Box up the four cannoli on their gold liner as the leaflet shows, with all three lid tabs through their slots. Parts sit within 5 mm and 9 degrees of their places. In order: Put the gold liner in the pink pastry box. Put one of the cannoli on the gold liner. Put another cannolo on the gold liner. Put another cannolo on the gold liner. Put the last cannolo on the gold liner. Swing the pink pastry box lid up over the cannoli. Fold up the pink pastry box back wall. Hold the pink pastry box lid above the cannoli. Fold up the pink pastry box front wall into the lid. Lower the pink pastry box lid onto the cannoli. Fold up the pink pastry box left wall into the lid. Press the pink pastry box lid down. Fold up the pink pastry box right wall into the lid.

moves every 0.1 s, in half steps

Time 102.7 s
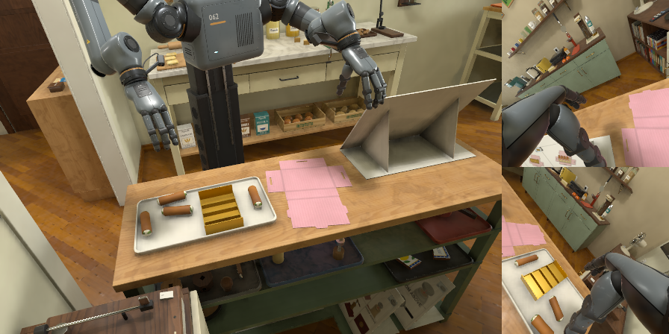C536 R433596424499600499555500416096t517487622i529606624m506607625r482607621e380492501 L566594455499600500445499584096t517513622i529394623m506393625r482393621e581578556

hold
B500500494
B500500479
R498500501 B500500460
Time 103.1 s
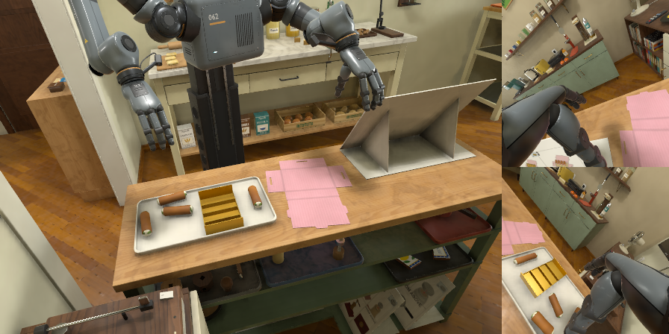C536 R428596425499600499552500414096t517487622i529606623m506607625r482607621e379492502 L562594451499600500448499586096t517513622i529394623m506393625r482393621e581578553

L495498497 B500500447
R494500500 L493498498 B500500448
B500500460
B500500481
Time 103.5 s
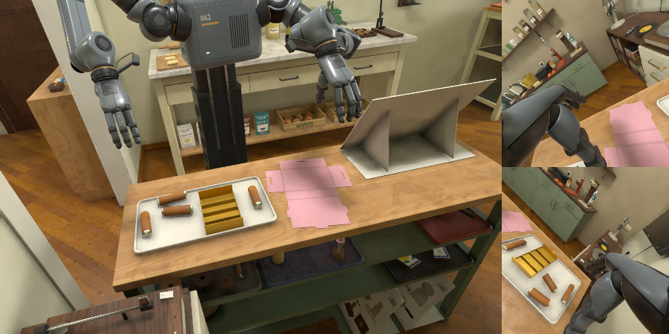C536 R408596431500600499539500408096t517487622i529606623m506607625r482607621e371493515 L544594438500600501461499592096t517513622i529394623m506393625r482393621e578578536

R507498502 L507502502
R508498499 L509502503
hold
hold
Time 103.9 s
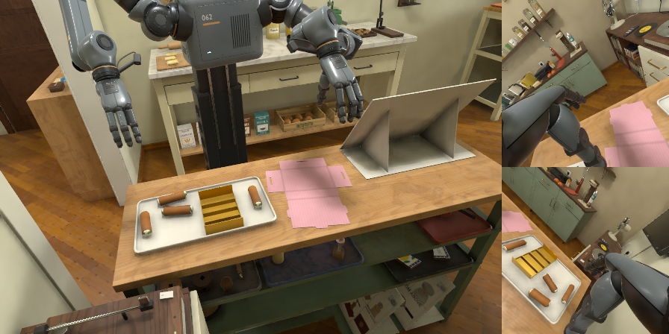C536 R410596431499600499540500408096t517487622i529606623m506607625r482607621e371492515 L546594439499600501460499592096t517513622i529394623m506393625r482393621e578578536

hold
hold
R503500501
hold
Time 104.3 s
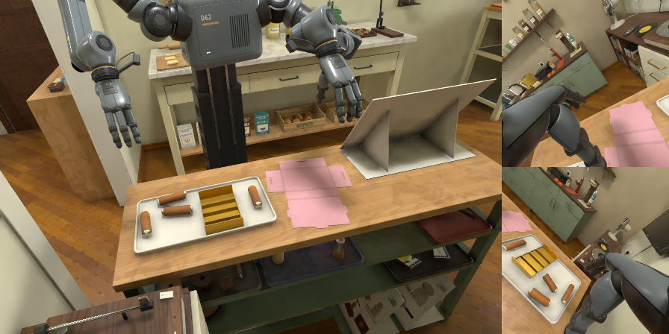C536 R409596431499600499540500408096t517487622i529606623m506607625r482607621e371492515 L546594439499600501460499592096t517513622i529394623m506393625r482393621e578578536

L502500499
L500500500
R498508501e500508500 L498506501e500508500
R498522501e500522500 L498520501e500522500
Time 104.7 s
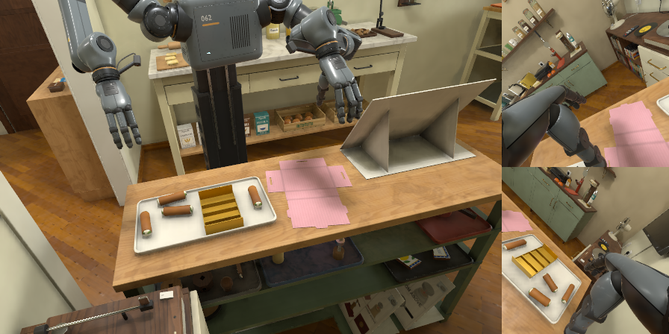C536 R409597431499600499540500408096t517487622i529606623m506607625r482607621e371493515 L546595439499600501460499592096t517513622i529394623m506393625r482393621e578578536

R500536500e499536498 L500538500e500536500
R502548499e496544495 L502550499e499544503
R502550499e496546493 L502552499e499546503
R500546500e499542498 L500544500e501542502
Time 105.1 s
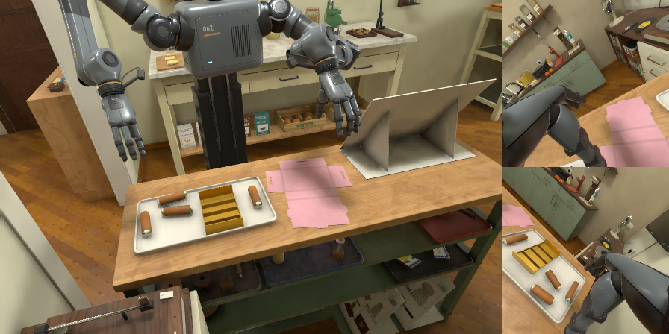C536 R410608431499600499540500408096t517487622i529606623m506607625r482607621e370502514 L546606438499600501460499592096t517513622i529394623m506393625r482393621e578587536

R498540501e501542502 L498540501e500540500
R499540503e501542502 L498540501e500540500
R500532500e504538505 L500534500e499538498
R500520500e507526508 L502520499e501528496
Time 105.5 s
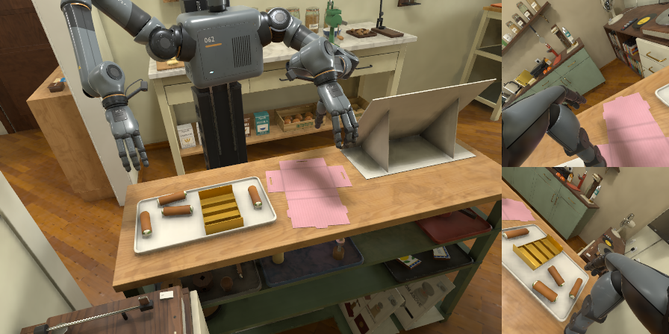C536 R409615431499600499540500408096t517487622i529606623m506607625r482607621e370511514 L546614438499600501460499592096t517513622i529394623m506393625r482393621e578596536

hold
L501498502
hold
hold
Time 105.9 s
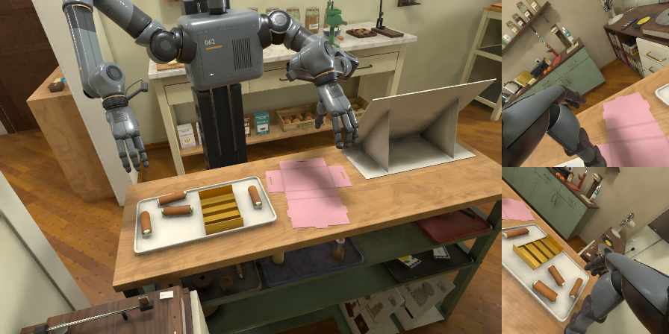C536 R409615431499600499540500408096t517487622i529606623m506607625r482607621e371512515 L546614439499600501460499592096t517513622i529394623m506393625r482393621e578597536

hold
R501500497
R508500491497500499500
R515498481492500494500
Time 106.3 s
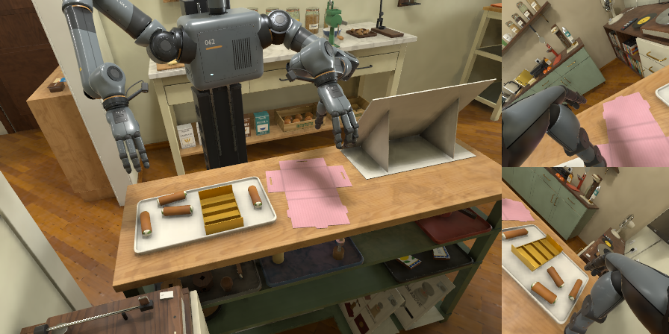C536 R410615430500600499540499408096t517487622i529606623m506607625r482607621e370512515 L546614439499600501460499592096t517513622i529394623m506393625r482393621e578597536

R524496469487500492500
R532494456484502490500
R540494447482502489500e465544469
R546494441479504488500e457560463
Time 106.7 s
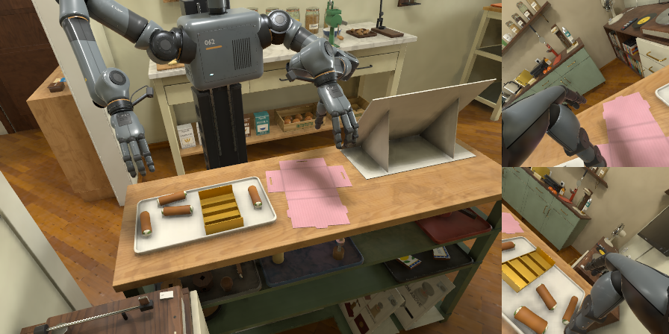C536 R418614419508599486538484409096t517487622i529606623m506607625r482607621e365519510 L546614439499600501460499592096t517513622i529394623m506393625r482393621e578597536

R548496441479508488500e458570454
R550500440482510489500e465576448
R556504445487512492500e471586442
R560512452492512494500
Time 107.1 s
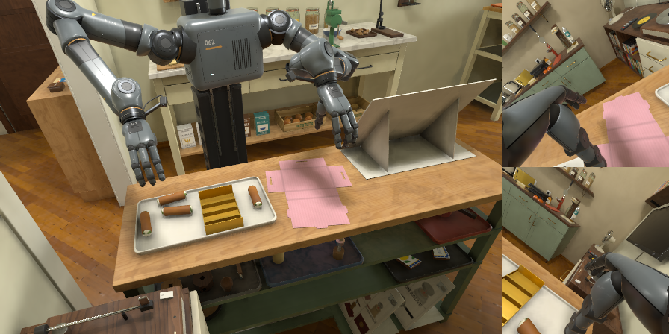C536 R429614407514596475529472409096t517487622i529606623m506607625r482607621e357535499 L546614439499600501460499592096t517513622i529394623m506393625r482393621e578598536

R562518464497512499500
R566524477503510501500
R570528490510506505500
R573532504515502508500
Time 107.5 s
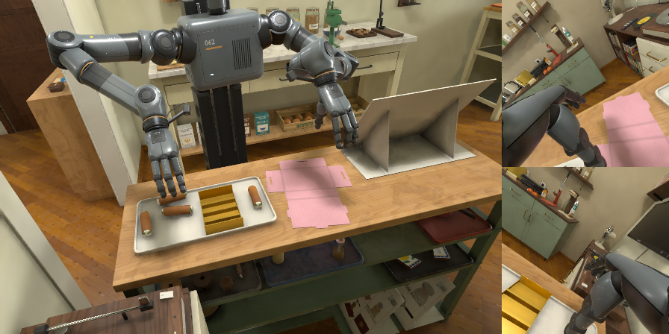C536 R443620403511597479523477406096t517487622i529606623m506607625r482607621e357555485 L546614439499600501460499592096t517513622i529394623m506393625r482393621e578598536

R572532515518498509500
R569530524518494511500
R564526530518492511500
R556520533518490509500
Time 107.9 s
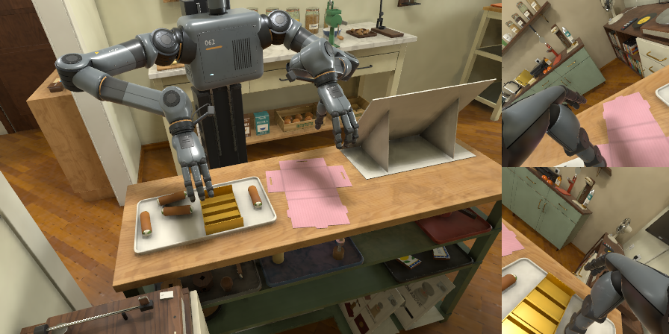C536 R457627409504600493529492405096t517487622i529606623m506607625r482607621e364568474 L546614439499600501460499592096t517513622i529394623m506393625r482393621e578598536

R543516530515492508500e531538471
R531510524511492507500
R519506515
R508500506503498501500
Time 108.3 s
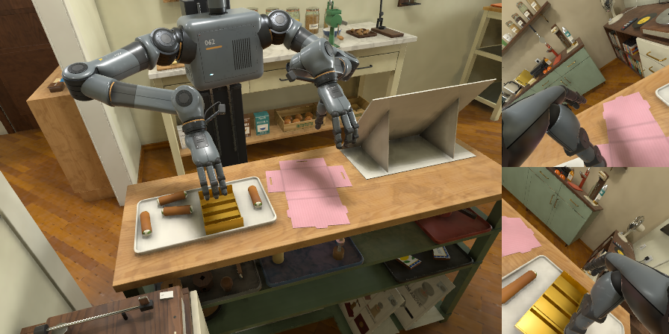C536 R463629413500600500533500406096t517487622i529606623m506607625r482607621e369574469 L546614439499600501460499592096t517513622i529394623m506393625r482393621e578597536

hold
hold
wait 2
Rr500495501
Rr502473499
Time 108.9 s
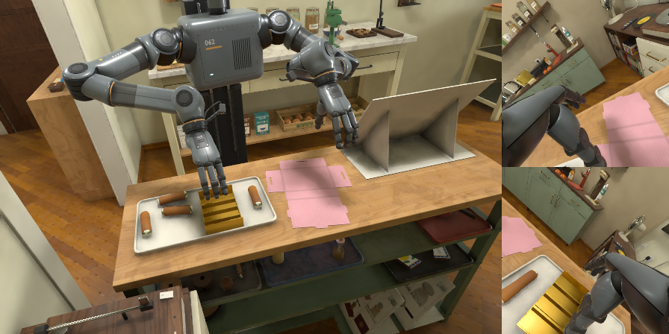C536 R463629414500600500533500406096t517487622i529606623m506607625r482603622e369574469 L546614439499600501460499592096t517513622i529394623m506393625r482393621e578597536

Rr505441478
Rr504442453
Rr502466449
hold
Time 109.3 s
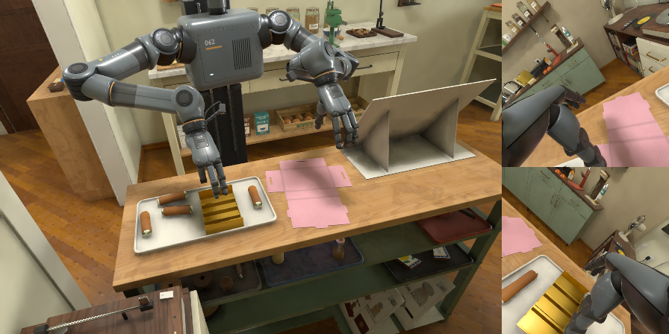C536 R463629414500600500533500406096t517487622i529606623m506607625r487540573e369574469 L546614439499600501460499592096t517513622i529394623m506393625r482393621e578597536

Rr500499491
Rr500500497
Rt500504501i500496501m500496500 L508496504500502500500
Rt500510502i499491501m500490500 L526486511504506501500
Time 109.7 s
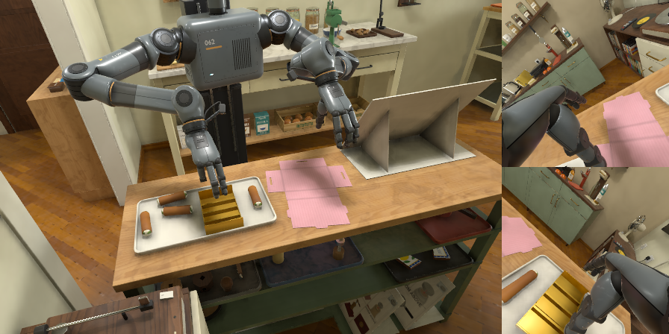C536 R463629413500600500533500406096t517489623i529603624m506605625r487540567e369574469 L547613439499600501461499592096t517513622i529394623m506393625r482393621e578597536

Rt500510501i499489501m500488500 L550472518507510502500
Rt500511501i499488500m500488500 L574460527509514503500
Rt500512500i499489500m500488500 L588454533511516503500
Rt500512500i499489500m500488500 L593450536511516503500
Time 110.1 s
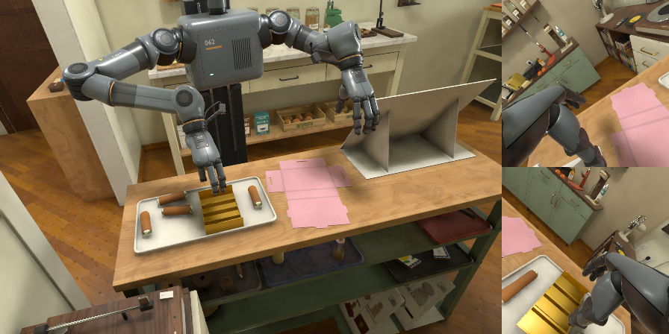C536 R463629414500600500533500406067t517504624i527588625m506589625r487540567e369574469 L563605445498600508471491595096t517513622i529394623m506393625r482393621e584592543

Rt500511500i499488500m500488500 L593450536511516503500
Rt500511500i499489500m500488500 L593450536513518502500
R500508500t500510500i499488500m500488500 L596450537513518502500
R501526502t500509500i499488500m500488500 L598448538513516502500
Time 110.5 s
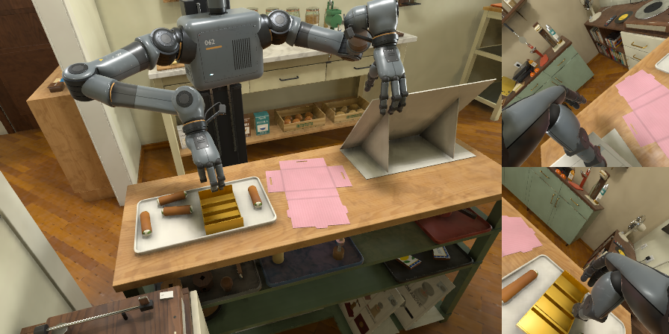C536 R463630413500600500533500406039t517517624i526573625m506573625r487540567e369574469 L584594454497598518485482597096t517513622i529394623m506393625r482393621e588584549

R499544504498502501500t500509500i499494500m500495500 L596450537511516501500
R497556505t500510500i499494500m500495500 L589454535511516501500
R499556503499502498500t500504499i500496499m500496499r500500499 L574460529510514499500
R499544503t500500499i500498500m500499500r500500499 L553472521506508500500
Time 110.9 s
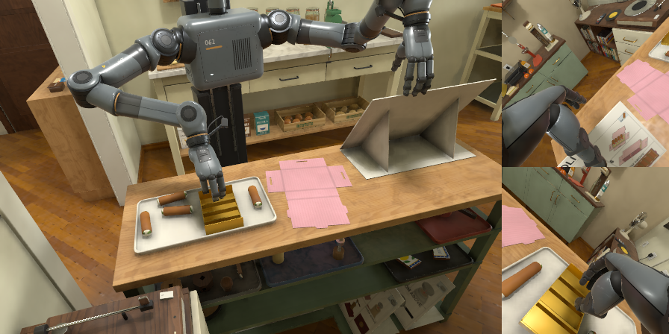C536 R463641414500600500532500405023t517526623i525565624m506566624r487540566e370580470 L601584461499597525495475597096t517513622i529394623m506393625r482393621e590576549

R499528503t500501500i500499500m500499500 L531484513504504499500
Rt501512498i500494499m500495499r500500499 L514492506502502499500
Rt500502500i500499500m500498500r500500501
Rt500504499i500499499m500497499r500500501 L500500500
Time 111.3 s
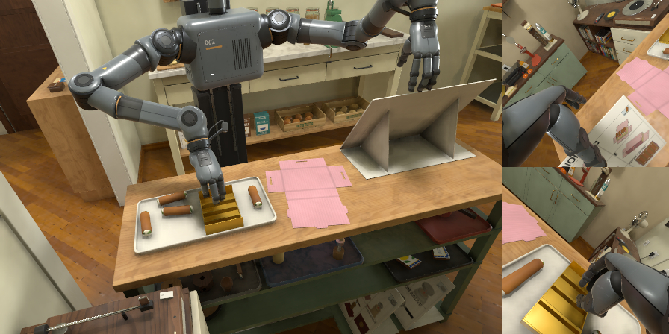C536 R463643414500600500532500405016t517531623i525563624m506564624r487540566e370582470 L604583463499597526497474597096t517513622i529394623m506393625r482393621e590574549

R500500500t499496501i500503501m500502501
hold
hold
R500522500i500501500
R499544498
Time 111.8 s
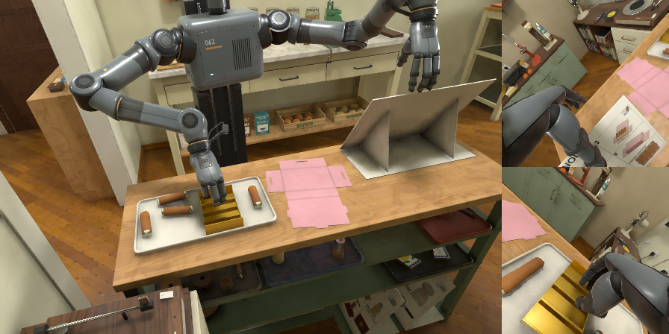C536 R463647414500600500532500405021t517528623i525565625m506565625r487540567e370583470 L604583463499597526497474597096t517513622i529394623m506393625r482393621e590574549

R497552499
R497544499
R499536498
R500526500
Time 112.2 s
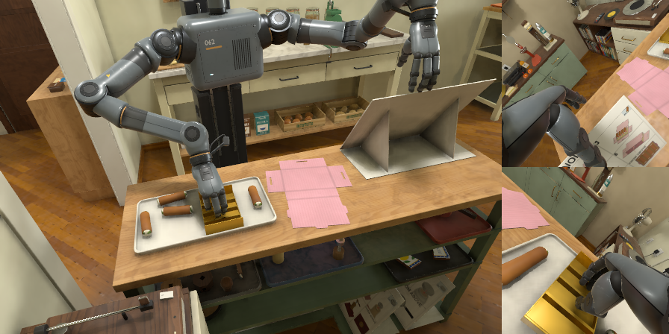C536 R462655414500600500532500405021t517528623i525566625m506565625r487540567e372588471 L604583462499597526497474597096t517513622i529394623m506393625r482393621e590574549

R501514502
hold
hold
Rt500503500i500496500m500497500
Rt500505500i499494500m500494500
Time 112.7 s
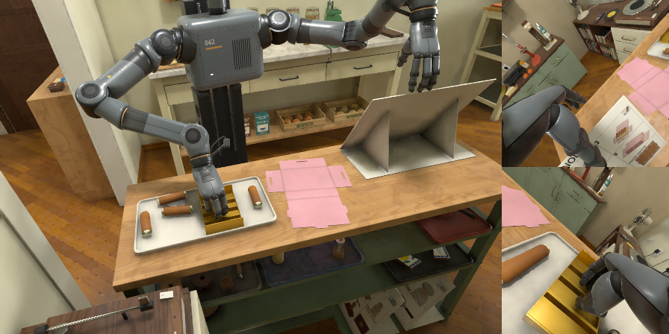C536 R463657414500600500532500405018t517529623i525564625m506564625r487540567e372589471 L604583463499597526497474597096t517513622i529394623m506393625r482393621e590574549

R499502498i499494500
Rt500504500i499494500m500494500
R500500500t500504500i499494500m500494500
Rt500504500i499493499m500494499
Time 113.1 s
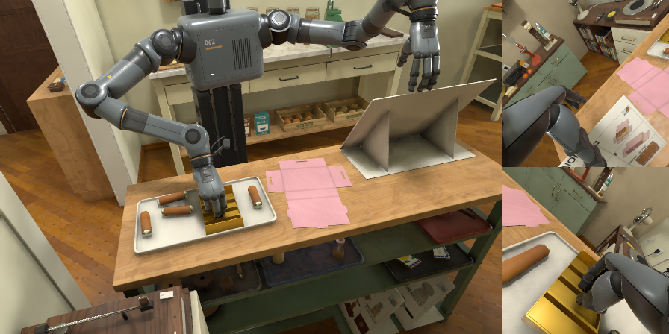C536 R463657414500600500532500405005t517535624i524556625m506556625r487540567e372589471 L604583462499597526497474597096t517513622i529394623m506393625r482393621e590574549

Rt500504500i499494499m500494499
Rt500502499i500497499m500499499
Rt501508497i500496498m500497498r500500498
Rt502514495i499493497m500495497r500500497
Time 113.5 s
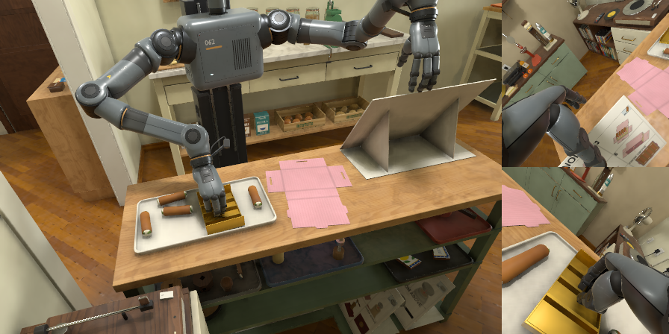C536 R463657414500600500532500405002t517536623i524554625m506554624r487540566e372589471 L604583462499597526497474597096t517513622i529394623m506393625r482393621e590574549

Rt502516495i499492497m500494497
Rr500500497
Rm500494497r500500497
Rt502514495r500500497
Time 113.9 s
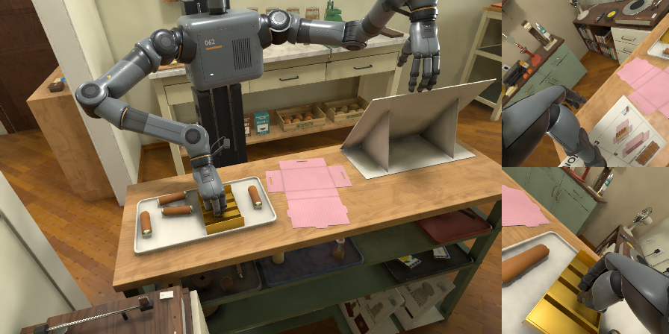C536 R463657414500600500532500405000t517537623i524554625m506554624r487540562e372589471 L604583463499597526497474597096t517513622i529394623m506393625r482393621e590574549

Ri499491497r500500497
R500496500
R500474500r500501497
R500450500e494468494
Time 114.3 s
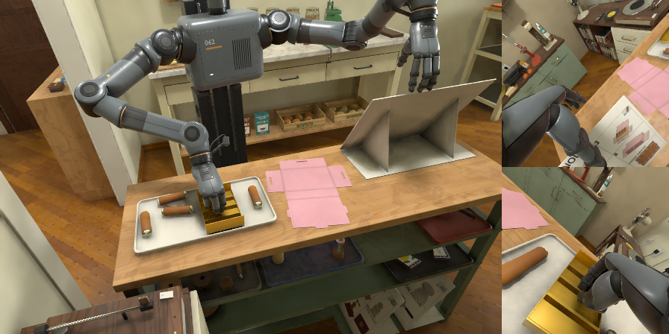C536 R462653414500600500532499405000t517537623i524554625m506554624r487541558e372588471 L604583462499597526497474597096t517513622i529394623m506393625r482393621e590574549

R508438504501496502500
R523438507501490502500r500501499
R558460517500474500500
R591484528500460500500
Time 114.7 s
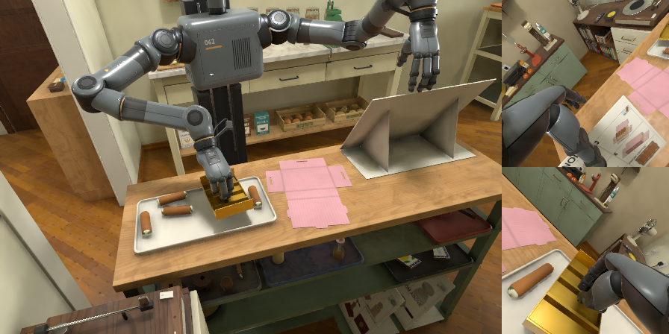C536 R471643417500600500544500410000t517537623i524554625m506554624r487542557e373583468 L604583463499597526497474597096t517513622i529394623m506393625r482393621e590574549

R608502537500452500500
R614504544500446500500e562520464
R614506550500444500500e564514465
R609506554499444498500e569512468
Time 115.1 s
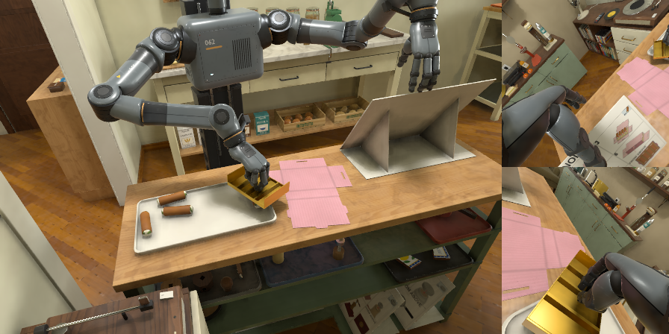C536 R495644427499600500576501435000t517537623i524554625m506554624r487542557e386588461 L604583462499597526497474597096t517513622i529394623m506393625r482393621e590574549

R609506558499442498500e573510471
R605506559499442498500e575504472
R602506564500440500500
R599508567500438500500
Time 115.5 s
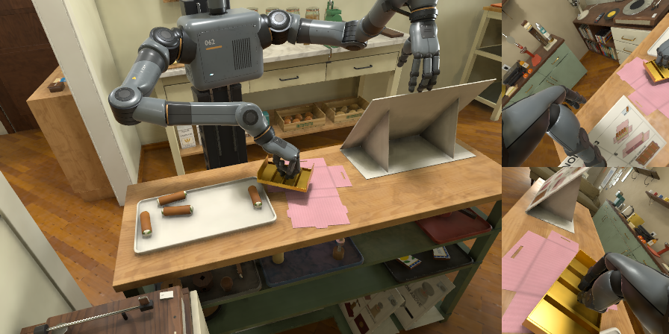C536 R518646440499600499597501474000t517537623i524554625m506554624r487542557e403589455 L604583462499597526497474597096t517513622i529394623m506393625r482393621e590574549

R592506565501442497500
R575506558501448497500
R554504544499460498500
R532502528499474498500
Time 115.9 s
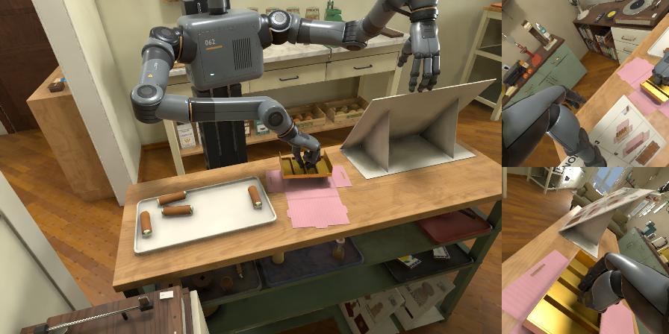C536 R533647452500600499600500508000t517537623i524554625m506554624r487542557e419587452 L604583463499597526497474597096t517513622i529394623m506393625r482393621e590574549

R515500514500486500500
hold
hold
hold
hold
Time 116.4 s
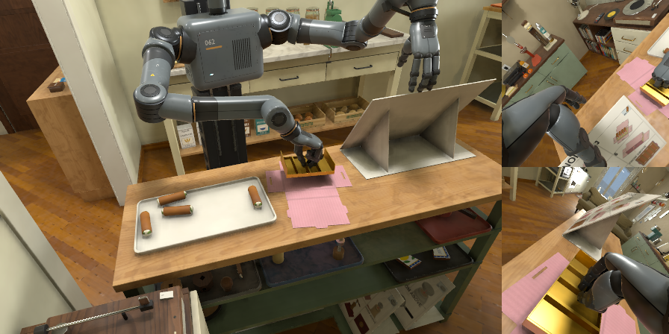C536 R534647453500600499599500512000t517537623i524554625m506554624r487542557e422587452 L604583462499597526497474597096t517513622i529394623m506393625r482393621e590574549

R500518494501506497500
R501534489501510497500
R501538491501508497500
R501532496501506497500
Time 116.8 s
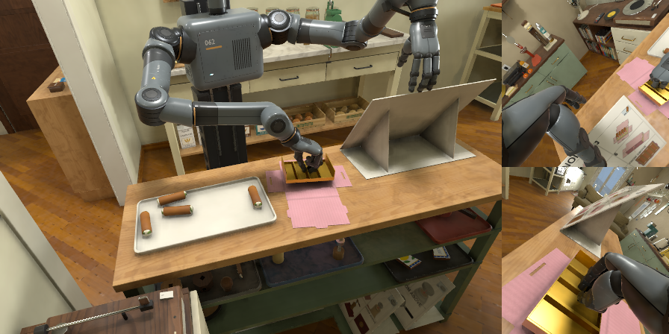C536 R534652451501600500600499508000t517537623i524554625m506554624r487542557e422590453 L604583462499597526497474597096t517513622i529394623m506393625r482393621e590574549

R501528496
R499522498t501510496i499493497m500496498r500501499
Rt500504499i500498499m500498499r500501500
Rt500499500i500501500m500501500r500499500
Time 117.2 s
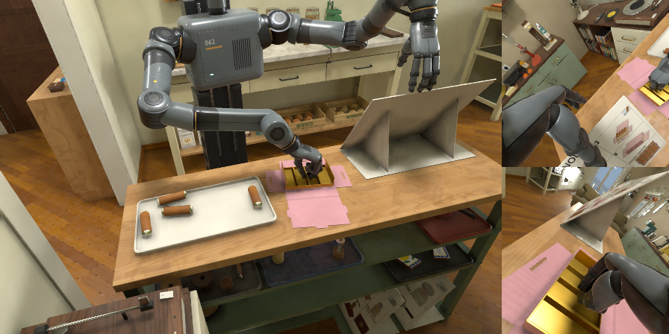C536 R534658451502600501600498506001t516536623i524554625m506554624r486543557e422593454 L604583462499597526497474597096t517513622i529394623m506393625r482393621e590574549

R500500500t500499500i500502500r500499501
Rt500499500i500502500m500502500
Rt500498500i500502500m500503500
Rt500495500i501507500m500507500r500500501
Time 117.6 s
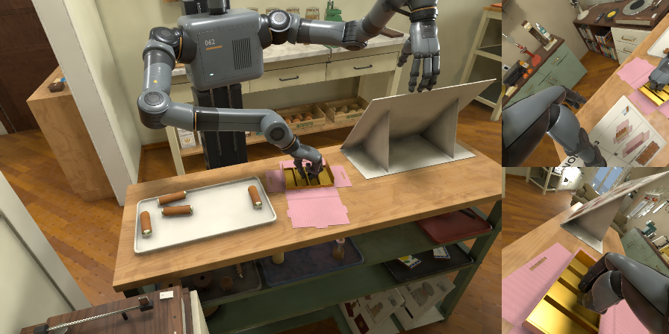C536 R534658450502600501600498506005t516534623i524557625m506556624r487542557e422593454 L604583462499597526497474597096t517513622i529394623m506393625r482393621e590574549

Rt500493500i501509500m500509500r500499505
Rt500495500r500498506
Rr500499506
Rr500500504
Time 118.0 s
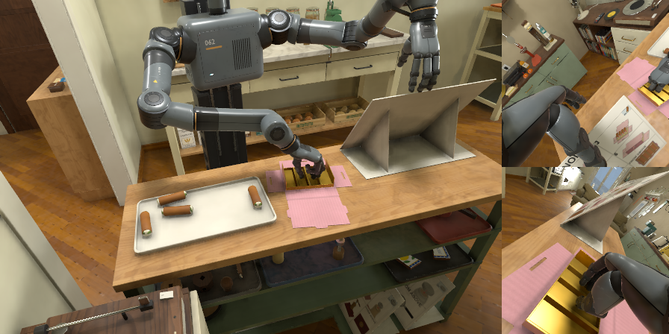C536 R534658450502600501600498506020t516528623i525565625m506565624r487540563e422593454 L604583463499597526497474597096t517513622i529394623m506393625r482393621e590574549

Rr500500503
Rt501500500
hold
hold
R498472501500498500500e499478492
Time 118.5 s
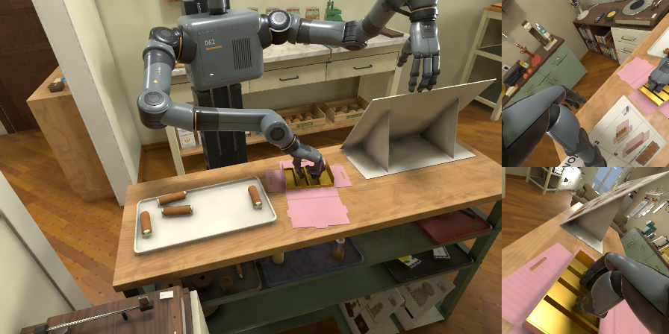C536 R534657451502600501600498506020t517528623i525565625m506565624r487540566e422593454 L604583462499597526497474597096t517513622i529394623m506393625r482393621e590574549

R494446500500490500500
R480446498499464503500
R461464498499436503500
R444476488501418502500
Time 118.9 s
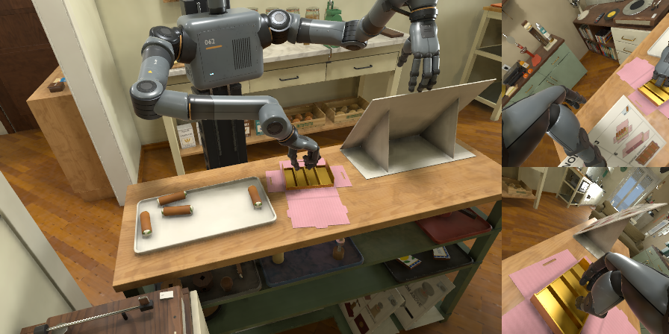C536 R528647450501600500593499538020t517528623i525566625m506565624r487540566e420584451 L604583463499597526497474597096t517513622i529394623m506393625r482393621e590574549

R431486482501410502500
R420490473503408501500
R411492465503408501500
R405492450501408502500
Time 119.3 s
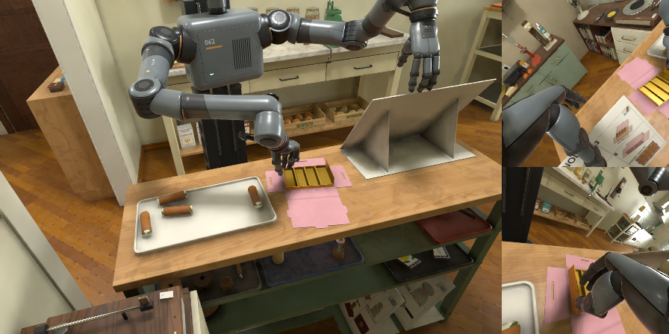C536 R511645443501600500549499587020t517528623i525566625m506565624r487540566e421583451 L604583462499597526497474597096t517513622i529394623m506393625r482393621e590574549

R403492438501410502500
R412494435501418502500
R424496438501430504500
R444496450499450504500
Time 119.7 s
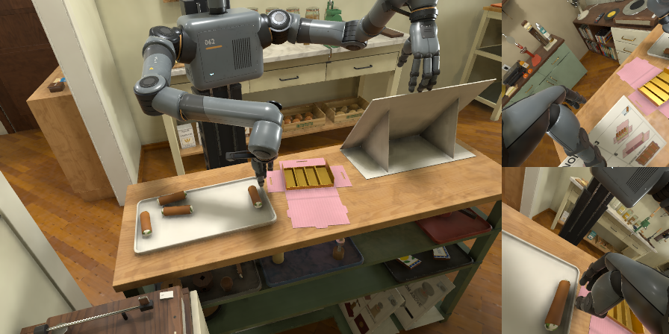C536 R495644432501600501500499600020t517528623i525566625m506565624r487540566e425581451 L604583462499597526497474597096t517513622i529394623m506393625r482393621e590574549

R464498465499468503500e516486497
R482500483499484503500
hold
R499500498
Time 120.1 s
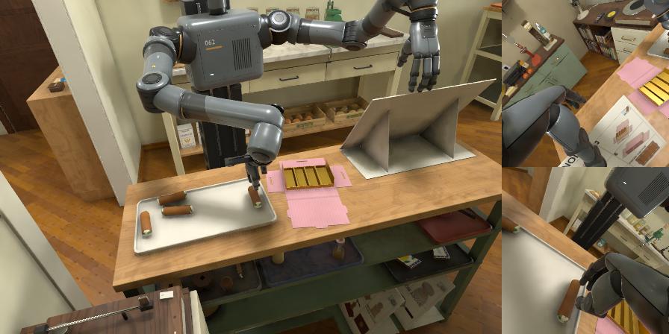C536 R490644427500600500485500599020t517528623i525566625m506565624r487540566e427579450 L604583462499597526497474597096t517513622i529394623m506393625r482393621e590574549

hold
hold
Rt500496501i501506501m500497498
Rt500483502i502519502m500485487
Rt500469501i503528501m500478468
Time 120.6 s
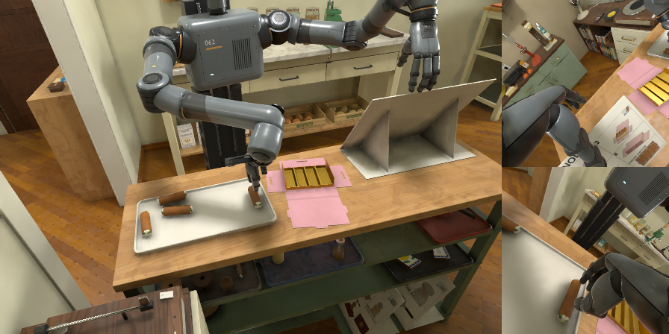C536 R490644427499600500485500599027t517523624i526573626m506559620r487540566e428579450 L604583462499597526497474597096t517513622i529394623m506393625r482393621e590574549

Rt500465498i503532498m500483462
Rt500475496m500494470
Rm500499485
hold
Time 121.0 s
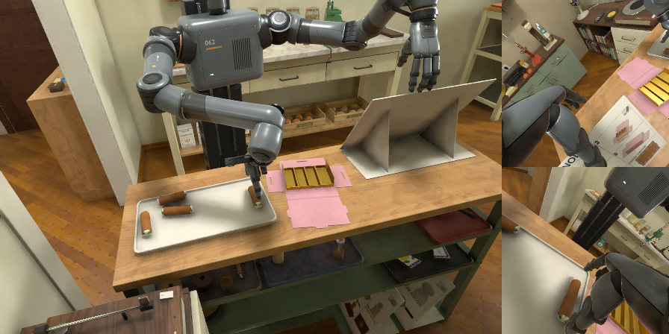C536 R490644427499600500485500599068t517489622i529604624m506543580r487540566e428579450 L604583462499597526497474597096t517513622i529394623m506393625r482393621e590574549

Ri500501500m500501496
Rm500501496
hold
Rm500500499
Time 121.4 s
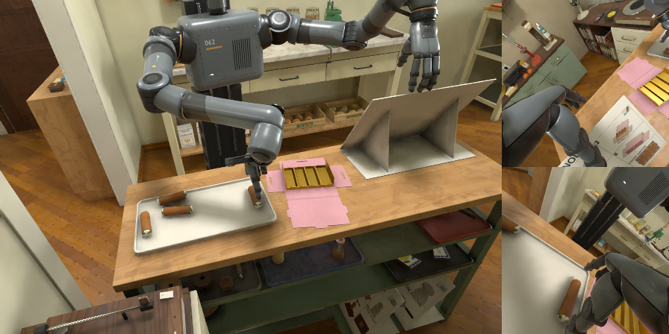C536 R490644427499600500485500599070t517487622i529605624m506544575r487540566e428579451 L604583462499597526497474597096t517513622i529394623m506393625r482393621e590574549

R501512504
R502534508499502498500
R504546507499504498500
R504544505500504500500
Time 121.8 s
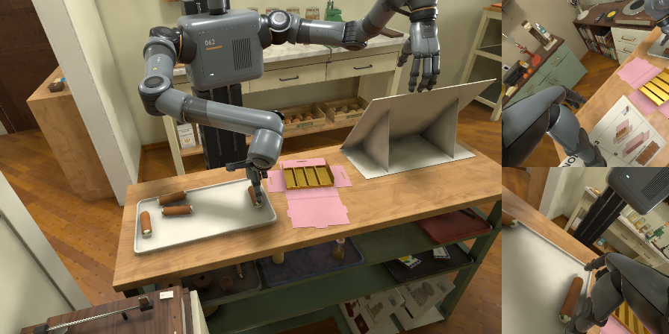C536 R491650428500600500487500599070t517487622i529605624m506544575r487540566e428582451 L604583463499597526497474597096t517513622i529394623m506393625r482393621e590574549

R501536504
R499530504
R501518502
R500506500
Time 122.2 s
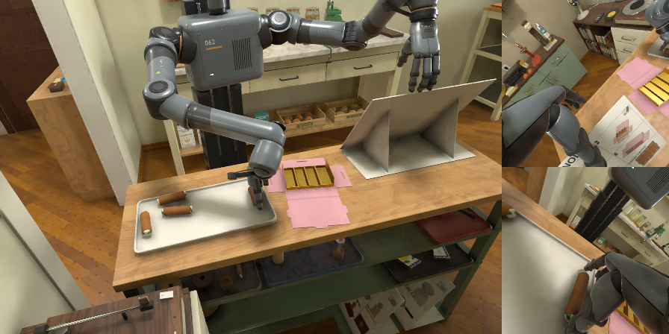C536 R491656428500600500488500599070t517487622i529605624m506544575r487540566e429585452 L604583462499597526497474597096t517513622i529394623m506393625r482393621e590574549

hold
Rt500510502i500497501
R500500500t500512502i499492501
Ri499489501
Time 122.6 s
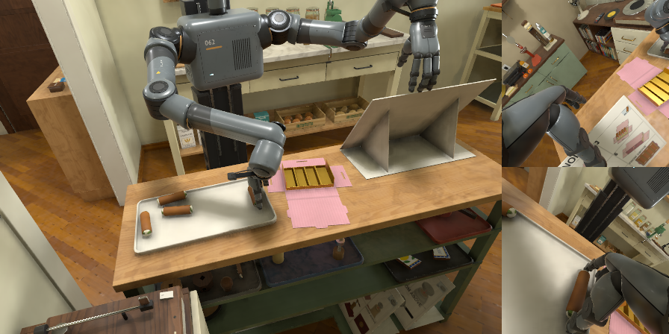C536 R491656428500600500488500599062t517494623i529601625m506544575r487540566e429585452 L604583462499597526497474597096t517513622i529394623m506393625r482393621e590574549

Ri500498501
Rt501510502i500496502m500500497r500500498
Ri500494503r500500497
Ri499490503m500500497
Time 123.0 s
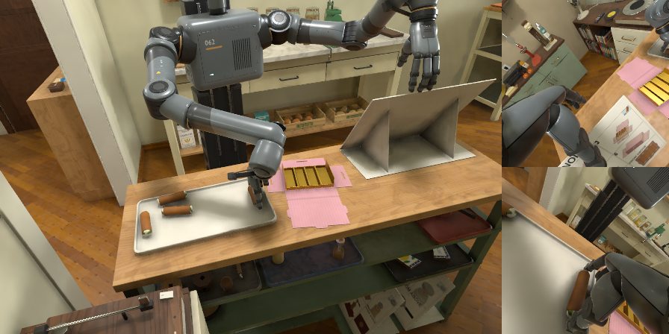C536 R491656428500600500488500599061t517495623i529603625m506544572r487540564e429585452 L604583463499597526497474597096t517513622i529394623m506393625r482393621e590574549

Ri499492502m500500497r500500497
hold
Rm500500497r500500497
hold
R500494500m500500497r500501497
R500472500
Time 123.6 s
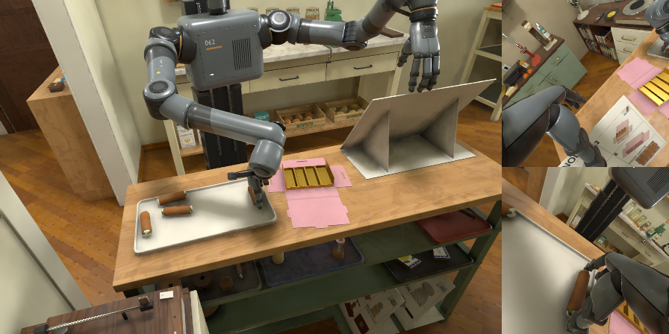C536 R491656428500600500488500599061t517495623i529602625m506544568r487540560e429585452 L604583462499597526497474597096t517513622i529394623m506393625r482393621e590574549

R505450503500504500500
R519442515500516500500m500501498r500501499e485472492
R543450530500532500500
R573470544500552500500
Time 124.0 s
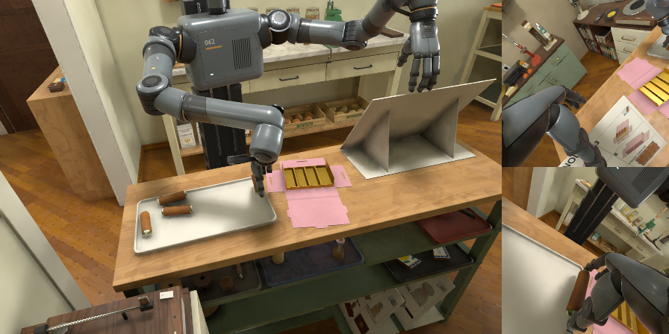C536 R496645432500600499500501600061t517495623i529602625m506545565r487542558e427580451 L604583462499597526497474597096t517513622i529394623m506393625r482393621e590574549

R594492552500568500500
R609502552500578500500e505508503
R613502546499584498500
R611502534499586498500
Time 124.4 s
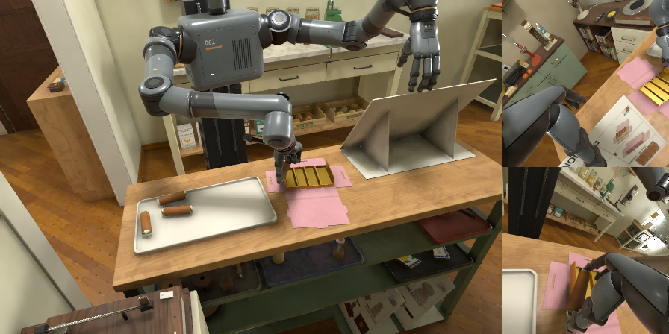C536 R518644442499600499552502585061t517495623i529602625m506545565r487542558e428582451 L604583462499597526497474597096t517513622i529394623m506393625r482393621e590574549

R607502525499588498500
R599502515499588496500e517494501
R592502506499588496500e519486500
R579502498499586496500e528492502
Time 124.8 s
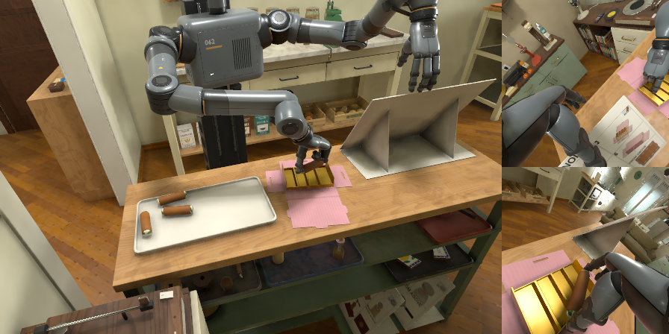C536 R539645445498600500593502536061t517495623i529602625m506545565r487542558e433581452 L604583462499597526497474597096t517513622i529394623m506393625r482393621e590574549

R569502493499586496500
R556502491497586497500
R545502490497586497500
R532502490497588499500
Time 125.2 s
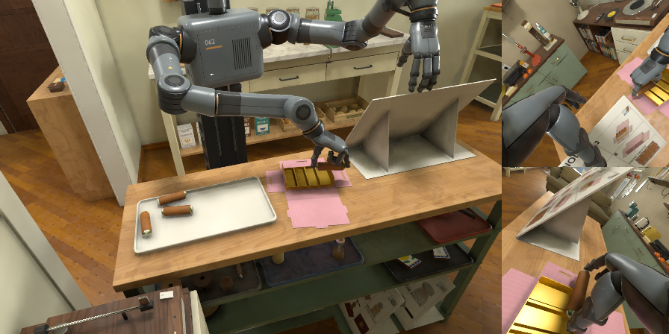C536 R551645444499600501596502474061t517495623i529602625m506545565r487542558e439583454 L604583462499597526497474597096t517513622i529394623m506393625r482393621e590574549

R520502491497588499500
R508502498496588499500
R497502503496588499500e541522525
R487502511498588501500
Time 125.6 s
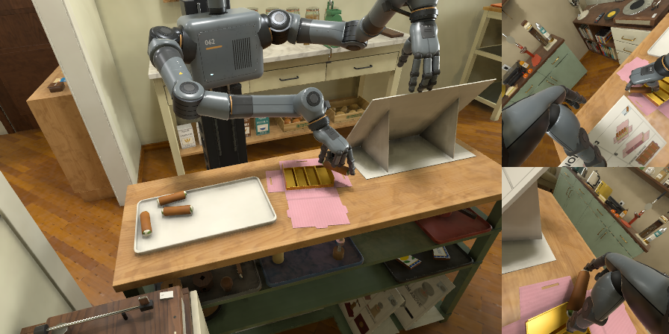C536 R554645443500600501560501420061t517495623i529602625m506545565r487542558e448589459 L604583462499597526497474597096t517513622i529394623m506393625r482393621e590574549

R479502519498586501500
R475502527498578501500
R476502529496566501500e537516530
R481502525499548503500e528508523
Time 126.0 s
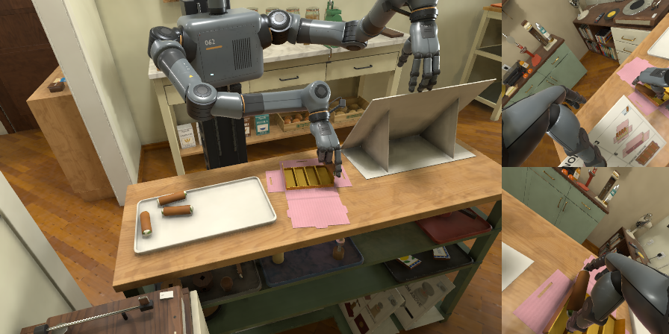C536 R549646448501600501508501400061t517495623i529602625m506545565r487542558e455594466 L604583463499597526497474597096t517513622i529394623m506393625r482393621e590574549

R485500517499532503500
R492500509499516503500
hold
hold
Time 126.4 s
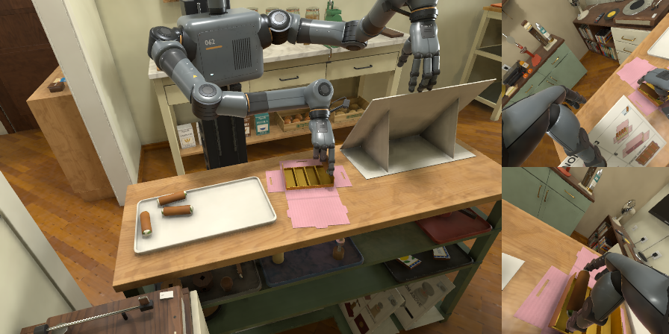C536 R547646451500600500493500400061t517495623i529602625m506545565r487542558e458595468 L604583462499597526497474597096t517513622i529394623m506393625r482393621e590574549

R498502501
R494516506500504500500
R491530511500506500500
R491536511500506500500
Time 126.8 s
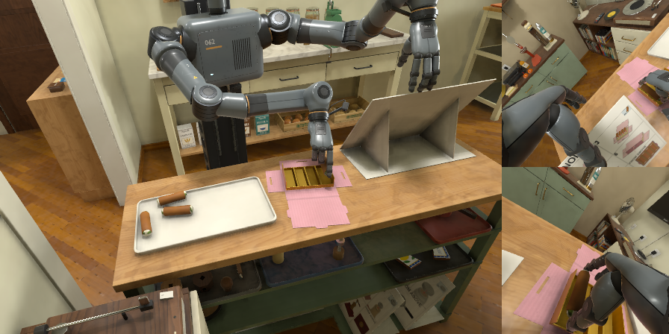C536 R546649452500600500491500400061t517495623i529602625m506545565r487542558e458597469 L604583462499597526497474597096t517513622i529394623m506393625r482393621e590574549

R492532509500504500500i499491502
R495526506
R499522503t501507501i499494502
R500512500t501502500i500498500
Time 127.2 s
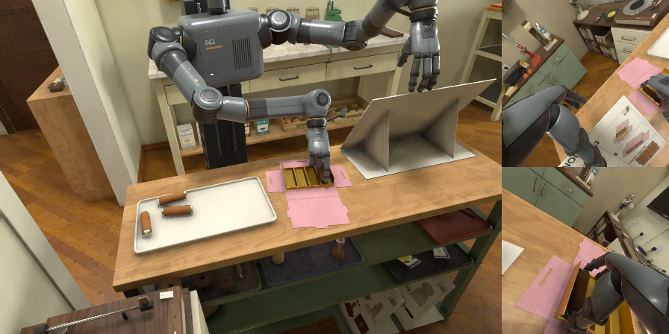C536 R545655453500600500489500401062t517495623i529602625m506545565r487542558e458599470 L604583462499597526497474597096t517513622i529394623m506393625r482393621e590574549

Rt500499500i500501500
Rt500499500
Rt500500501i500503499
Rt500499500i500503499
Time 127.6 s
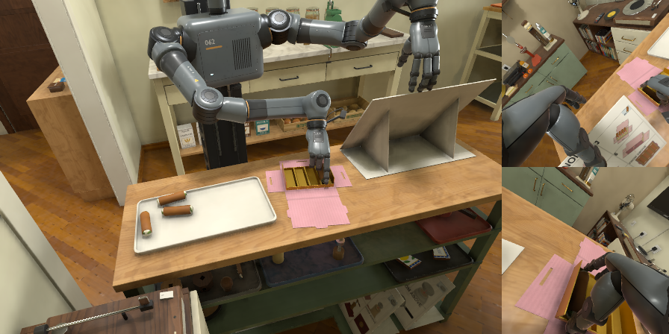C536 R545656453500600500489500401065t517493623i529603624m506545565r487542558e458600471 L604583463499597526497474597096t517513622i529394623m506393625r482393621e590574549

Rt500495499i500503499m500500502r500500501
Rt500495498m500499505r500499505
Rm500499507r500498506
Ri500499500m500500506r500499505
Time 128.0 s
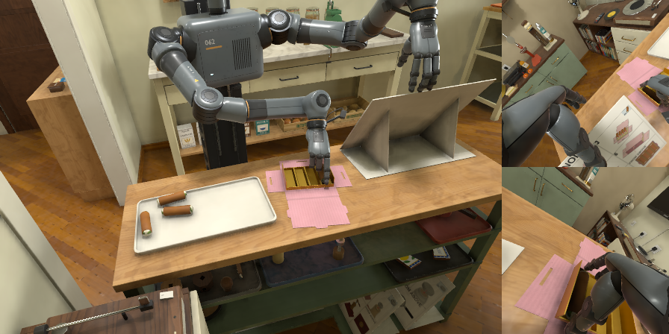C536 R545656453500600500489500401070t516488622i529606623m506544570r487541562e458600471 L604583463499597526497474597096t517513622i529394623m506393625r482393621e590574549

Ri500499500m500500505r500500504
hold
Rr500500502
hold
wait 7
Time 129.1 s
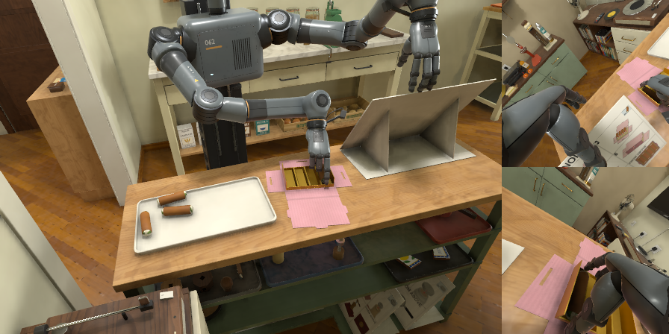C536 R545656453500600500489500401070t516487621i529605623m506544575r487540567e458600471 L604583463499597526497474597096t517513622i529394623m506393625r482393621e590574549

R497474499
R492450494500498500500
R471448482500486500500e461480462
R448464468500476500500e429482449
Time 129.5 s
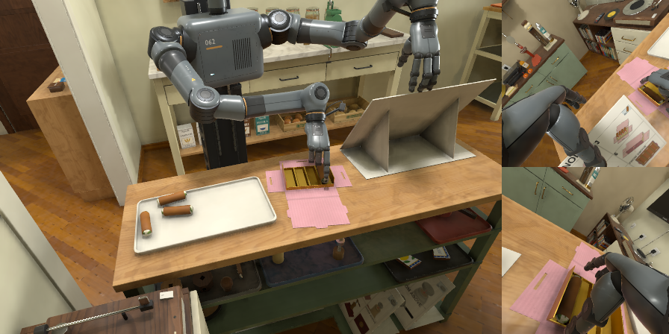C536 R543648451500600500493500400070t516487621i529605623m506544575r487540567e454597466 L604583463499597526497474597096t517513622i529394623m506393625r482393621e590574549

R430482457500468500500
R425494455501464502500
R421498456501464502500
R422500460502464499500
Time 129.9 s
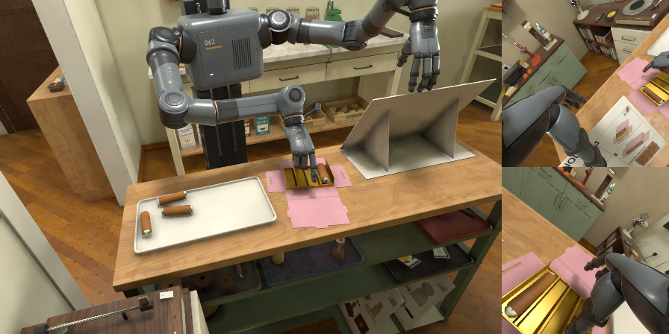C536 R527645442500600500519500402070t516487621i529605623m506544575r487540567e432595457 L604583462499597526497474597096t517513622i529394623m506393625r482393621e590574549

R421498464502464499500e389476481
R420498465500464500500e391468488
R420498465500464500500
R418500467500464500500
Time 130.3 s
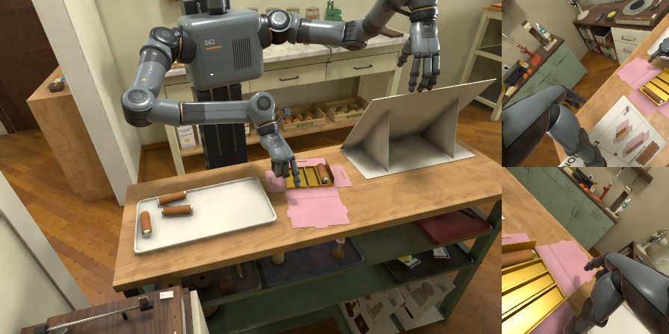C536 R511645434500600499545500410070t516487621i529605623m506544575r487540567e408589454 L604583462499597526497474597096t517513622i529394623m506393625r482393621e590574549

R416498468502464499500
R416498472502464499500
R414498473500464500500e412450526
R412498473500464500500e419442530
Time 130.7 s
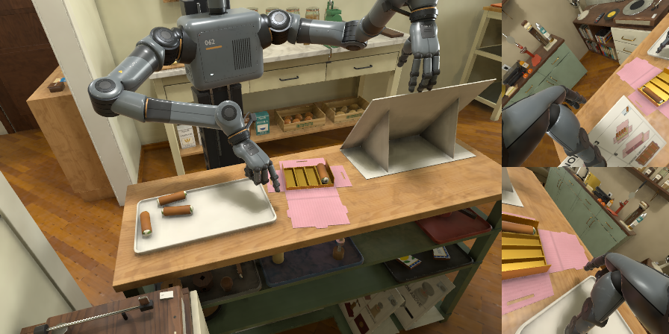C536 R492645427500600499567499426070t516487621i529605623m506544575r487540567e387581458 L604583462499597526497474597096t517513622i529394623m506393625r482393621e590574549

R410498474502464499500e427440534
R408498475502464499500e437436534
R407498477500464500500
R405498478501464502500
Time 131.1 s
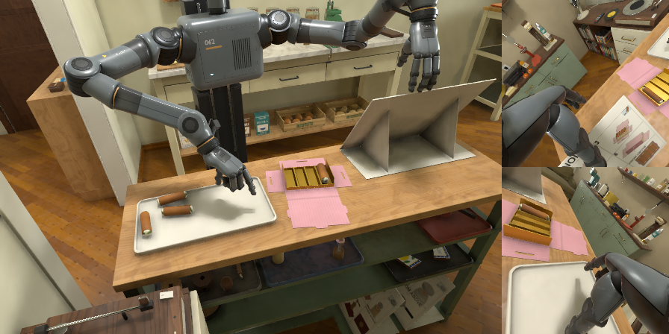C536 R473644422500600499585500447070t516487621i529605623m506544575r487540567e372567466 L604583462499597526497474597096t517513622i529394623m506393625r482393621e590574549

R401500479503464501500
R399498478502464499500
R399498479500464500500
R402498481501466502500
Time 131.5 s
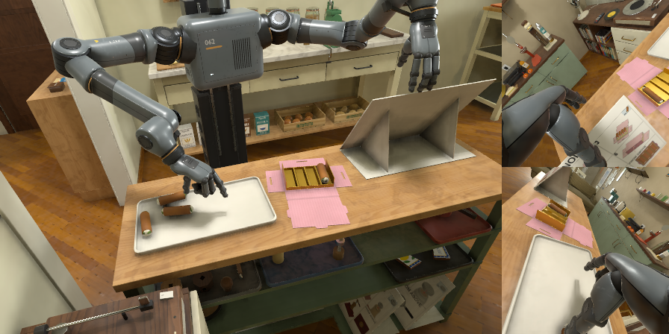C536 R451644417500600499596499471070t516487621i529605623m506544575r487540567e366556473 L604583463499597526497474597096t517513622i529394623m506393625r482393621e590574549

R409498483501468502500
R418498486503470501500
R438498490503476501500
R458500494502484499500
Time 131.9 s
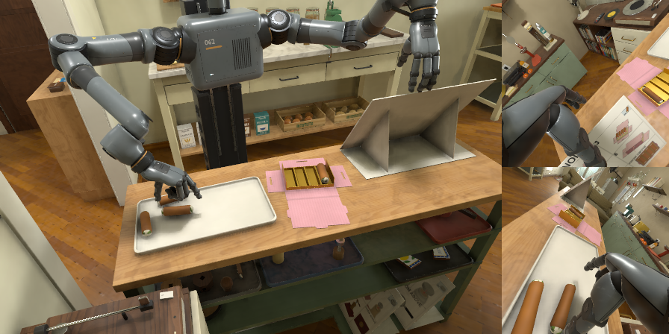C536 R434643414500600499600500492070t516487621i529605623m506544575r487540567e363555476 L604583462499597526497474597096t517513622i529394623m506393625r482393621e590574549

R479500498502490499500
R492500501503496501500
R500500500
hold
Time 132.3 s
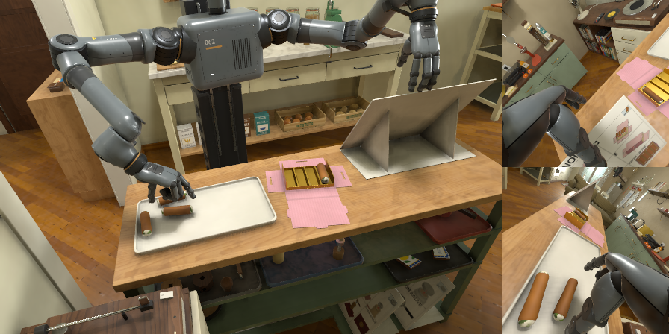C536 R431643413500600500600500496070t516487621i529605623m506544575r487540567e363555476 L604583463499597526497474597096t517513622i529394623m506393625r482393621e590574549

hold
hold
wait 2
R503520503500502500500
R504542505
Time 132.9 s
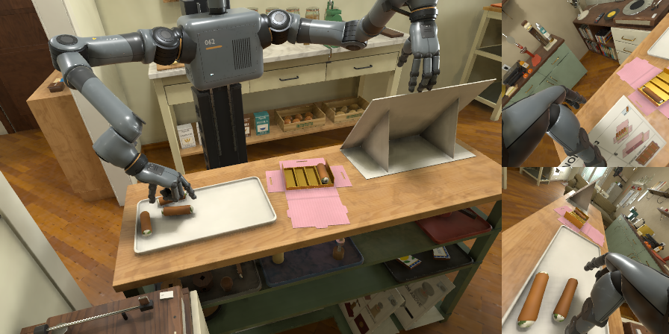C536 R431645413500600500600500495070t516487621i529605623m506544575r487540567e363556476 L604583463499597526497474597096t517513622i529394623m506393625r482393621e590574549

R502548506500502500500
R501542504
R501534504
R501526504
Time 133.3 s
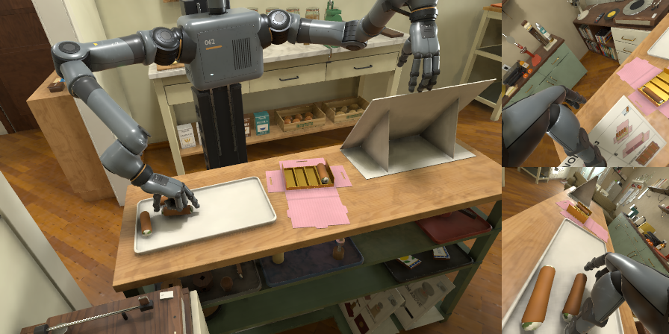C536 R432654414500600500600500495070t516487621i529605623m506544575r487540567e364560474 L604583462499597526497474597096t517513622i529394623m506393625r482393621e590574549

R501514502
R500504500
hold
Rt500511502i499492501
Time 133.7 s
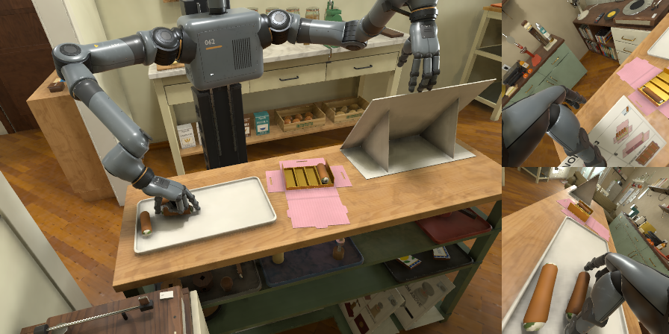C536 R432656414500600500600500494070t516488621i529605624m506544575r487540567e364561474 L604583462499597526497474597096t517513622i529394623m506393625r482393621e590574549

Rt500512502i499490501
Ri499491501
Ri500495502
Rt501509502i499490503m500500498r500500498
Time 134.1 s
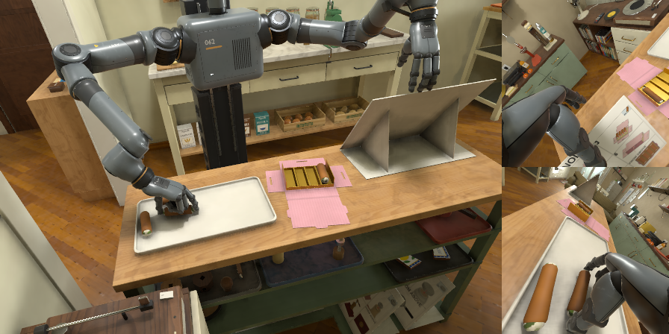C536 R432656414500600500600500494061t516495623i529601624m506544575r487540567e364561474 L604583462499597526497474597096t517513622i529394623m506393625r482393621e590574549

Rt501508502m500500497r500500497
Rm500500497
Rm500500497r500500497
hold
Rm500500497r500500497
hold
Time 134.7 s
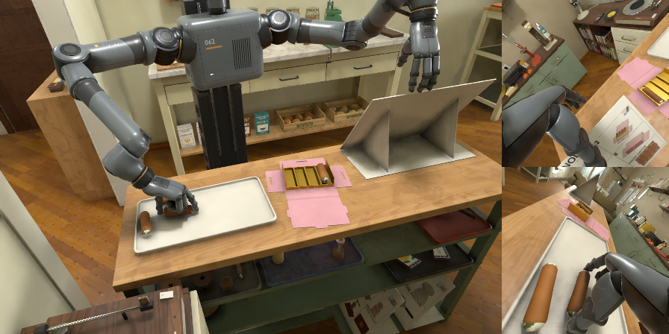C536 R432656414500600500600500495061t516494623i528600625m506544570r487540562e364561474 L604583463499597526497474597096t517513622i529394623m506393625r482393621e590574549

R500496500m500500497r500500497
R500474500
R504448501500502500500m500500497r500501498
R525440505500510500500e497466509
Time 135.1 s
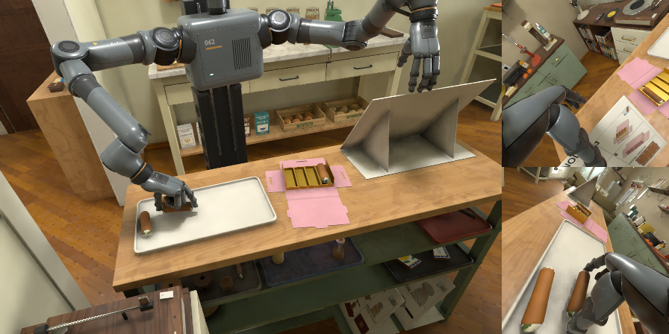C536 R432651414500600500600500494061t516494623i528600625m506544566r487541559e363558475 L604583462499597526497474596096t517513622i529394623m506393625r482393621e590574549

R552450511500518500500
R578472513501528502500
R593492515501536502500
R598500517500536500500
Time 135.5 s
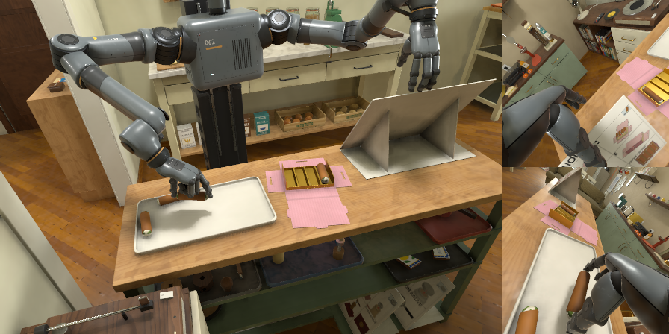C536 R446644417498600500597502474061t516494623i528599625m506544565r487541558e365555474 L604583463499597526497474597096t517513622i529394623m506393625r482393621e590574549

R599502521499534498500
R598502524499536498500e519548473
R600502525497538499500e528568468
R600502523497542499500
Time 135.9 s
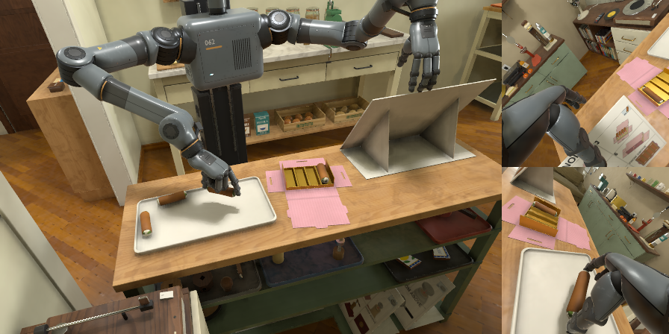C536 R467644422499600501587501450061t516494623i528599625m506544565r487541558e370564468 L604583463499597526497474597096t517513622i529394623m506393625r482393621e590574549

R600500523497542499500
R596500524497542499500
R593502527498542501500
R589502529500542500500e585558465
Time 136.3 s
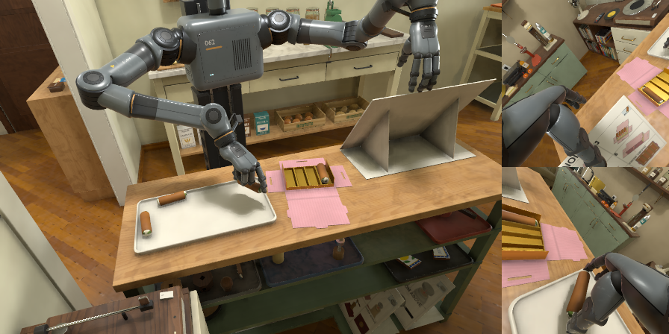C536 R488645427500600500567501426061t516494623i528599625m506544565r487541558e383579460 L604583462499597526497474597096t517513622i529394623m506393625r482393621e590574549

R587502531500542500500e597554469
R586502534498540501500e603550476
R585504536498540501500e610544482
R584502539498540501500
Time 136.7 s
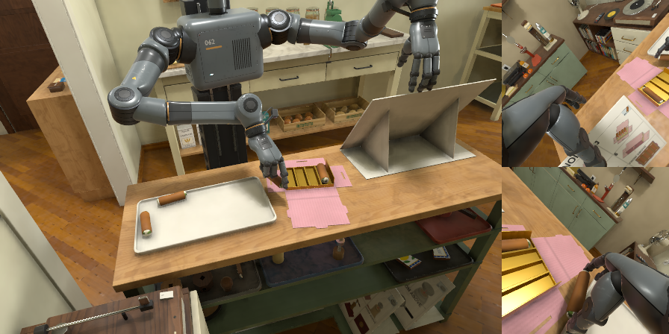C536 R506645434500600500541500409061t516494623i528599625m506544565r487541558e405590455 L604583462499597526497474597096t517513622i529394623m506393625r482393621e590574549

R580502542498540501500
R579500544500542500500e619520506
R577502545500542500500e619508513
R573500546498538501500t502510501m500501500r500501500e614508523
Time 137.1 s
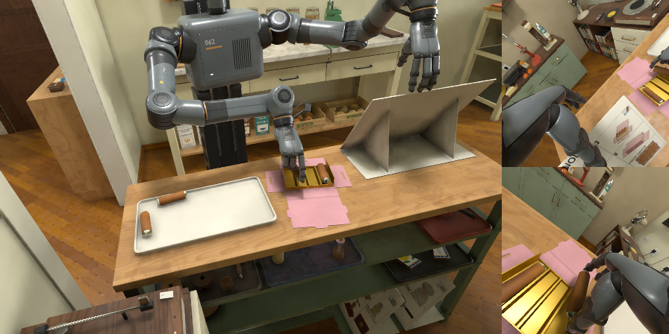C536 R521645442500600500515500401061t516494623i528599625m506544565r487541558e430595456 L604583462499597526497474597096t517513622i529394623m506393625r482393621e590574549

R566500544500534500500
R553500536500528500500
R536500526500520500500e557498522
R520500517500510500500e535490510
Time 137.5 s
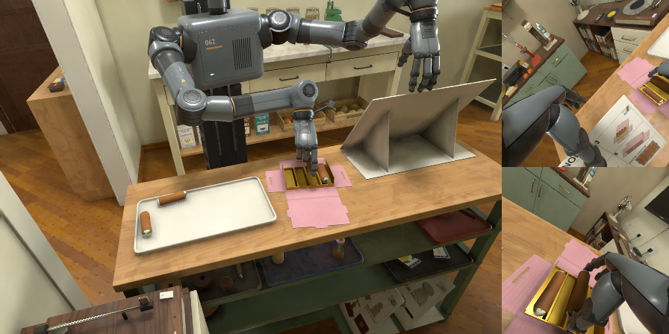C536 R535646452500600501490500401061t517495623i528600625m506545565r487542558e448596462 L604583463499597526497474597096t517513622i529394623m506393625r482393621e590574549

Re513492502
R500500500500500500500
hold
hold
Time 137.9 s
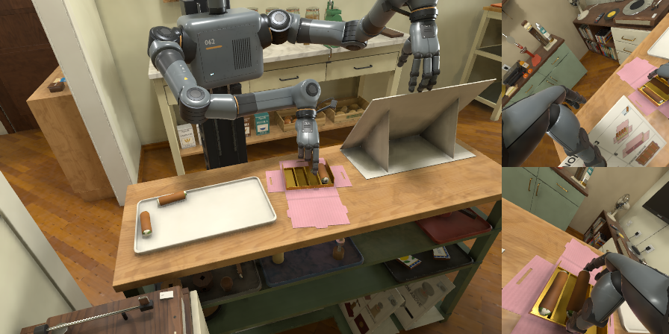C536 R536646452500600501488500401061t517495623i528600625m506545565r487542558e449595463 L604583462499597526497474597096t517513622i529394623m506393625r482393621e590574549

hold
R501516497499496498500
R503534495499492498500
R501540496500492500500
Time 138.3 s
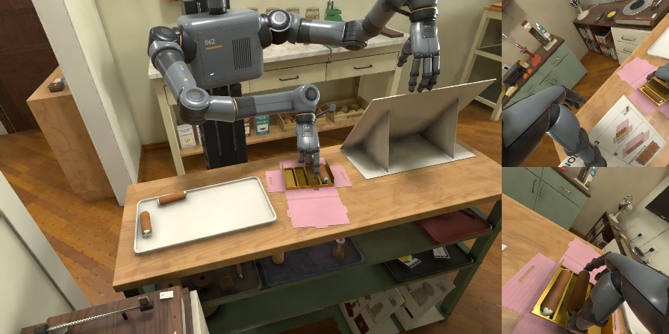C536 R536651452500600500492500400061t517495623i528600625m506545565r487542558e449596463 L604583463499597526497474597096t517513622i529394623m506393625r482393621e590574549

R501532497500494500500
R499526498
R500520500t500506501i499493501
R500512500t500502501i500498501
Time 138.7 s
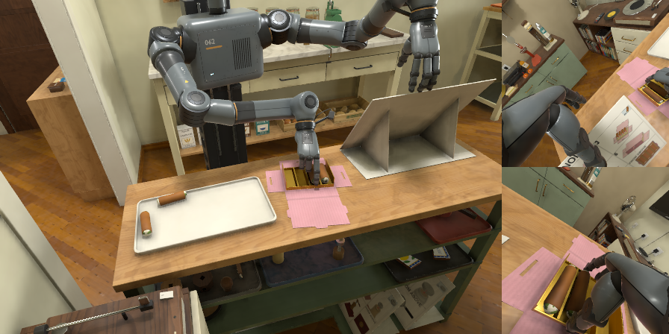C536 R537656451500600500494500400062t517494623i528600625m506545565r487542558e448598464 L604583462499597526497474597096t517513622i529394623m506393625r482393621e590574549

Rt500499500i500501500
Rt500499500i500501500
Rt500499500i500501500
Rt500498500i500502500
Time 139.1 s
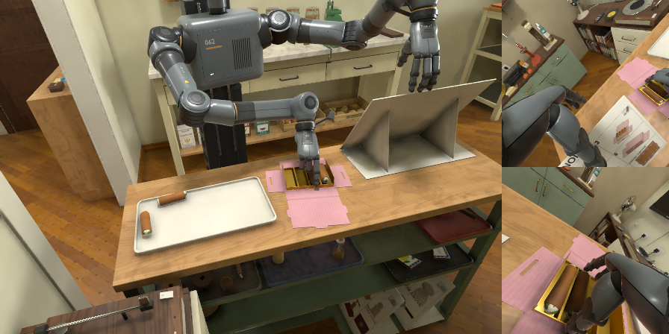C536 R537656451500600500494500400065t516492623i529602624m506545565r487542558e448598464 L604583462499597526497474597096t517513622i529394623m506393625r482393621e590574549

Rt500494499i500504499m500500502r500499501
Ri500502499m500499505r500499504
Rm500499507r500498506
Rm500500506r500499505
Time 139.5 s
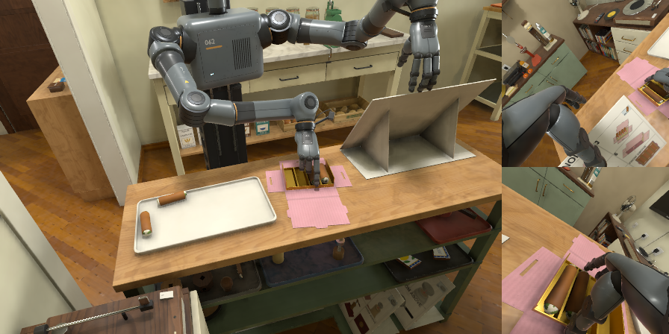C536 R537656451500600500494500400071t516486622i529605624m506544571r487541563e448598464 L604583463499597526497474597096t517513622i529394623m506393625r482393621e590574549

Rt501500500m500500504r500499504
Rt501501500m500500503r500500503
hold
hold
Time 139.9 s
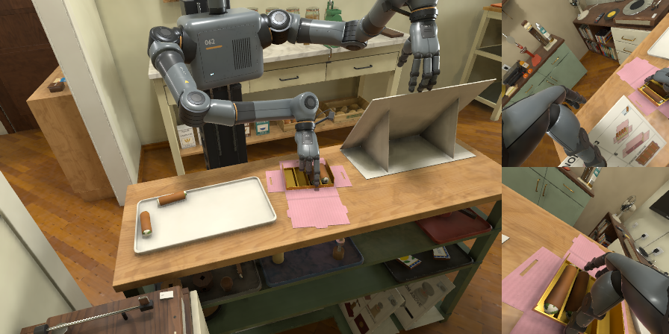C536 R537656451500600500494500400071t517487621i529605623m506544575r487540567e448598464 L604583463499597526497474597096t517513622i529394623m506393625r482393621e590574549

hold
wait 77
R500480500
R506460500500502500500
R527462504e528480502
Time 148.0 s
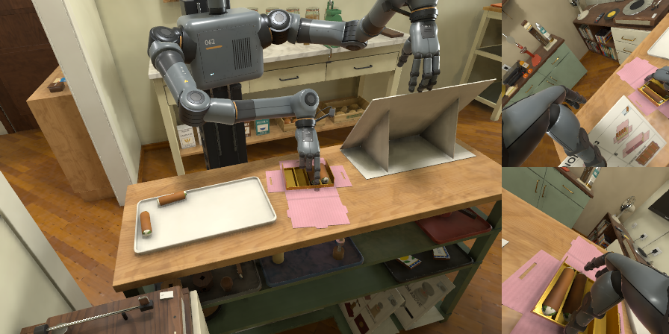C536 R537652451500600500493500400071t517487621i529605623m506544575r487540567e449597464 L604583462499597526497474597096t517513622i529394623m506393625r482393621e590574549

R544482507e544482513
R541508504498500501500
R528524502
R511530501
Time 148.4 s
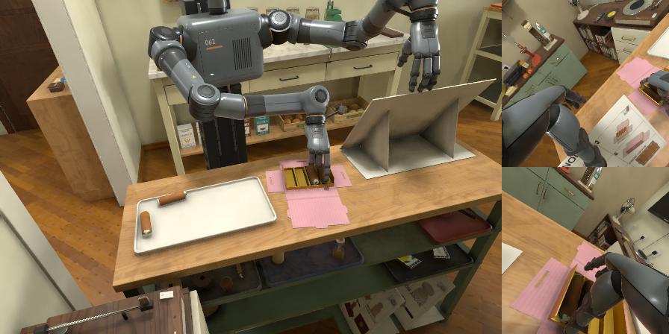C536 R545652452500600500493500400071t517487621i529605623m506544575r487540567e457595467 L604583463499597526497474597096t517513622i529394623m506393625r482393621e590574549

R502528499
R499518496
R499506492
R500500487
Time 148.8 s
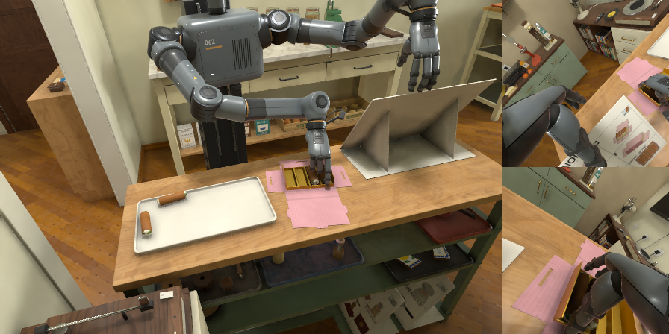C536 R545656451500600500493500400071t517487621i529605623m506544575r487540567e457597468 L604583463499597526497474597096t517513622i529394623m506393625r482393621e590574549

R500500487
hold
hold
hold
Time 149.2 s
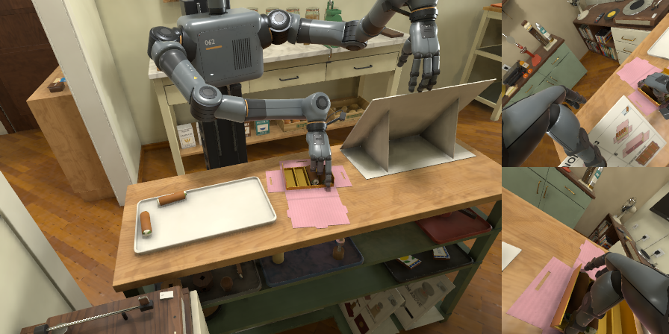C536 R545656450500600499493499400071t517487621i529605623m506544575r487540567e457597468 L604583463499597526497474597096t517513622i529394623m506393625r482393621e590574549

hold
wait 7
R497472499
R492448496500496500500
R472450486500484500500e457478463
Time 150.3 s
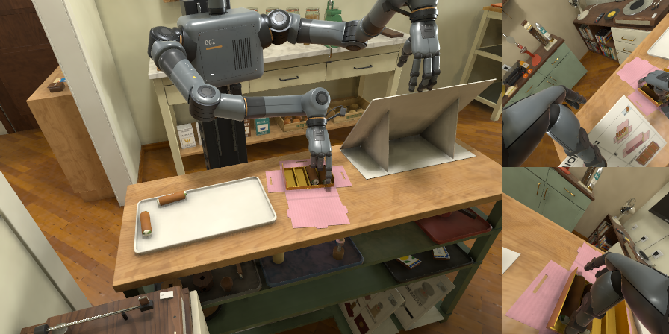C536 R545651449500600499494499400071t517487621i529605623m506544575r487540567e456595466 L604583463499597526497474597096t517513622i529394623m506393625r482393621e590574549

R450466474500470500500e426478450
R433480467502462499500e402482449
R427492467503458501500e392488458
R423498470501458502500e389484468
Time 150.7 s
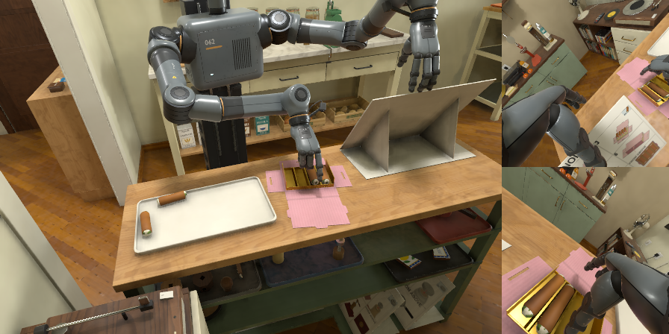C536 R534646444501600500516499401071t517487621i529605623m506544575r487540567e437591456 L604583462499597526497474597096t517513622i529394623m506393625r482393621e590574549

R422500472500458500500e388480477
R423500476502458499500e386476486
R419498477502456499500e385470494
R416498480502456499500
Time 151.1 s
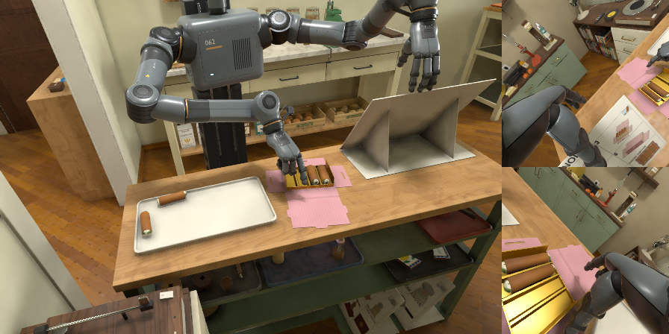C536 R515645437501600499550499414071t517487621i529605623m506544575r487540567e412586452 L604583463499597526497474597096t517513622i529394623m506393625r482393621e590574549

R417498484500458500500
R414496485500458500500
R412498486502458499500
R408498487502458499500
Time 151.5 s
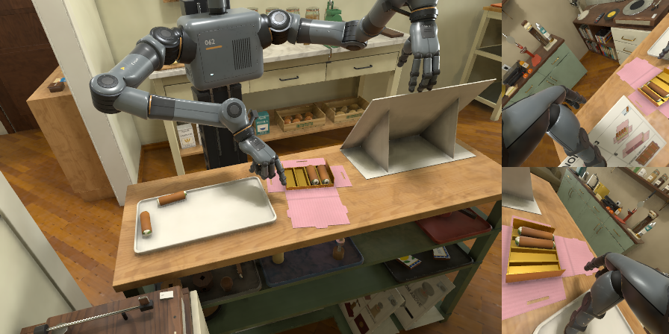C536 R497645434501600499575499434071t517487621i529605623m506544575r487540567e389578456 L604583463499597526497474597096t517513622i529394623m506393625r482393621e590574549

R407498490502458499500e421430535
R403498491503458501500e430424539
R400498490501458502500
R403498493500460500500
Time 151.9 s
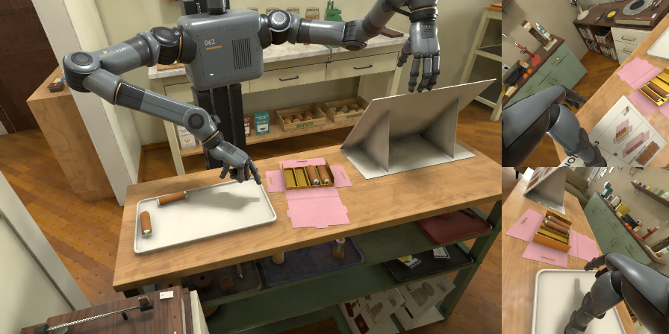C536 R476645432500600499592500461071t517487621i529605623m506544575r487540567e374563465 L604583462499597526497474597096t517513622i529394623m506393625r482393621e590574549

R405498492502462499500
R405500492503464501500
R405500492501464502500
R402498495503462501500
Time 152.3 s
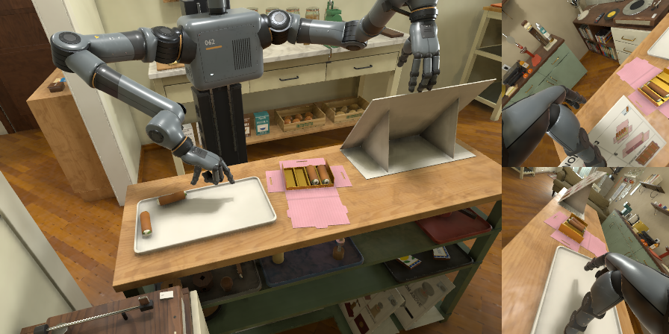C536 R456644430501600499599499488071t517487621i529605623m506544575r487540567e366553473 L604583463499597526497474597096t517513622i529394623m506393625r482393621e590574549

R394498496503460501500
R392498496503460501500
R398498495503462501500
R415496496504468501500
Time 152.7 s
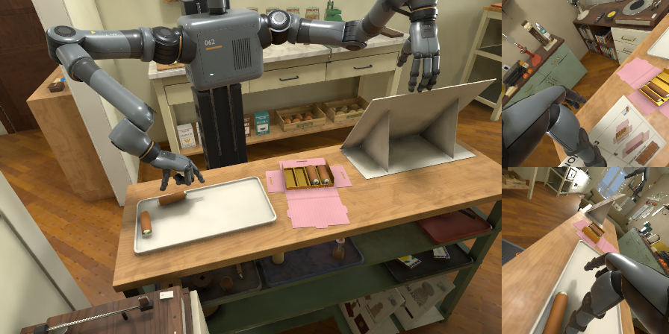C536 R433644429501600499599500516071t517487621i529605623m506544575r487540567e361550480 L604583463499597526497474597096t517513622i529394623m506393625r482393621e590574549

R441498498504478501500
R464500499503486501500
R485500498
hold
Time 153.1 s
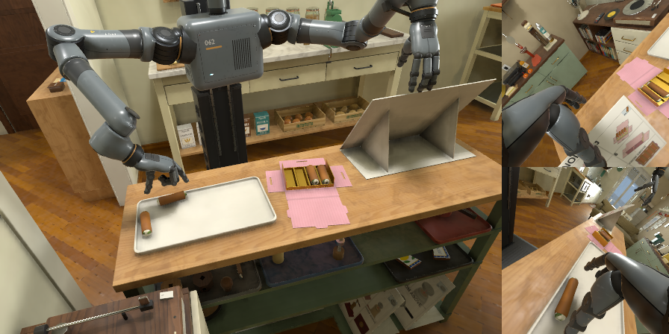C536 R424643428501600500596499527071t517487621i529605623m506544575r487540567e360550481 L604583462499597526497474597096t517513622i529394623m506393625r482393621e590574549

hold
hold
hold
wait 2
R503520503
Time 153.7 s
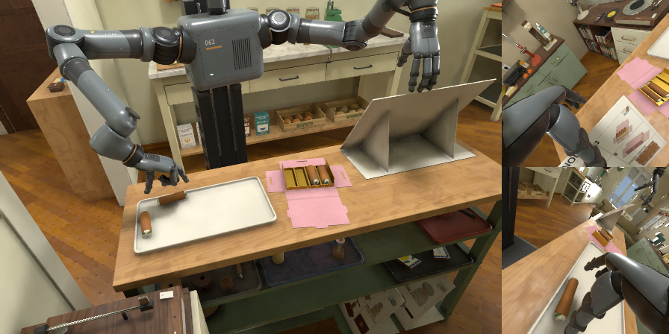C536 R424643428500600500596500527071t517487621i529605623m506544575r487540567e361550481 L604583463499597526497474597096t517513622i529394623m506393625r482393621e590574549

R504540507
R504546505501502502500
R503538503
R503530503e508506487
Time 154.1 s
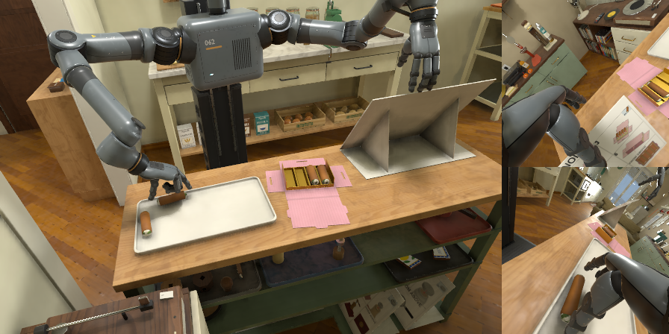C536 R425652429500600501596500527071t517487621i529605623m506544575r487540567e362553478 L604583462499597526497474597096t517513622i529394623m506393625r482393621e590574549

R501524502
R500512500
hold
hold
Rt499506502i499492501
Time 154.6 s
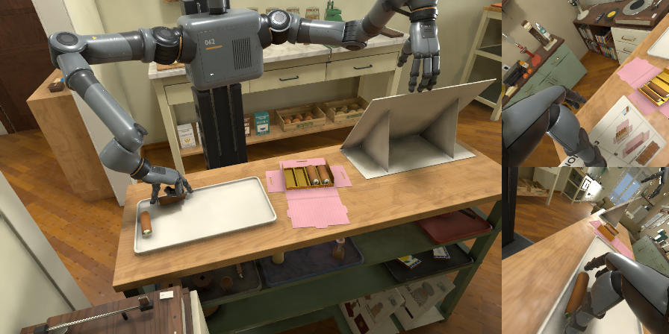C536 R425655429500600500596500527071t517487621i529605623m506544575r487540567e363554477 L604583462499597526497474597096t517513622i529394623m506393625r482393621e590574549

Rt500508502i499490501
Ri499491501
Rt500502501i500497501
Rt500506503i499493502m500500499r500500499
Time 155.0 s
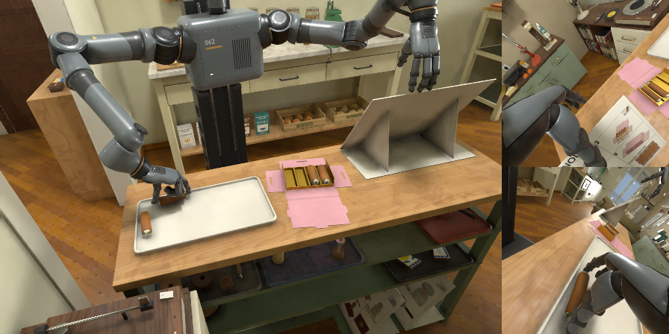C536 R425655429500600500596500527064t517491622i528599624m506544575r487540567e363554477 L604583463499597526497474597096t517513622i529394623m506393625r482393621e590574549

Rt500507503i499491502m500500497r500500497
hold
Rm500500497r500500497
Rm500500497r500500497
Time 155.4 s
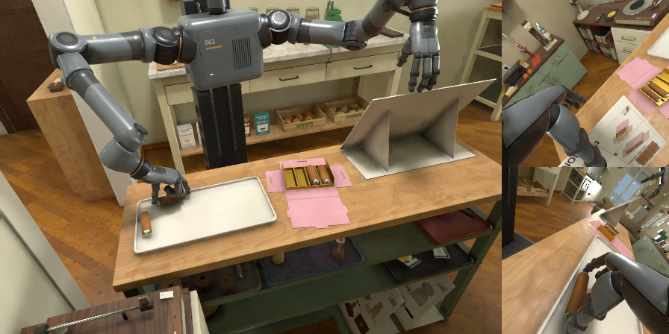C536 R425655429500600500596500527063t516491623i528597625m506544572r487540564e363554477 L604583463499597526497474597096t517513622i529394623m506393625r482393621e590574549

Rt501507502m500500497r500500497
hold
R500496500m500500497r500500497
R500474500
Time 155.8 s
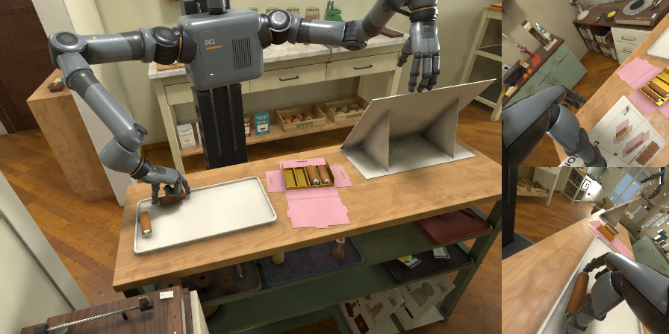C536 R425655429500600500596500527063t516491623i528597625m506544568r487540560e363554477 L604583462499597526497474597096t517513622i529394623m506393625r482393621e590574549

R504448501500498500500
R525440507500492500500m500501498r500501499
R552450517500484500500
R581472523500476500500
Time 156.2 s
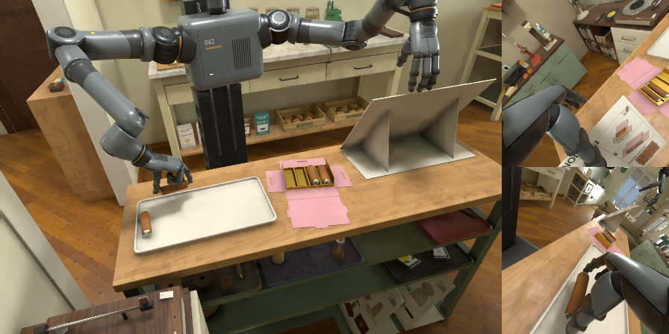C536 R430644431500600500595500532063t516491623i528597625m506545565r487541558e362551479 L604583463499597526497474597096t517513622i529394623m506393625r482393621e590574549

R601492529500470500500
R610502530500466500500e548520441
R608504529500466500500e556524438
R605502528500466500500e561526441
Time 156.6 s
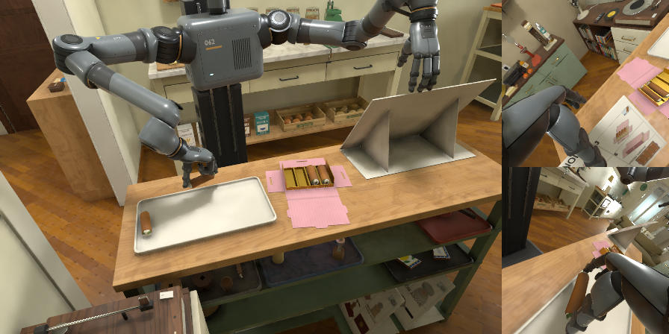C536 R453644437499600500584501554063t516491623i528597625m506545565r487541558e371555467 L604583462499597526497474596096t517513622i529394623m506393625r482393621e590574549

R603502528500466500500e568530443
R601502527499466498500e574526447
R602502524499466498500e581526451
R601502522500466500500e591528455
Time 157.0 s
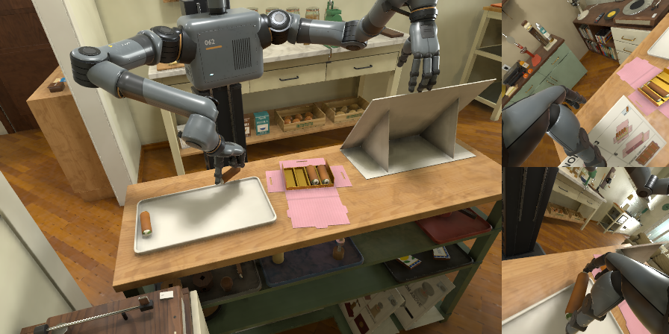C536 R475644443500600500568500573063t516491623i528597625m506545565r487541558e388561456 L604583462499597526497474597096t517513622i529394623m506393625r482393621e590574549

R599502521500466500500e595526462
R596502520499466498500e604524469
R596502518499466498500e606524477
R595502514498466501500e611526486
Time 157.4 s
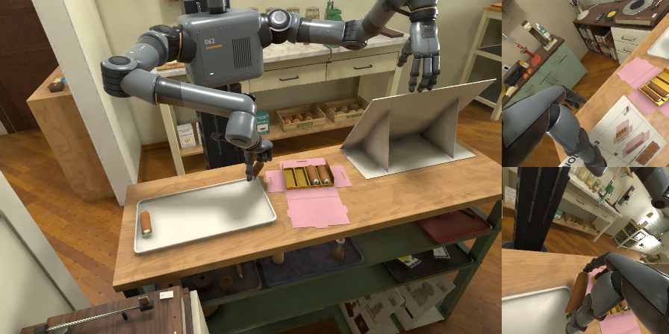C536 R496645448500600500547500588063t516491623i528597625m506545565r487541558e410567449 L604583462499597526497474597096t517513622i529394623m506393625r482393621e590574549

R597502514498466501500e616524495
R596502512499468498500e617520505
R593504510499468498500e621520516
R586500506497470499500
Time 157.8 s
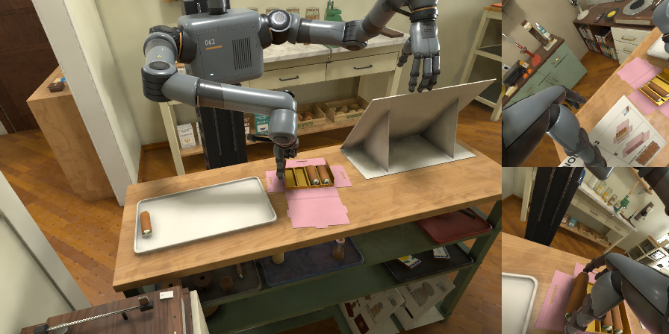C536 R516646450500600501523500597063t516491623i528597625m506545565r487541558e435572451 L604583462499597526497474597096t517513622i529394623m506393625r482393621e590574549

R575502506498474501500
R553500502498480501500
R536500501499486498500
R516500499
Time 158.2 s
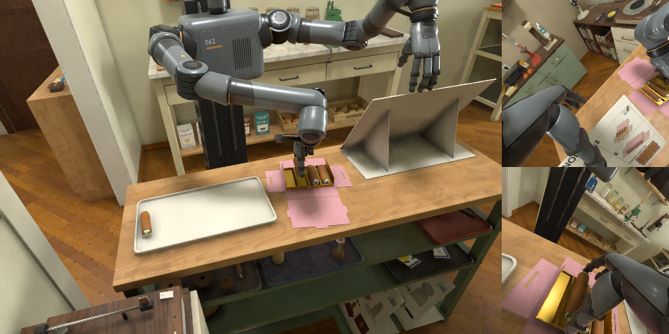C536 R529646451500600500508500600063t516491623i528597625m506545565r487541558e453575458 L604583463499597526497474597096t517513622i529394623m506393625r482393621e590574549

hold
R497500499498500501500
hold
hold
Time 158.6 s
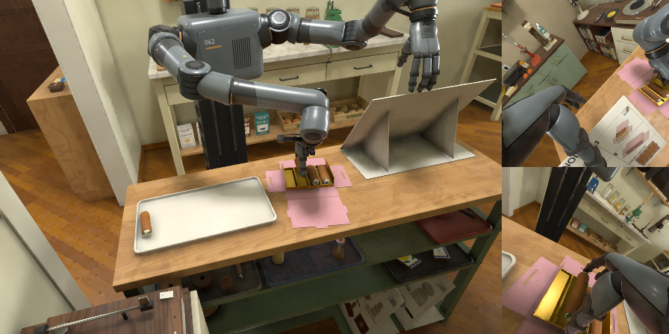C536 R529646451500600500507500600063t516491623i528597625m506545565r487541558e454575458 L604583462499597526497474597096t517513622i529394623m506393625r482393621e590574549

hold
R503520501
R508540504499498498500
R508544504
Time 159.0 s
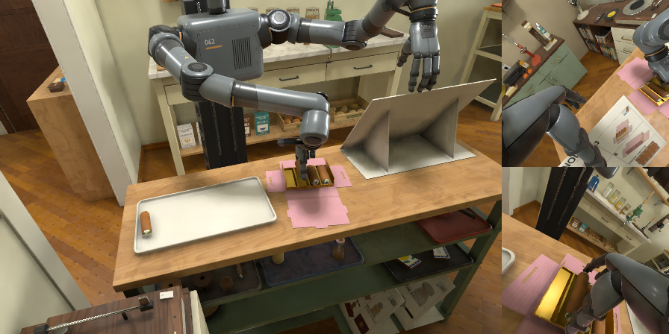C536 R530651452500600500506500600063t516491623i528597625m506545565r487541558e456577460 L604583462499597526497474597096t517513622i529394623m506393625r482393621e590574549

R504532501t501505502i499495501r500501500
R500518500t500502500i500498500r500501500
Rt500499500i500501500r500499500
Rr500499500
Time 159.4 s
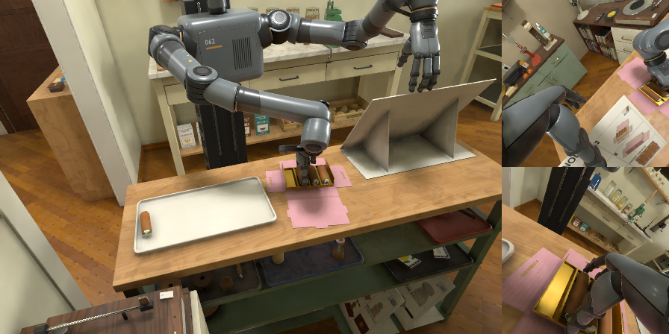C536 R531655452500600500506500600065t516490622i528598625m506545565r487542558e457580461 L604583462499597526497474597096t517513622i529394623m506393625r482393621e590574549

Rt500499500i500502500
Rt500497499i500502500
Ri500506499m500500502r500500501
Rm500499505r500499505
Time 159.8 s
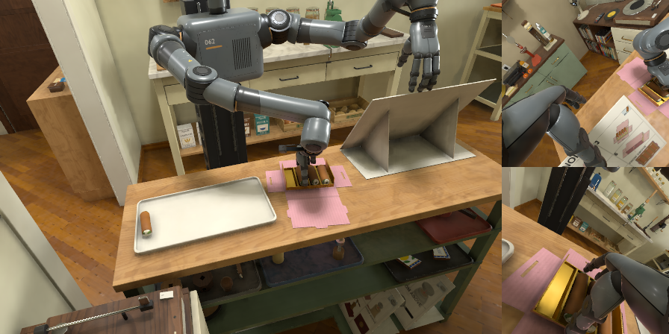C536 R531655452500600500506500600069t516488622i529602625m506545566r487541558e457580461 L604583462499597526497474597096t517513622i529394623m506393625r482393621e590574549

Rm500499507r500499506
Rt501500500r500499506
Rm500500504r500500504
Rm500500503
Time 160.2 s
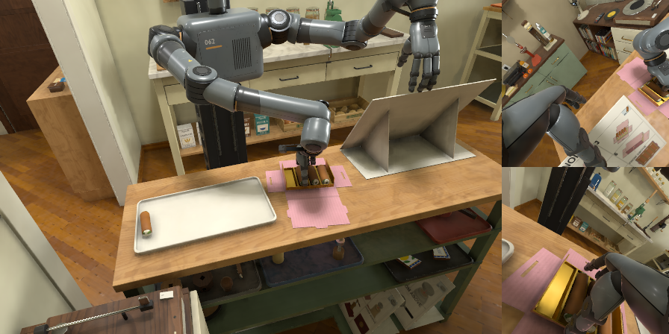C536 R531655452500600500506500600070t517487622i529605624m506544573r487540565e457580461 L604583463499597526497474597096t517513622i529394623m506393625r482393621e590574549

hold
hold
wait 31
R498474501501502502500e495480491
R494448502501506502500e476466478
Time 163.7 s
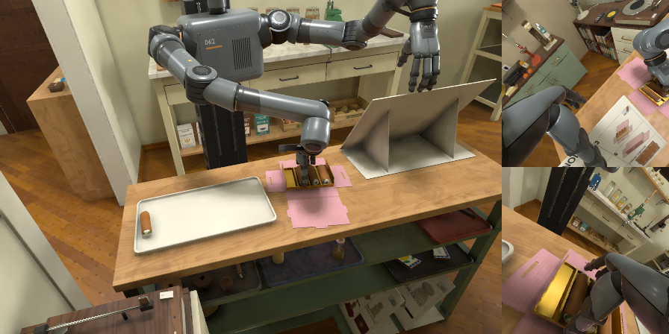C536 R531653452500600500507500600070t517487622i529605624m506544575r487540566e457578461 L604583462499597526497474597096t517513622i529394623m506393625r482393621e590574549

R479448500500526500500e435464460
R460466498500548500500e401470452
R445484492502564499500e379476456
R439494486502572499500e372476467
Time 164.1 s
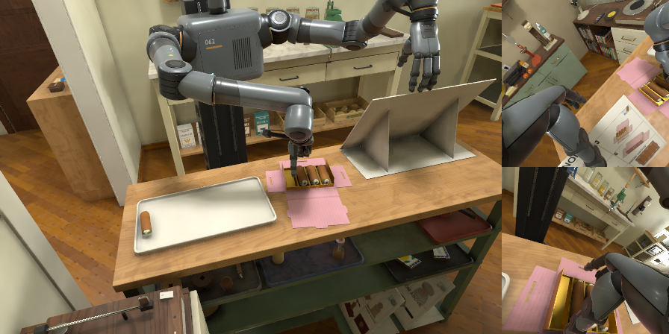C536 R524645451499600499537501593070t517487622i529605624m506544575r487540566e438571451 L604583463499597526497474597096t517513622i529394623m506393625r482393621e590574549

R436498478502572499500e376470480
R436498470502572499500e386464492
R431498461502572499500
R423500455500572500500
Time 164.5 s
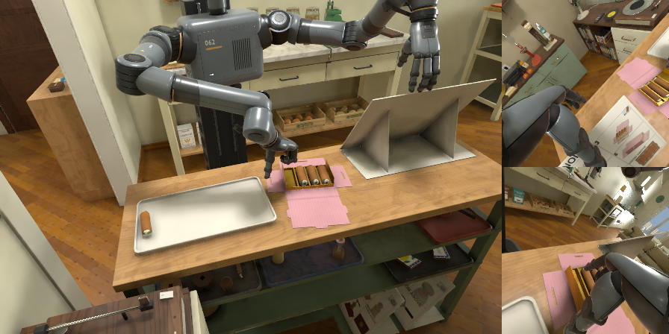C536 R510645444499600500580501560070t517487622i529605624m506544575r487540566e414564449 L604583462499597526497474597096t517513622i529394623m506393625r482393621e590574549

R415500449500572500500
R409498445500572500500e414450525
R402498441500572500500e420448532
R400498442500570500500e420454540
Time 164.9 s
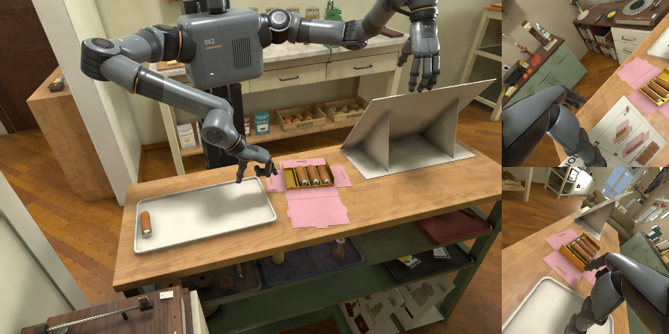C536 R490644432499600500599501511070t517487622i529605624m506544575r487540566e394553454 L604583462499597526497474597096t517513622i529394623m506393625r482393621e590574549

R396500445502566499500e423472543
R395498445502564499500
R391498446500562500500
R389500449500560500500
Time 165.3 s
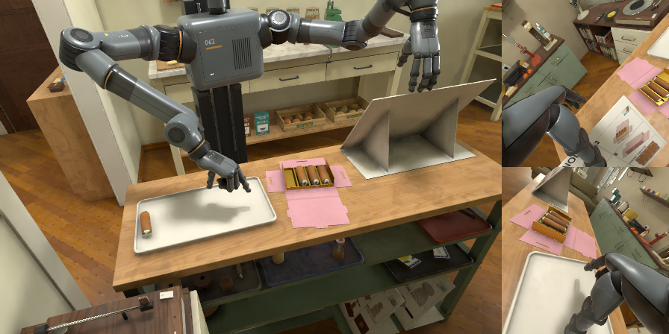C536 R468644420500600501593500463070t517487622i529605624m506544575r487540566e377550464 L604583462499597526497474597096t517513622i529394623m506393625r482393621e590574549

R391500453500556500500
R387500456500554500500
R387500460498554501500
R385500463498552501500
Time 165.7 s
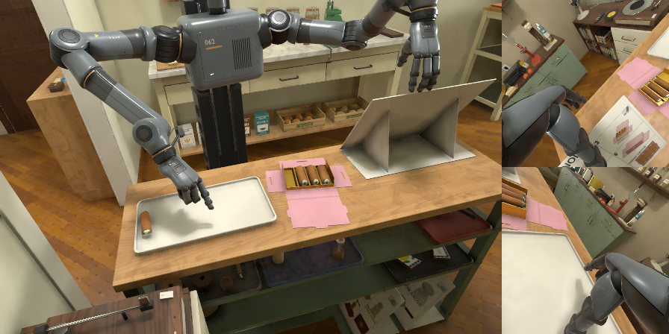C536 R444644410500600500570500429070t517487622i529605624m506544575r487540566e365551475 L604583462499597526497474597096t517513622i529394623m506393625r482393621e590574549

R383500468500550500500
R383500470500550500500
R396500476500544500500
R408500481501538502500
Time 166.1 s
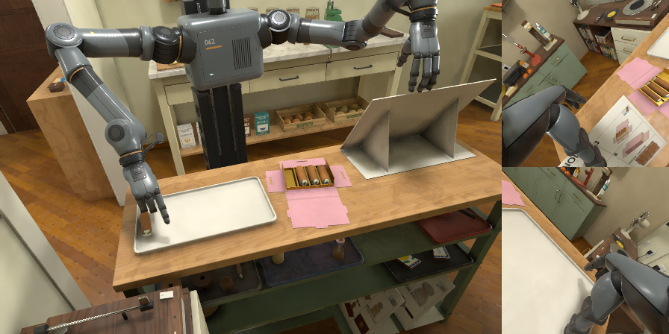C536 R419644404501600500541500409070t517487622i529605624m506544575r487540566e358549484 L604583463499597526497474597096t517513622i529394623m506393625r482393621e590574549

R431500488501528502500
R456498493500518500500
R478500496
R496500499500502500500
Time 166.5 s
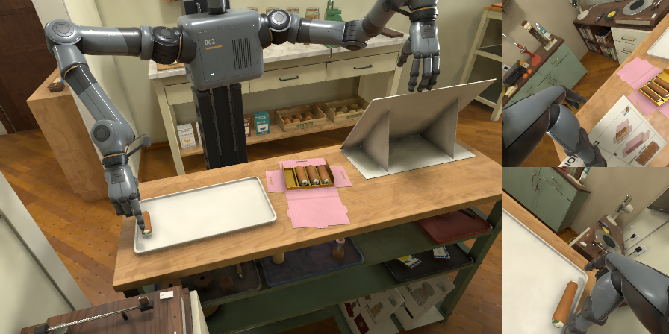C536 R408643402501600500527500404070t517487622i529605624m506544575r487540566e357548487 L604583463499597526497474597096t517513622i529394623m506393625r482393621e590574549

hold
hold
hold
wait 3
R500502500
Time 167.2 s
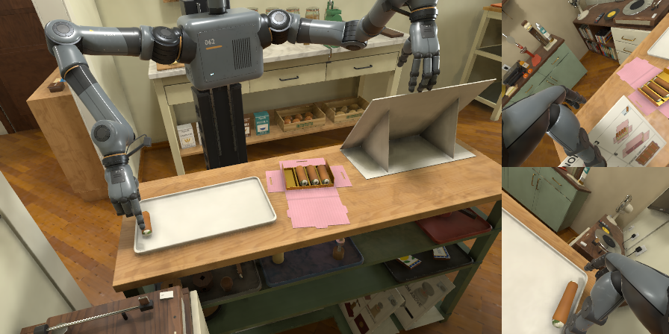C536 R409644402501600500527500404070t517487622i529605624m506544575r487540566e357548487 L604583463499597526497474597096t517513622i529394623m506393625r482393621e590574549

R499520503500502500500
R500540506
R501548508501502502500
R499542504
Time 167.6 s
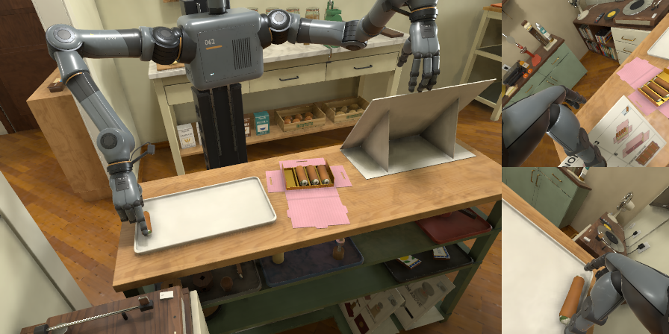C536 R409652403500600501526501403070t517487622i529605624m506544575r487540566e358551485 L604583462499597526497474597096t517513622i529394623m506393625r482393621e590574549

R499534503
R499524503e505504490
R499514503
hold
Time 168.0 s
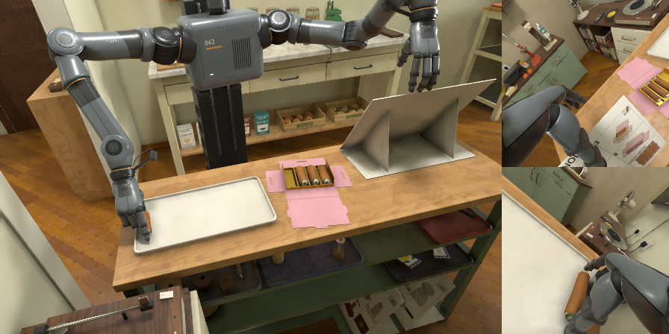C536 R408656403500600500526500403070t517487622i529605624m506544575r487540566e359553482 L604583462499597526497474597096t517513622i529394623m506393625r482393621e590574549

hold
Rt500509502i500498501
Rt500511502i499492501
Ri499489501
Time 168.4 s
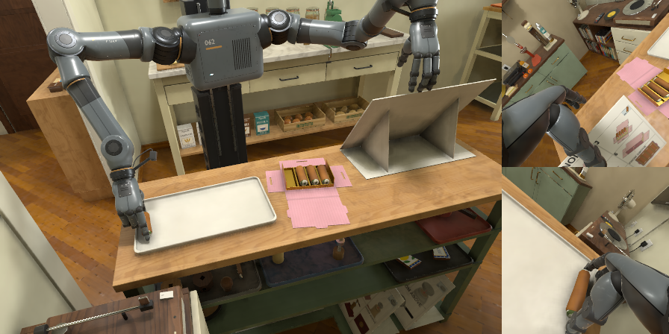C536 R408656403500600500525500403063t517493623i529603625m506544575r487540566e359553482 L604583463499597526497474597096t517513622i529394623m506393625r482393621e590574549

Rt500503501i500497501
Rt500507502i500495502m500500498r500500499
Rt501509502i500494502m500500497r500500497
Ri500492502m500500497
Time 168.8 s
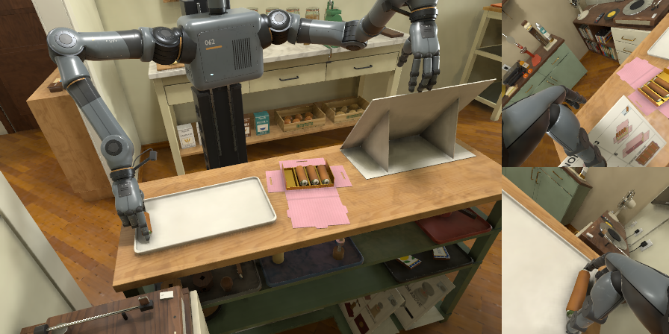C536 R408656403500600500525501403062t517494624i529601625m506544572r487540564e359553482 L604583463499597526497474597096t517513622i529394623m506393625r482393621e590574549

Rm500500497r500500497
Rm500500497r500500497
hold
Rm500500497r500500497
R500496500
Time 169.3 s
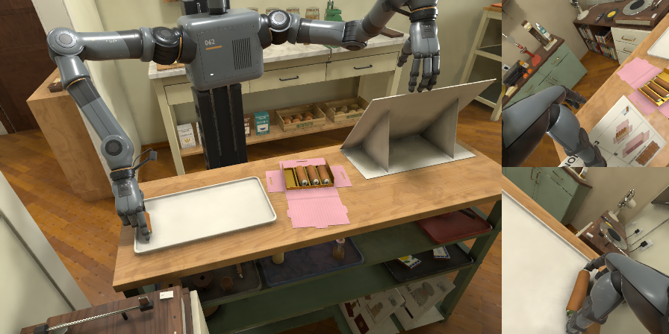C536 R408656403500600501525501403062t517494624i529602625m506544569r487540561e359553482 L604583463499597526497474597096t517513622i529394623m506393625r482393621e590574549

R500472500m500500497r500501498
R504448501
R524442509498502501500
R549450522500504500500
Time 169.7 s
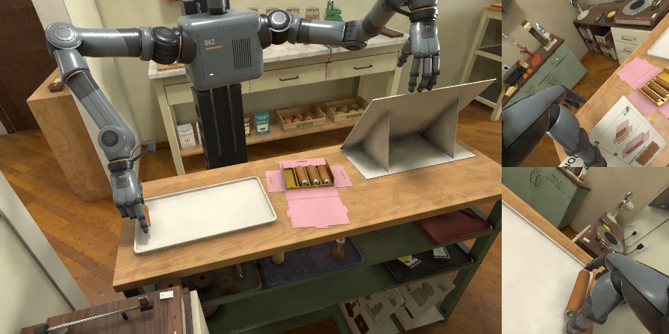C536 R410648404500600500525500403062t517494624i529602625m506544566r487541559e358549486 L604583462499597526497474597096t517513622i529394623m506393625r482393621e590574549

R577470532500506500500
R599490540500508500500
R610502543500510500500
R608502543500510500500
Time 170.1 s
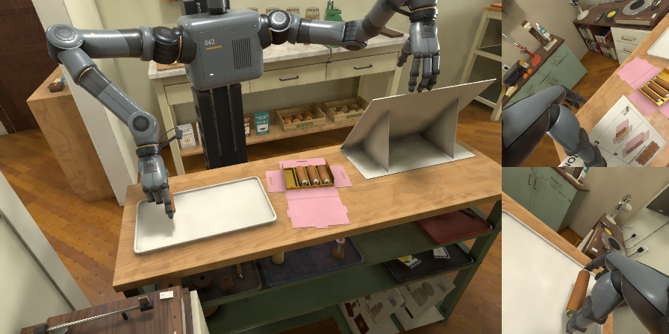C536 R430644412500600500519500402062t517494624i529602625m506544566r487541559e360551481 L604583462499597526497474597096t517513622i529394623m506393625r482393621e590574549

R609502545500508500500e538524442
R607502546501508502500
R607500546501508502500
R609502545500508500500
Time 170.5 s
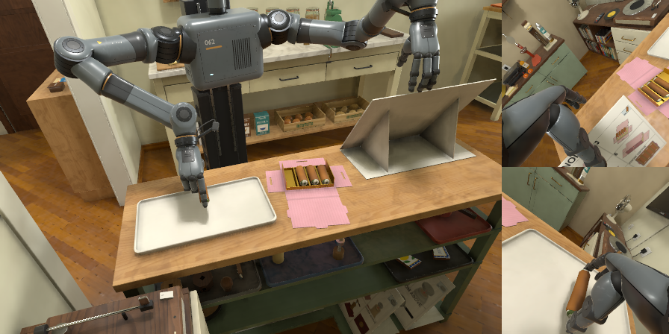C536 R453644422499600500512500401062t517494624i529602625m506544566r487541559e370557468 L604583463499597526497474597096t517513622i529394623m506393625r482393621e590574549

R606504544500508500500e578534435
R609502545500508500500e589532436
R607500546500508500500e598534444
R609500545500508500500e604534452
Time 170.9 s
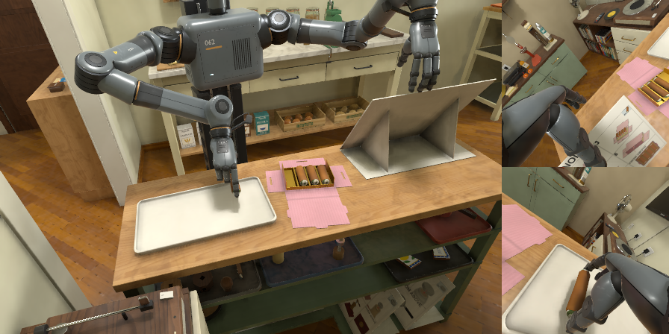C536 R476645432500600500506500400062t517494624i529602625m506544566r487541559e389565455 L604583462499597526497474597096t517513622i529394623m506393625r482393621e590574549

R607502546500508500500e614534462
R607502546500508500500e613536473
R607502548500508500500e620532483
R605502547500508500500e620530494
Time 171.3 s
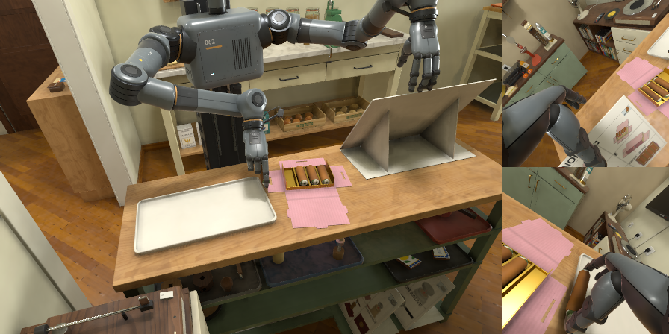C536 R499646442500600501499501400062t517494624i529602625m506544566r487541559e414572449 L604583462499597526497474596096t517513622i529394623m506393625r482393621e590574549

R597500543498508501500e610524503
R585500536497508499500e593522510
R561500527e569514512
R539500517499502498500
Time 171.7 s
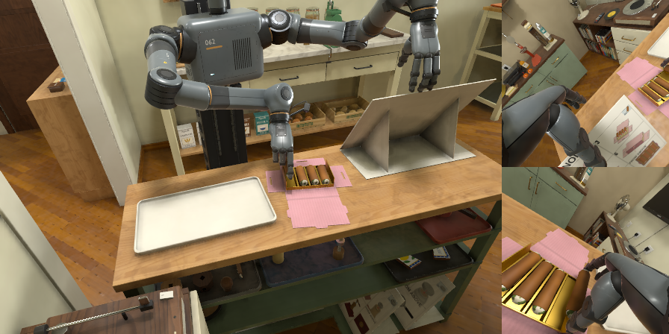C536 R517646450499600500494500400062t517494624i529602625m506544566r487541559e434577451 L604583463499597526497474597096t517513622i529394623m506393625r482393621e590574549

R518500509
R505498503
hold
hold
hold
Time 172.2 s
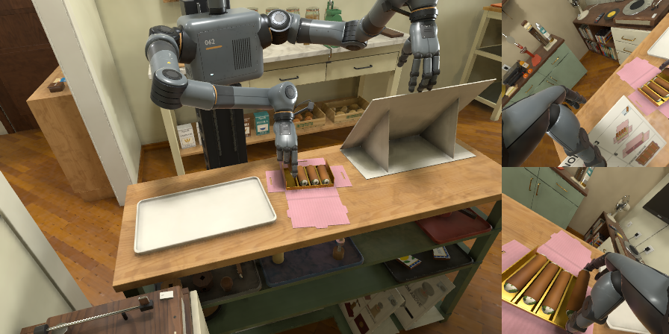C536 R520646451500600500493500400062t517494624i529602625m506544566r487541559e436577452 L604583462499597526497474597096t517513622i529394623m506393625r482393621e590574549

R496516501502502499500
R494532500
R496538499
R496532499
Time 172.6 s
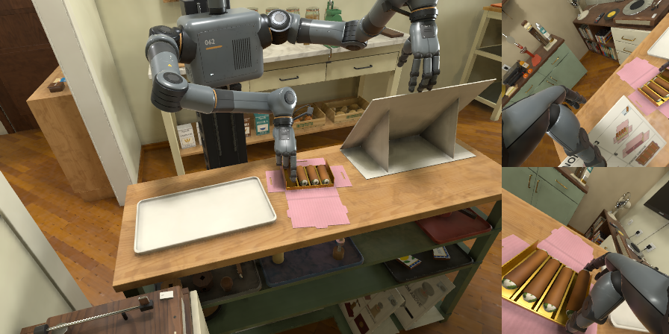C536 R519651451500600500492500400062t517494624i529602625m506544566r487541559e436580452 L604583462499597526497474597096t517513622i529394623m506393625r482393621e590574549

R498526501
R498520501t501506501i499494502r500501499
R498512501t500502501i500498501r500501500
Rt500499500i500500501r500499500
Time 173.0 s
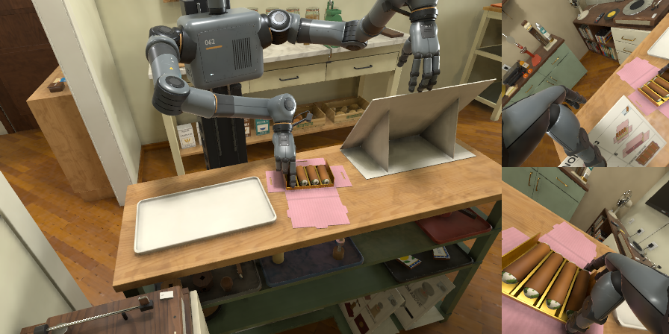C536 R518656451500600500493500400063t517493623i529603625m506544566r487542558e436582453 L604583462499597526497474597096t517513622i529394623m506393625r482393621e590574549

R500500500t500499500i500501500r500499501
Rt500499500
Rt500499500i500502499
Rt500496499i500503499m500500501r500500501
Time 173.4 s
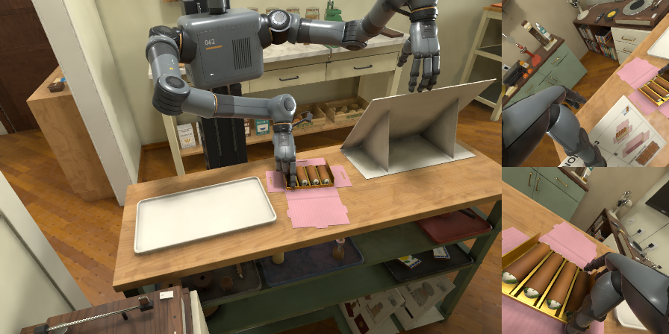C536 R519656451500600500493500400066t516491623i529603624m506544566r487541559e436582453 L604583463499597526497474597096t517513622i529394623m506393625r482393621e590574549

Rm500500505r500499504
Ri500501500m500500506r500499506
Rm500500506
Rm500500504r500500504
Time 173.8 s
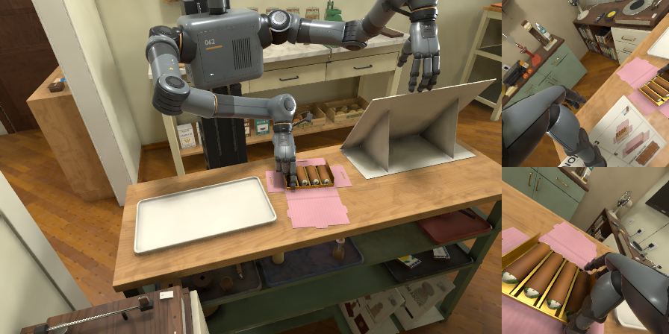C536 R519656451500600500493500400070t516488622i529606624m506544572r487540564e436582453 L604583463499597526497474597096t517513622i529394623m506393625r482393621e590574549

Rm500500503
hold
hold
R502476499e501482496
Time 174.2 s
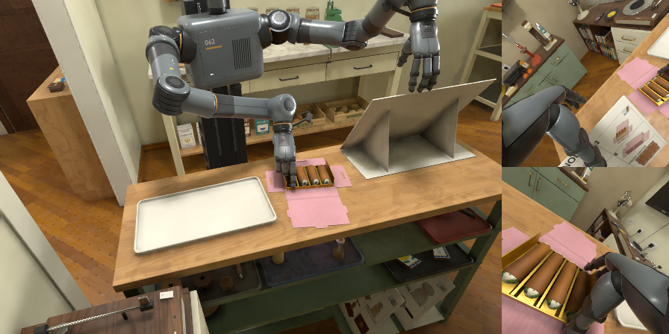C536 R518656451500600501493501400071t516487622i529606624m506544575r487540567e436582453 L604583462499597526497474597096t517513622i529394623m506393625r482393621e590574549

R508456499
R533460498
R562478497
R581492497501502502500
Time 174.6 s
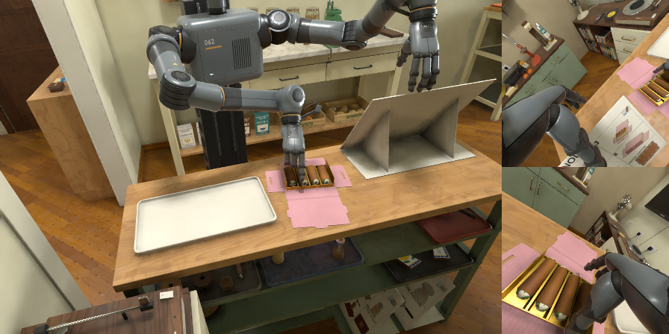C536 R528648451500600501492501400071t516487622i529606624m506544575r487540567e441579454 L604583462499597526497474597096t517513622i529394623m506393625r482393621e590574549

R585498498e577500530
R579502498498502501500e573498533
R568504497497502499500
R546516498
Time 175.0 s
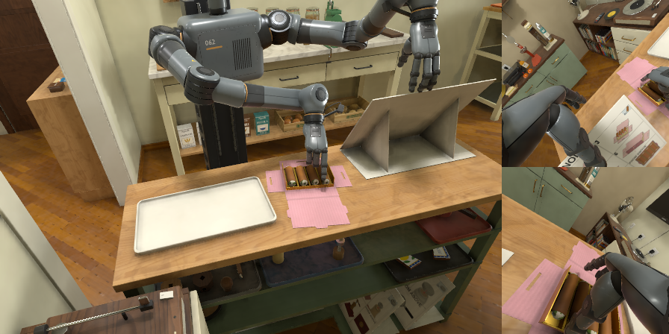C536 R544649451499600500491500400071t516487622i529606624m506544575r487540567e457580461 L604583463499597526497474597096t517513622i529394623m506393625r482393621e590574549

R523528499
R506534500
R502530499
R500516500
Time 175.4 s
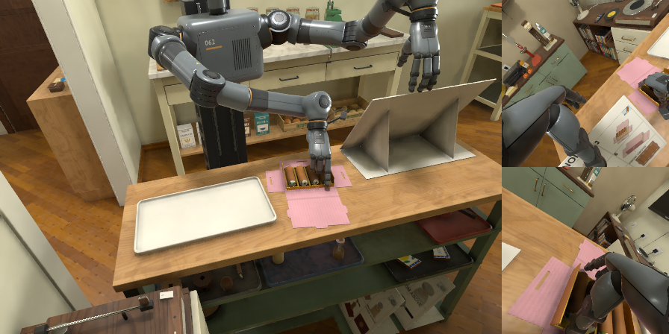C536 R545656450499600500491500400071t516487622i529606624m506544575r487540567e460583464 L604583462499597526497474597096t517513622i529394623m506393625r482393621e590574549

hold
hold
Rt501502501i500497501
Rt500508502i499492502
R500502500t500511501i499489501
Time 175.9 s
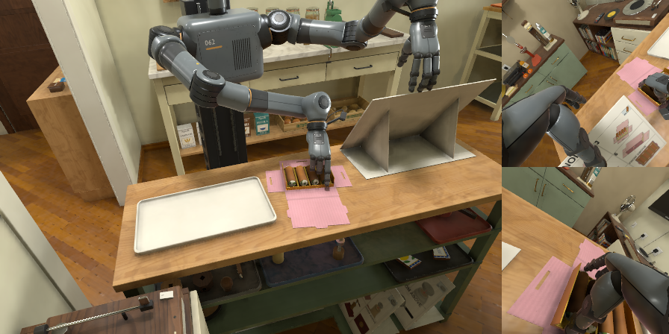C536 R545656450500600500491500400066t517490623i529602625m506544575r487540567e460584464 L604583462499597526497474597096t517513622i529394623m506393625r482393621e590574549

Rt500508501i499494500
Rt501504501i500498501
Rt501508502i500494502m500500498r500501498
Rm500500497r500500497
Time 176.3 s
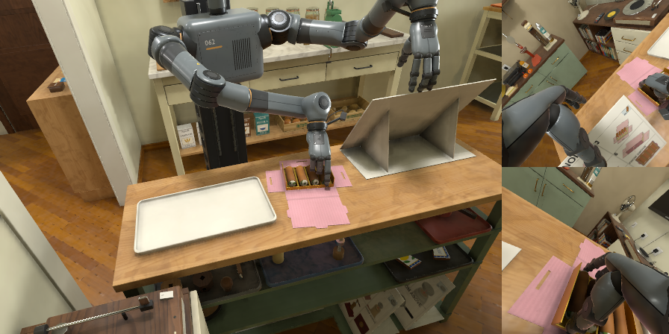C536 R545656451500600500491500400062t516493623i528600625m506544574r487540566e460584465 L604583463499597526497474597096t517513622i529394623m506393625r482393621e590574549

Rt501508502i500492502m500500497r500500497
Rm500500497r500500497
Rm500500497r500500497
Rm500500497r500500497
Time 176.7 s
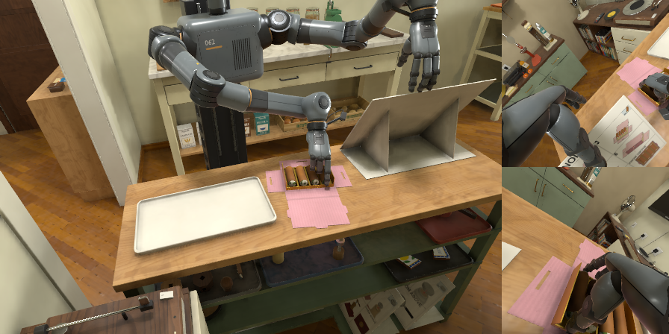C536 R545656451500600500491500400062t516493623i528600625m506544570r487540562e460584464 L604583463499597526497474597096t517513622i529394623m506393625r482393621e590574549

hold
R500498500m500500497r500501498
R501496504500498500500
R501496504500496500500
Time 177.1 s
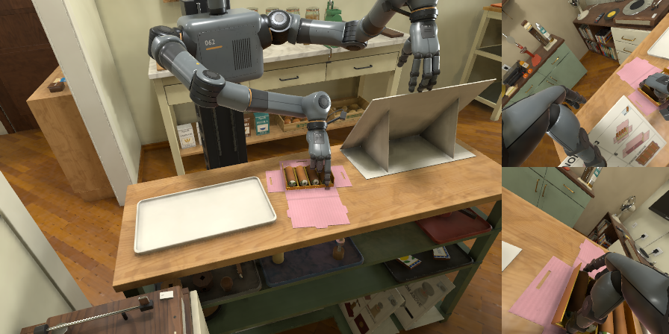C536 R546656451500600500492500400062t516493623i528600625m506544566r487541559e460584464 L604583462499597526497474597096t517513622i529394623m506393625r482393621e590574549

R501498504m500501498r500501499
R501502504
Rt501506501i500494501m500500499
R500502500t500502500i500498500m500499501
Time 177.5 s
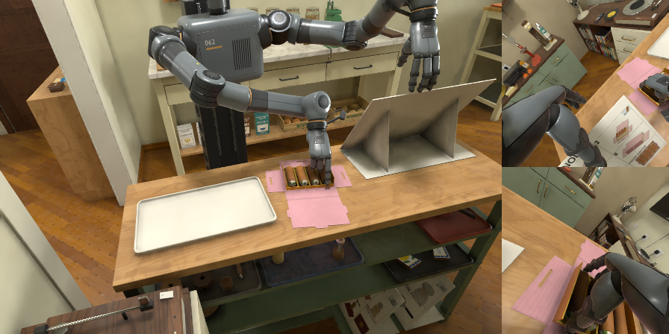C536 R546656451500600500493500400062t517493623i528600625m506544565r487542558e460584464 L604583463499597526497474597096t517513622i529394623m506393625r482393621e590574549

Rt500499500i500501500r500499501
Rt500499500i500501500
Rt500498500i500501500
Rt500498500i500501500
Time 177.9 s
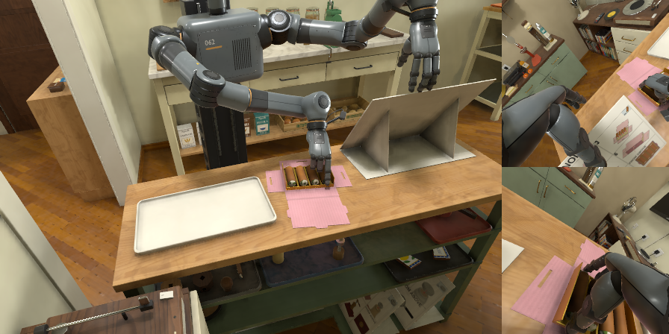C536 R546656451500600500493500400065t516490623i529601625m506544566r487541559e460584464 L604583463499597526497474597096t517513622i529394623m506393625r482393621e590574549

Rt500495499i500504499m500500502r500500501
Rm500500505r500499504
Rm500500506r500499505
Rt501499500m500500506r500499505
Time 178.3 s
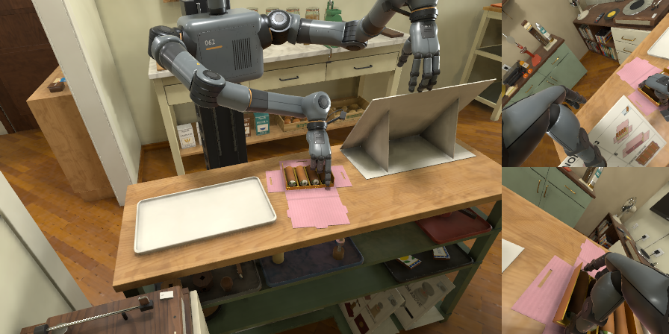C536 R546656451500600500493500400070t516487621i529604624m506543571r487540564e460584464 L604583463499597526497474597096t517513622i529394623m506393625r482393621e590574549

hold
Rr500500502
hold
Rm500500501
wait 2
R498472501500498500500 L481514487
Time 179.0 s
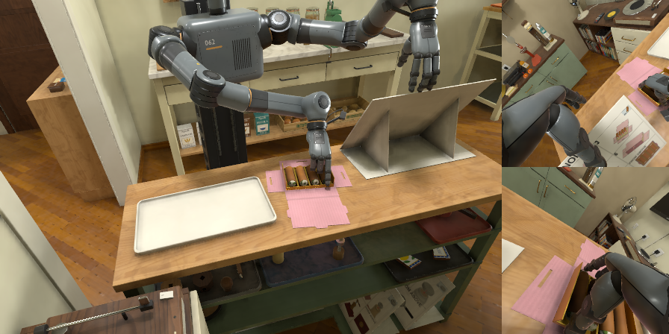C536 R546656451500600500493500400070t517487622i529604624m506543575r487540566e460584465 L604583463499597526497474597096t517513622i529394623m506393625r482393621e590574549

R493448498500492500500e485466480 L460530473
R474448489500476500500 L438548457
R451468484500460500500 L425556448
R434486485502448499500 L417562442
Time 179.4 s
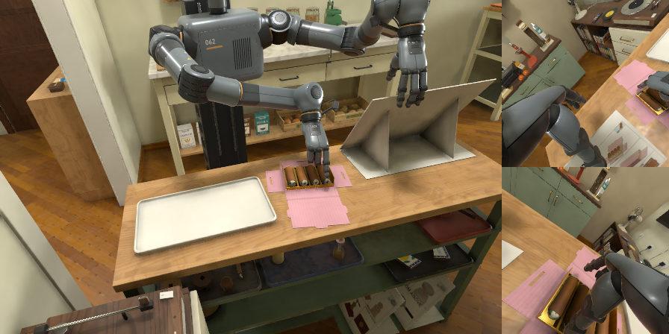C536 R541647450500600499510499400070t517487622i529604624m506543575r487540566e451577457 L593592454499597526497474596096t517513622i529394623m506393625r482393621e588579545

R429496489503442501500 L414562441
R425500496503440501500 L414564441
R423500503502440499500e386468477 L417564444
R420502506502442499500e385468488 L419564444
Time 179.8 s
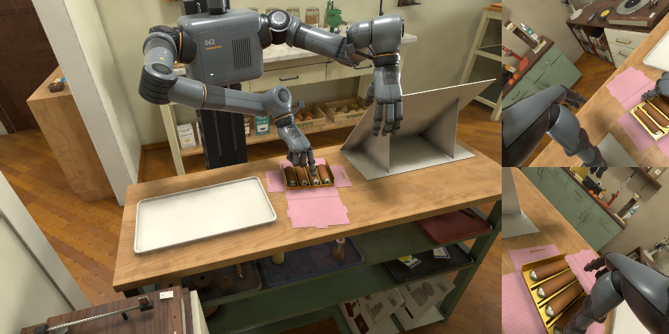C536 R527646448500600500546500411070t517487622i529604624m506543575r487540566e427571449 L577604443499596527497473596096t517514622i529394623m506393625r482393621e583586535

R414502508502442499500e386466498 L417564442
R410502514502440499500 L417562442
R407500517502440499500 L417562444500502500500
R401500519503440501500 L417564442
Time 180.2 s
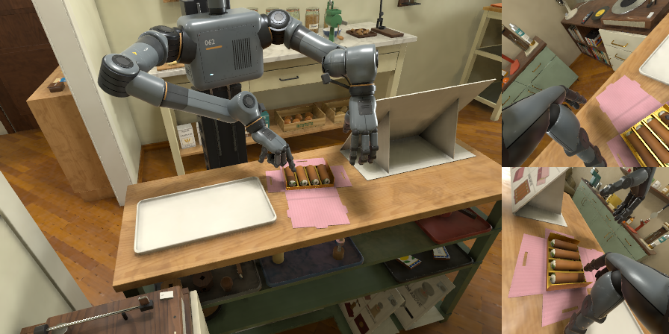C536 R506646451500600500583500445070t517487622i529604624m506543575r487540566e402564451 L557620429499596527497473596096t517513622i529394623m506393625r482393621e574591524

R397502520501442502500 L417564444
R401500519502446499500 L419564444
R411500518502454499500e441442540 L419564444
R432500511502466499500 L417564442
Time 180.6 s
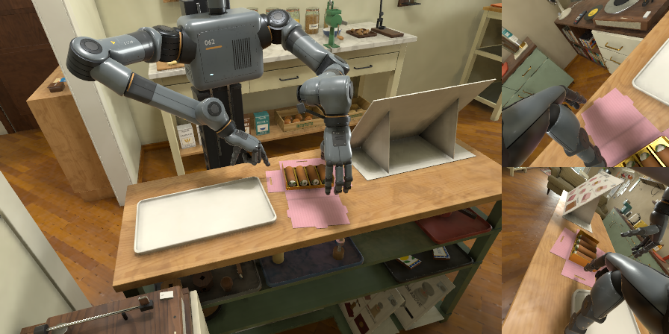C536 R485646455500600499598499482070t517487622i529604624m506543575r487540566e383553459 L539634416499596527497473596096t517513622i529394623m506393625r482393621e562594513

R456500506503478501500 L422562445
R478502503501490502500 L429556449
R494502500 L440548456
R500502500501500502500 L454536468
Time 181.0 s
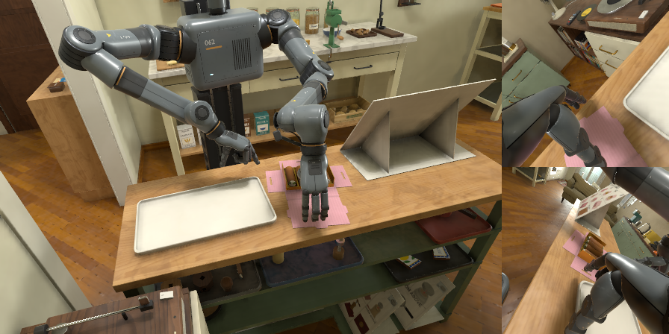C536 R479646456500600499600499492070t517487622i529604624m506543575r487540566e380549462 L524646405499596527498473596096t517513622i529394623m506393625r482393621e546594503

L471524480
R500500500 L488512489
L499504496497502499500
hold
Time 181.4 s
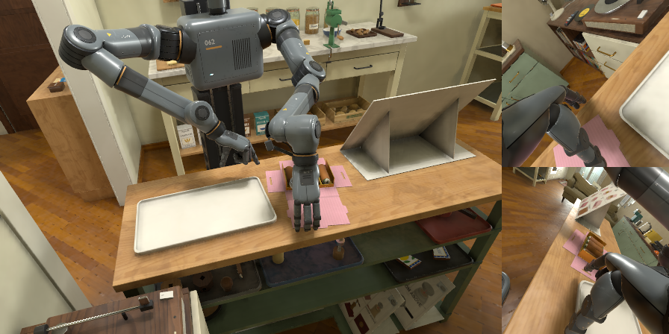C536 R479646456500600500600500492070t517487622i529604624m506543575r487540566e381548461 L520649402500596526498474596096t517513622i529394623m506393625r482393621e540593501

hold
hold
hold
Lt505497501i500498499m500499500
Lt534476502i501491496m500492499r500497499
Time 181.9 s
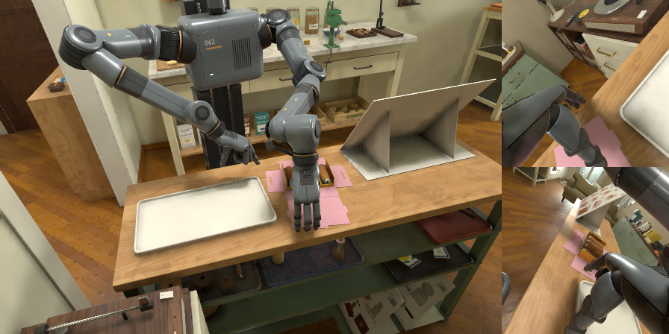C536 R479646456500600500600500492070t517487622i529604624m506543575r487540566e381548461 L520649402500597526498474597096t521511623i529394623m506392625r482393621e541593501

Lt557447490i503475486m500481496r499488495
Lt553421470i504466476m500466486r498476488
Lt516412454i503473478m500469484r497473484
Lt487434462i502486486m500480486r498477482
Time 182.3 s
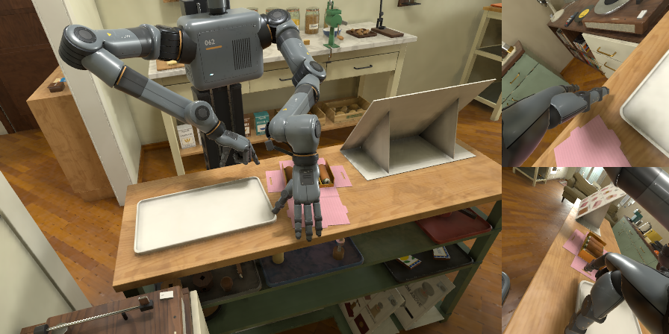C536 R479646456500600500600500492070t517487622i529604624m506543575r487540566e381548461 L520649402500597526498474597046t581420587i533360600m506356610r479366607e541593501

Li501494493m500490491r499487488
Lt488489495i500498498
Lt496498500i498516511m500507505r500502501
Lt502502502i496542516m500532514r502520513
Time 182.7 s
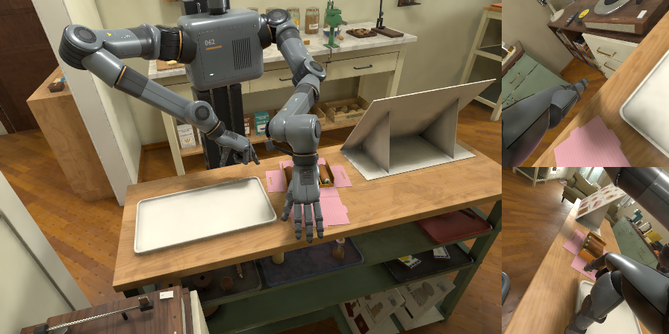C536 R479646456500600500600500492070t517487622i529604624m506543575r487540566e381548461 L520649402500597526498474597022t563400576i532367606m506356609r479360601e541593501

Lt501503503i495552508m500550509r504544514
Li496540497m500549500r505549504
Lt502502502r503539494
Lt502502501m500512497r502521493
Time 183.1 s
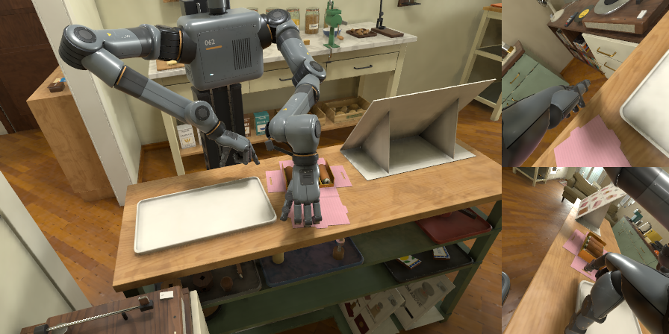C536 R479646456500600500600500492070t517487622i529604624m506543575r487540566e381548461 L520649402500597526498474597000t565403579i527416607m506410613r484415607e541593501

Li500504497m500506497
hold
Rt505503501i500504499m500500501 Lt501501500
Rt533524502i502514494m500500514r500500507
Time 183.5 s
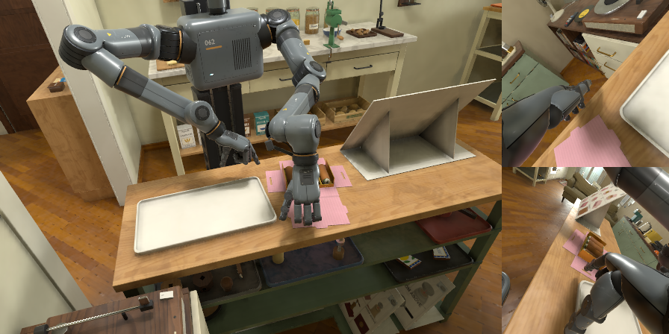C536 R479646456500600500600500492069t521489623i529606623m506543576r487540567e381548461 L520649402500597526498474597000t567405579i527419605m506415611r484421606e541593501

Rt556554490i503523487m500529544r500509532
Rt553579470i503528481m500581543r497549552
Rt516588454i503525479m500600513r492592531
Rt488565462i502517484m500575486r492590499
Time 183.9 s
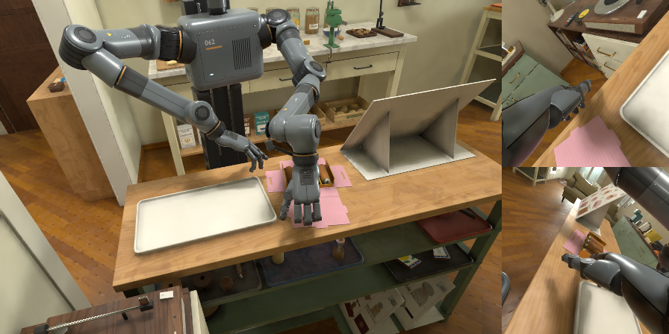C536 R479646456500600500600500492037t580580587i532636604m506630619r482608620e381548461 L520649402500597526498474597000t567405579i527419605m506415611r484421606e541593501

Rt479535480m500532482
Ri501506494m500510491r498517488
Rt491506498i500504496m500507493r499508493
R502514499i500503496r499505495 L501508502498498501500
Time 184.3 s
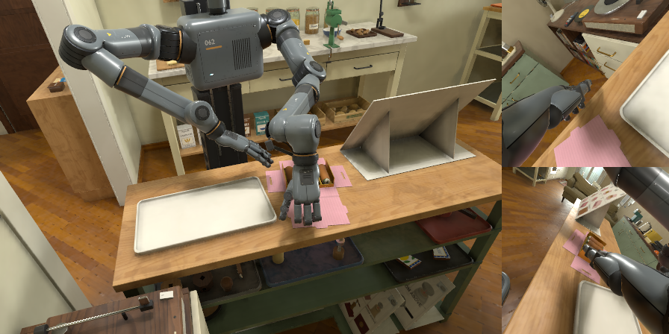C536 R479646456500600500600500492028t561602575i533642597m506651603r478643599e381548461 L520649402500597526498474597000t567405579i527419605m506415611r484421606e541593501

R505540496500498500500i500502497 L504522505494498502500
R509562495r500502497 L507534508490498501500e526524521
R511572494i500502497r500501498 L507540508487498500500
R507566496r500502497 L506540506488500502500
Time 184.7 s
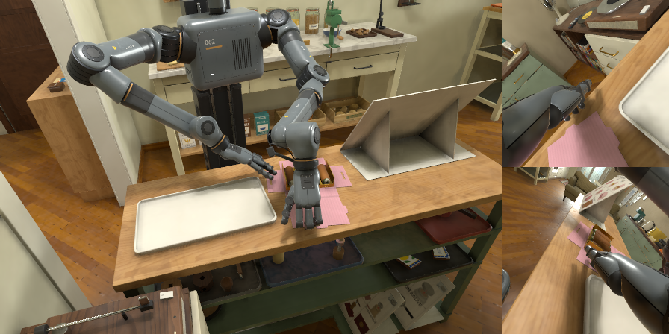C536 R481660455499600500600501493027t558603574i533641599m506653602r478642600e384558458 L521657404499598519497481598000t567405579i527419605m506415611r484421606e545598505

R504552499499498498500 L504536505492500501500
R502540499 L502528506
R500532500 L499524504
R498526501i500502497r500502497 L500518506
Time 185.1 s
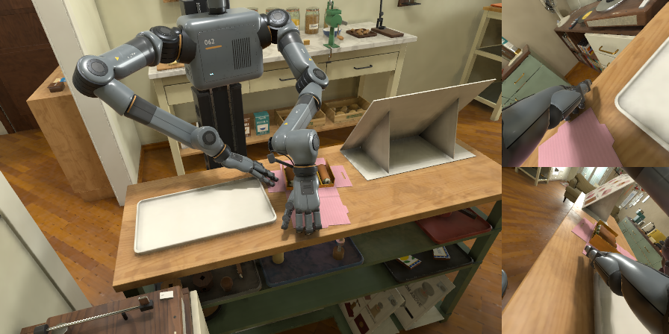C536 R481667454502600499600498494029t558603574i533642598m506655599r478643599e384567458 L521662405499599516497484599000t567405579i527419605m506415611r484421606e545602508

Rr500502497 L502510512
Ri500501498m500497504 L504506518
Ri500501498 L506506519
R500514500i500501497m500496505r500501497 L505502515m500502500
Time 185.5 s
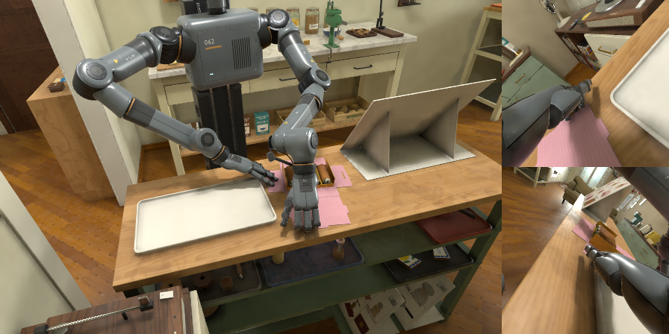C536 R481667454504600499600495494029t558603574i533642597m506655598r478644598e382570459 L521662408500599515497485599000t567405579i527419605m506410611r484421606e548604510

Ri500501497r500501497 L504494511m500505500
Ri500501497r500501497 L501486508506500500500m500508500
Ri500501497m500495506r500501497 L500480506507500502500m500510499
Ri500501496r500501496 L500472506509500501500m500512499
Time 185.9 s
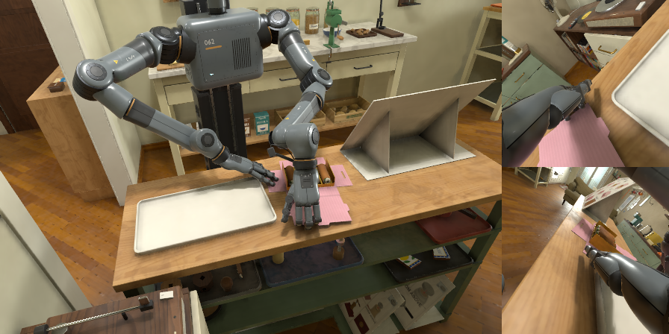C536 R481667454505600499600495494029t558603574i533643597m506655598r478644597e382570459 L522659409499598518497482598000t567405579i527419605m506408612r484421606e549603510

Rm500494507 L499464511511500501500m500513498
L500454519515500500500m500514498
R497510499i500500499m500493508 L500444527519500500500m500515497
Ri500501501m500492509r500499502 L501436535521500502500m500516497
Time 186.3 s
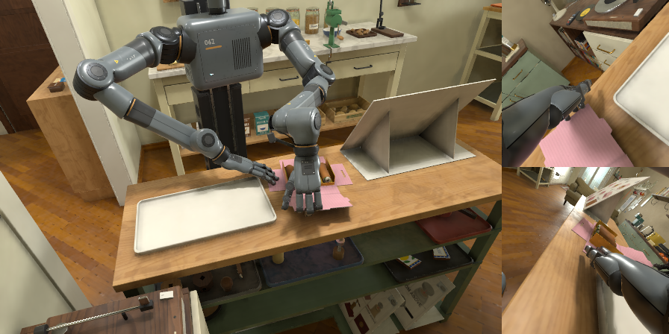C536 R482668455504600499600496495030t558603574i533643593m506656597r478645594e383570459 L522647412499596527496473596000t567405579i527419605m506411611r484421606e551599509

Rm500491510r500499503 L502438547523500501500m500516497
Ri500499503m500490511 L508444558525500500500m500514498e527480504
Rm500490511r500497504 L512458563526500502500m500509500e528486508
Rm500489511r500499502 L514468557523500501500m500503502e524490509
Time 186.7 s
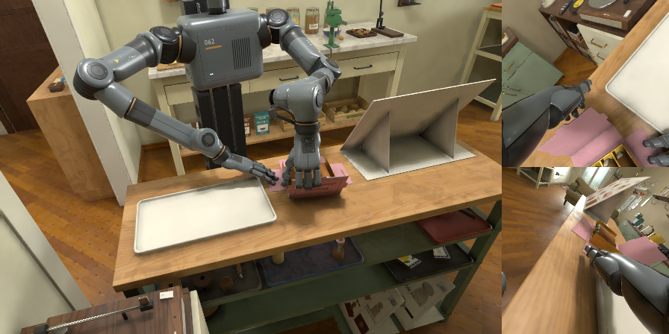C536 R482667455504600499600496495030t558603574i533644596m506655598r478644597e383569458 L523635424498591541497459591000t567405579i527419605m506426607r484421606e556595510

Ri500499501m500489512r500499502 L511478541519500500500m500499503
L505488523m500497502
Rr500500501 L503498510m500495502
Rm500489512 Lm500494502
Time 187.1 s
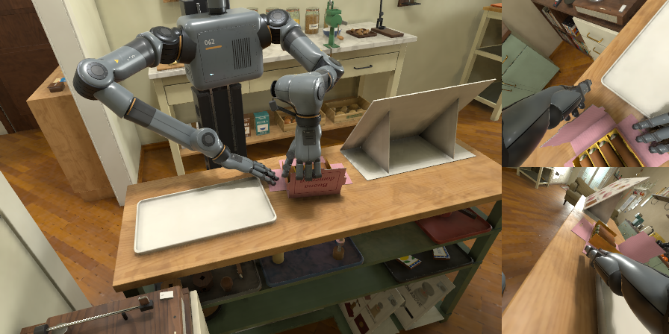C536 R482667455504600499600496495029t558603574i533643596m506655599r478645597e383570458 L524632429498589546497454589000t567405579i527419605m506423609r484421606e558595511

Rm500488513 Lm500495503
Rm500487513r500498502 Lm500494502
Rm500487514 Lm500494502
Rm500487514 Lm500493502
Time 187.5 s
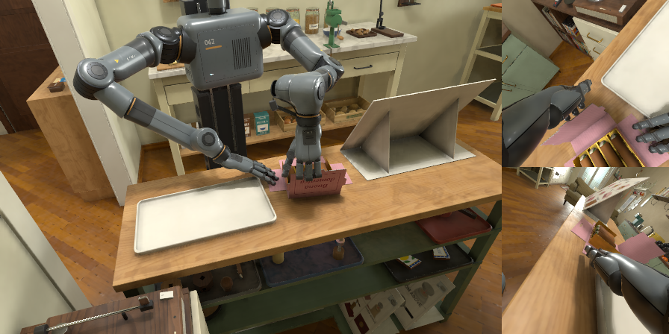C536 R482667455505600499600495495029t558603574i533643596m506655600r478644598e383570458 L524632429498589546497454589000t567405579i527419605m506419610r484420606e558594511

Rm500486514r500501499 Lm500493502
Rm500488512r500500499 Lm500493502
Rm500488512r500501499 L502510485498498501500m500493502r500502499
Rm500487513 L500520460492496501500m500493502
Rm500486514 L497528436485496500500m500500499r500502500
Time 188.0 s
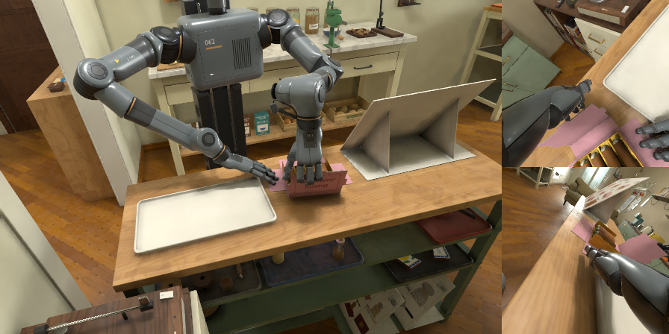C536 R482667455505600499600495495029t558603574i533643596m506654600r478645596e383570459 L524634425498590543496457590000t567405579i527419605m506411612r484421605e557594510

Rm500485514r500499501 L493536418483496499500m500503499
Rr500499500 L494550416485498498500m500504499
Rm500485514 L497568425489500499500r500499500
Rm500485514 L500580454492500501500
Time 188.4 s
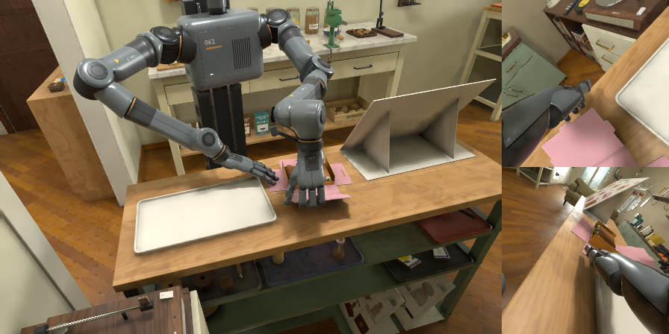C536 R482667455505600499600495495029t558603574i533643596m506654600r478644597e383570458 L524644409497594535494465593000t567405579i527419605m506415611r484422605e545592503

L499582490
Rm500485515 L501560523
Rm500484515 L503522549500500500500
L504480560506500500500
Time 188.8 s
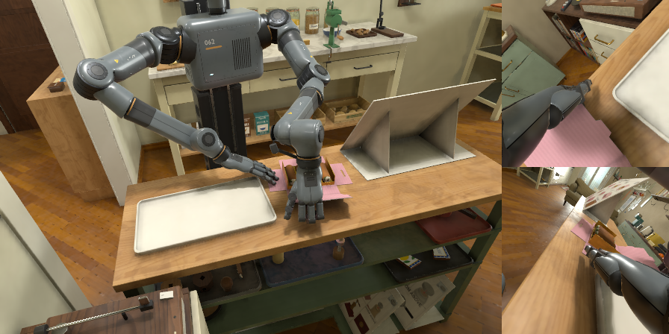C536 R482667455505600499600495495029t558603574i533643596m506654600r478644597e383570458 L523656413497594534494466594000t567405579i527419605m506415611r484421605e547599507

L504446553511500501500e547496523
Rm500484515 L507430548517500501500
L509432554525500500500
L508444565532500500500
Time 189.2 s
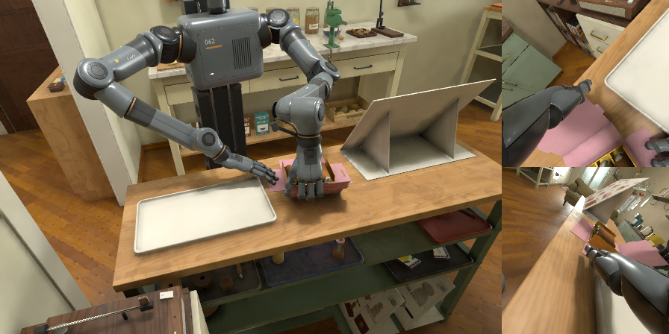C536 R482667455505600499600495495028t558603574i533643596m506653601r478644597e383570458 L525643426497590544494456590000t567405579i527419605m506415611r484421605e556598511

L506456573534500502500
L506488565523500501500
L503530543504500501500r500501500
L500556519487500500500
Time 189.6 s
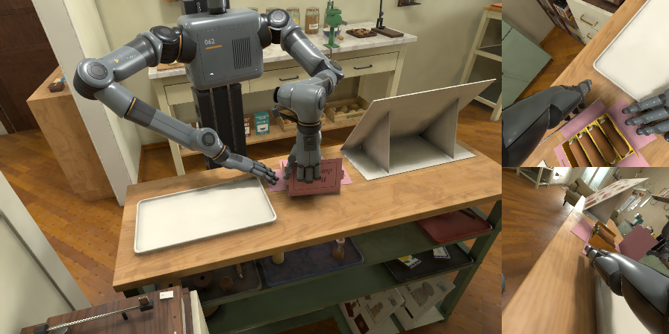C536 R482667455505600499600495495028t558603574i533643596m506653601r478644597e383570459 L525640439496583555495445583000t567405579i527419605m506415611r484421605e560600515

Rm500483516 L500566500477500499500
L499564492472500498500
L501558489470500499500
L501548489473500500500
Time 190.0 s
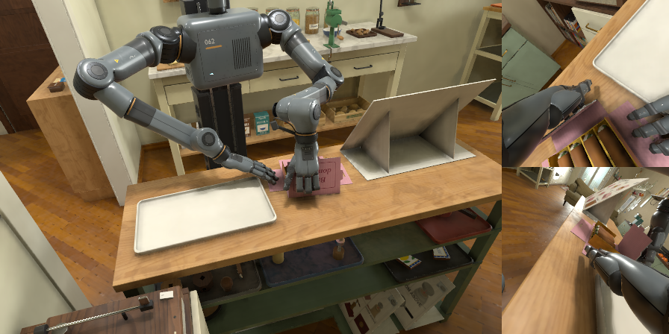C536 R482667455505600499600495495028t558603574i533643596m506653601r478644597e383570459 L525653438498593538494462592000t567405579i527419605m506415611r484421605e563607524

L501538491479500500500
L502530493485500498500
L501526496487500500500
L499524496485500500500t499500500
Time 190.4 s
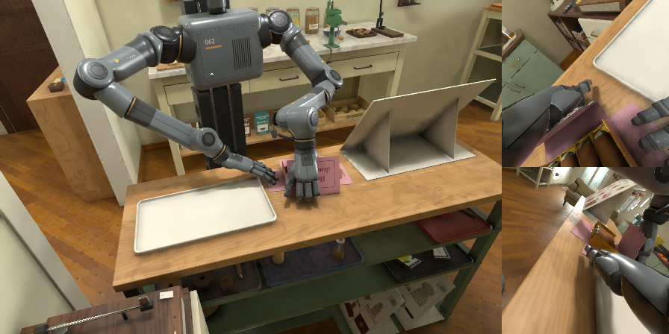C536 R482667455505600499600495495028t558603574i533643596m506653601r478644597e383570459 L526660437498597526494474596000t567405579i527419605m506415611r484421605e563611530

L499522498487500500500
L499516504491500499500e510506518
L501512516496500499500
L500506519503500501500
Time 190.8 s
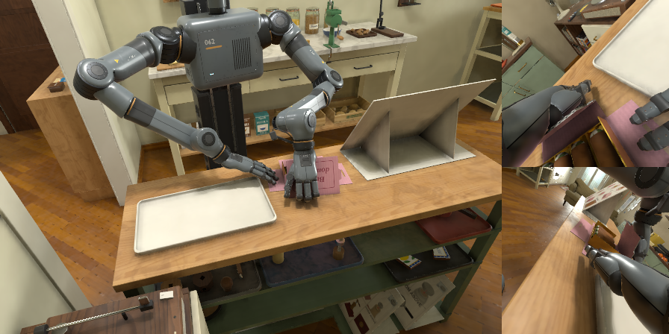C536 R482667455505600499600495495028t558603574i533643596m506653601r478644597e383570459 L525662437499598518494482598000t566405579i527418605m506415610r484419606e565613534

L500500513507500502500t501500500
Rm500483515 L498494507509500501500
L497490505511500501500r500503500
L499488504513500500500i500504500m500501500r500504500
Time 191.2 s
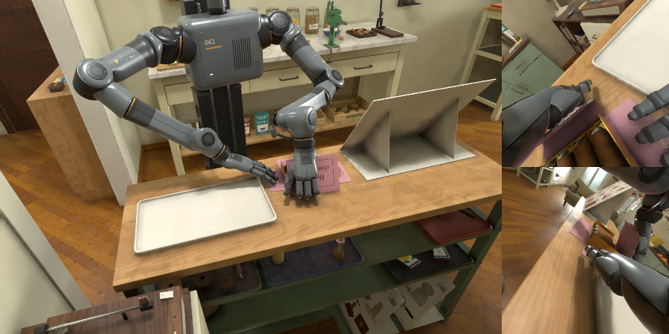C536 R482667455506600499600494496028t558603574i533643596m506652602r478644597e383570459 L526661439498597523494477597000t567405579i527416605m506414611r484419606e565612533

L498484507513500500500
L497480509515500502500i500505499m500502500
Rm500485514 L496478514517502501500r500504499
L496476520515502502500i500505499
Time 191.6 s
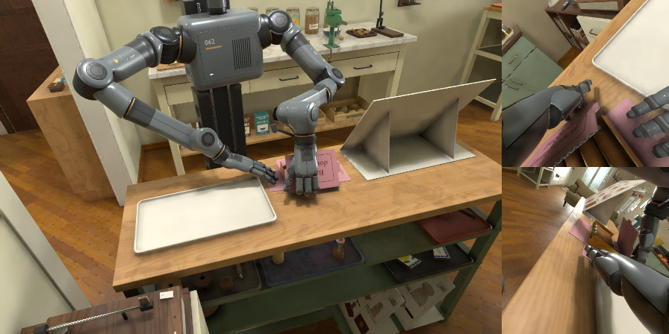C536 R482667455506600498600494496028t558603574i533643596m506652602r478644597e382570459 L526656441498595532494468595000t567405579i527418604m506413611r484422606e565610530

L496480527513500500500
Rm500485514 L497486530m500505499r500499500
L498494532506502500500m500506500r500498500
L500500525
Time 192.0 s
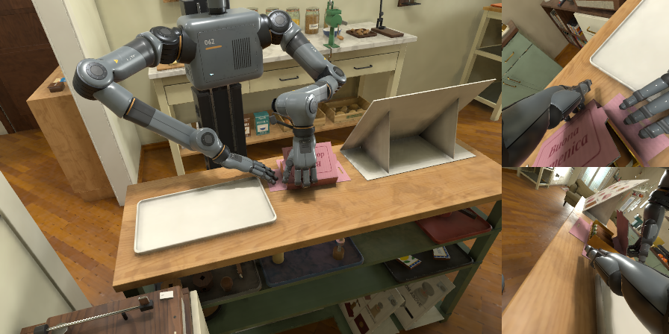C536 R482667455506600498600494496028t558603574i533643596m506653602r478644597e383570459 L525651446498593536494464593000t567405579i527422604m506415610r484423605e567609531

L500504515i500498501m500504501
L501506504i500497501
Rm500485513 Lm500501501
Lm500499502
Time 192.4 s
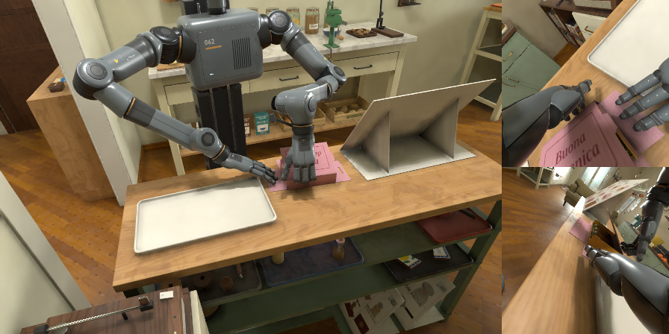C536 R482667455505600499600494496028t558603574i533643596m506653602r478644597e383570459 L525651448498593536494464593000t567405579i527420605m506418610r484422605e568609532

hold
L502506499m500498502
Rm500485514 Lm500497502
hold
Lm500496502
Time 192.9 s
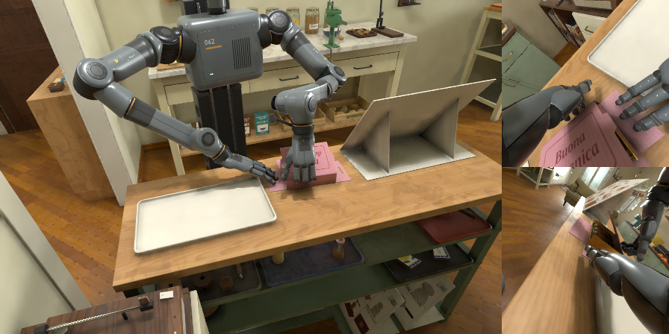C536 R482667455505600499600495496028t558603574i533643596m506653601r478644597e383570459 L525651448498593536494464593000t567405579i527419605m506418610r484422605e568609532

Rm500485514 L501508504m500496502
R492504494504502511500 Lm500496502
R487484493504494511500 L501508504m500496502
R484460497502490508500m500486513 L501508504m500496503
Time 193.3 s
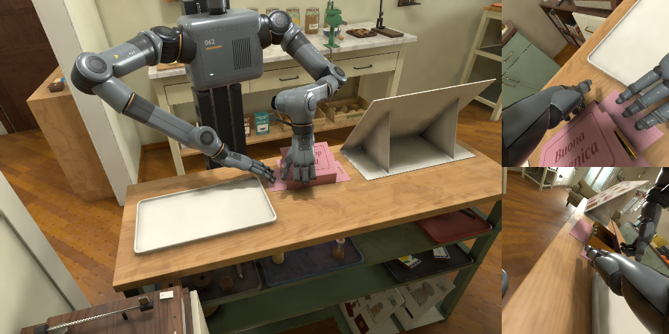C536 R481664454504600499600496499024t558603574i533643596m506645609r478644596e384565458 L525651448498593536494464593000t567405579i527419605m506416610r484422605e568609532

R487440504501490497500m500489510
R495420512502494485500m500501500 Lm500495503
R505410517502498474500m500509492
R529428518502498474500m500511490
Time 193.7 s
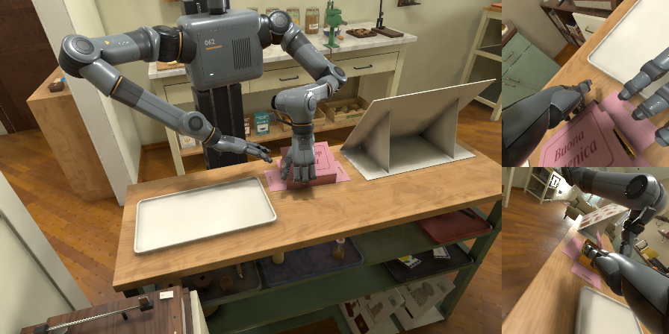C536 R480649457515599500599485503023t558603574i533643596m506642612r478644596e377555463 L525651448498593536494464593000t567405579i527419605m506415610r484422605e568609533

R559466515
R574504508501500496500m500506493 L503510503
R566530502500500494500
R541544497501500489500 L501510504
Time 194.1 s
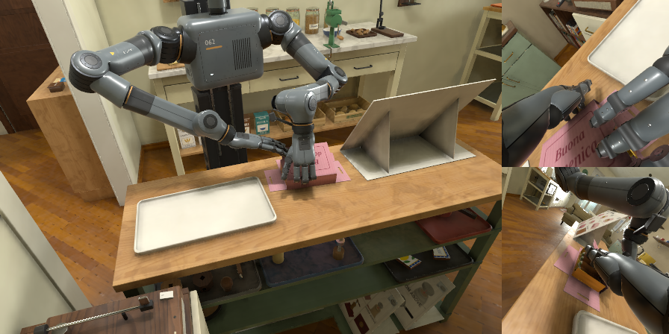C536 R494649459523597501597477504028t558603574i533643596m506652602r478644596e381564459 L525651448498593536495464593000t567405579i527419605m506415610r484422605e568609533

R519550494501502489500 Lm500497503
R511554494498502488500 L501510504
R510556493498500488500
R506552494499500492500
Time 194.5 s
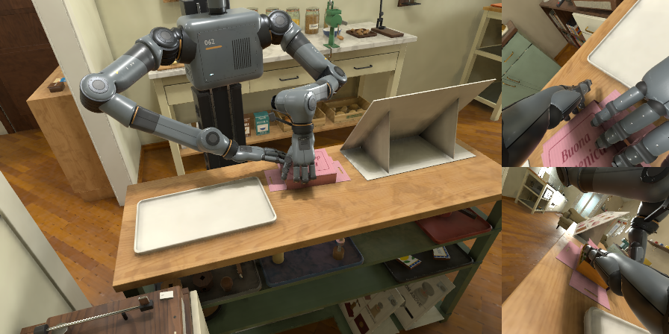C536 R497660458531595501595469504028t558603574i533643596m506653601r478644596e381581462 L524651448498593536494464593000t567405579i527419605m506416611r484422605e568609533

R505542496500500494500
R503536497 Lm500495503
R502532499m500499501
R500526500m500499502r500501500
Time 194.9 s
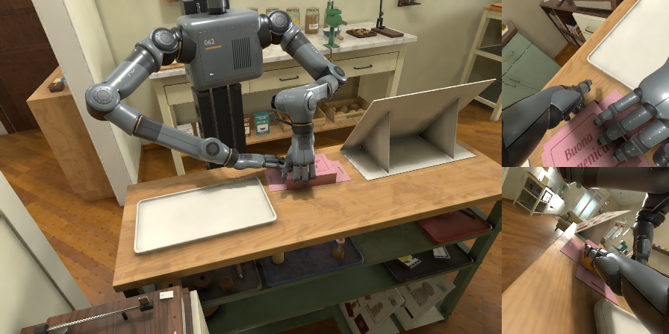C536 R497666458535594501594465504030t558603574i534645594m506655598r478646594e381589464 L524651449498593536494464593000t567405579i527419605m506416611r484422605e568609533

R500522500m500499502r500500501 Lm500495503
Rr500498503
Rm500496506
Ri499496505m500495506
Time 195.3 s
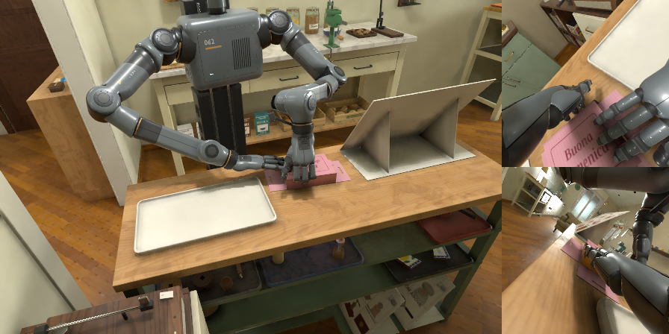C536 R497666458536593500593464504032t558603574i534646593m506657597r478648593e380591466 L524651449498593536494464593000t567405579i527419605m506415611r484422605e568609533

R502512499i499495506m500495506r500496505 L506500500507496502500
Rm500495506 L511480496511492503500m500495503
Ri499494507m500493508r501495506 L521458493515496502500
Ri499494507m500493509 L529440493517508501500m500501499
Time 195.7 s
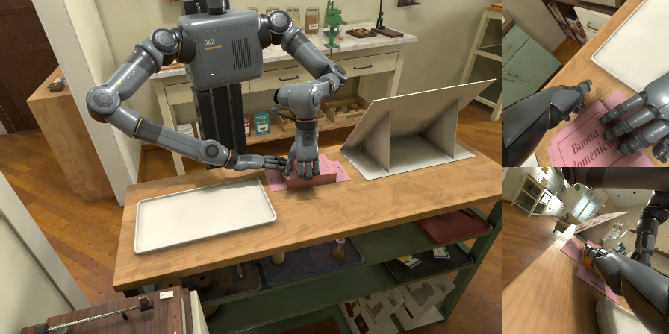C536 R498666457537593500593463504030t558603574i534644594m506655598r478646595e380592466 L527644448496590543493457590000t567405579i527419605m506411614r484422605e568607530

Ri499494507m500492509r501495506 L541436504516532499500m500504498
R498516501i499494507m500493508r501494506 L551438515516562497500m500504498
Ri499494507m500494507r501494506 L548454525514580498500
Rm500493507r501494506 L535476531508588498500m500501499
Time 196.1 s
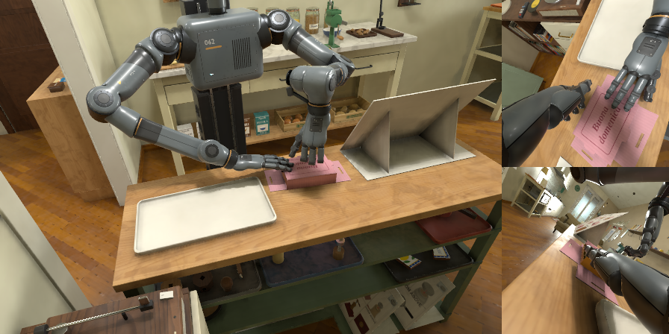C536 R498666457537593500593463504029t558603574i533643596m506654600r478645596e380592466 L537633453519586548532449580000t567405579i527419605m506415611r484422605e573598528

Ri499494506 L521496533500590500500
Rm500493507r501494507 L513504536499592503500
Ri499494506m500492508 L511506536499592503500
L511506534501590502500
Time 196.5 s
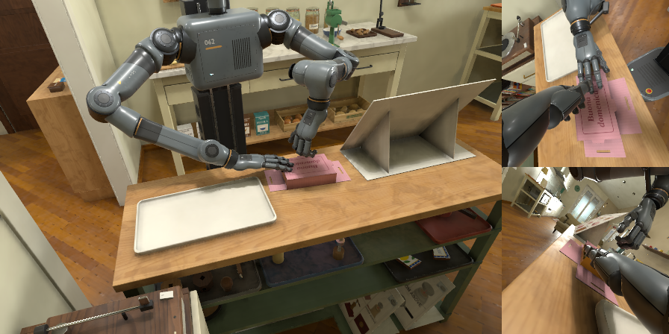C536 R498665457537593500593463504028t558603574i533643596m506653601r478644597e380592466 L541633460544587523576451542000t567405579i527419605m506415611r484422605e578596533

Rm500492508 L511508534501590504500
Rm500492509 L511508536501590504500
L511508536501588504500
L511506536501590504500
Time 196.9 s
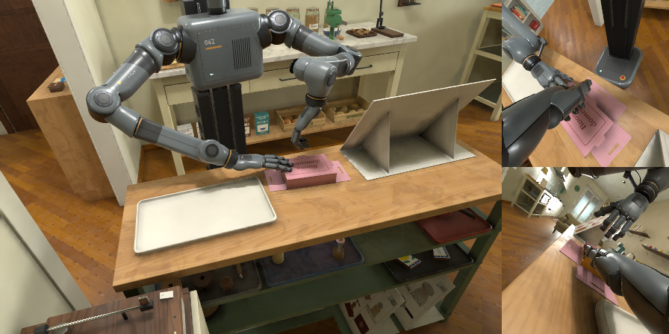C536 R498665457537593500593463504028t558603574i533643596m506653601r478644597e380592466 L543634467546588492587453486000t567405579i527419605m506415611r484422605e582594539

L511508536503590503500
L513508536505590503500
L509516535505590503500
Rm500491509 L503530535508590506500
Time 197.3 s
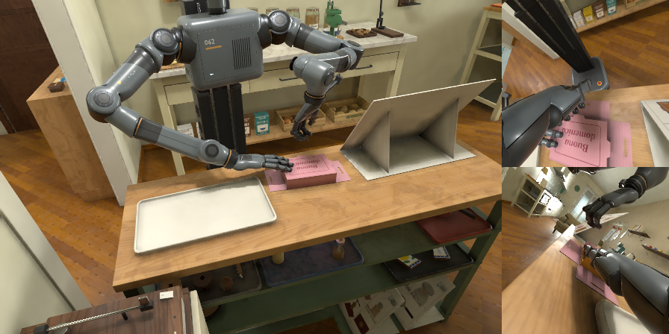C536 R498665457537593500593463504028t558603574i533643596m506653601r478644597e380592466 L544637474529590467559456433000t567405579i527419605m506415611r484422605e585591545

L494544533513586507500
Rr501495505 L486552528514574506500e505484494
Ri499495506 L486550521514560504500e503484489
L492538513511542503500e499494490
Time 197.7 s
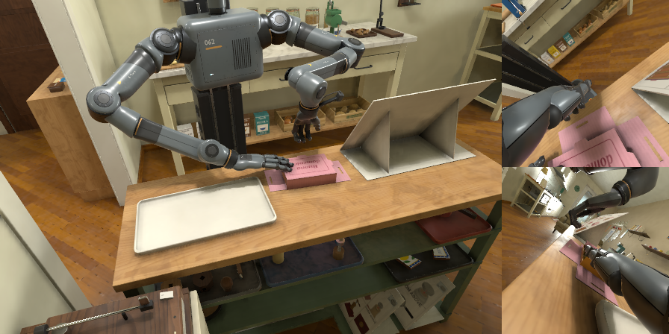C536 R498665457537593500593463504028t558603574i533643597m506653601r478644597e380592466 L541647480507594466519466408000t567405579i527419605m506415611r484422605e586589546

L494524508507524502500e496506495
hold
Rm500491509 L500504500
hold
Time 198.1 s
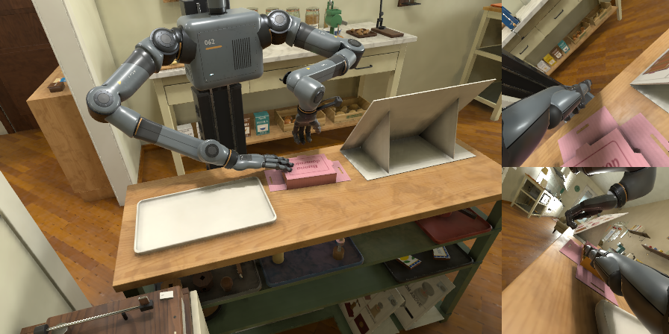C536 R498665457537593500593463504028t558603574i533643597m506653601r478644597e380592466 L540649481505595468513467406000t567405579i527419605m506415611r484422605e585590545

hold
Ri499495505
hold
Rr501496505
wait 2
Rm500491510
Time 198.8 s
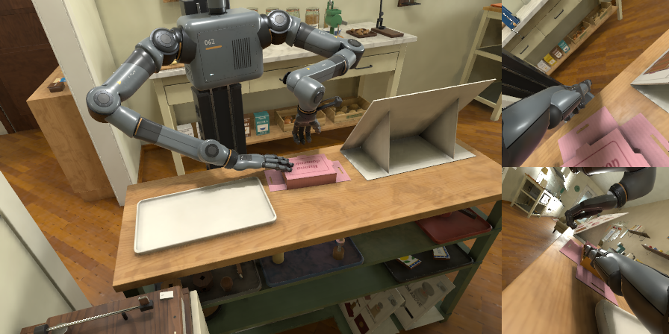C536 R498665457537593500593463504028t558603574i533642597m506653601r478644597e380592466 L540649481505595468513467406000t567405579i527419605m506415611r484422605e585590545

Rr501496504 L503502497
hold
Rm500491509
Rm500492508
hold
Rm500491510 L501504497502500499500
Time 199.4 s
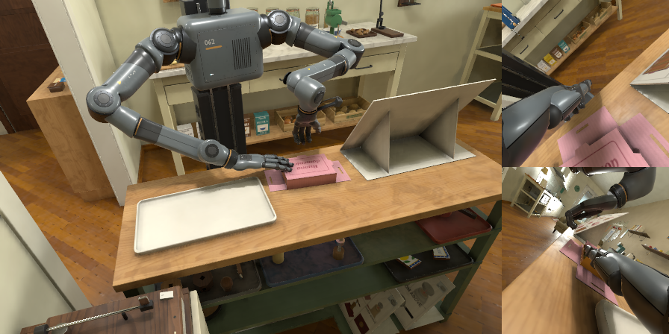C536 R498665458537593500593463504028t558603574i533643596m506653601r478644597e380592466 L540649481505595468513467406000t567405579i527419605m506415611r484422605e585590545

Rm500490510 L501522496506502500500
L498540494513502502500
L498548494513502502500
Ri499496505 L501544496511500501500
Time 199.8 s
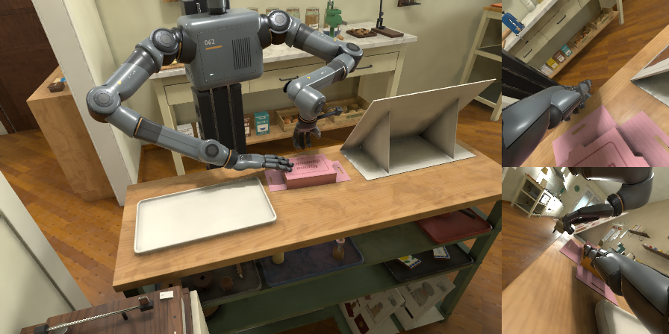C536 R498665457537593500593463504028t558603574i533642597m506653601r478644597e380592466 L540656481503597474512474404000t567405579i527419605m506415611r484422605e583593542

L501538497506500500500
L501530496
Ri499496504 L501518489
Ri499497504 L503508482
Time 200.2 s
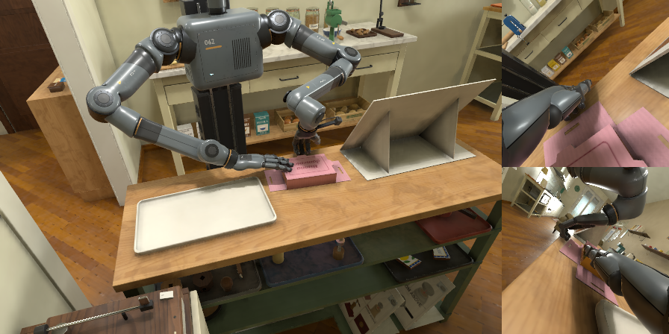C536 R498665458537593500593463504028t558603574i533643597m506653601r478644597e380592466 L540662480503597478512477403000t567405579i527419605m506415610r484422605e581595540

Ri499496504 L504506478
Ri499496504 L504506478
Ri499494505 L504502486496498499500m500501502
Ri499496504 L503500491491498499500
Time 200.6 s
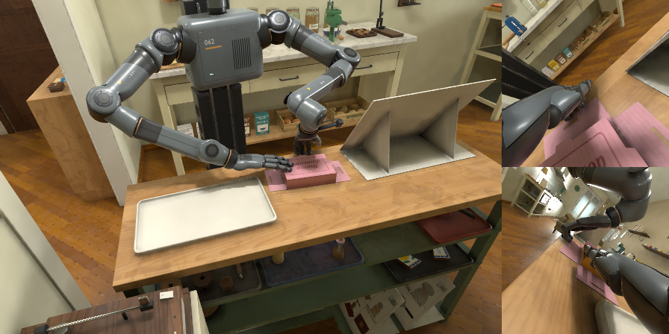C536 R498665458537593500593463504028t558603574i533643596m506653601r478644597e380592466 L540661478503597478513478403000t567405579i527419605m506412610r484422605e580595538

Rm500490510 L502500493489500499500m500505502
Ri499495505 L502498493489500499500m500506502
Ri499495505 L502496493489500499500m500507501
Rr501496505 L502496493489500497500
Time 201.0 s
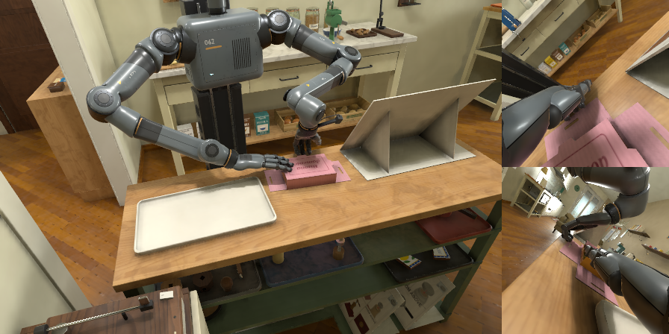C536 R498665458537593500593463504028t558603574i533642596m506653601r478644597e380592466 L540660478504596472512472405000t567405579i527419605m506411612r484422605e582595541

Ri499496505 L503496495489498497500m500508499
L503494495489498499500m500509499
Rm500489510r501496504 L502492493487500500500m500509499
Rr501497504 L502490493487500500500m500510498
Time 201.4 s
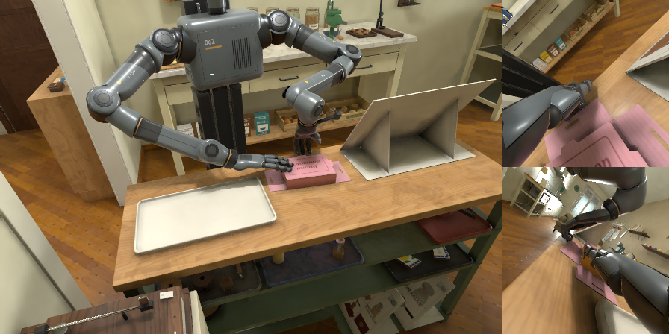C536 R498665457537593500593463504028t558603574i533643597m506653601r478644597e380592466 L540659478505594465512465407000t567405579i527419605m506412612r484422605e583594544

L502488493487498498500
Rm500489511 L501486491485498498500m500510497
Rm500490511r501493507 L499484492483500499500
Rr501496504 L499482490483500499500m500510498
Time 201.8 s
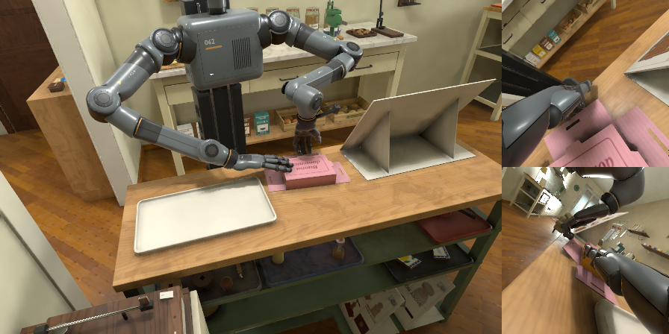C536 R498665457537593500593463503028t558603574i533643597m506653601r478644598e380592466 L540656478506590456511456411000t567405579i527419605m506415611r484422605e585593548

R496520501m500489511r501494506 L500478487480498498500
Rr501497503 L502476485480498498500m500505499
L503476482487500498500m500495501
R496520501r501497503 L505474477492500501500m500493501
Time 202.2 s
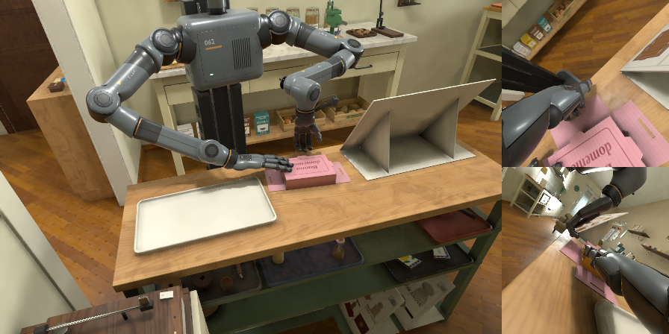C536 R498665457537593500593463504028t558603574i533642597m506653602r478644597e380592466 L540651475508584446511445417000t567405579i527419605m506421610r484422605e586591550

L506478471m500494501
Ri499496504 L504484467
Rr501497503 L505492469
L504498473
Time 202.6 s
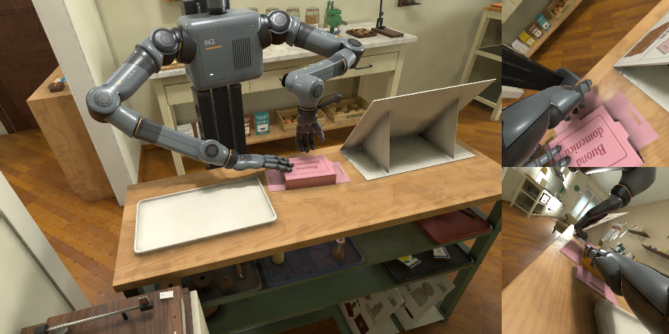C536 R498665457537593500593463504028t558603574i533642597m506653601r478644597e380592466 L541647469507583444511444418000t567405579i527419605m506416611r484422605e586590546

L504500478
Ri499497504 L503502482
L502502487
L500502494
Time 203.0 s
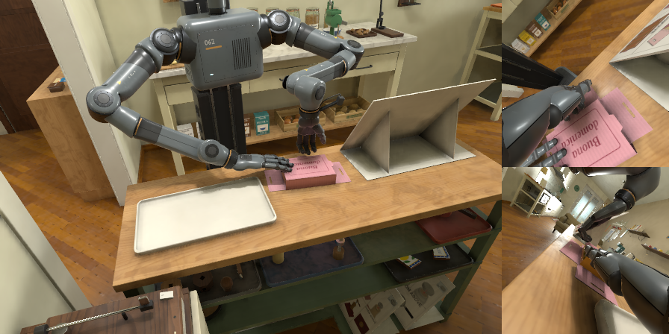C536 R498665457537593500593463504028t558603574i533643597m506653601r478644597e380592466 L542647465507583444511444418000t567405579i527419605m506416611r484422605e585590544

hold
Ri499497503m500489511
L503498501
Rr501497504 L500480515
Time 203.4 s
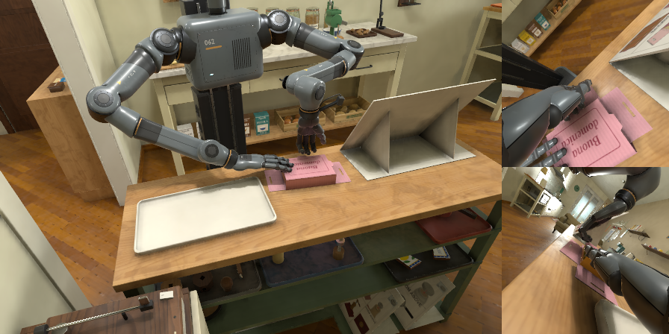C536 R498665457537593500593463504028t558603574i533643596m506653601r478644597e380592466 L542647465507583444511444418000t567405579i527419605m506416611r484422605e585590544

L498462526
L496458528
L499468523
Ri499496504 L502484512
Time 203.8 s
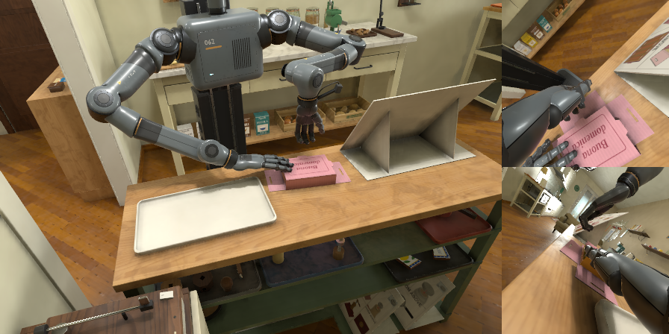C536 R498665457537593500593463504028t558603574i533643596m506653601r478644597e380592466 L541639471507583444511444418000t567405579i527419605m506416611r484422605e587586547

L501496502502500499500
hold
Rr501496504
L497504499
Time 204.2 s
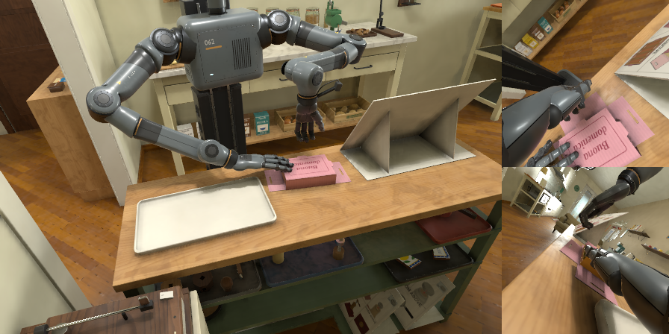C536 R498665457537593500593463504028t558603574i533643596m506653601r478644597e380592466 L541638471508583445511444418000t567405579i527419605m506416611r484422605e587586547

Ri499496505 L483520505509500501500
L467540515520502504500
L454552521528502504500
Ri499496504 L447556525533502504500
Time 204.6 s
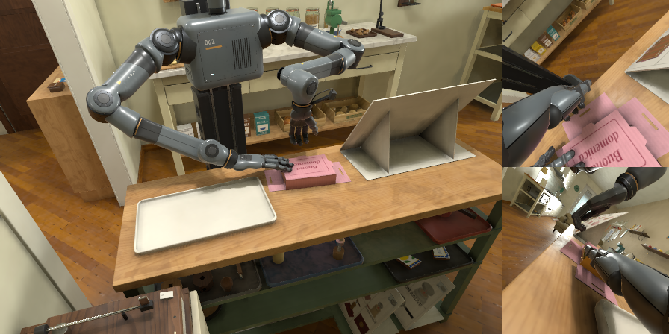C536 R498665457537593500593463504028t558603574i533643597m506653601r478644597e380592466 L534646475505589455511455411000t567405579i527419605m506416611r484422605e584590542

L456546520528502504500
L471530513520502502500e482506470
L487514506e495492483
Rm500488511 L496504501e498496494
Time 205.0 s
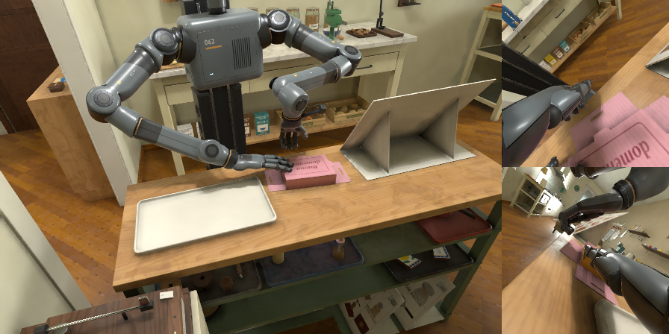C536 R498665457537593500593463504028t558603574i533642596m506653601r478644597e380592466 L527652478503595469510469406000t567405579i527419605m506416611r484422605e580593536

hold
hold
Rr501497504
Rm500488512
hold
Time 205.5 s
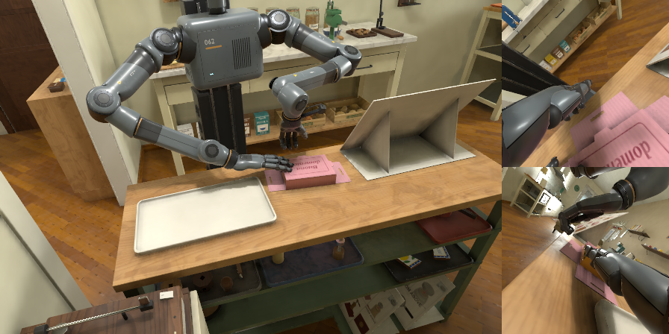C536 R498665457537593500593463504028t558603574i533642596m506653601r478644597e380592466 L527652479503595469511469406000t567405579i527419605m506416611r484422605e580593536

hold
Rm500488512r501497503 L501516497511500501500
L501532496520502502500e485500473
L500536494521502502500e487488466
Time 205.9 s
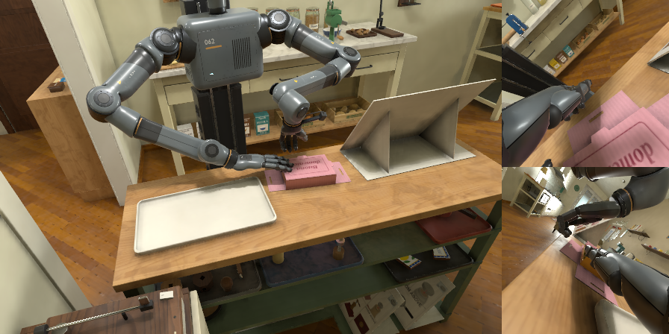C536 R498665457537593500593463504028t558603574i533642596m506653601r478644597e380592466 L527657479502597478510478403000t567405579i527419605m506416611r484422605e579593533

L502534493517500501500
L501532496
Ri499497505 L501528497504500501500
L503516491
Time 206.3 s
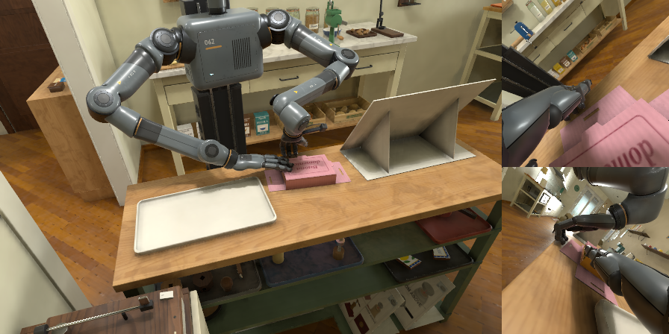C536 R498665457537593500593463504028t558603574i533643597m506653601r478644597e380592466 L527662478502599485510484402000t567405579i527419605m506416610r484422605e576594529

L503508482
Ri499495505 L504506478
Ri499495506 L504506478m500500502
Ri499495505 L503506484
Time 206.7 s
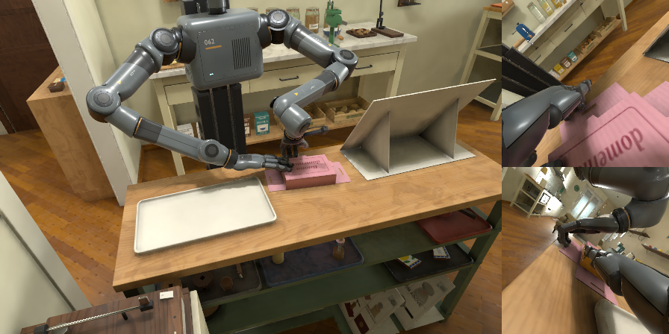C536 R498665457537593500593463504028t558603574i533643597m506653601r478644597e380592466 L527662475501599485510485402000t567405579i527419605m506412610r484422605e575594527

Ri499496504 Lm500503503
Ri499497503 Lm500505502
Lm500506502
Ri499498502 Lm500507502
Ri499498501m500489511 L502506493493498498500
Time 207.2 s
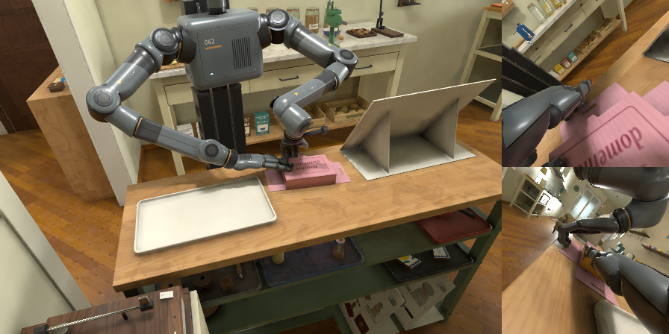C536 R498665457537593501593463503027t558603574i533642598m506652602r478644597e380592466 L527662475501599485510485402000t567405579i527419605m506412611r484422605e575594527

L503504495489498499500m500508502
Ri499498501 L503502495487500500500
Ri499498500m500489510 L502502493485500498500m500508501
L503500491487498498500m500508500
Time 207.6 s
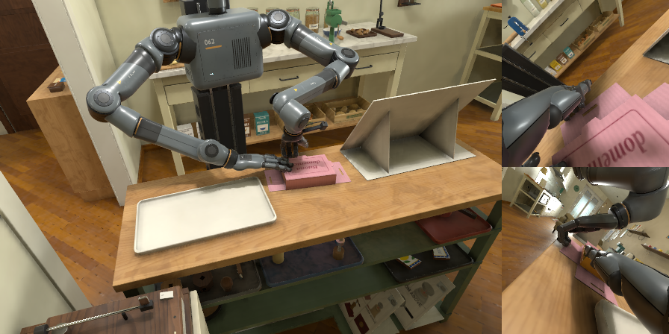C536 R498665457537593501593463503028t558603574i533643597m506653602r478644597e380592466 L527661476502598478510478403000t567405579i527419605m506413612r484422605e577593529

Ri499498500m500489510 L503500491487498498500m500509500
Ri499496502r501498503 L503498491487498498500
Ri499497502 L502498493487500498500m500510499
Ri499498502 L502498493487500500500m500511498
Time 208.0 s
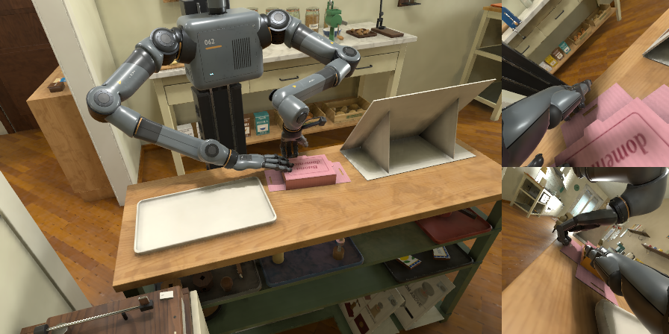C536 R498665457537593500593463503028t558603574i533642595m506653601r478645597e380592466 L527660476503596472509472405000t567405579i527419605m506412612r484422605e578593532

Ri499498503m500488512r501499502 L502496493487500500500m500511498
L503494491487498500500m500511498
Rr501497503 L501494491487498498500m500511497
Ri499497504 L501492491487500498500
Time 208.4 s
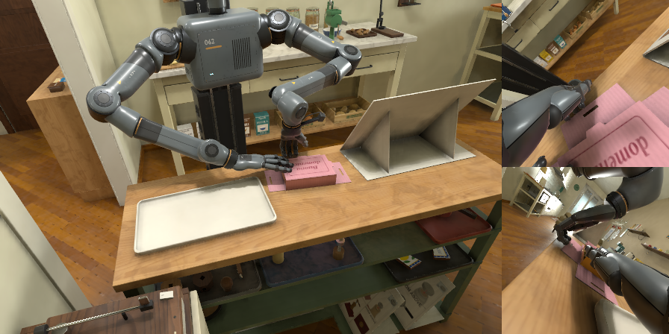C536 R498665457537593500593463503028t558603574i533642595m506653601r478645597e380592466 L527659476504594465510465407000t567405579i527419605m506413612r484422605e580592535

Ri499497504 L501490491487500500500m500511497
Ri499497504m500488512r501498502 L501488491487498500500m500511497
Rr501498501 L501486489485498498500
Ri499497504 L503486489485500498500
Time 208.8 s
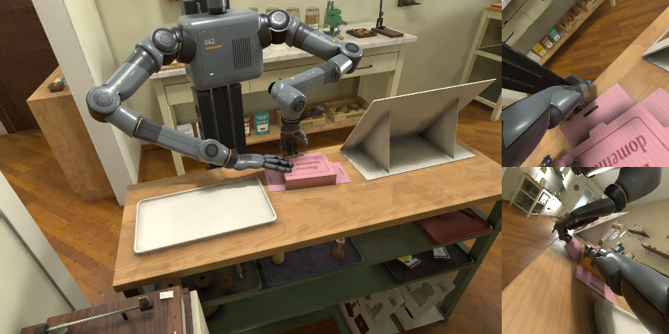C536 R498665457537593500593463503027t558603574i533642597m506653602r478644598e380592466 L527656476505590456509456411000t567405579i527419605m506417609r484422605e582591537

Ri499497504m500489511r501499500 L503486489485500498500
Rr501499500 L503484489483498499500m500507500
Ri499498503r501499500 L503486489485498498500
Rr501499499 L503492489m500505501
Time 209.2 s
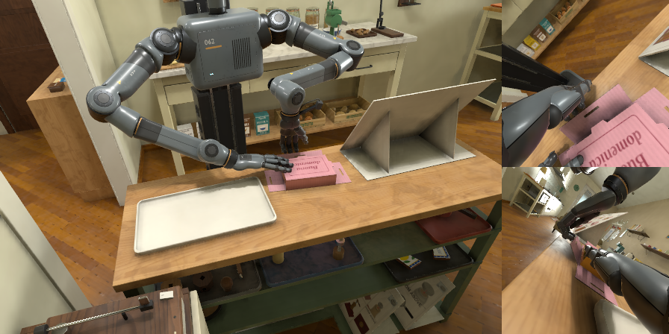C536 R498665457537593500593463503028t558603574i533642597m506653602r478644598e380592466 L527653475506585448508447415000t567405579i527419605m506420609r484422605e584590540

Ri499499502r500500498 Lm500503501
Rr500501497 Lm500501502
Ri499499501r500502496 Lm500500502
Ri499498503r500502495 Lm500500502
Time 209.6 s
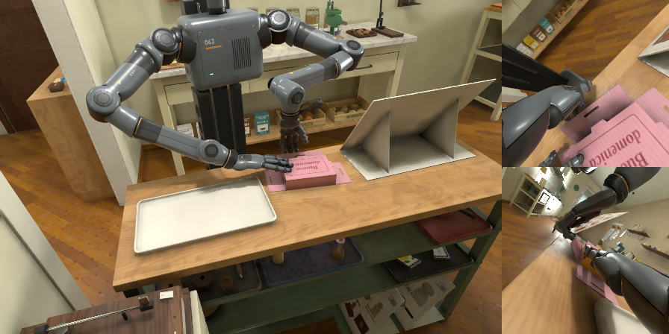C536 R498665457537593500593463503029t558603574i533643596m506653601r478645596e380592466 L527653475506585448508447415000t567405579i527419605m506419610r484422605e584590540

Ri499498502r500502495 Lm500500502
Ri499499501r500502494 Lm500500502
Rr500499501 Lm500500502
Ri499498503r500498504
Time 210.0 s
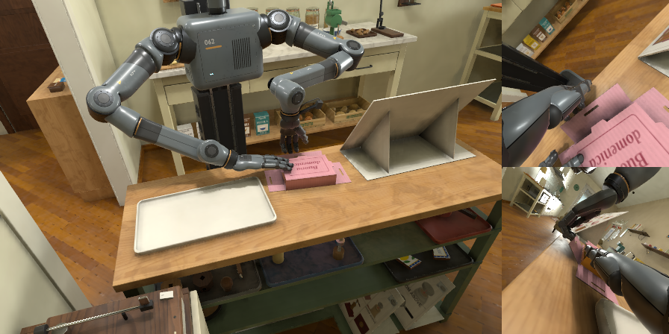C536 R498666457537593501593463503029t558603574i533644595m506654600r478647592e380592466 L527653475506585448508448415000t567405579i527419605m506415611r484422605e584590540

Ri499497504
Ri499496504r500498504
Ri499495505m500487513r500499502 L501500491
Ri499496503r500498502 L503492482496500499500m500504500
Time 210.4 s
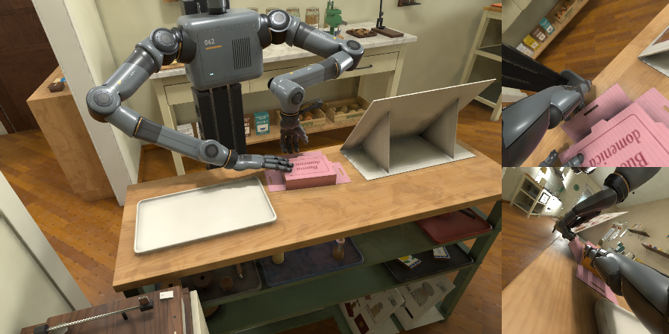C536 R498666457537593501593463503029t558603574i533643596m506654600r478645596e380592466 L527653475506585448508448415000t567405579i527419605m506413612r484422605e584590540

Rm500487513r500498502 L504480472492500501500
Ri499497504m500486513r500498502 L504476461m500505499
Ri499496504 L507480456m500506500
Rr500498503 L506490458
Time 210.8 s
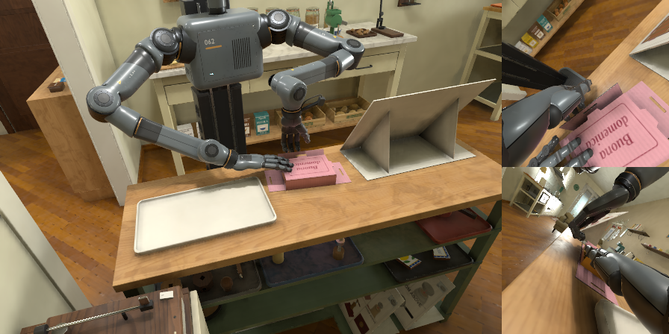C536 R498665457537593501593463503028t558603574i533643596m506653601r478645596e380592466 L528648468505584446508445417000t567405579i527419605m506417610r484422605e583588538

Ri499497504 L505496463
Ri499498503 L504498472
Ri499497504m500486513 L503500476m500501500
Ri499497504 L503500482m500501500
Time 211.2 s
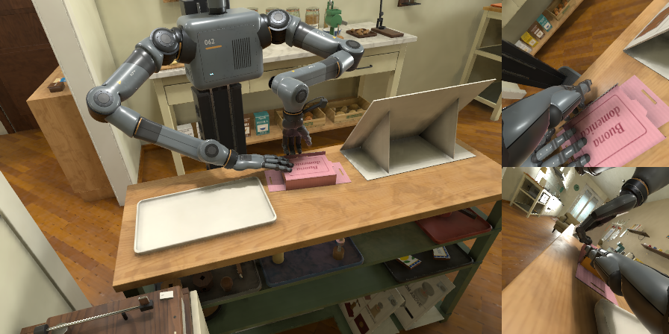C536 R498665457537593500593463503028t558603574i533643596m506653601r478645597e380592466 L528647464505584446508445417000t567405579i527418605m506415610r484422605e582588534

Ri499497504 Lm500502501r500499501
Ri499497504r500499501
Ri499498503
Ri499498502 L503502491
Ri499497504m500486513r500498502 L503486501i500502499
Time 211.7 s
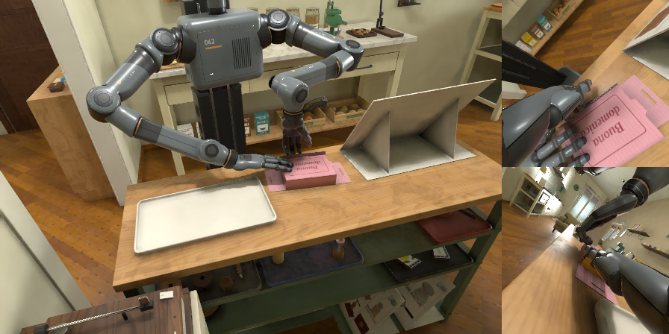C536 R498665457537593500593463503028t558603574i533643597m506653601r478645596e380592466 L529647464505584446508445417000t567405579i527418605m506414611r484421606e582588534

Ri499497503 L501466516
Ri499497503 L498460526i500501500
Ri499498502r500498503 L498464528m500500499
Rm500486514 L501478516m500498499
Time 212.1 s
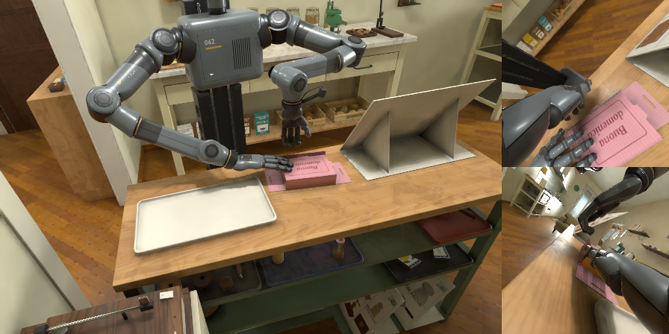C536 R498665457537593500593463503028t558603574i533643596m506653601r478645596e380592466 L528640468506583445508444417000t567405579i527420605m506417611r484421606e584585537

Ri499497503
Ri499497503r500498502
Ri499496503
L502502499500498500500
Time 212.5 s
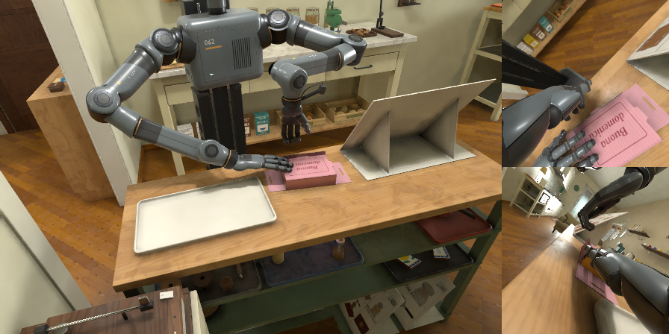C536 R498665457537593500593463503028t558603574i533643596m506653601r478645597e380592466 L528639469506583445508445417000t567405579i527420605m506415611r484421606e584584537

Rm500486513 L504498501500484500500
Ri499496504r500497502 L510496499500464500500
Ri499497503 L515492500503442501500
Ri499497503 L516490499503424503500
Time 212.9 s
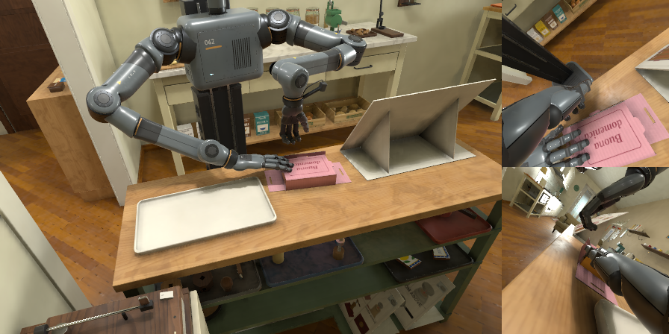C536 R498665457537593500593463503028t558603574i533642596m506653601r478644596e380592466 L530637469519583448529445422000t567405579i527420605m506415611r484421606e584585537

Ri499497503 L516488497503416503500
Ri499497504r500499502 L514488498503414501500
Ri499497504 L511488496501412502500
Ri499497504 L508488493501414504500
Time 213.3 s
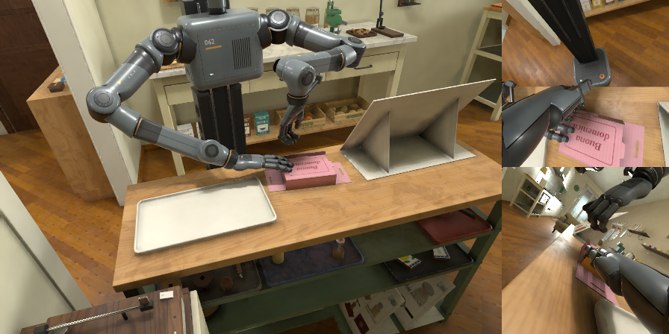C536 R498665457537593500593463503028t558603574i533642596m506653601r478645596e380592466 L534635470545585471571447454000t567405579i527420605m506415611r484421606e584586537

Ri499496505r500497503 L507488489501414504500
Ri499496505 L505488488501414504500e499498496
Ri499497504r500497503 L503488484499414504500
Rr501497504 L502486480499414504500
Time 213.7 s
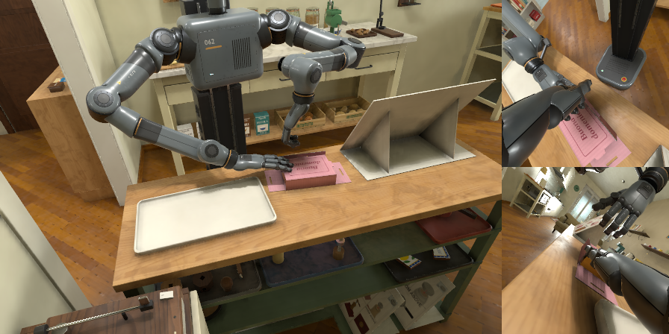C536 R498665457537593501593463503028t558603574i533642597m506653601r478644597e380592466 L535632469551586503586449506000t567405579i527420605m506415611r484421606e583586536

L503488476499412504500
Ri499497503 L504488473499414503500
L507488468497414503500
Ri499498503 L508488466497414503500
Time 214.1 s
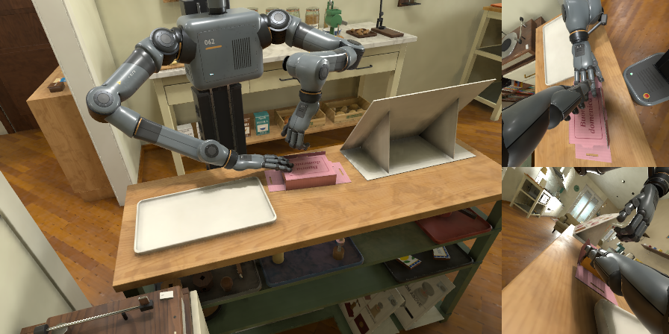C536 R498665457537593500593463503028t558603574i533642597m506653601r478644597e380592466 L535629464537587533565451557000t567405579i527420605m506415611r484421606e582588535

Ri499498503 L512488465497412503500
L516488464496414501500
Ri499496504 L520488462496414501500
Ri499496504 L521488462496414501500
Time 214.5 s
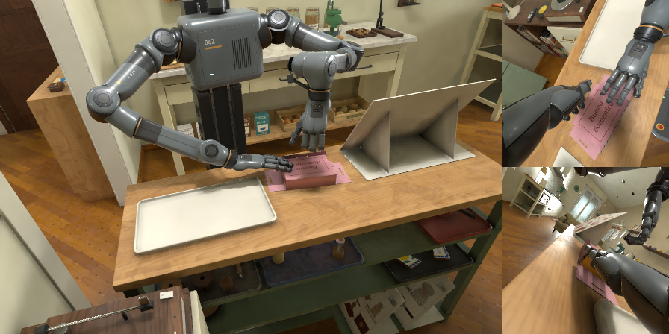C536 R498665457537593500593463504028t558603574i533643597m506653601r478644597e380592466 L537626457509588547517453586000t567405579i527420605m506415611r484421606e581588533

Ri499497503 L526486462496414501500
Ri499498502 L531488465496414499500
Ri499498502r500497503 L533496466496414499500
Ri499498502 L537504470495414497500
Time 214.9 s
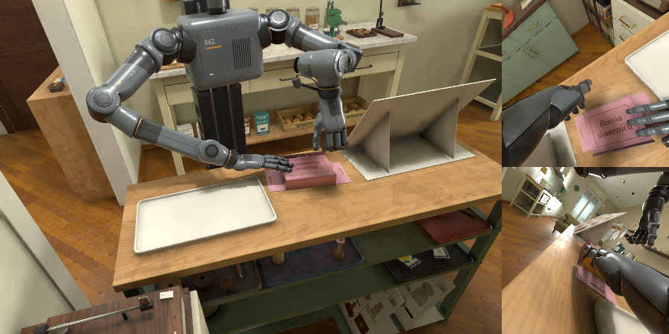C536 R498665457537593500593463504028t558603574i533643596m506653601r478644597e380592466 L543624450480589541461455580000t567405579i527420605m506415611r484421606e580589531

Ri499498503 L543526476492414494500e497512503
Ri499498503 L545548484491416492500i500499500e496520508
Ri499498503 L550568493490414488500e494530514
Ri499497503 L553580502491416486500e492536515
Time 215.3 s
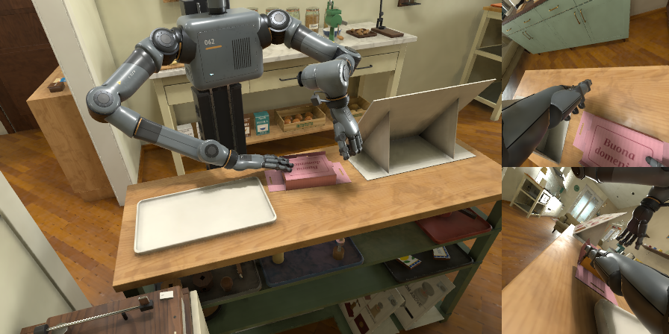C536 R498665457537593500593463504028t558603574i533643597m506653601r478644597e380592466 L552633445467593517418462543000t567405579i527419605m506415611r484421606e578594533

Ri499497503 L548580514495422485500e490536516
Ri499497503 L542574520498432486500
Ri499498502 L531554518498450488500
Ri499498502 L519536515499466492500
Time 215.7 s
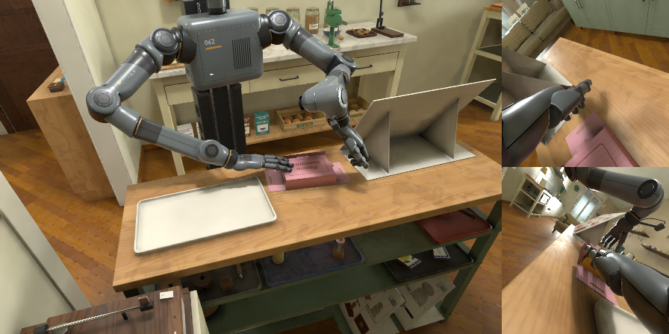C536 R498665457537593500593463504028t558603574i533643597m506653601r478644597e380592466 L561647449472596499404472498000t567405579i527419605m506415611r484421606e576601535

Ri499498502 L511518509501480496500
Ri499498502 L505508503
Ri499498502 L501502497500500500500
Ri499498502r500498503
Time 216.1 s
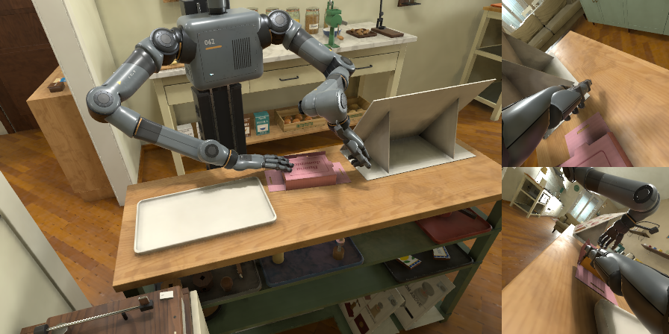C536 R498665457537593500593463504028t558603574i533643596m506653601r478644597e380592466 L562650450474597497404474489000t567405579i527419605m506415611r484421606e575602536

Ri499497503
Ri499497503
Ri499497504
Ri499497504r501497504
Ri499497504 L502504499
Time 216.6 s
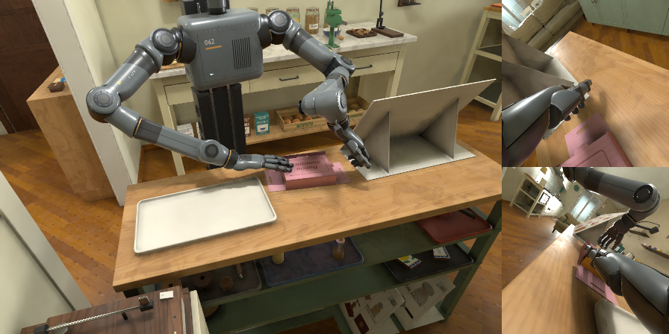C536 R498665457537593500593463503028t558603574i533643596m506653601r478644597e380592466 L562650450474597497404474490000t567405579i527419605m506415611r484421606e576602536

Ri499497503r501496504 L500518500501500496500
Ri499498503r501494506 L499538498501500489500
Ri499498503r501495505 L497550497502502487500
Ri499498503r500498501 L497548499502502487500
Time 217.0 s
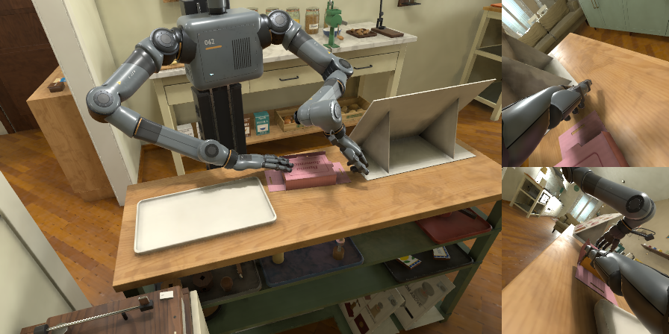C536 R498665457537593500593463504028t558603574i533643597m506653602r478644598e380592466 L562657450481598499402481490000t567405579i527419605m506415611r484421606e574604535

Ri499498502m500487512 L497542499
Ri499497503 L499534498499500496500
Ri499498502 L496520499
Ri499498502r500499502 L487510500
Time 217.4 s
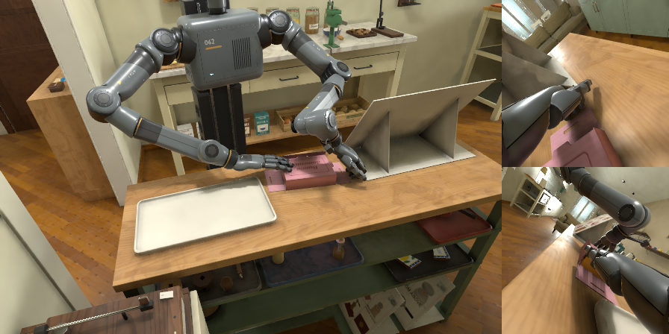C536 R498665457537593500593463504028t558603574i533643596m506653601r478644596e380592466 L562663450485599498402485491000t567405579i527419605m506415610r484421606e572606535

Ri499497503 L482506497m500500501e496500493
Ri499497503r501498503 L482506497e498498492
Ri499497503r501497503 L489504497501500504500
Ri499497503m500487513r501497503 L493502498501500508500
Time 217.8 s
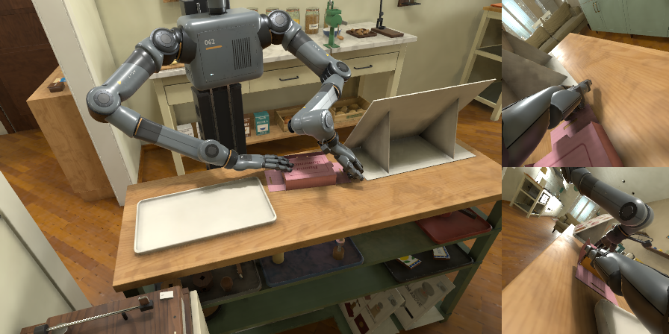C536 R498665457537593500593463503028t558603574i533643596m506653601r478644597e380592466 L559662450485599498402484490000t567405579i527419605m506411611r484421606e571606533

Ri499497503 L496500499499500511500m500505501
Ri499497504r501497504 L497498499500500513500m500506501
Ri499496504 L497496499500500513500m500507500
Ri499497504m500486513 L497494499499500511500m500507500
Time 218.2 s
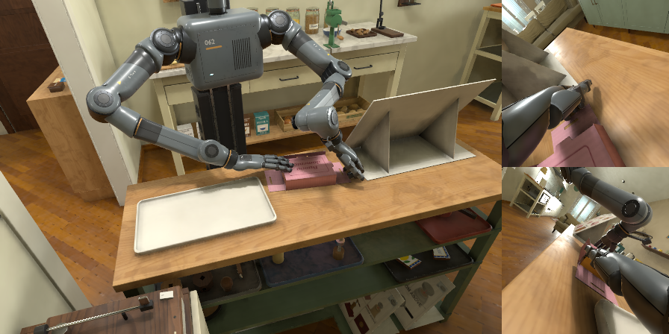C536 R498665457537593500593463503028t558603574i533642596m506653601r478644597e380592466 L559661450478597498403477490000t567405579i527419605m506411612r484421606e572606535

Ri499497503 L496494499499500509500m500508499
Ri499497504 L496494499499500511500m500509499
Ri499497503 L495492497499500511500m500509498
Ri499497503 L495490497499500511500m500510498
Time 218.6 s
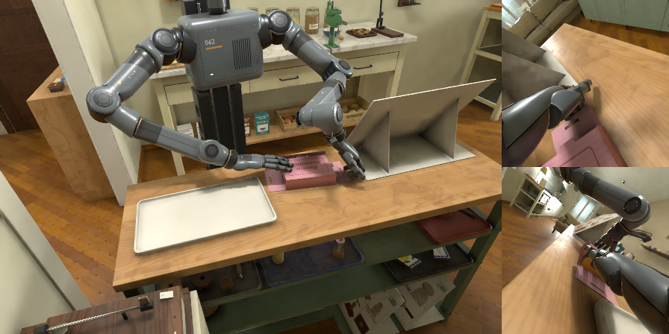C536 R498665457538593500593462504028t558603574i533642597m506652602r478644597e379592466 L560659449472596497405472490000t567405579i527419605m506412612r484421606e573605536

Ri499497503 L493488498500502513500m500510497
Ri499498503m500487513 L493488498500502515500m500511497
Ri499497504r501497502 L491486499499500517500
Ri499498503m500487513 L489484497498500520500m500510498
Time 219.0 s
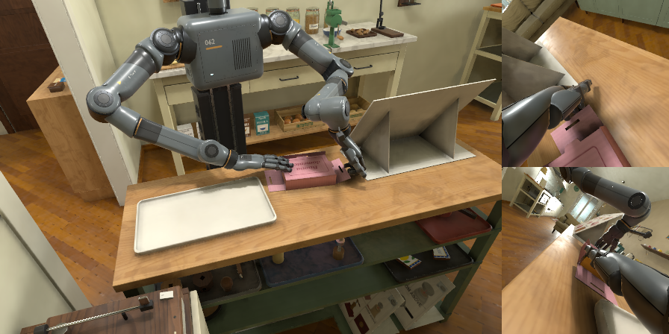C536 R498665457538593500593462504028t558603574i533642597m506653602r478644597e379592466 L559656449463593496408462491000t567405579i527419605m506414610r484421606e575605538

Ri499497503m500487512 L485482498498500520500m500510499
Ri499498502m500488512r501496504 L482480497498500521500
Ri499498502r501497504 L476480497499502523500
Ri499498502 L472480496499502523500
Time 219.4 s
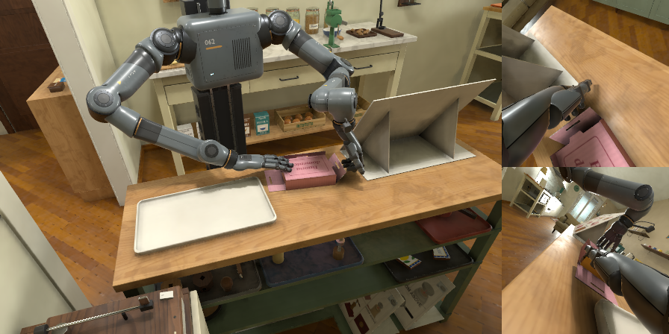C536 R498665457537593500593463503028t558603574i533643596m506653601r478644597e379592466 L556650449450586495414450492000t567405579i527419605m506423607r484421606e575604539

Ri499498503m500489511 L468484498499500517500m500501502
Ri499497503r501497504 L468488498499500511500m500498504
Ri499497503 L472492496m500497503
Ri499498502 L476498497501500504500m500495504
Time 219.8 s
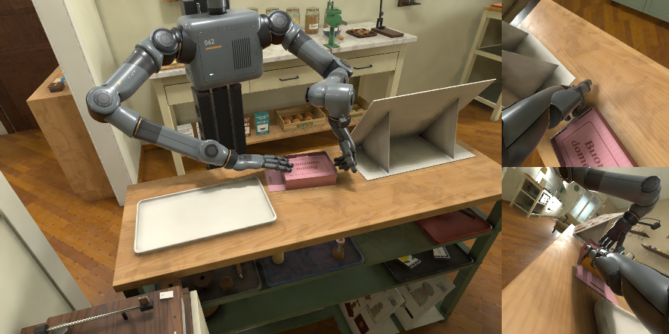C536 R498665457537593500593463503028t558603574i533643596m506653601r478644597e380592466 L550647449445583494417445492000t567405579i527419605m506423610r484421606e574605538

Ri499497503 L478502496m500495503
Ri499497503m500489511 L476504497m500494503
Ri499497503r501497503 L479508498m500494503
Ri499497504 Lm500495503
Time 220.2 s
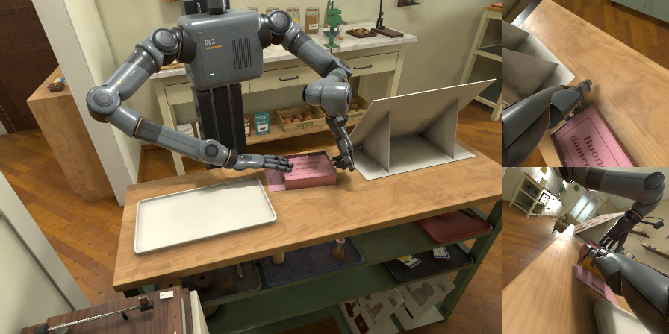C536 R498665457537593500593463503028t558603574i533642596m506653602r478644597e379592466 L548646448445584494417445492000t567405579i527419605m506416609r484421606e574605537

Ri499497504 L485512498
Ri499497504 Lm500497504
Ri499497503m500489510 L489512499
Ri499497503 L502498499m500498505
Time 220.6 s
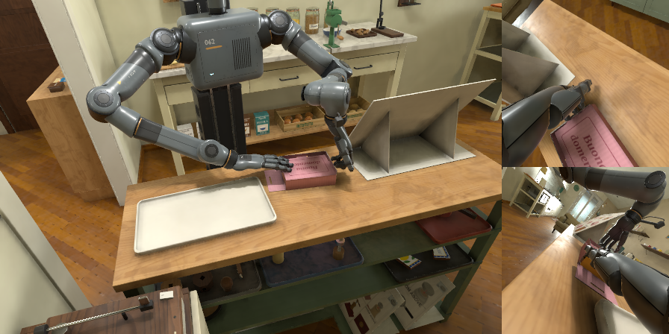C536 R498665457537593500593463503028t558603574i533643596m506653601r478644597e379592466 L548646448446584494417445492000t567405579i527419605m506414610r484421606e574605537

Ri499497503m500488510 L517476501e519476507
Ri499497503 L526466502m500499503e530460507
Ri499497504m500487512 L528464502m500501499e525464505
Ri499497504m500490510r501497504 L520478502m500502497
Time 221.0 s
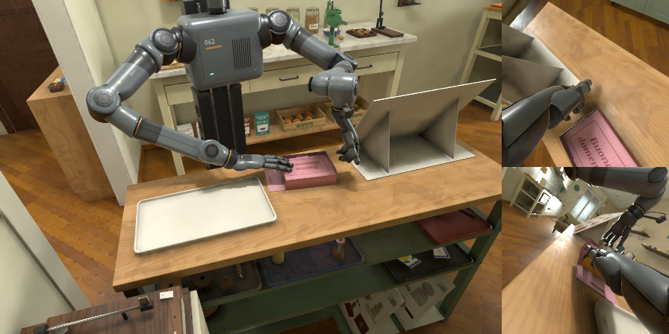C536 R498665457537593500593463503028t558603574i533643596m506653601r478644597e380592466 L552639449444583494418444492000t567405579i527419605m506413613r484421606e578599538

Ri499497504 Lm500502497
Ri499497504
Ri499497504
R499516503i499496504m500490511 L502500499
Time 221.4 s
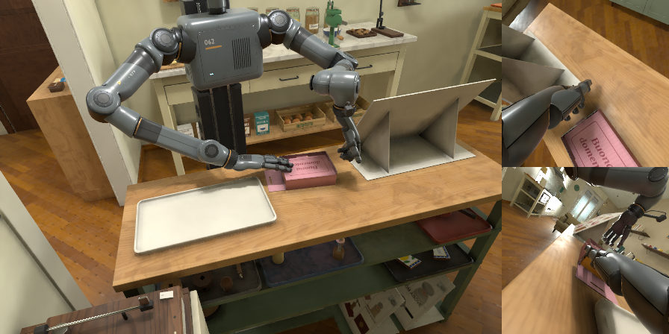C536 R498666457537593500593463503029t558603574i533644596m506653600r478645596e380592466 L553639449444583494418444492000t567405579i527419605m506415611r484421606e578599538

R499496503i498494506 L499488504501516496500
R499468503i499495505m500489512 L497474511500536494500e522462504
R508448512500498515500i499498502m500489510 L497456518499556490500e529446506
R520434525500494515500i500502497m500492507r500501498 L494440521498572486500e525448507
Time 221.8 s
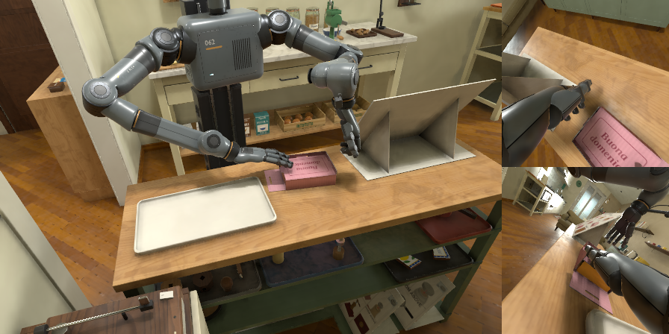C536 R499658459532595501595468504021t558603574i533639601m506642612r478641600e380584463 L553632452450586511416449518000t567405579i527419605m506415611r484421606e582592539

R535436539500492519500i500504496m500506495r500502497 L491434518495582485500
R545450551500490525500m500509492r500503497 L492440515493584485500
R552456557498490528500i500502498m500508492e598412450 L499460517489584487500e508480506
R551458555498490526500m500505494e605408461 L510484520488584487500e521480541
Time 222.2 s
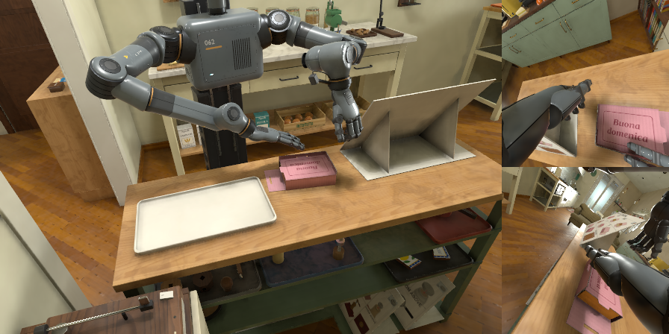C536 R508647470515599502598485510027t558603574i533643597m506650605r478645597e395567453 L552621456473592530439460568000t567405579i527419605m506415611r484421606e586585541

R549454556495484525500e614396475 L519516527484582488500e522494564
R546452559495476525500e623382492 L525538534480580490500
R531466545496474520500e601396508 L518540530481564493500
R515480529495472512500e570422516 L509528522487544498500
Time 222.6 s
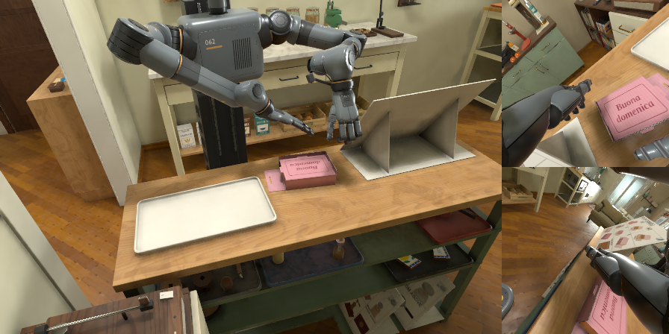C536 R516639481499600499596501528028t558603574i533643596m506653602r478645597e419545451 L557628463495597525481474595000t567405579i527419605m506415611r484421606e590584556

R504488518498472507500e557432522 L502522514491530499500
R498492515498472507500e567422533 L499520511491526499500
R500492515498474507500e570422541 L500520515492526501500
R504492518495472506500e547454529 L502520520492530501500
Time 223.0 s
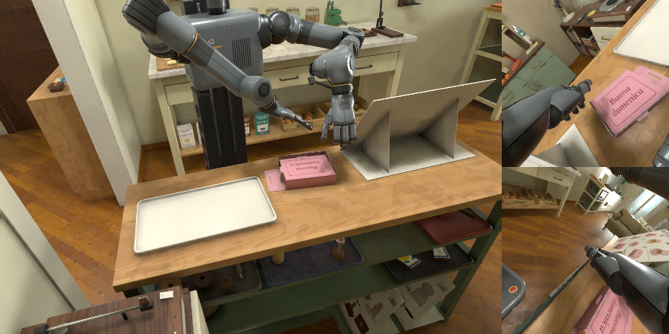C536 R516637484495600497589505545028t558603574i533643596m506653602r478645597e432529457 L557631464500598521498479598000t567405579i527419605m506415611r484421606e590583563

R498494521496458508500e501524489 L499526530488542502500
R485494519496440508500e471576463 L491534538486554502500
R476492512496428508500e476580465 L485538547485560505500
R475494502494420506500e495564478 L483538552483560507500
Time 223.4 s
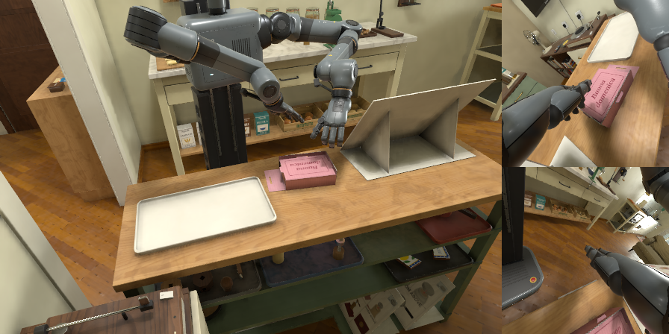C536 R513636487494599490558512580028t558603574i533643596m506653602r478645597e430539453 L555639473503600508540491591000t567405579i527419605m506415611r484421606e591579575

R479494492492414507500e513550488 L486534555486556509500
R483492480489410506500e521538493 L490524547490542507500
R485492467489410504500e529524499 L493516532493526504500
R486496456488410502500e528516502 L495508512499512503500
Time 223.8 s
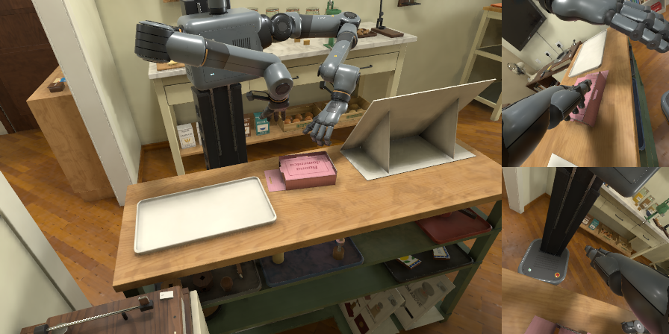C536 R509634482502598480496520598028t558603574i533643596m506653602r478645597e434546452 L553644482501600499563500577000t567405579i527419605m506415611r484421606e590573583

R489500453490412501500e530516503
R491504452491412499500e524512503
R491512452491410499500e520512502 L501500502
R488518456493412498500e515512502
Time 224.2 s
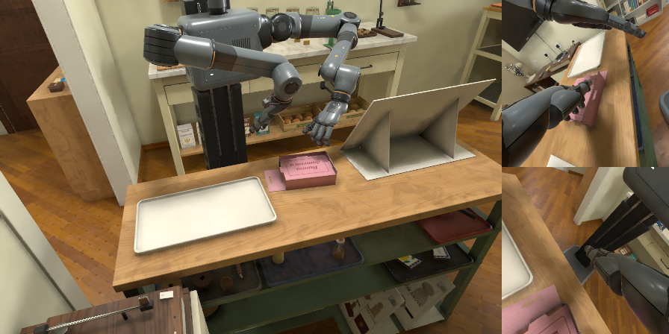C536 R508635472518596481437526573028t558603574i533643596m506653602r478645597e438549452 L553644482500600500564500577000t567405579i527419605m506415611r484421606e590573583

R489522457495412497500e511510501
R494524456497410497500e506510500
R501524458497414499500e506510500
R507522462497422499500e506510500
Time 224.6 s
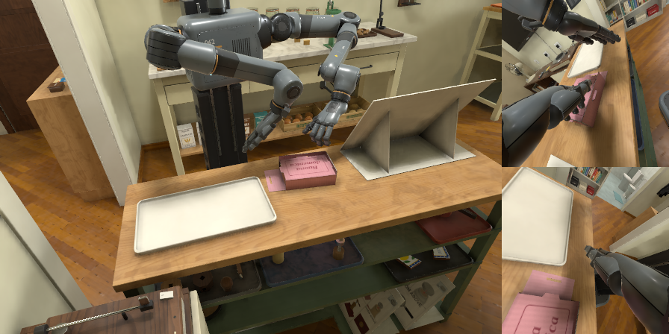C536 R508640465528596495406529520028t558603574i533643596m506653602r478645597e440551452 L553644482500600500563500577000t567405579i527419605m506415611r484421606e590573583

R509516470497434497500e504504501
R508512479497452499500
R505508488497472499500
R502504493499488498500
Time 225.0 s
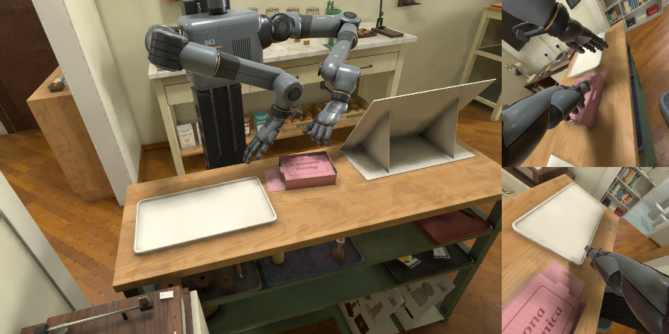C536 R510643461530595503405530490028t558603574i533643596m506653602r478645597e441552452 L553644482500600500563500577000t567405579i527419605m506415611r484421606e590573583

hold
hold
hold
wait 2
L499500503
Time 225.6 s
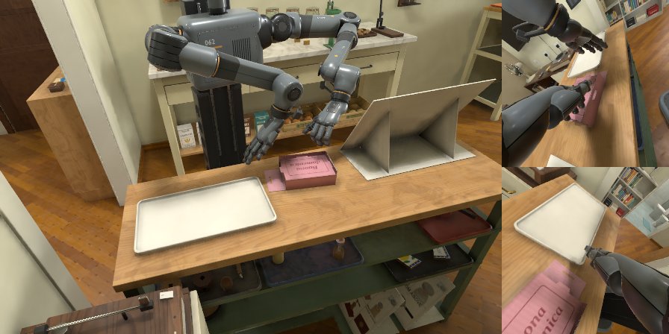C536 R510643461530595503405530490028t558603574i533643596m506653602r478645597e441552452 L553644482500600500563500577000t567405579i527419605m506415611r484421606e590573583

hold
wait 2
Ri500498502
Rt501499500i498486511m500493506r500498502
Rt504497501i496463516m500472516r502484512
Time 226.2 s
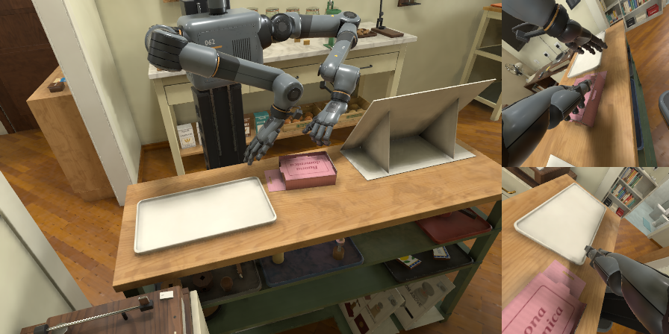C536 R510643461530595503405530490021t558603574i532633604m506648606r478643599e441552452 L553644482500600500563500577000t567405579i527419605m506415611r484421606e590573583

Rt504495504i495449508m500448514r504459516
Rt507494504i496458498m500448503r505449509
Rt506495503m500465496r504455496
Rt504496502i499492497
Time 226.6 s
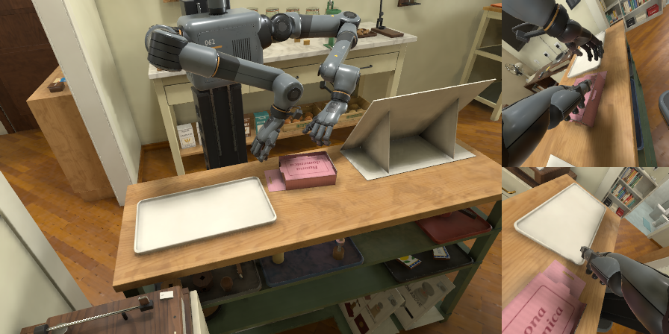C536 R510643461530595503405530490000t566596578i528584607m506590614r484585609e441552452 L553644482500600500563500577000t567405579i527419605m506415611r484421606e590573583

Rt502498501i500496498m500493497r501490495
Rm500496497r500497498
Li500499501
Lt498498499i501487506m500494504r500498501
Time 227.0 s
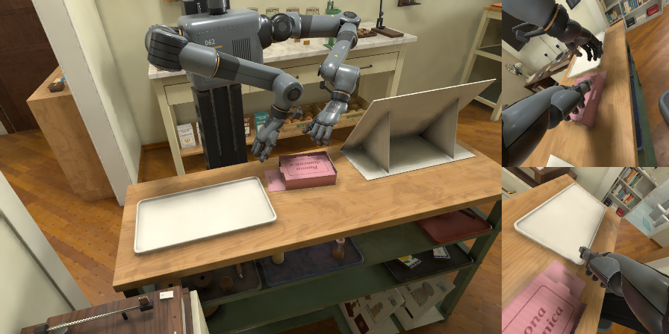C536 R510643461530595503405530490000t567595579i527581605m506585611r484580606e441552452 L553644482500600500563500577000t567405579i527418606m506415611r484421606e590573583

Lt496495497i503464506m500473509r499485507
Lt494494496i505448495m500452504r497461506
Lt493495497i505456487m500443486r495446494
Lt494496498i502478488m500462483r496457488
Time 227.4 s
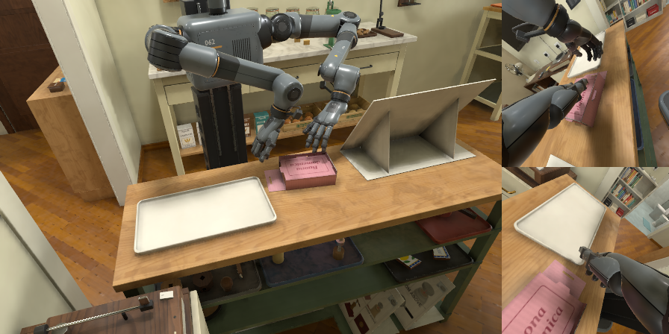C536 R510643461530595503405530490000t567595579i527581605m506585611r484580606e441552452 L553644482500600500563500577023t560399575i533362602m506357611r480372609e590573583

Li501492493m500483487r497475485
Li500497496m500495495
Lt500500499r500496495
R498508501499500503500 L498506501t499499499
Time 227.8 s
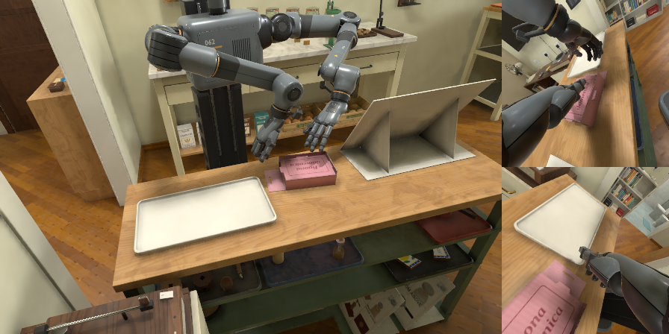C536 R510643461530595503405530490000t567595579i527581605m506585611r484580606e441552452 L553644482500600500563500577027t558397574i533359599m506348602r478357598e590573583

R492528502498500507500 L498526501i500501500r500499499
R489548504498502513500 L501544502i500501500
R487558504498502515500 L501550502i500497496
R486558502498502515500 L500544500t500501500
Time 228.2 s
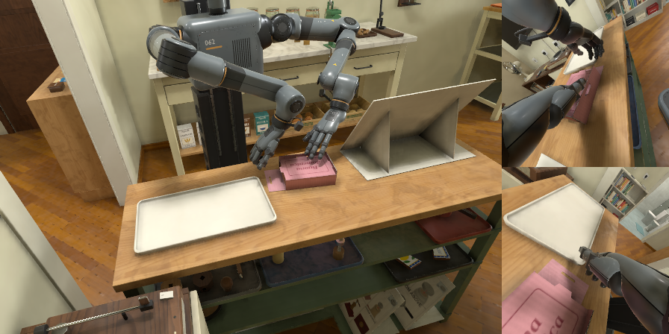C536 R507653461521598502403521491000t567595579i527581605m506585611r484580606e445557453 L553653482500600500563500577026t558397574i533362602m506347602r478356597e590578582

R489550504498500513500 L500536500
R492540502499500509500e521522508 L500528500t500500501
R498532501e514514506 L498524501
R503524501 L499522503i500497496
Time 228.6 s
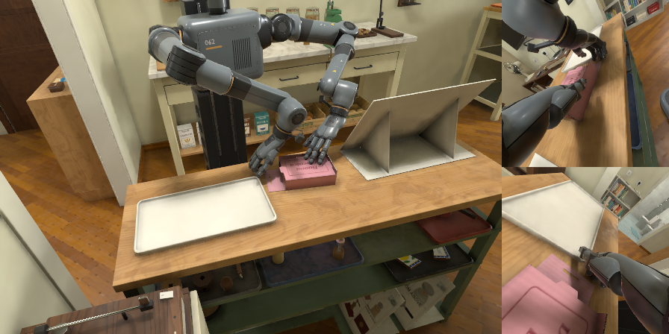C536 R506661462515599501402515491000t567595579i527581605m506585611r484579606e450563455 L553657482499600499563501577028t558397574i533359599m506346600r478356597e589582582

R510514499
R516506499 Li500498497
R518506498 Lm500503504
R516504499m500499502 Li500499497
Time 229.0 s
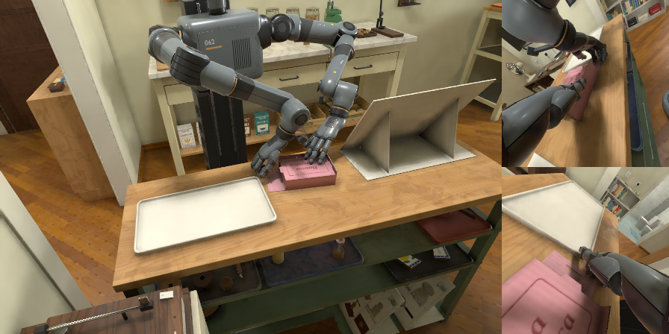C536 R508662462514599501401514491000t567595579i527581605m506588609r484579606e452565456 L553658482498600497563504578029t558397574i533358597m506345599r478356597e589582583

R510502499500500494500 Li500499497m500504505
R506500498501500489500m500495502 Li500499496
R506498498502500487500
R506496498500500487500m500493502 Li500501498m500505505
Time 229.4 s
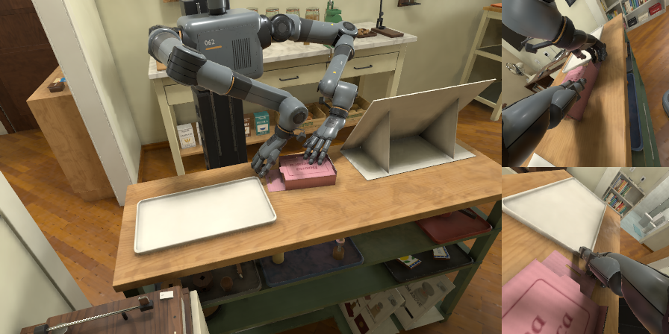C536 R508661462519598501402519491000t567595579i527581605m506589611r484579606e450564455 L553658482498600497563504578030t558397574i533357595m506345599r478356597e589582583

R504496499501500489500 Li500500501m500505506
R504496499501500489500m500491500 Li500499501m500506507
R506494498501500489500m500491499 L501510502i500500502
R506492498501500489500m500491498 Lm500507508
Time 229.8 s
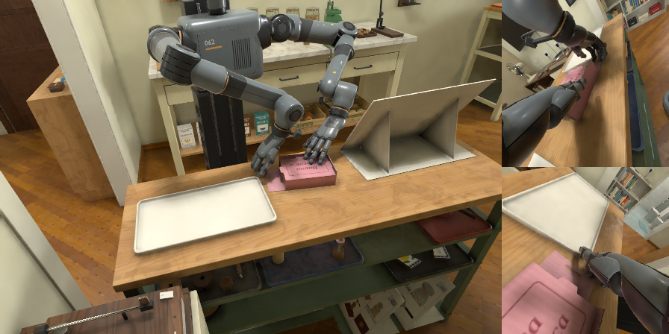C536 R508659462525597502404525491000t567595579i527581605m506588613r484579606e447562454 L553658482498600496563504578030t558397574i533356596m506345599r478356597e589582583

R506490498503500489500m500490498
R506488500502500487500m500490497 Lm500508509
R508486498502500485500m500489497 Li500500499m500508509
R510484499501500483500 Lm500509509
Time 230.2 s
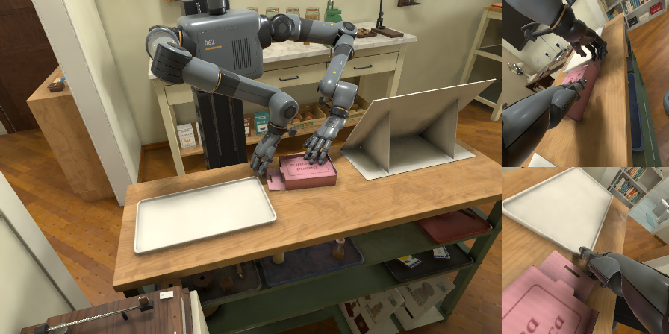C536 R508657462533594503406534491000t567595579i527581605m506587611r484579606e442560452 L553658482498600496563504578029t558397574i533357596m506346599r478356597e589582583

R510480499501500483500 Li500501500m500509509
R512478498502500480500m500490498 Li500500501m500509509
R516476499502500480500m500490498 Lm500509510
R521476500502500479500e473484496
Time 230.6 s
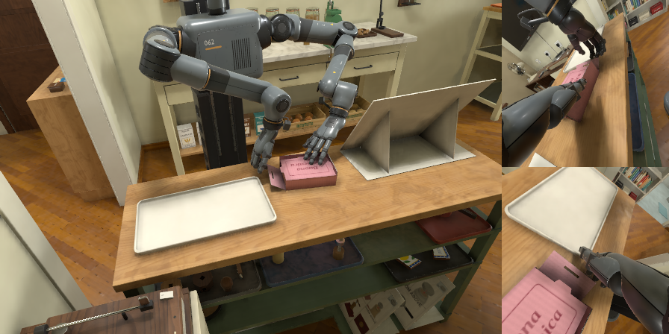C536 R509652462545589503411545492000t567595579i527581605m506582608r484579606e435558450 L553658482498600496562504578029t558397574i533357596m506346600r478356597e589582583

R527474500503500476500m500492500
R532478500502500479500 Li500500499
R534484502502500487500m500499502 Lm500509510
R532488500502500493500m500502503 Li500500499
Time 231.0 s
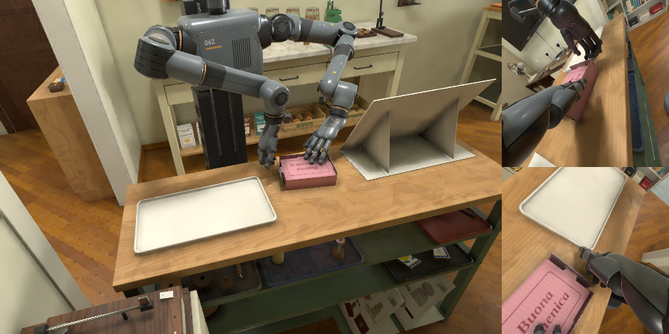C536 R516647463555584505417555492000t567595579i527581605m506575608r484579606e432556450 L553658482498600496562504578029t558397574i533357596m506346600r478356597e589582583

R528494502m500504504 L499512504m500510511
R525498500m500506504 Li500500501
R523502501m500507504 Lm500510510
R523504501m500507504
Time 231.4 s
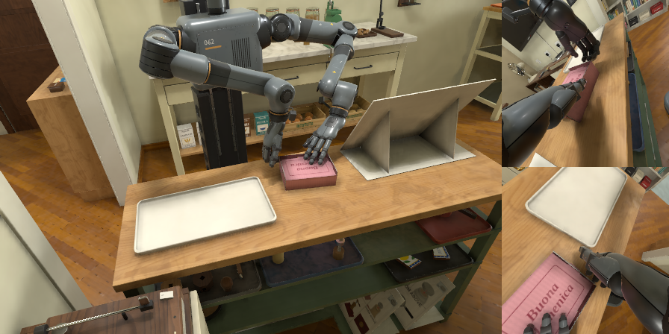C536 R519646463555584505417555492000t567595579i527581605m506582609r484579606e435556450 L552658482498600496562504578029t558397574i533357596m506347601r478356597e589582583

Rm500506504 Lm500509510
R515510500m500505505 Li500499499m500510510
Rm500504505 Lm500510510
R513512500
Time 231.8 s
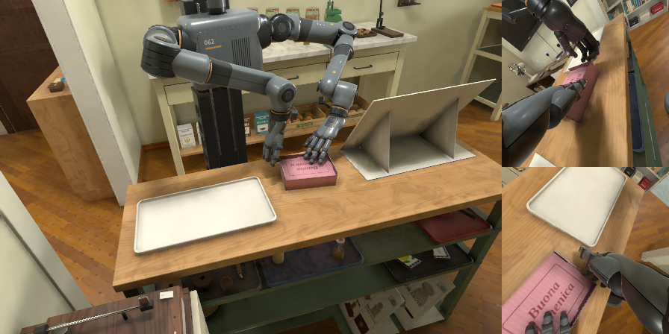C536 R520645463554584505416554492000t567595579i527581605m506584609r484579606e436556451 L552658482498600496562504578029t558397574i533356596m506347601r478356597e589582583

R508504499m500504506 L501504504i500499499
R496488499 L502482506
R482468497m500504506 L502454506
R473444496498500501500m500503502e464460499 L502430508505502496500
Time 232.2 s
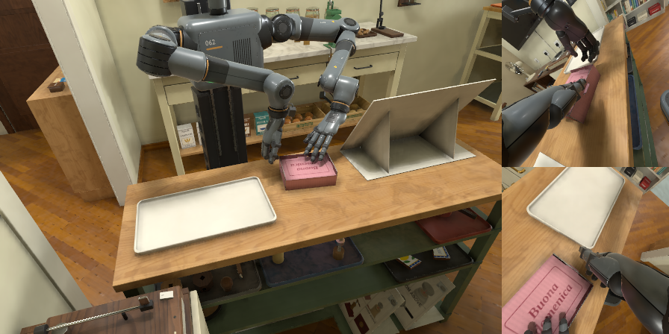C536 R518641463555584505417555492000t567595579i527581605m506588615r484579606e433554450 L553651482499600499563501578025t558397574i534356595m506356610r478356597e590578583

R474426498497500505500m500498497e478448505 L499414511m500497497
R484426501499500511500m500496496 L499414517m500492492
R496434501500500513500 L502422518m500492492
R504452499499500511500 L505444515m500495495
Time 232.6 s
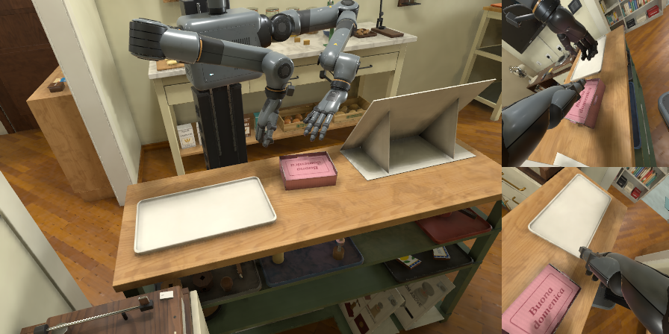C536 R515626463549587504413549492000t567595579i527581605m506585611r484579606e431545451 L553634486500600499563500578029t558397574i534356595m506348603r478356597e590562586

R504472499501500508500 L503466510
L499484504
R497498499
R498500501
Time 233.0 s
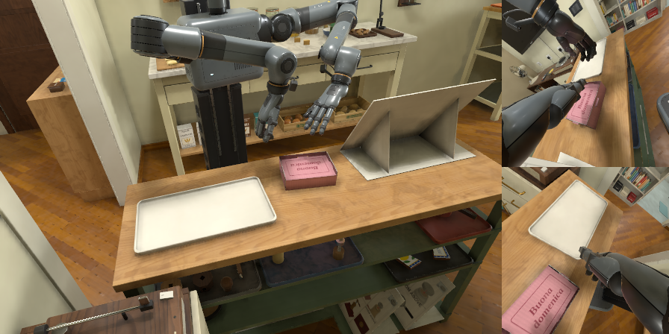C536 R515623463547588504412547492000t567595579i527581605m506585611r484579606e432543452 L553631487500600500563500577029t558397574i534356595m506347602r478356597e589557587

hold
hold
hold
hold
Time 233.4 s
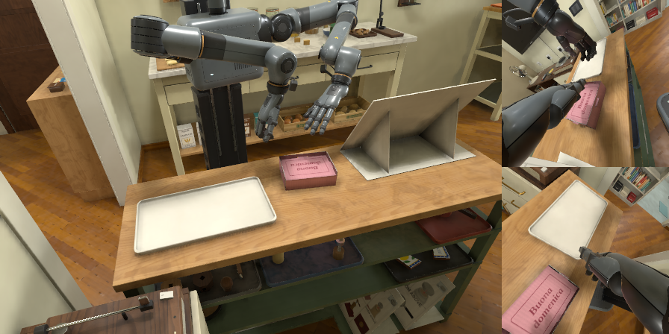C536 R515623463547588504412547492000t567595579i527581605m506585611r484579606e432543452 L553631487500600500563500577029t558397574i534356595m506347602r478356597e589557587

hold
hold
hold
hold
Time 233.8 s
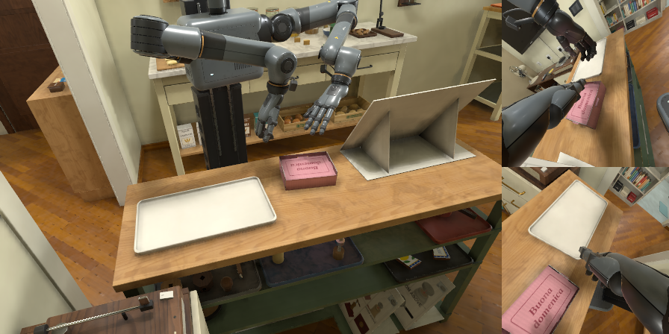C536 R515623463547588504412547492000t567595579i527581605m506585611r484579606e432543452 L553631487500600500563500577029t558397574i534356595m506347602r478356597e589557587

done
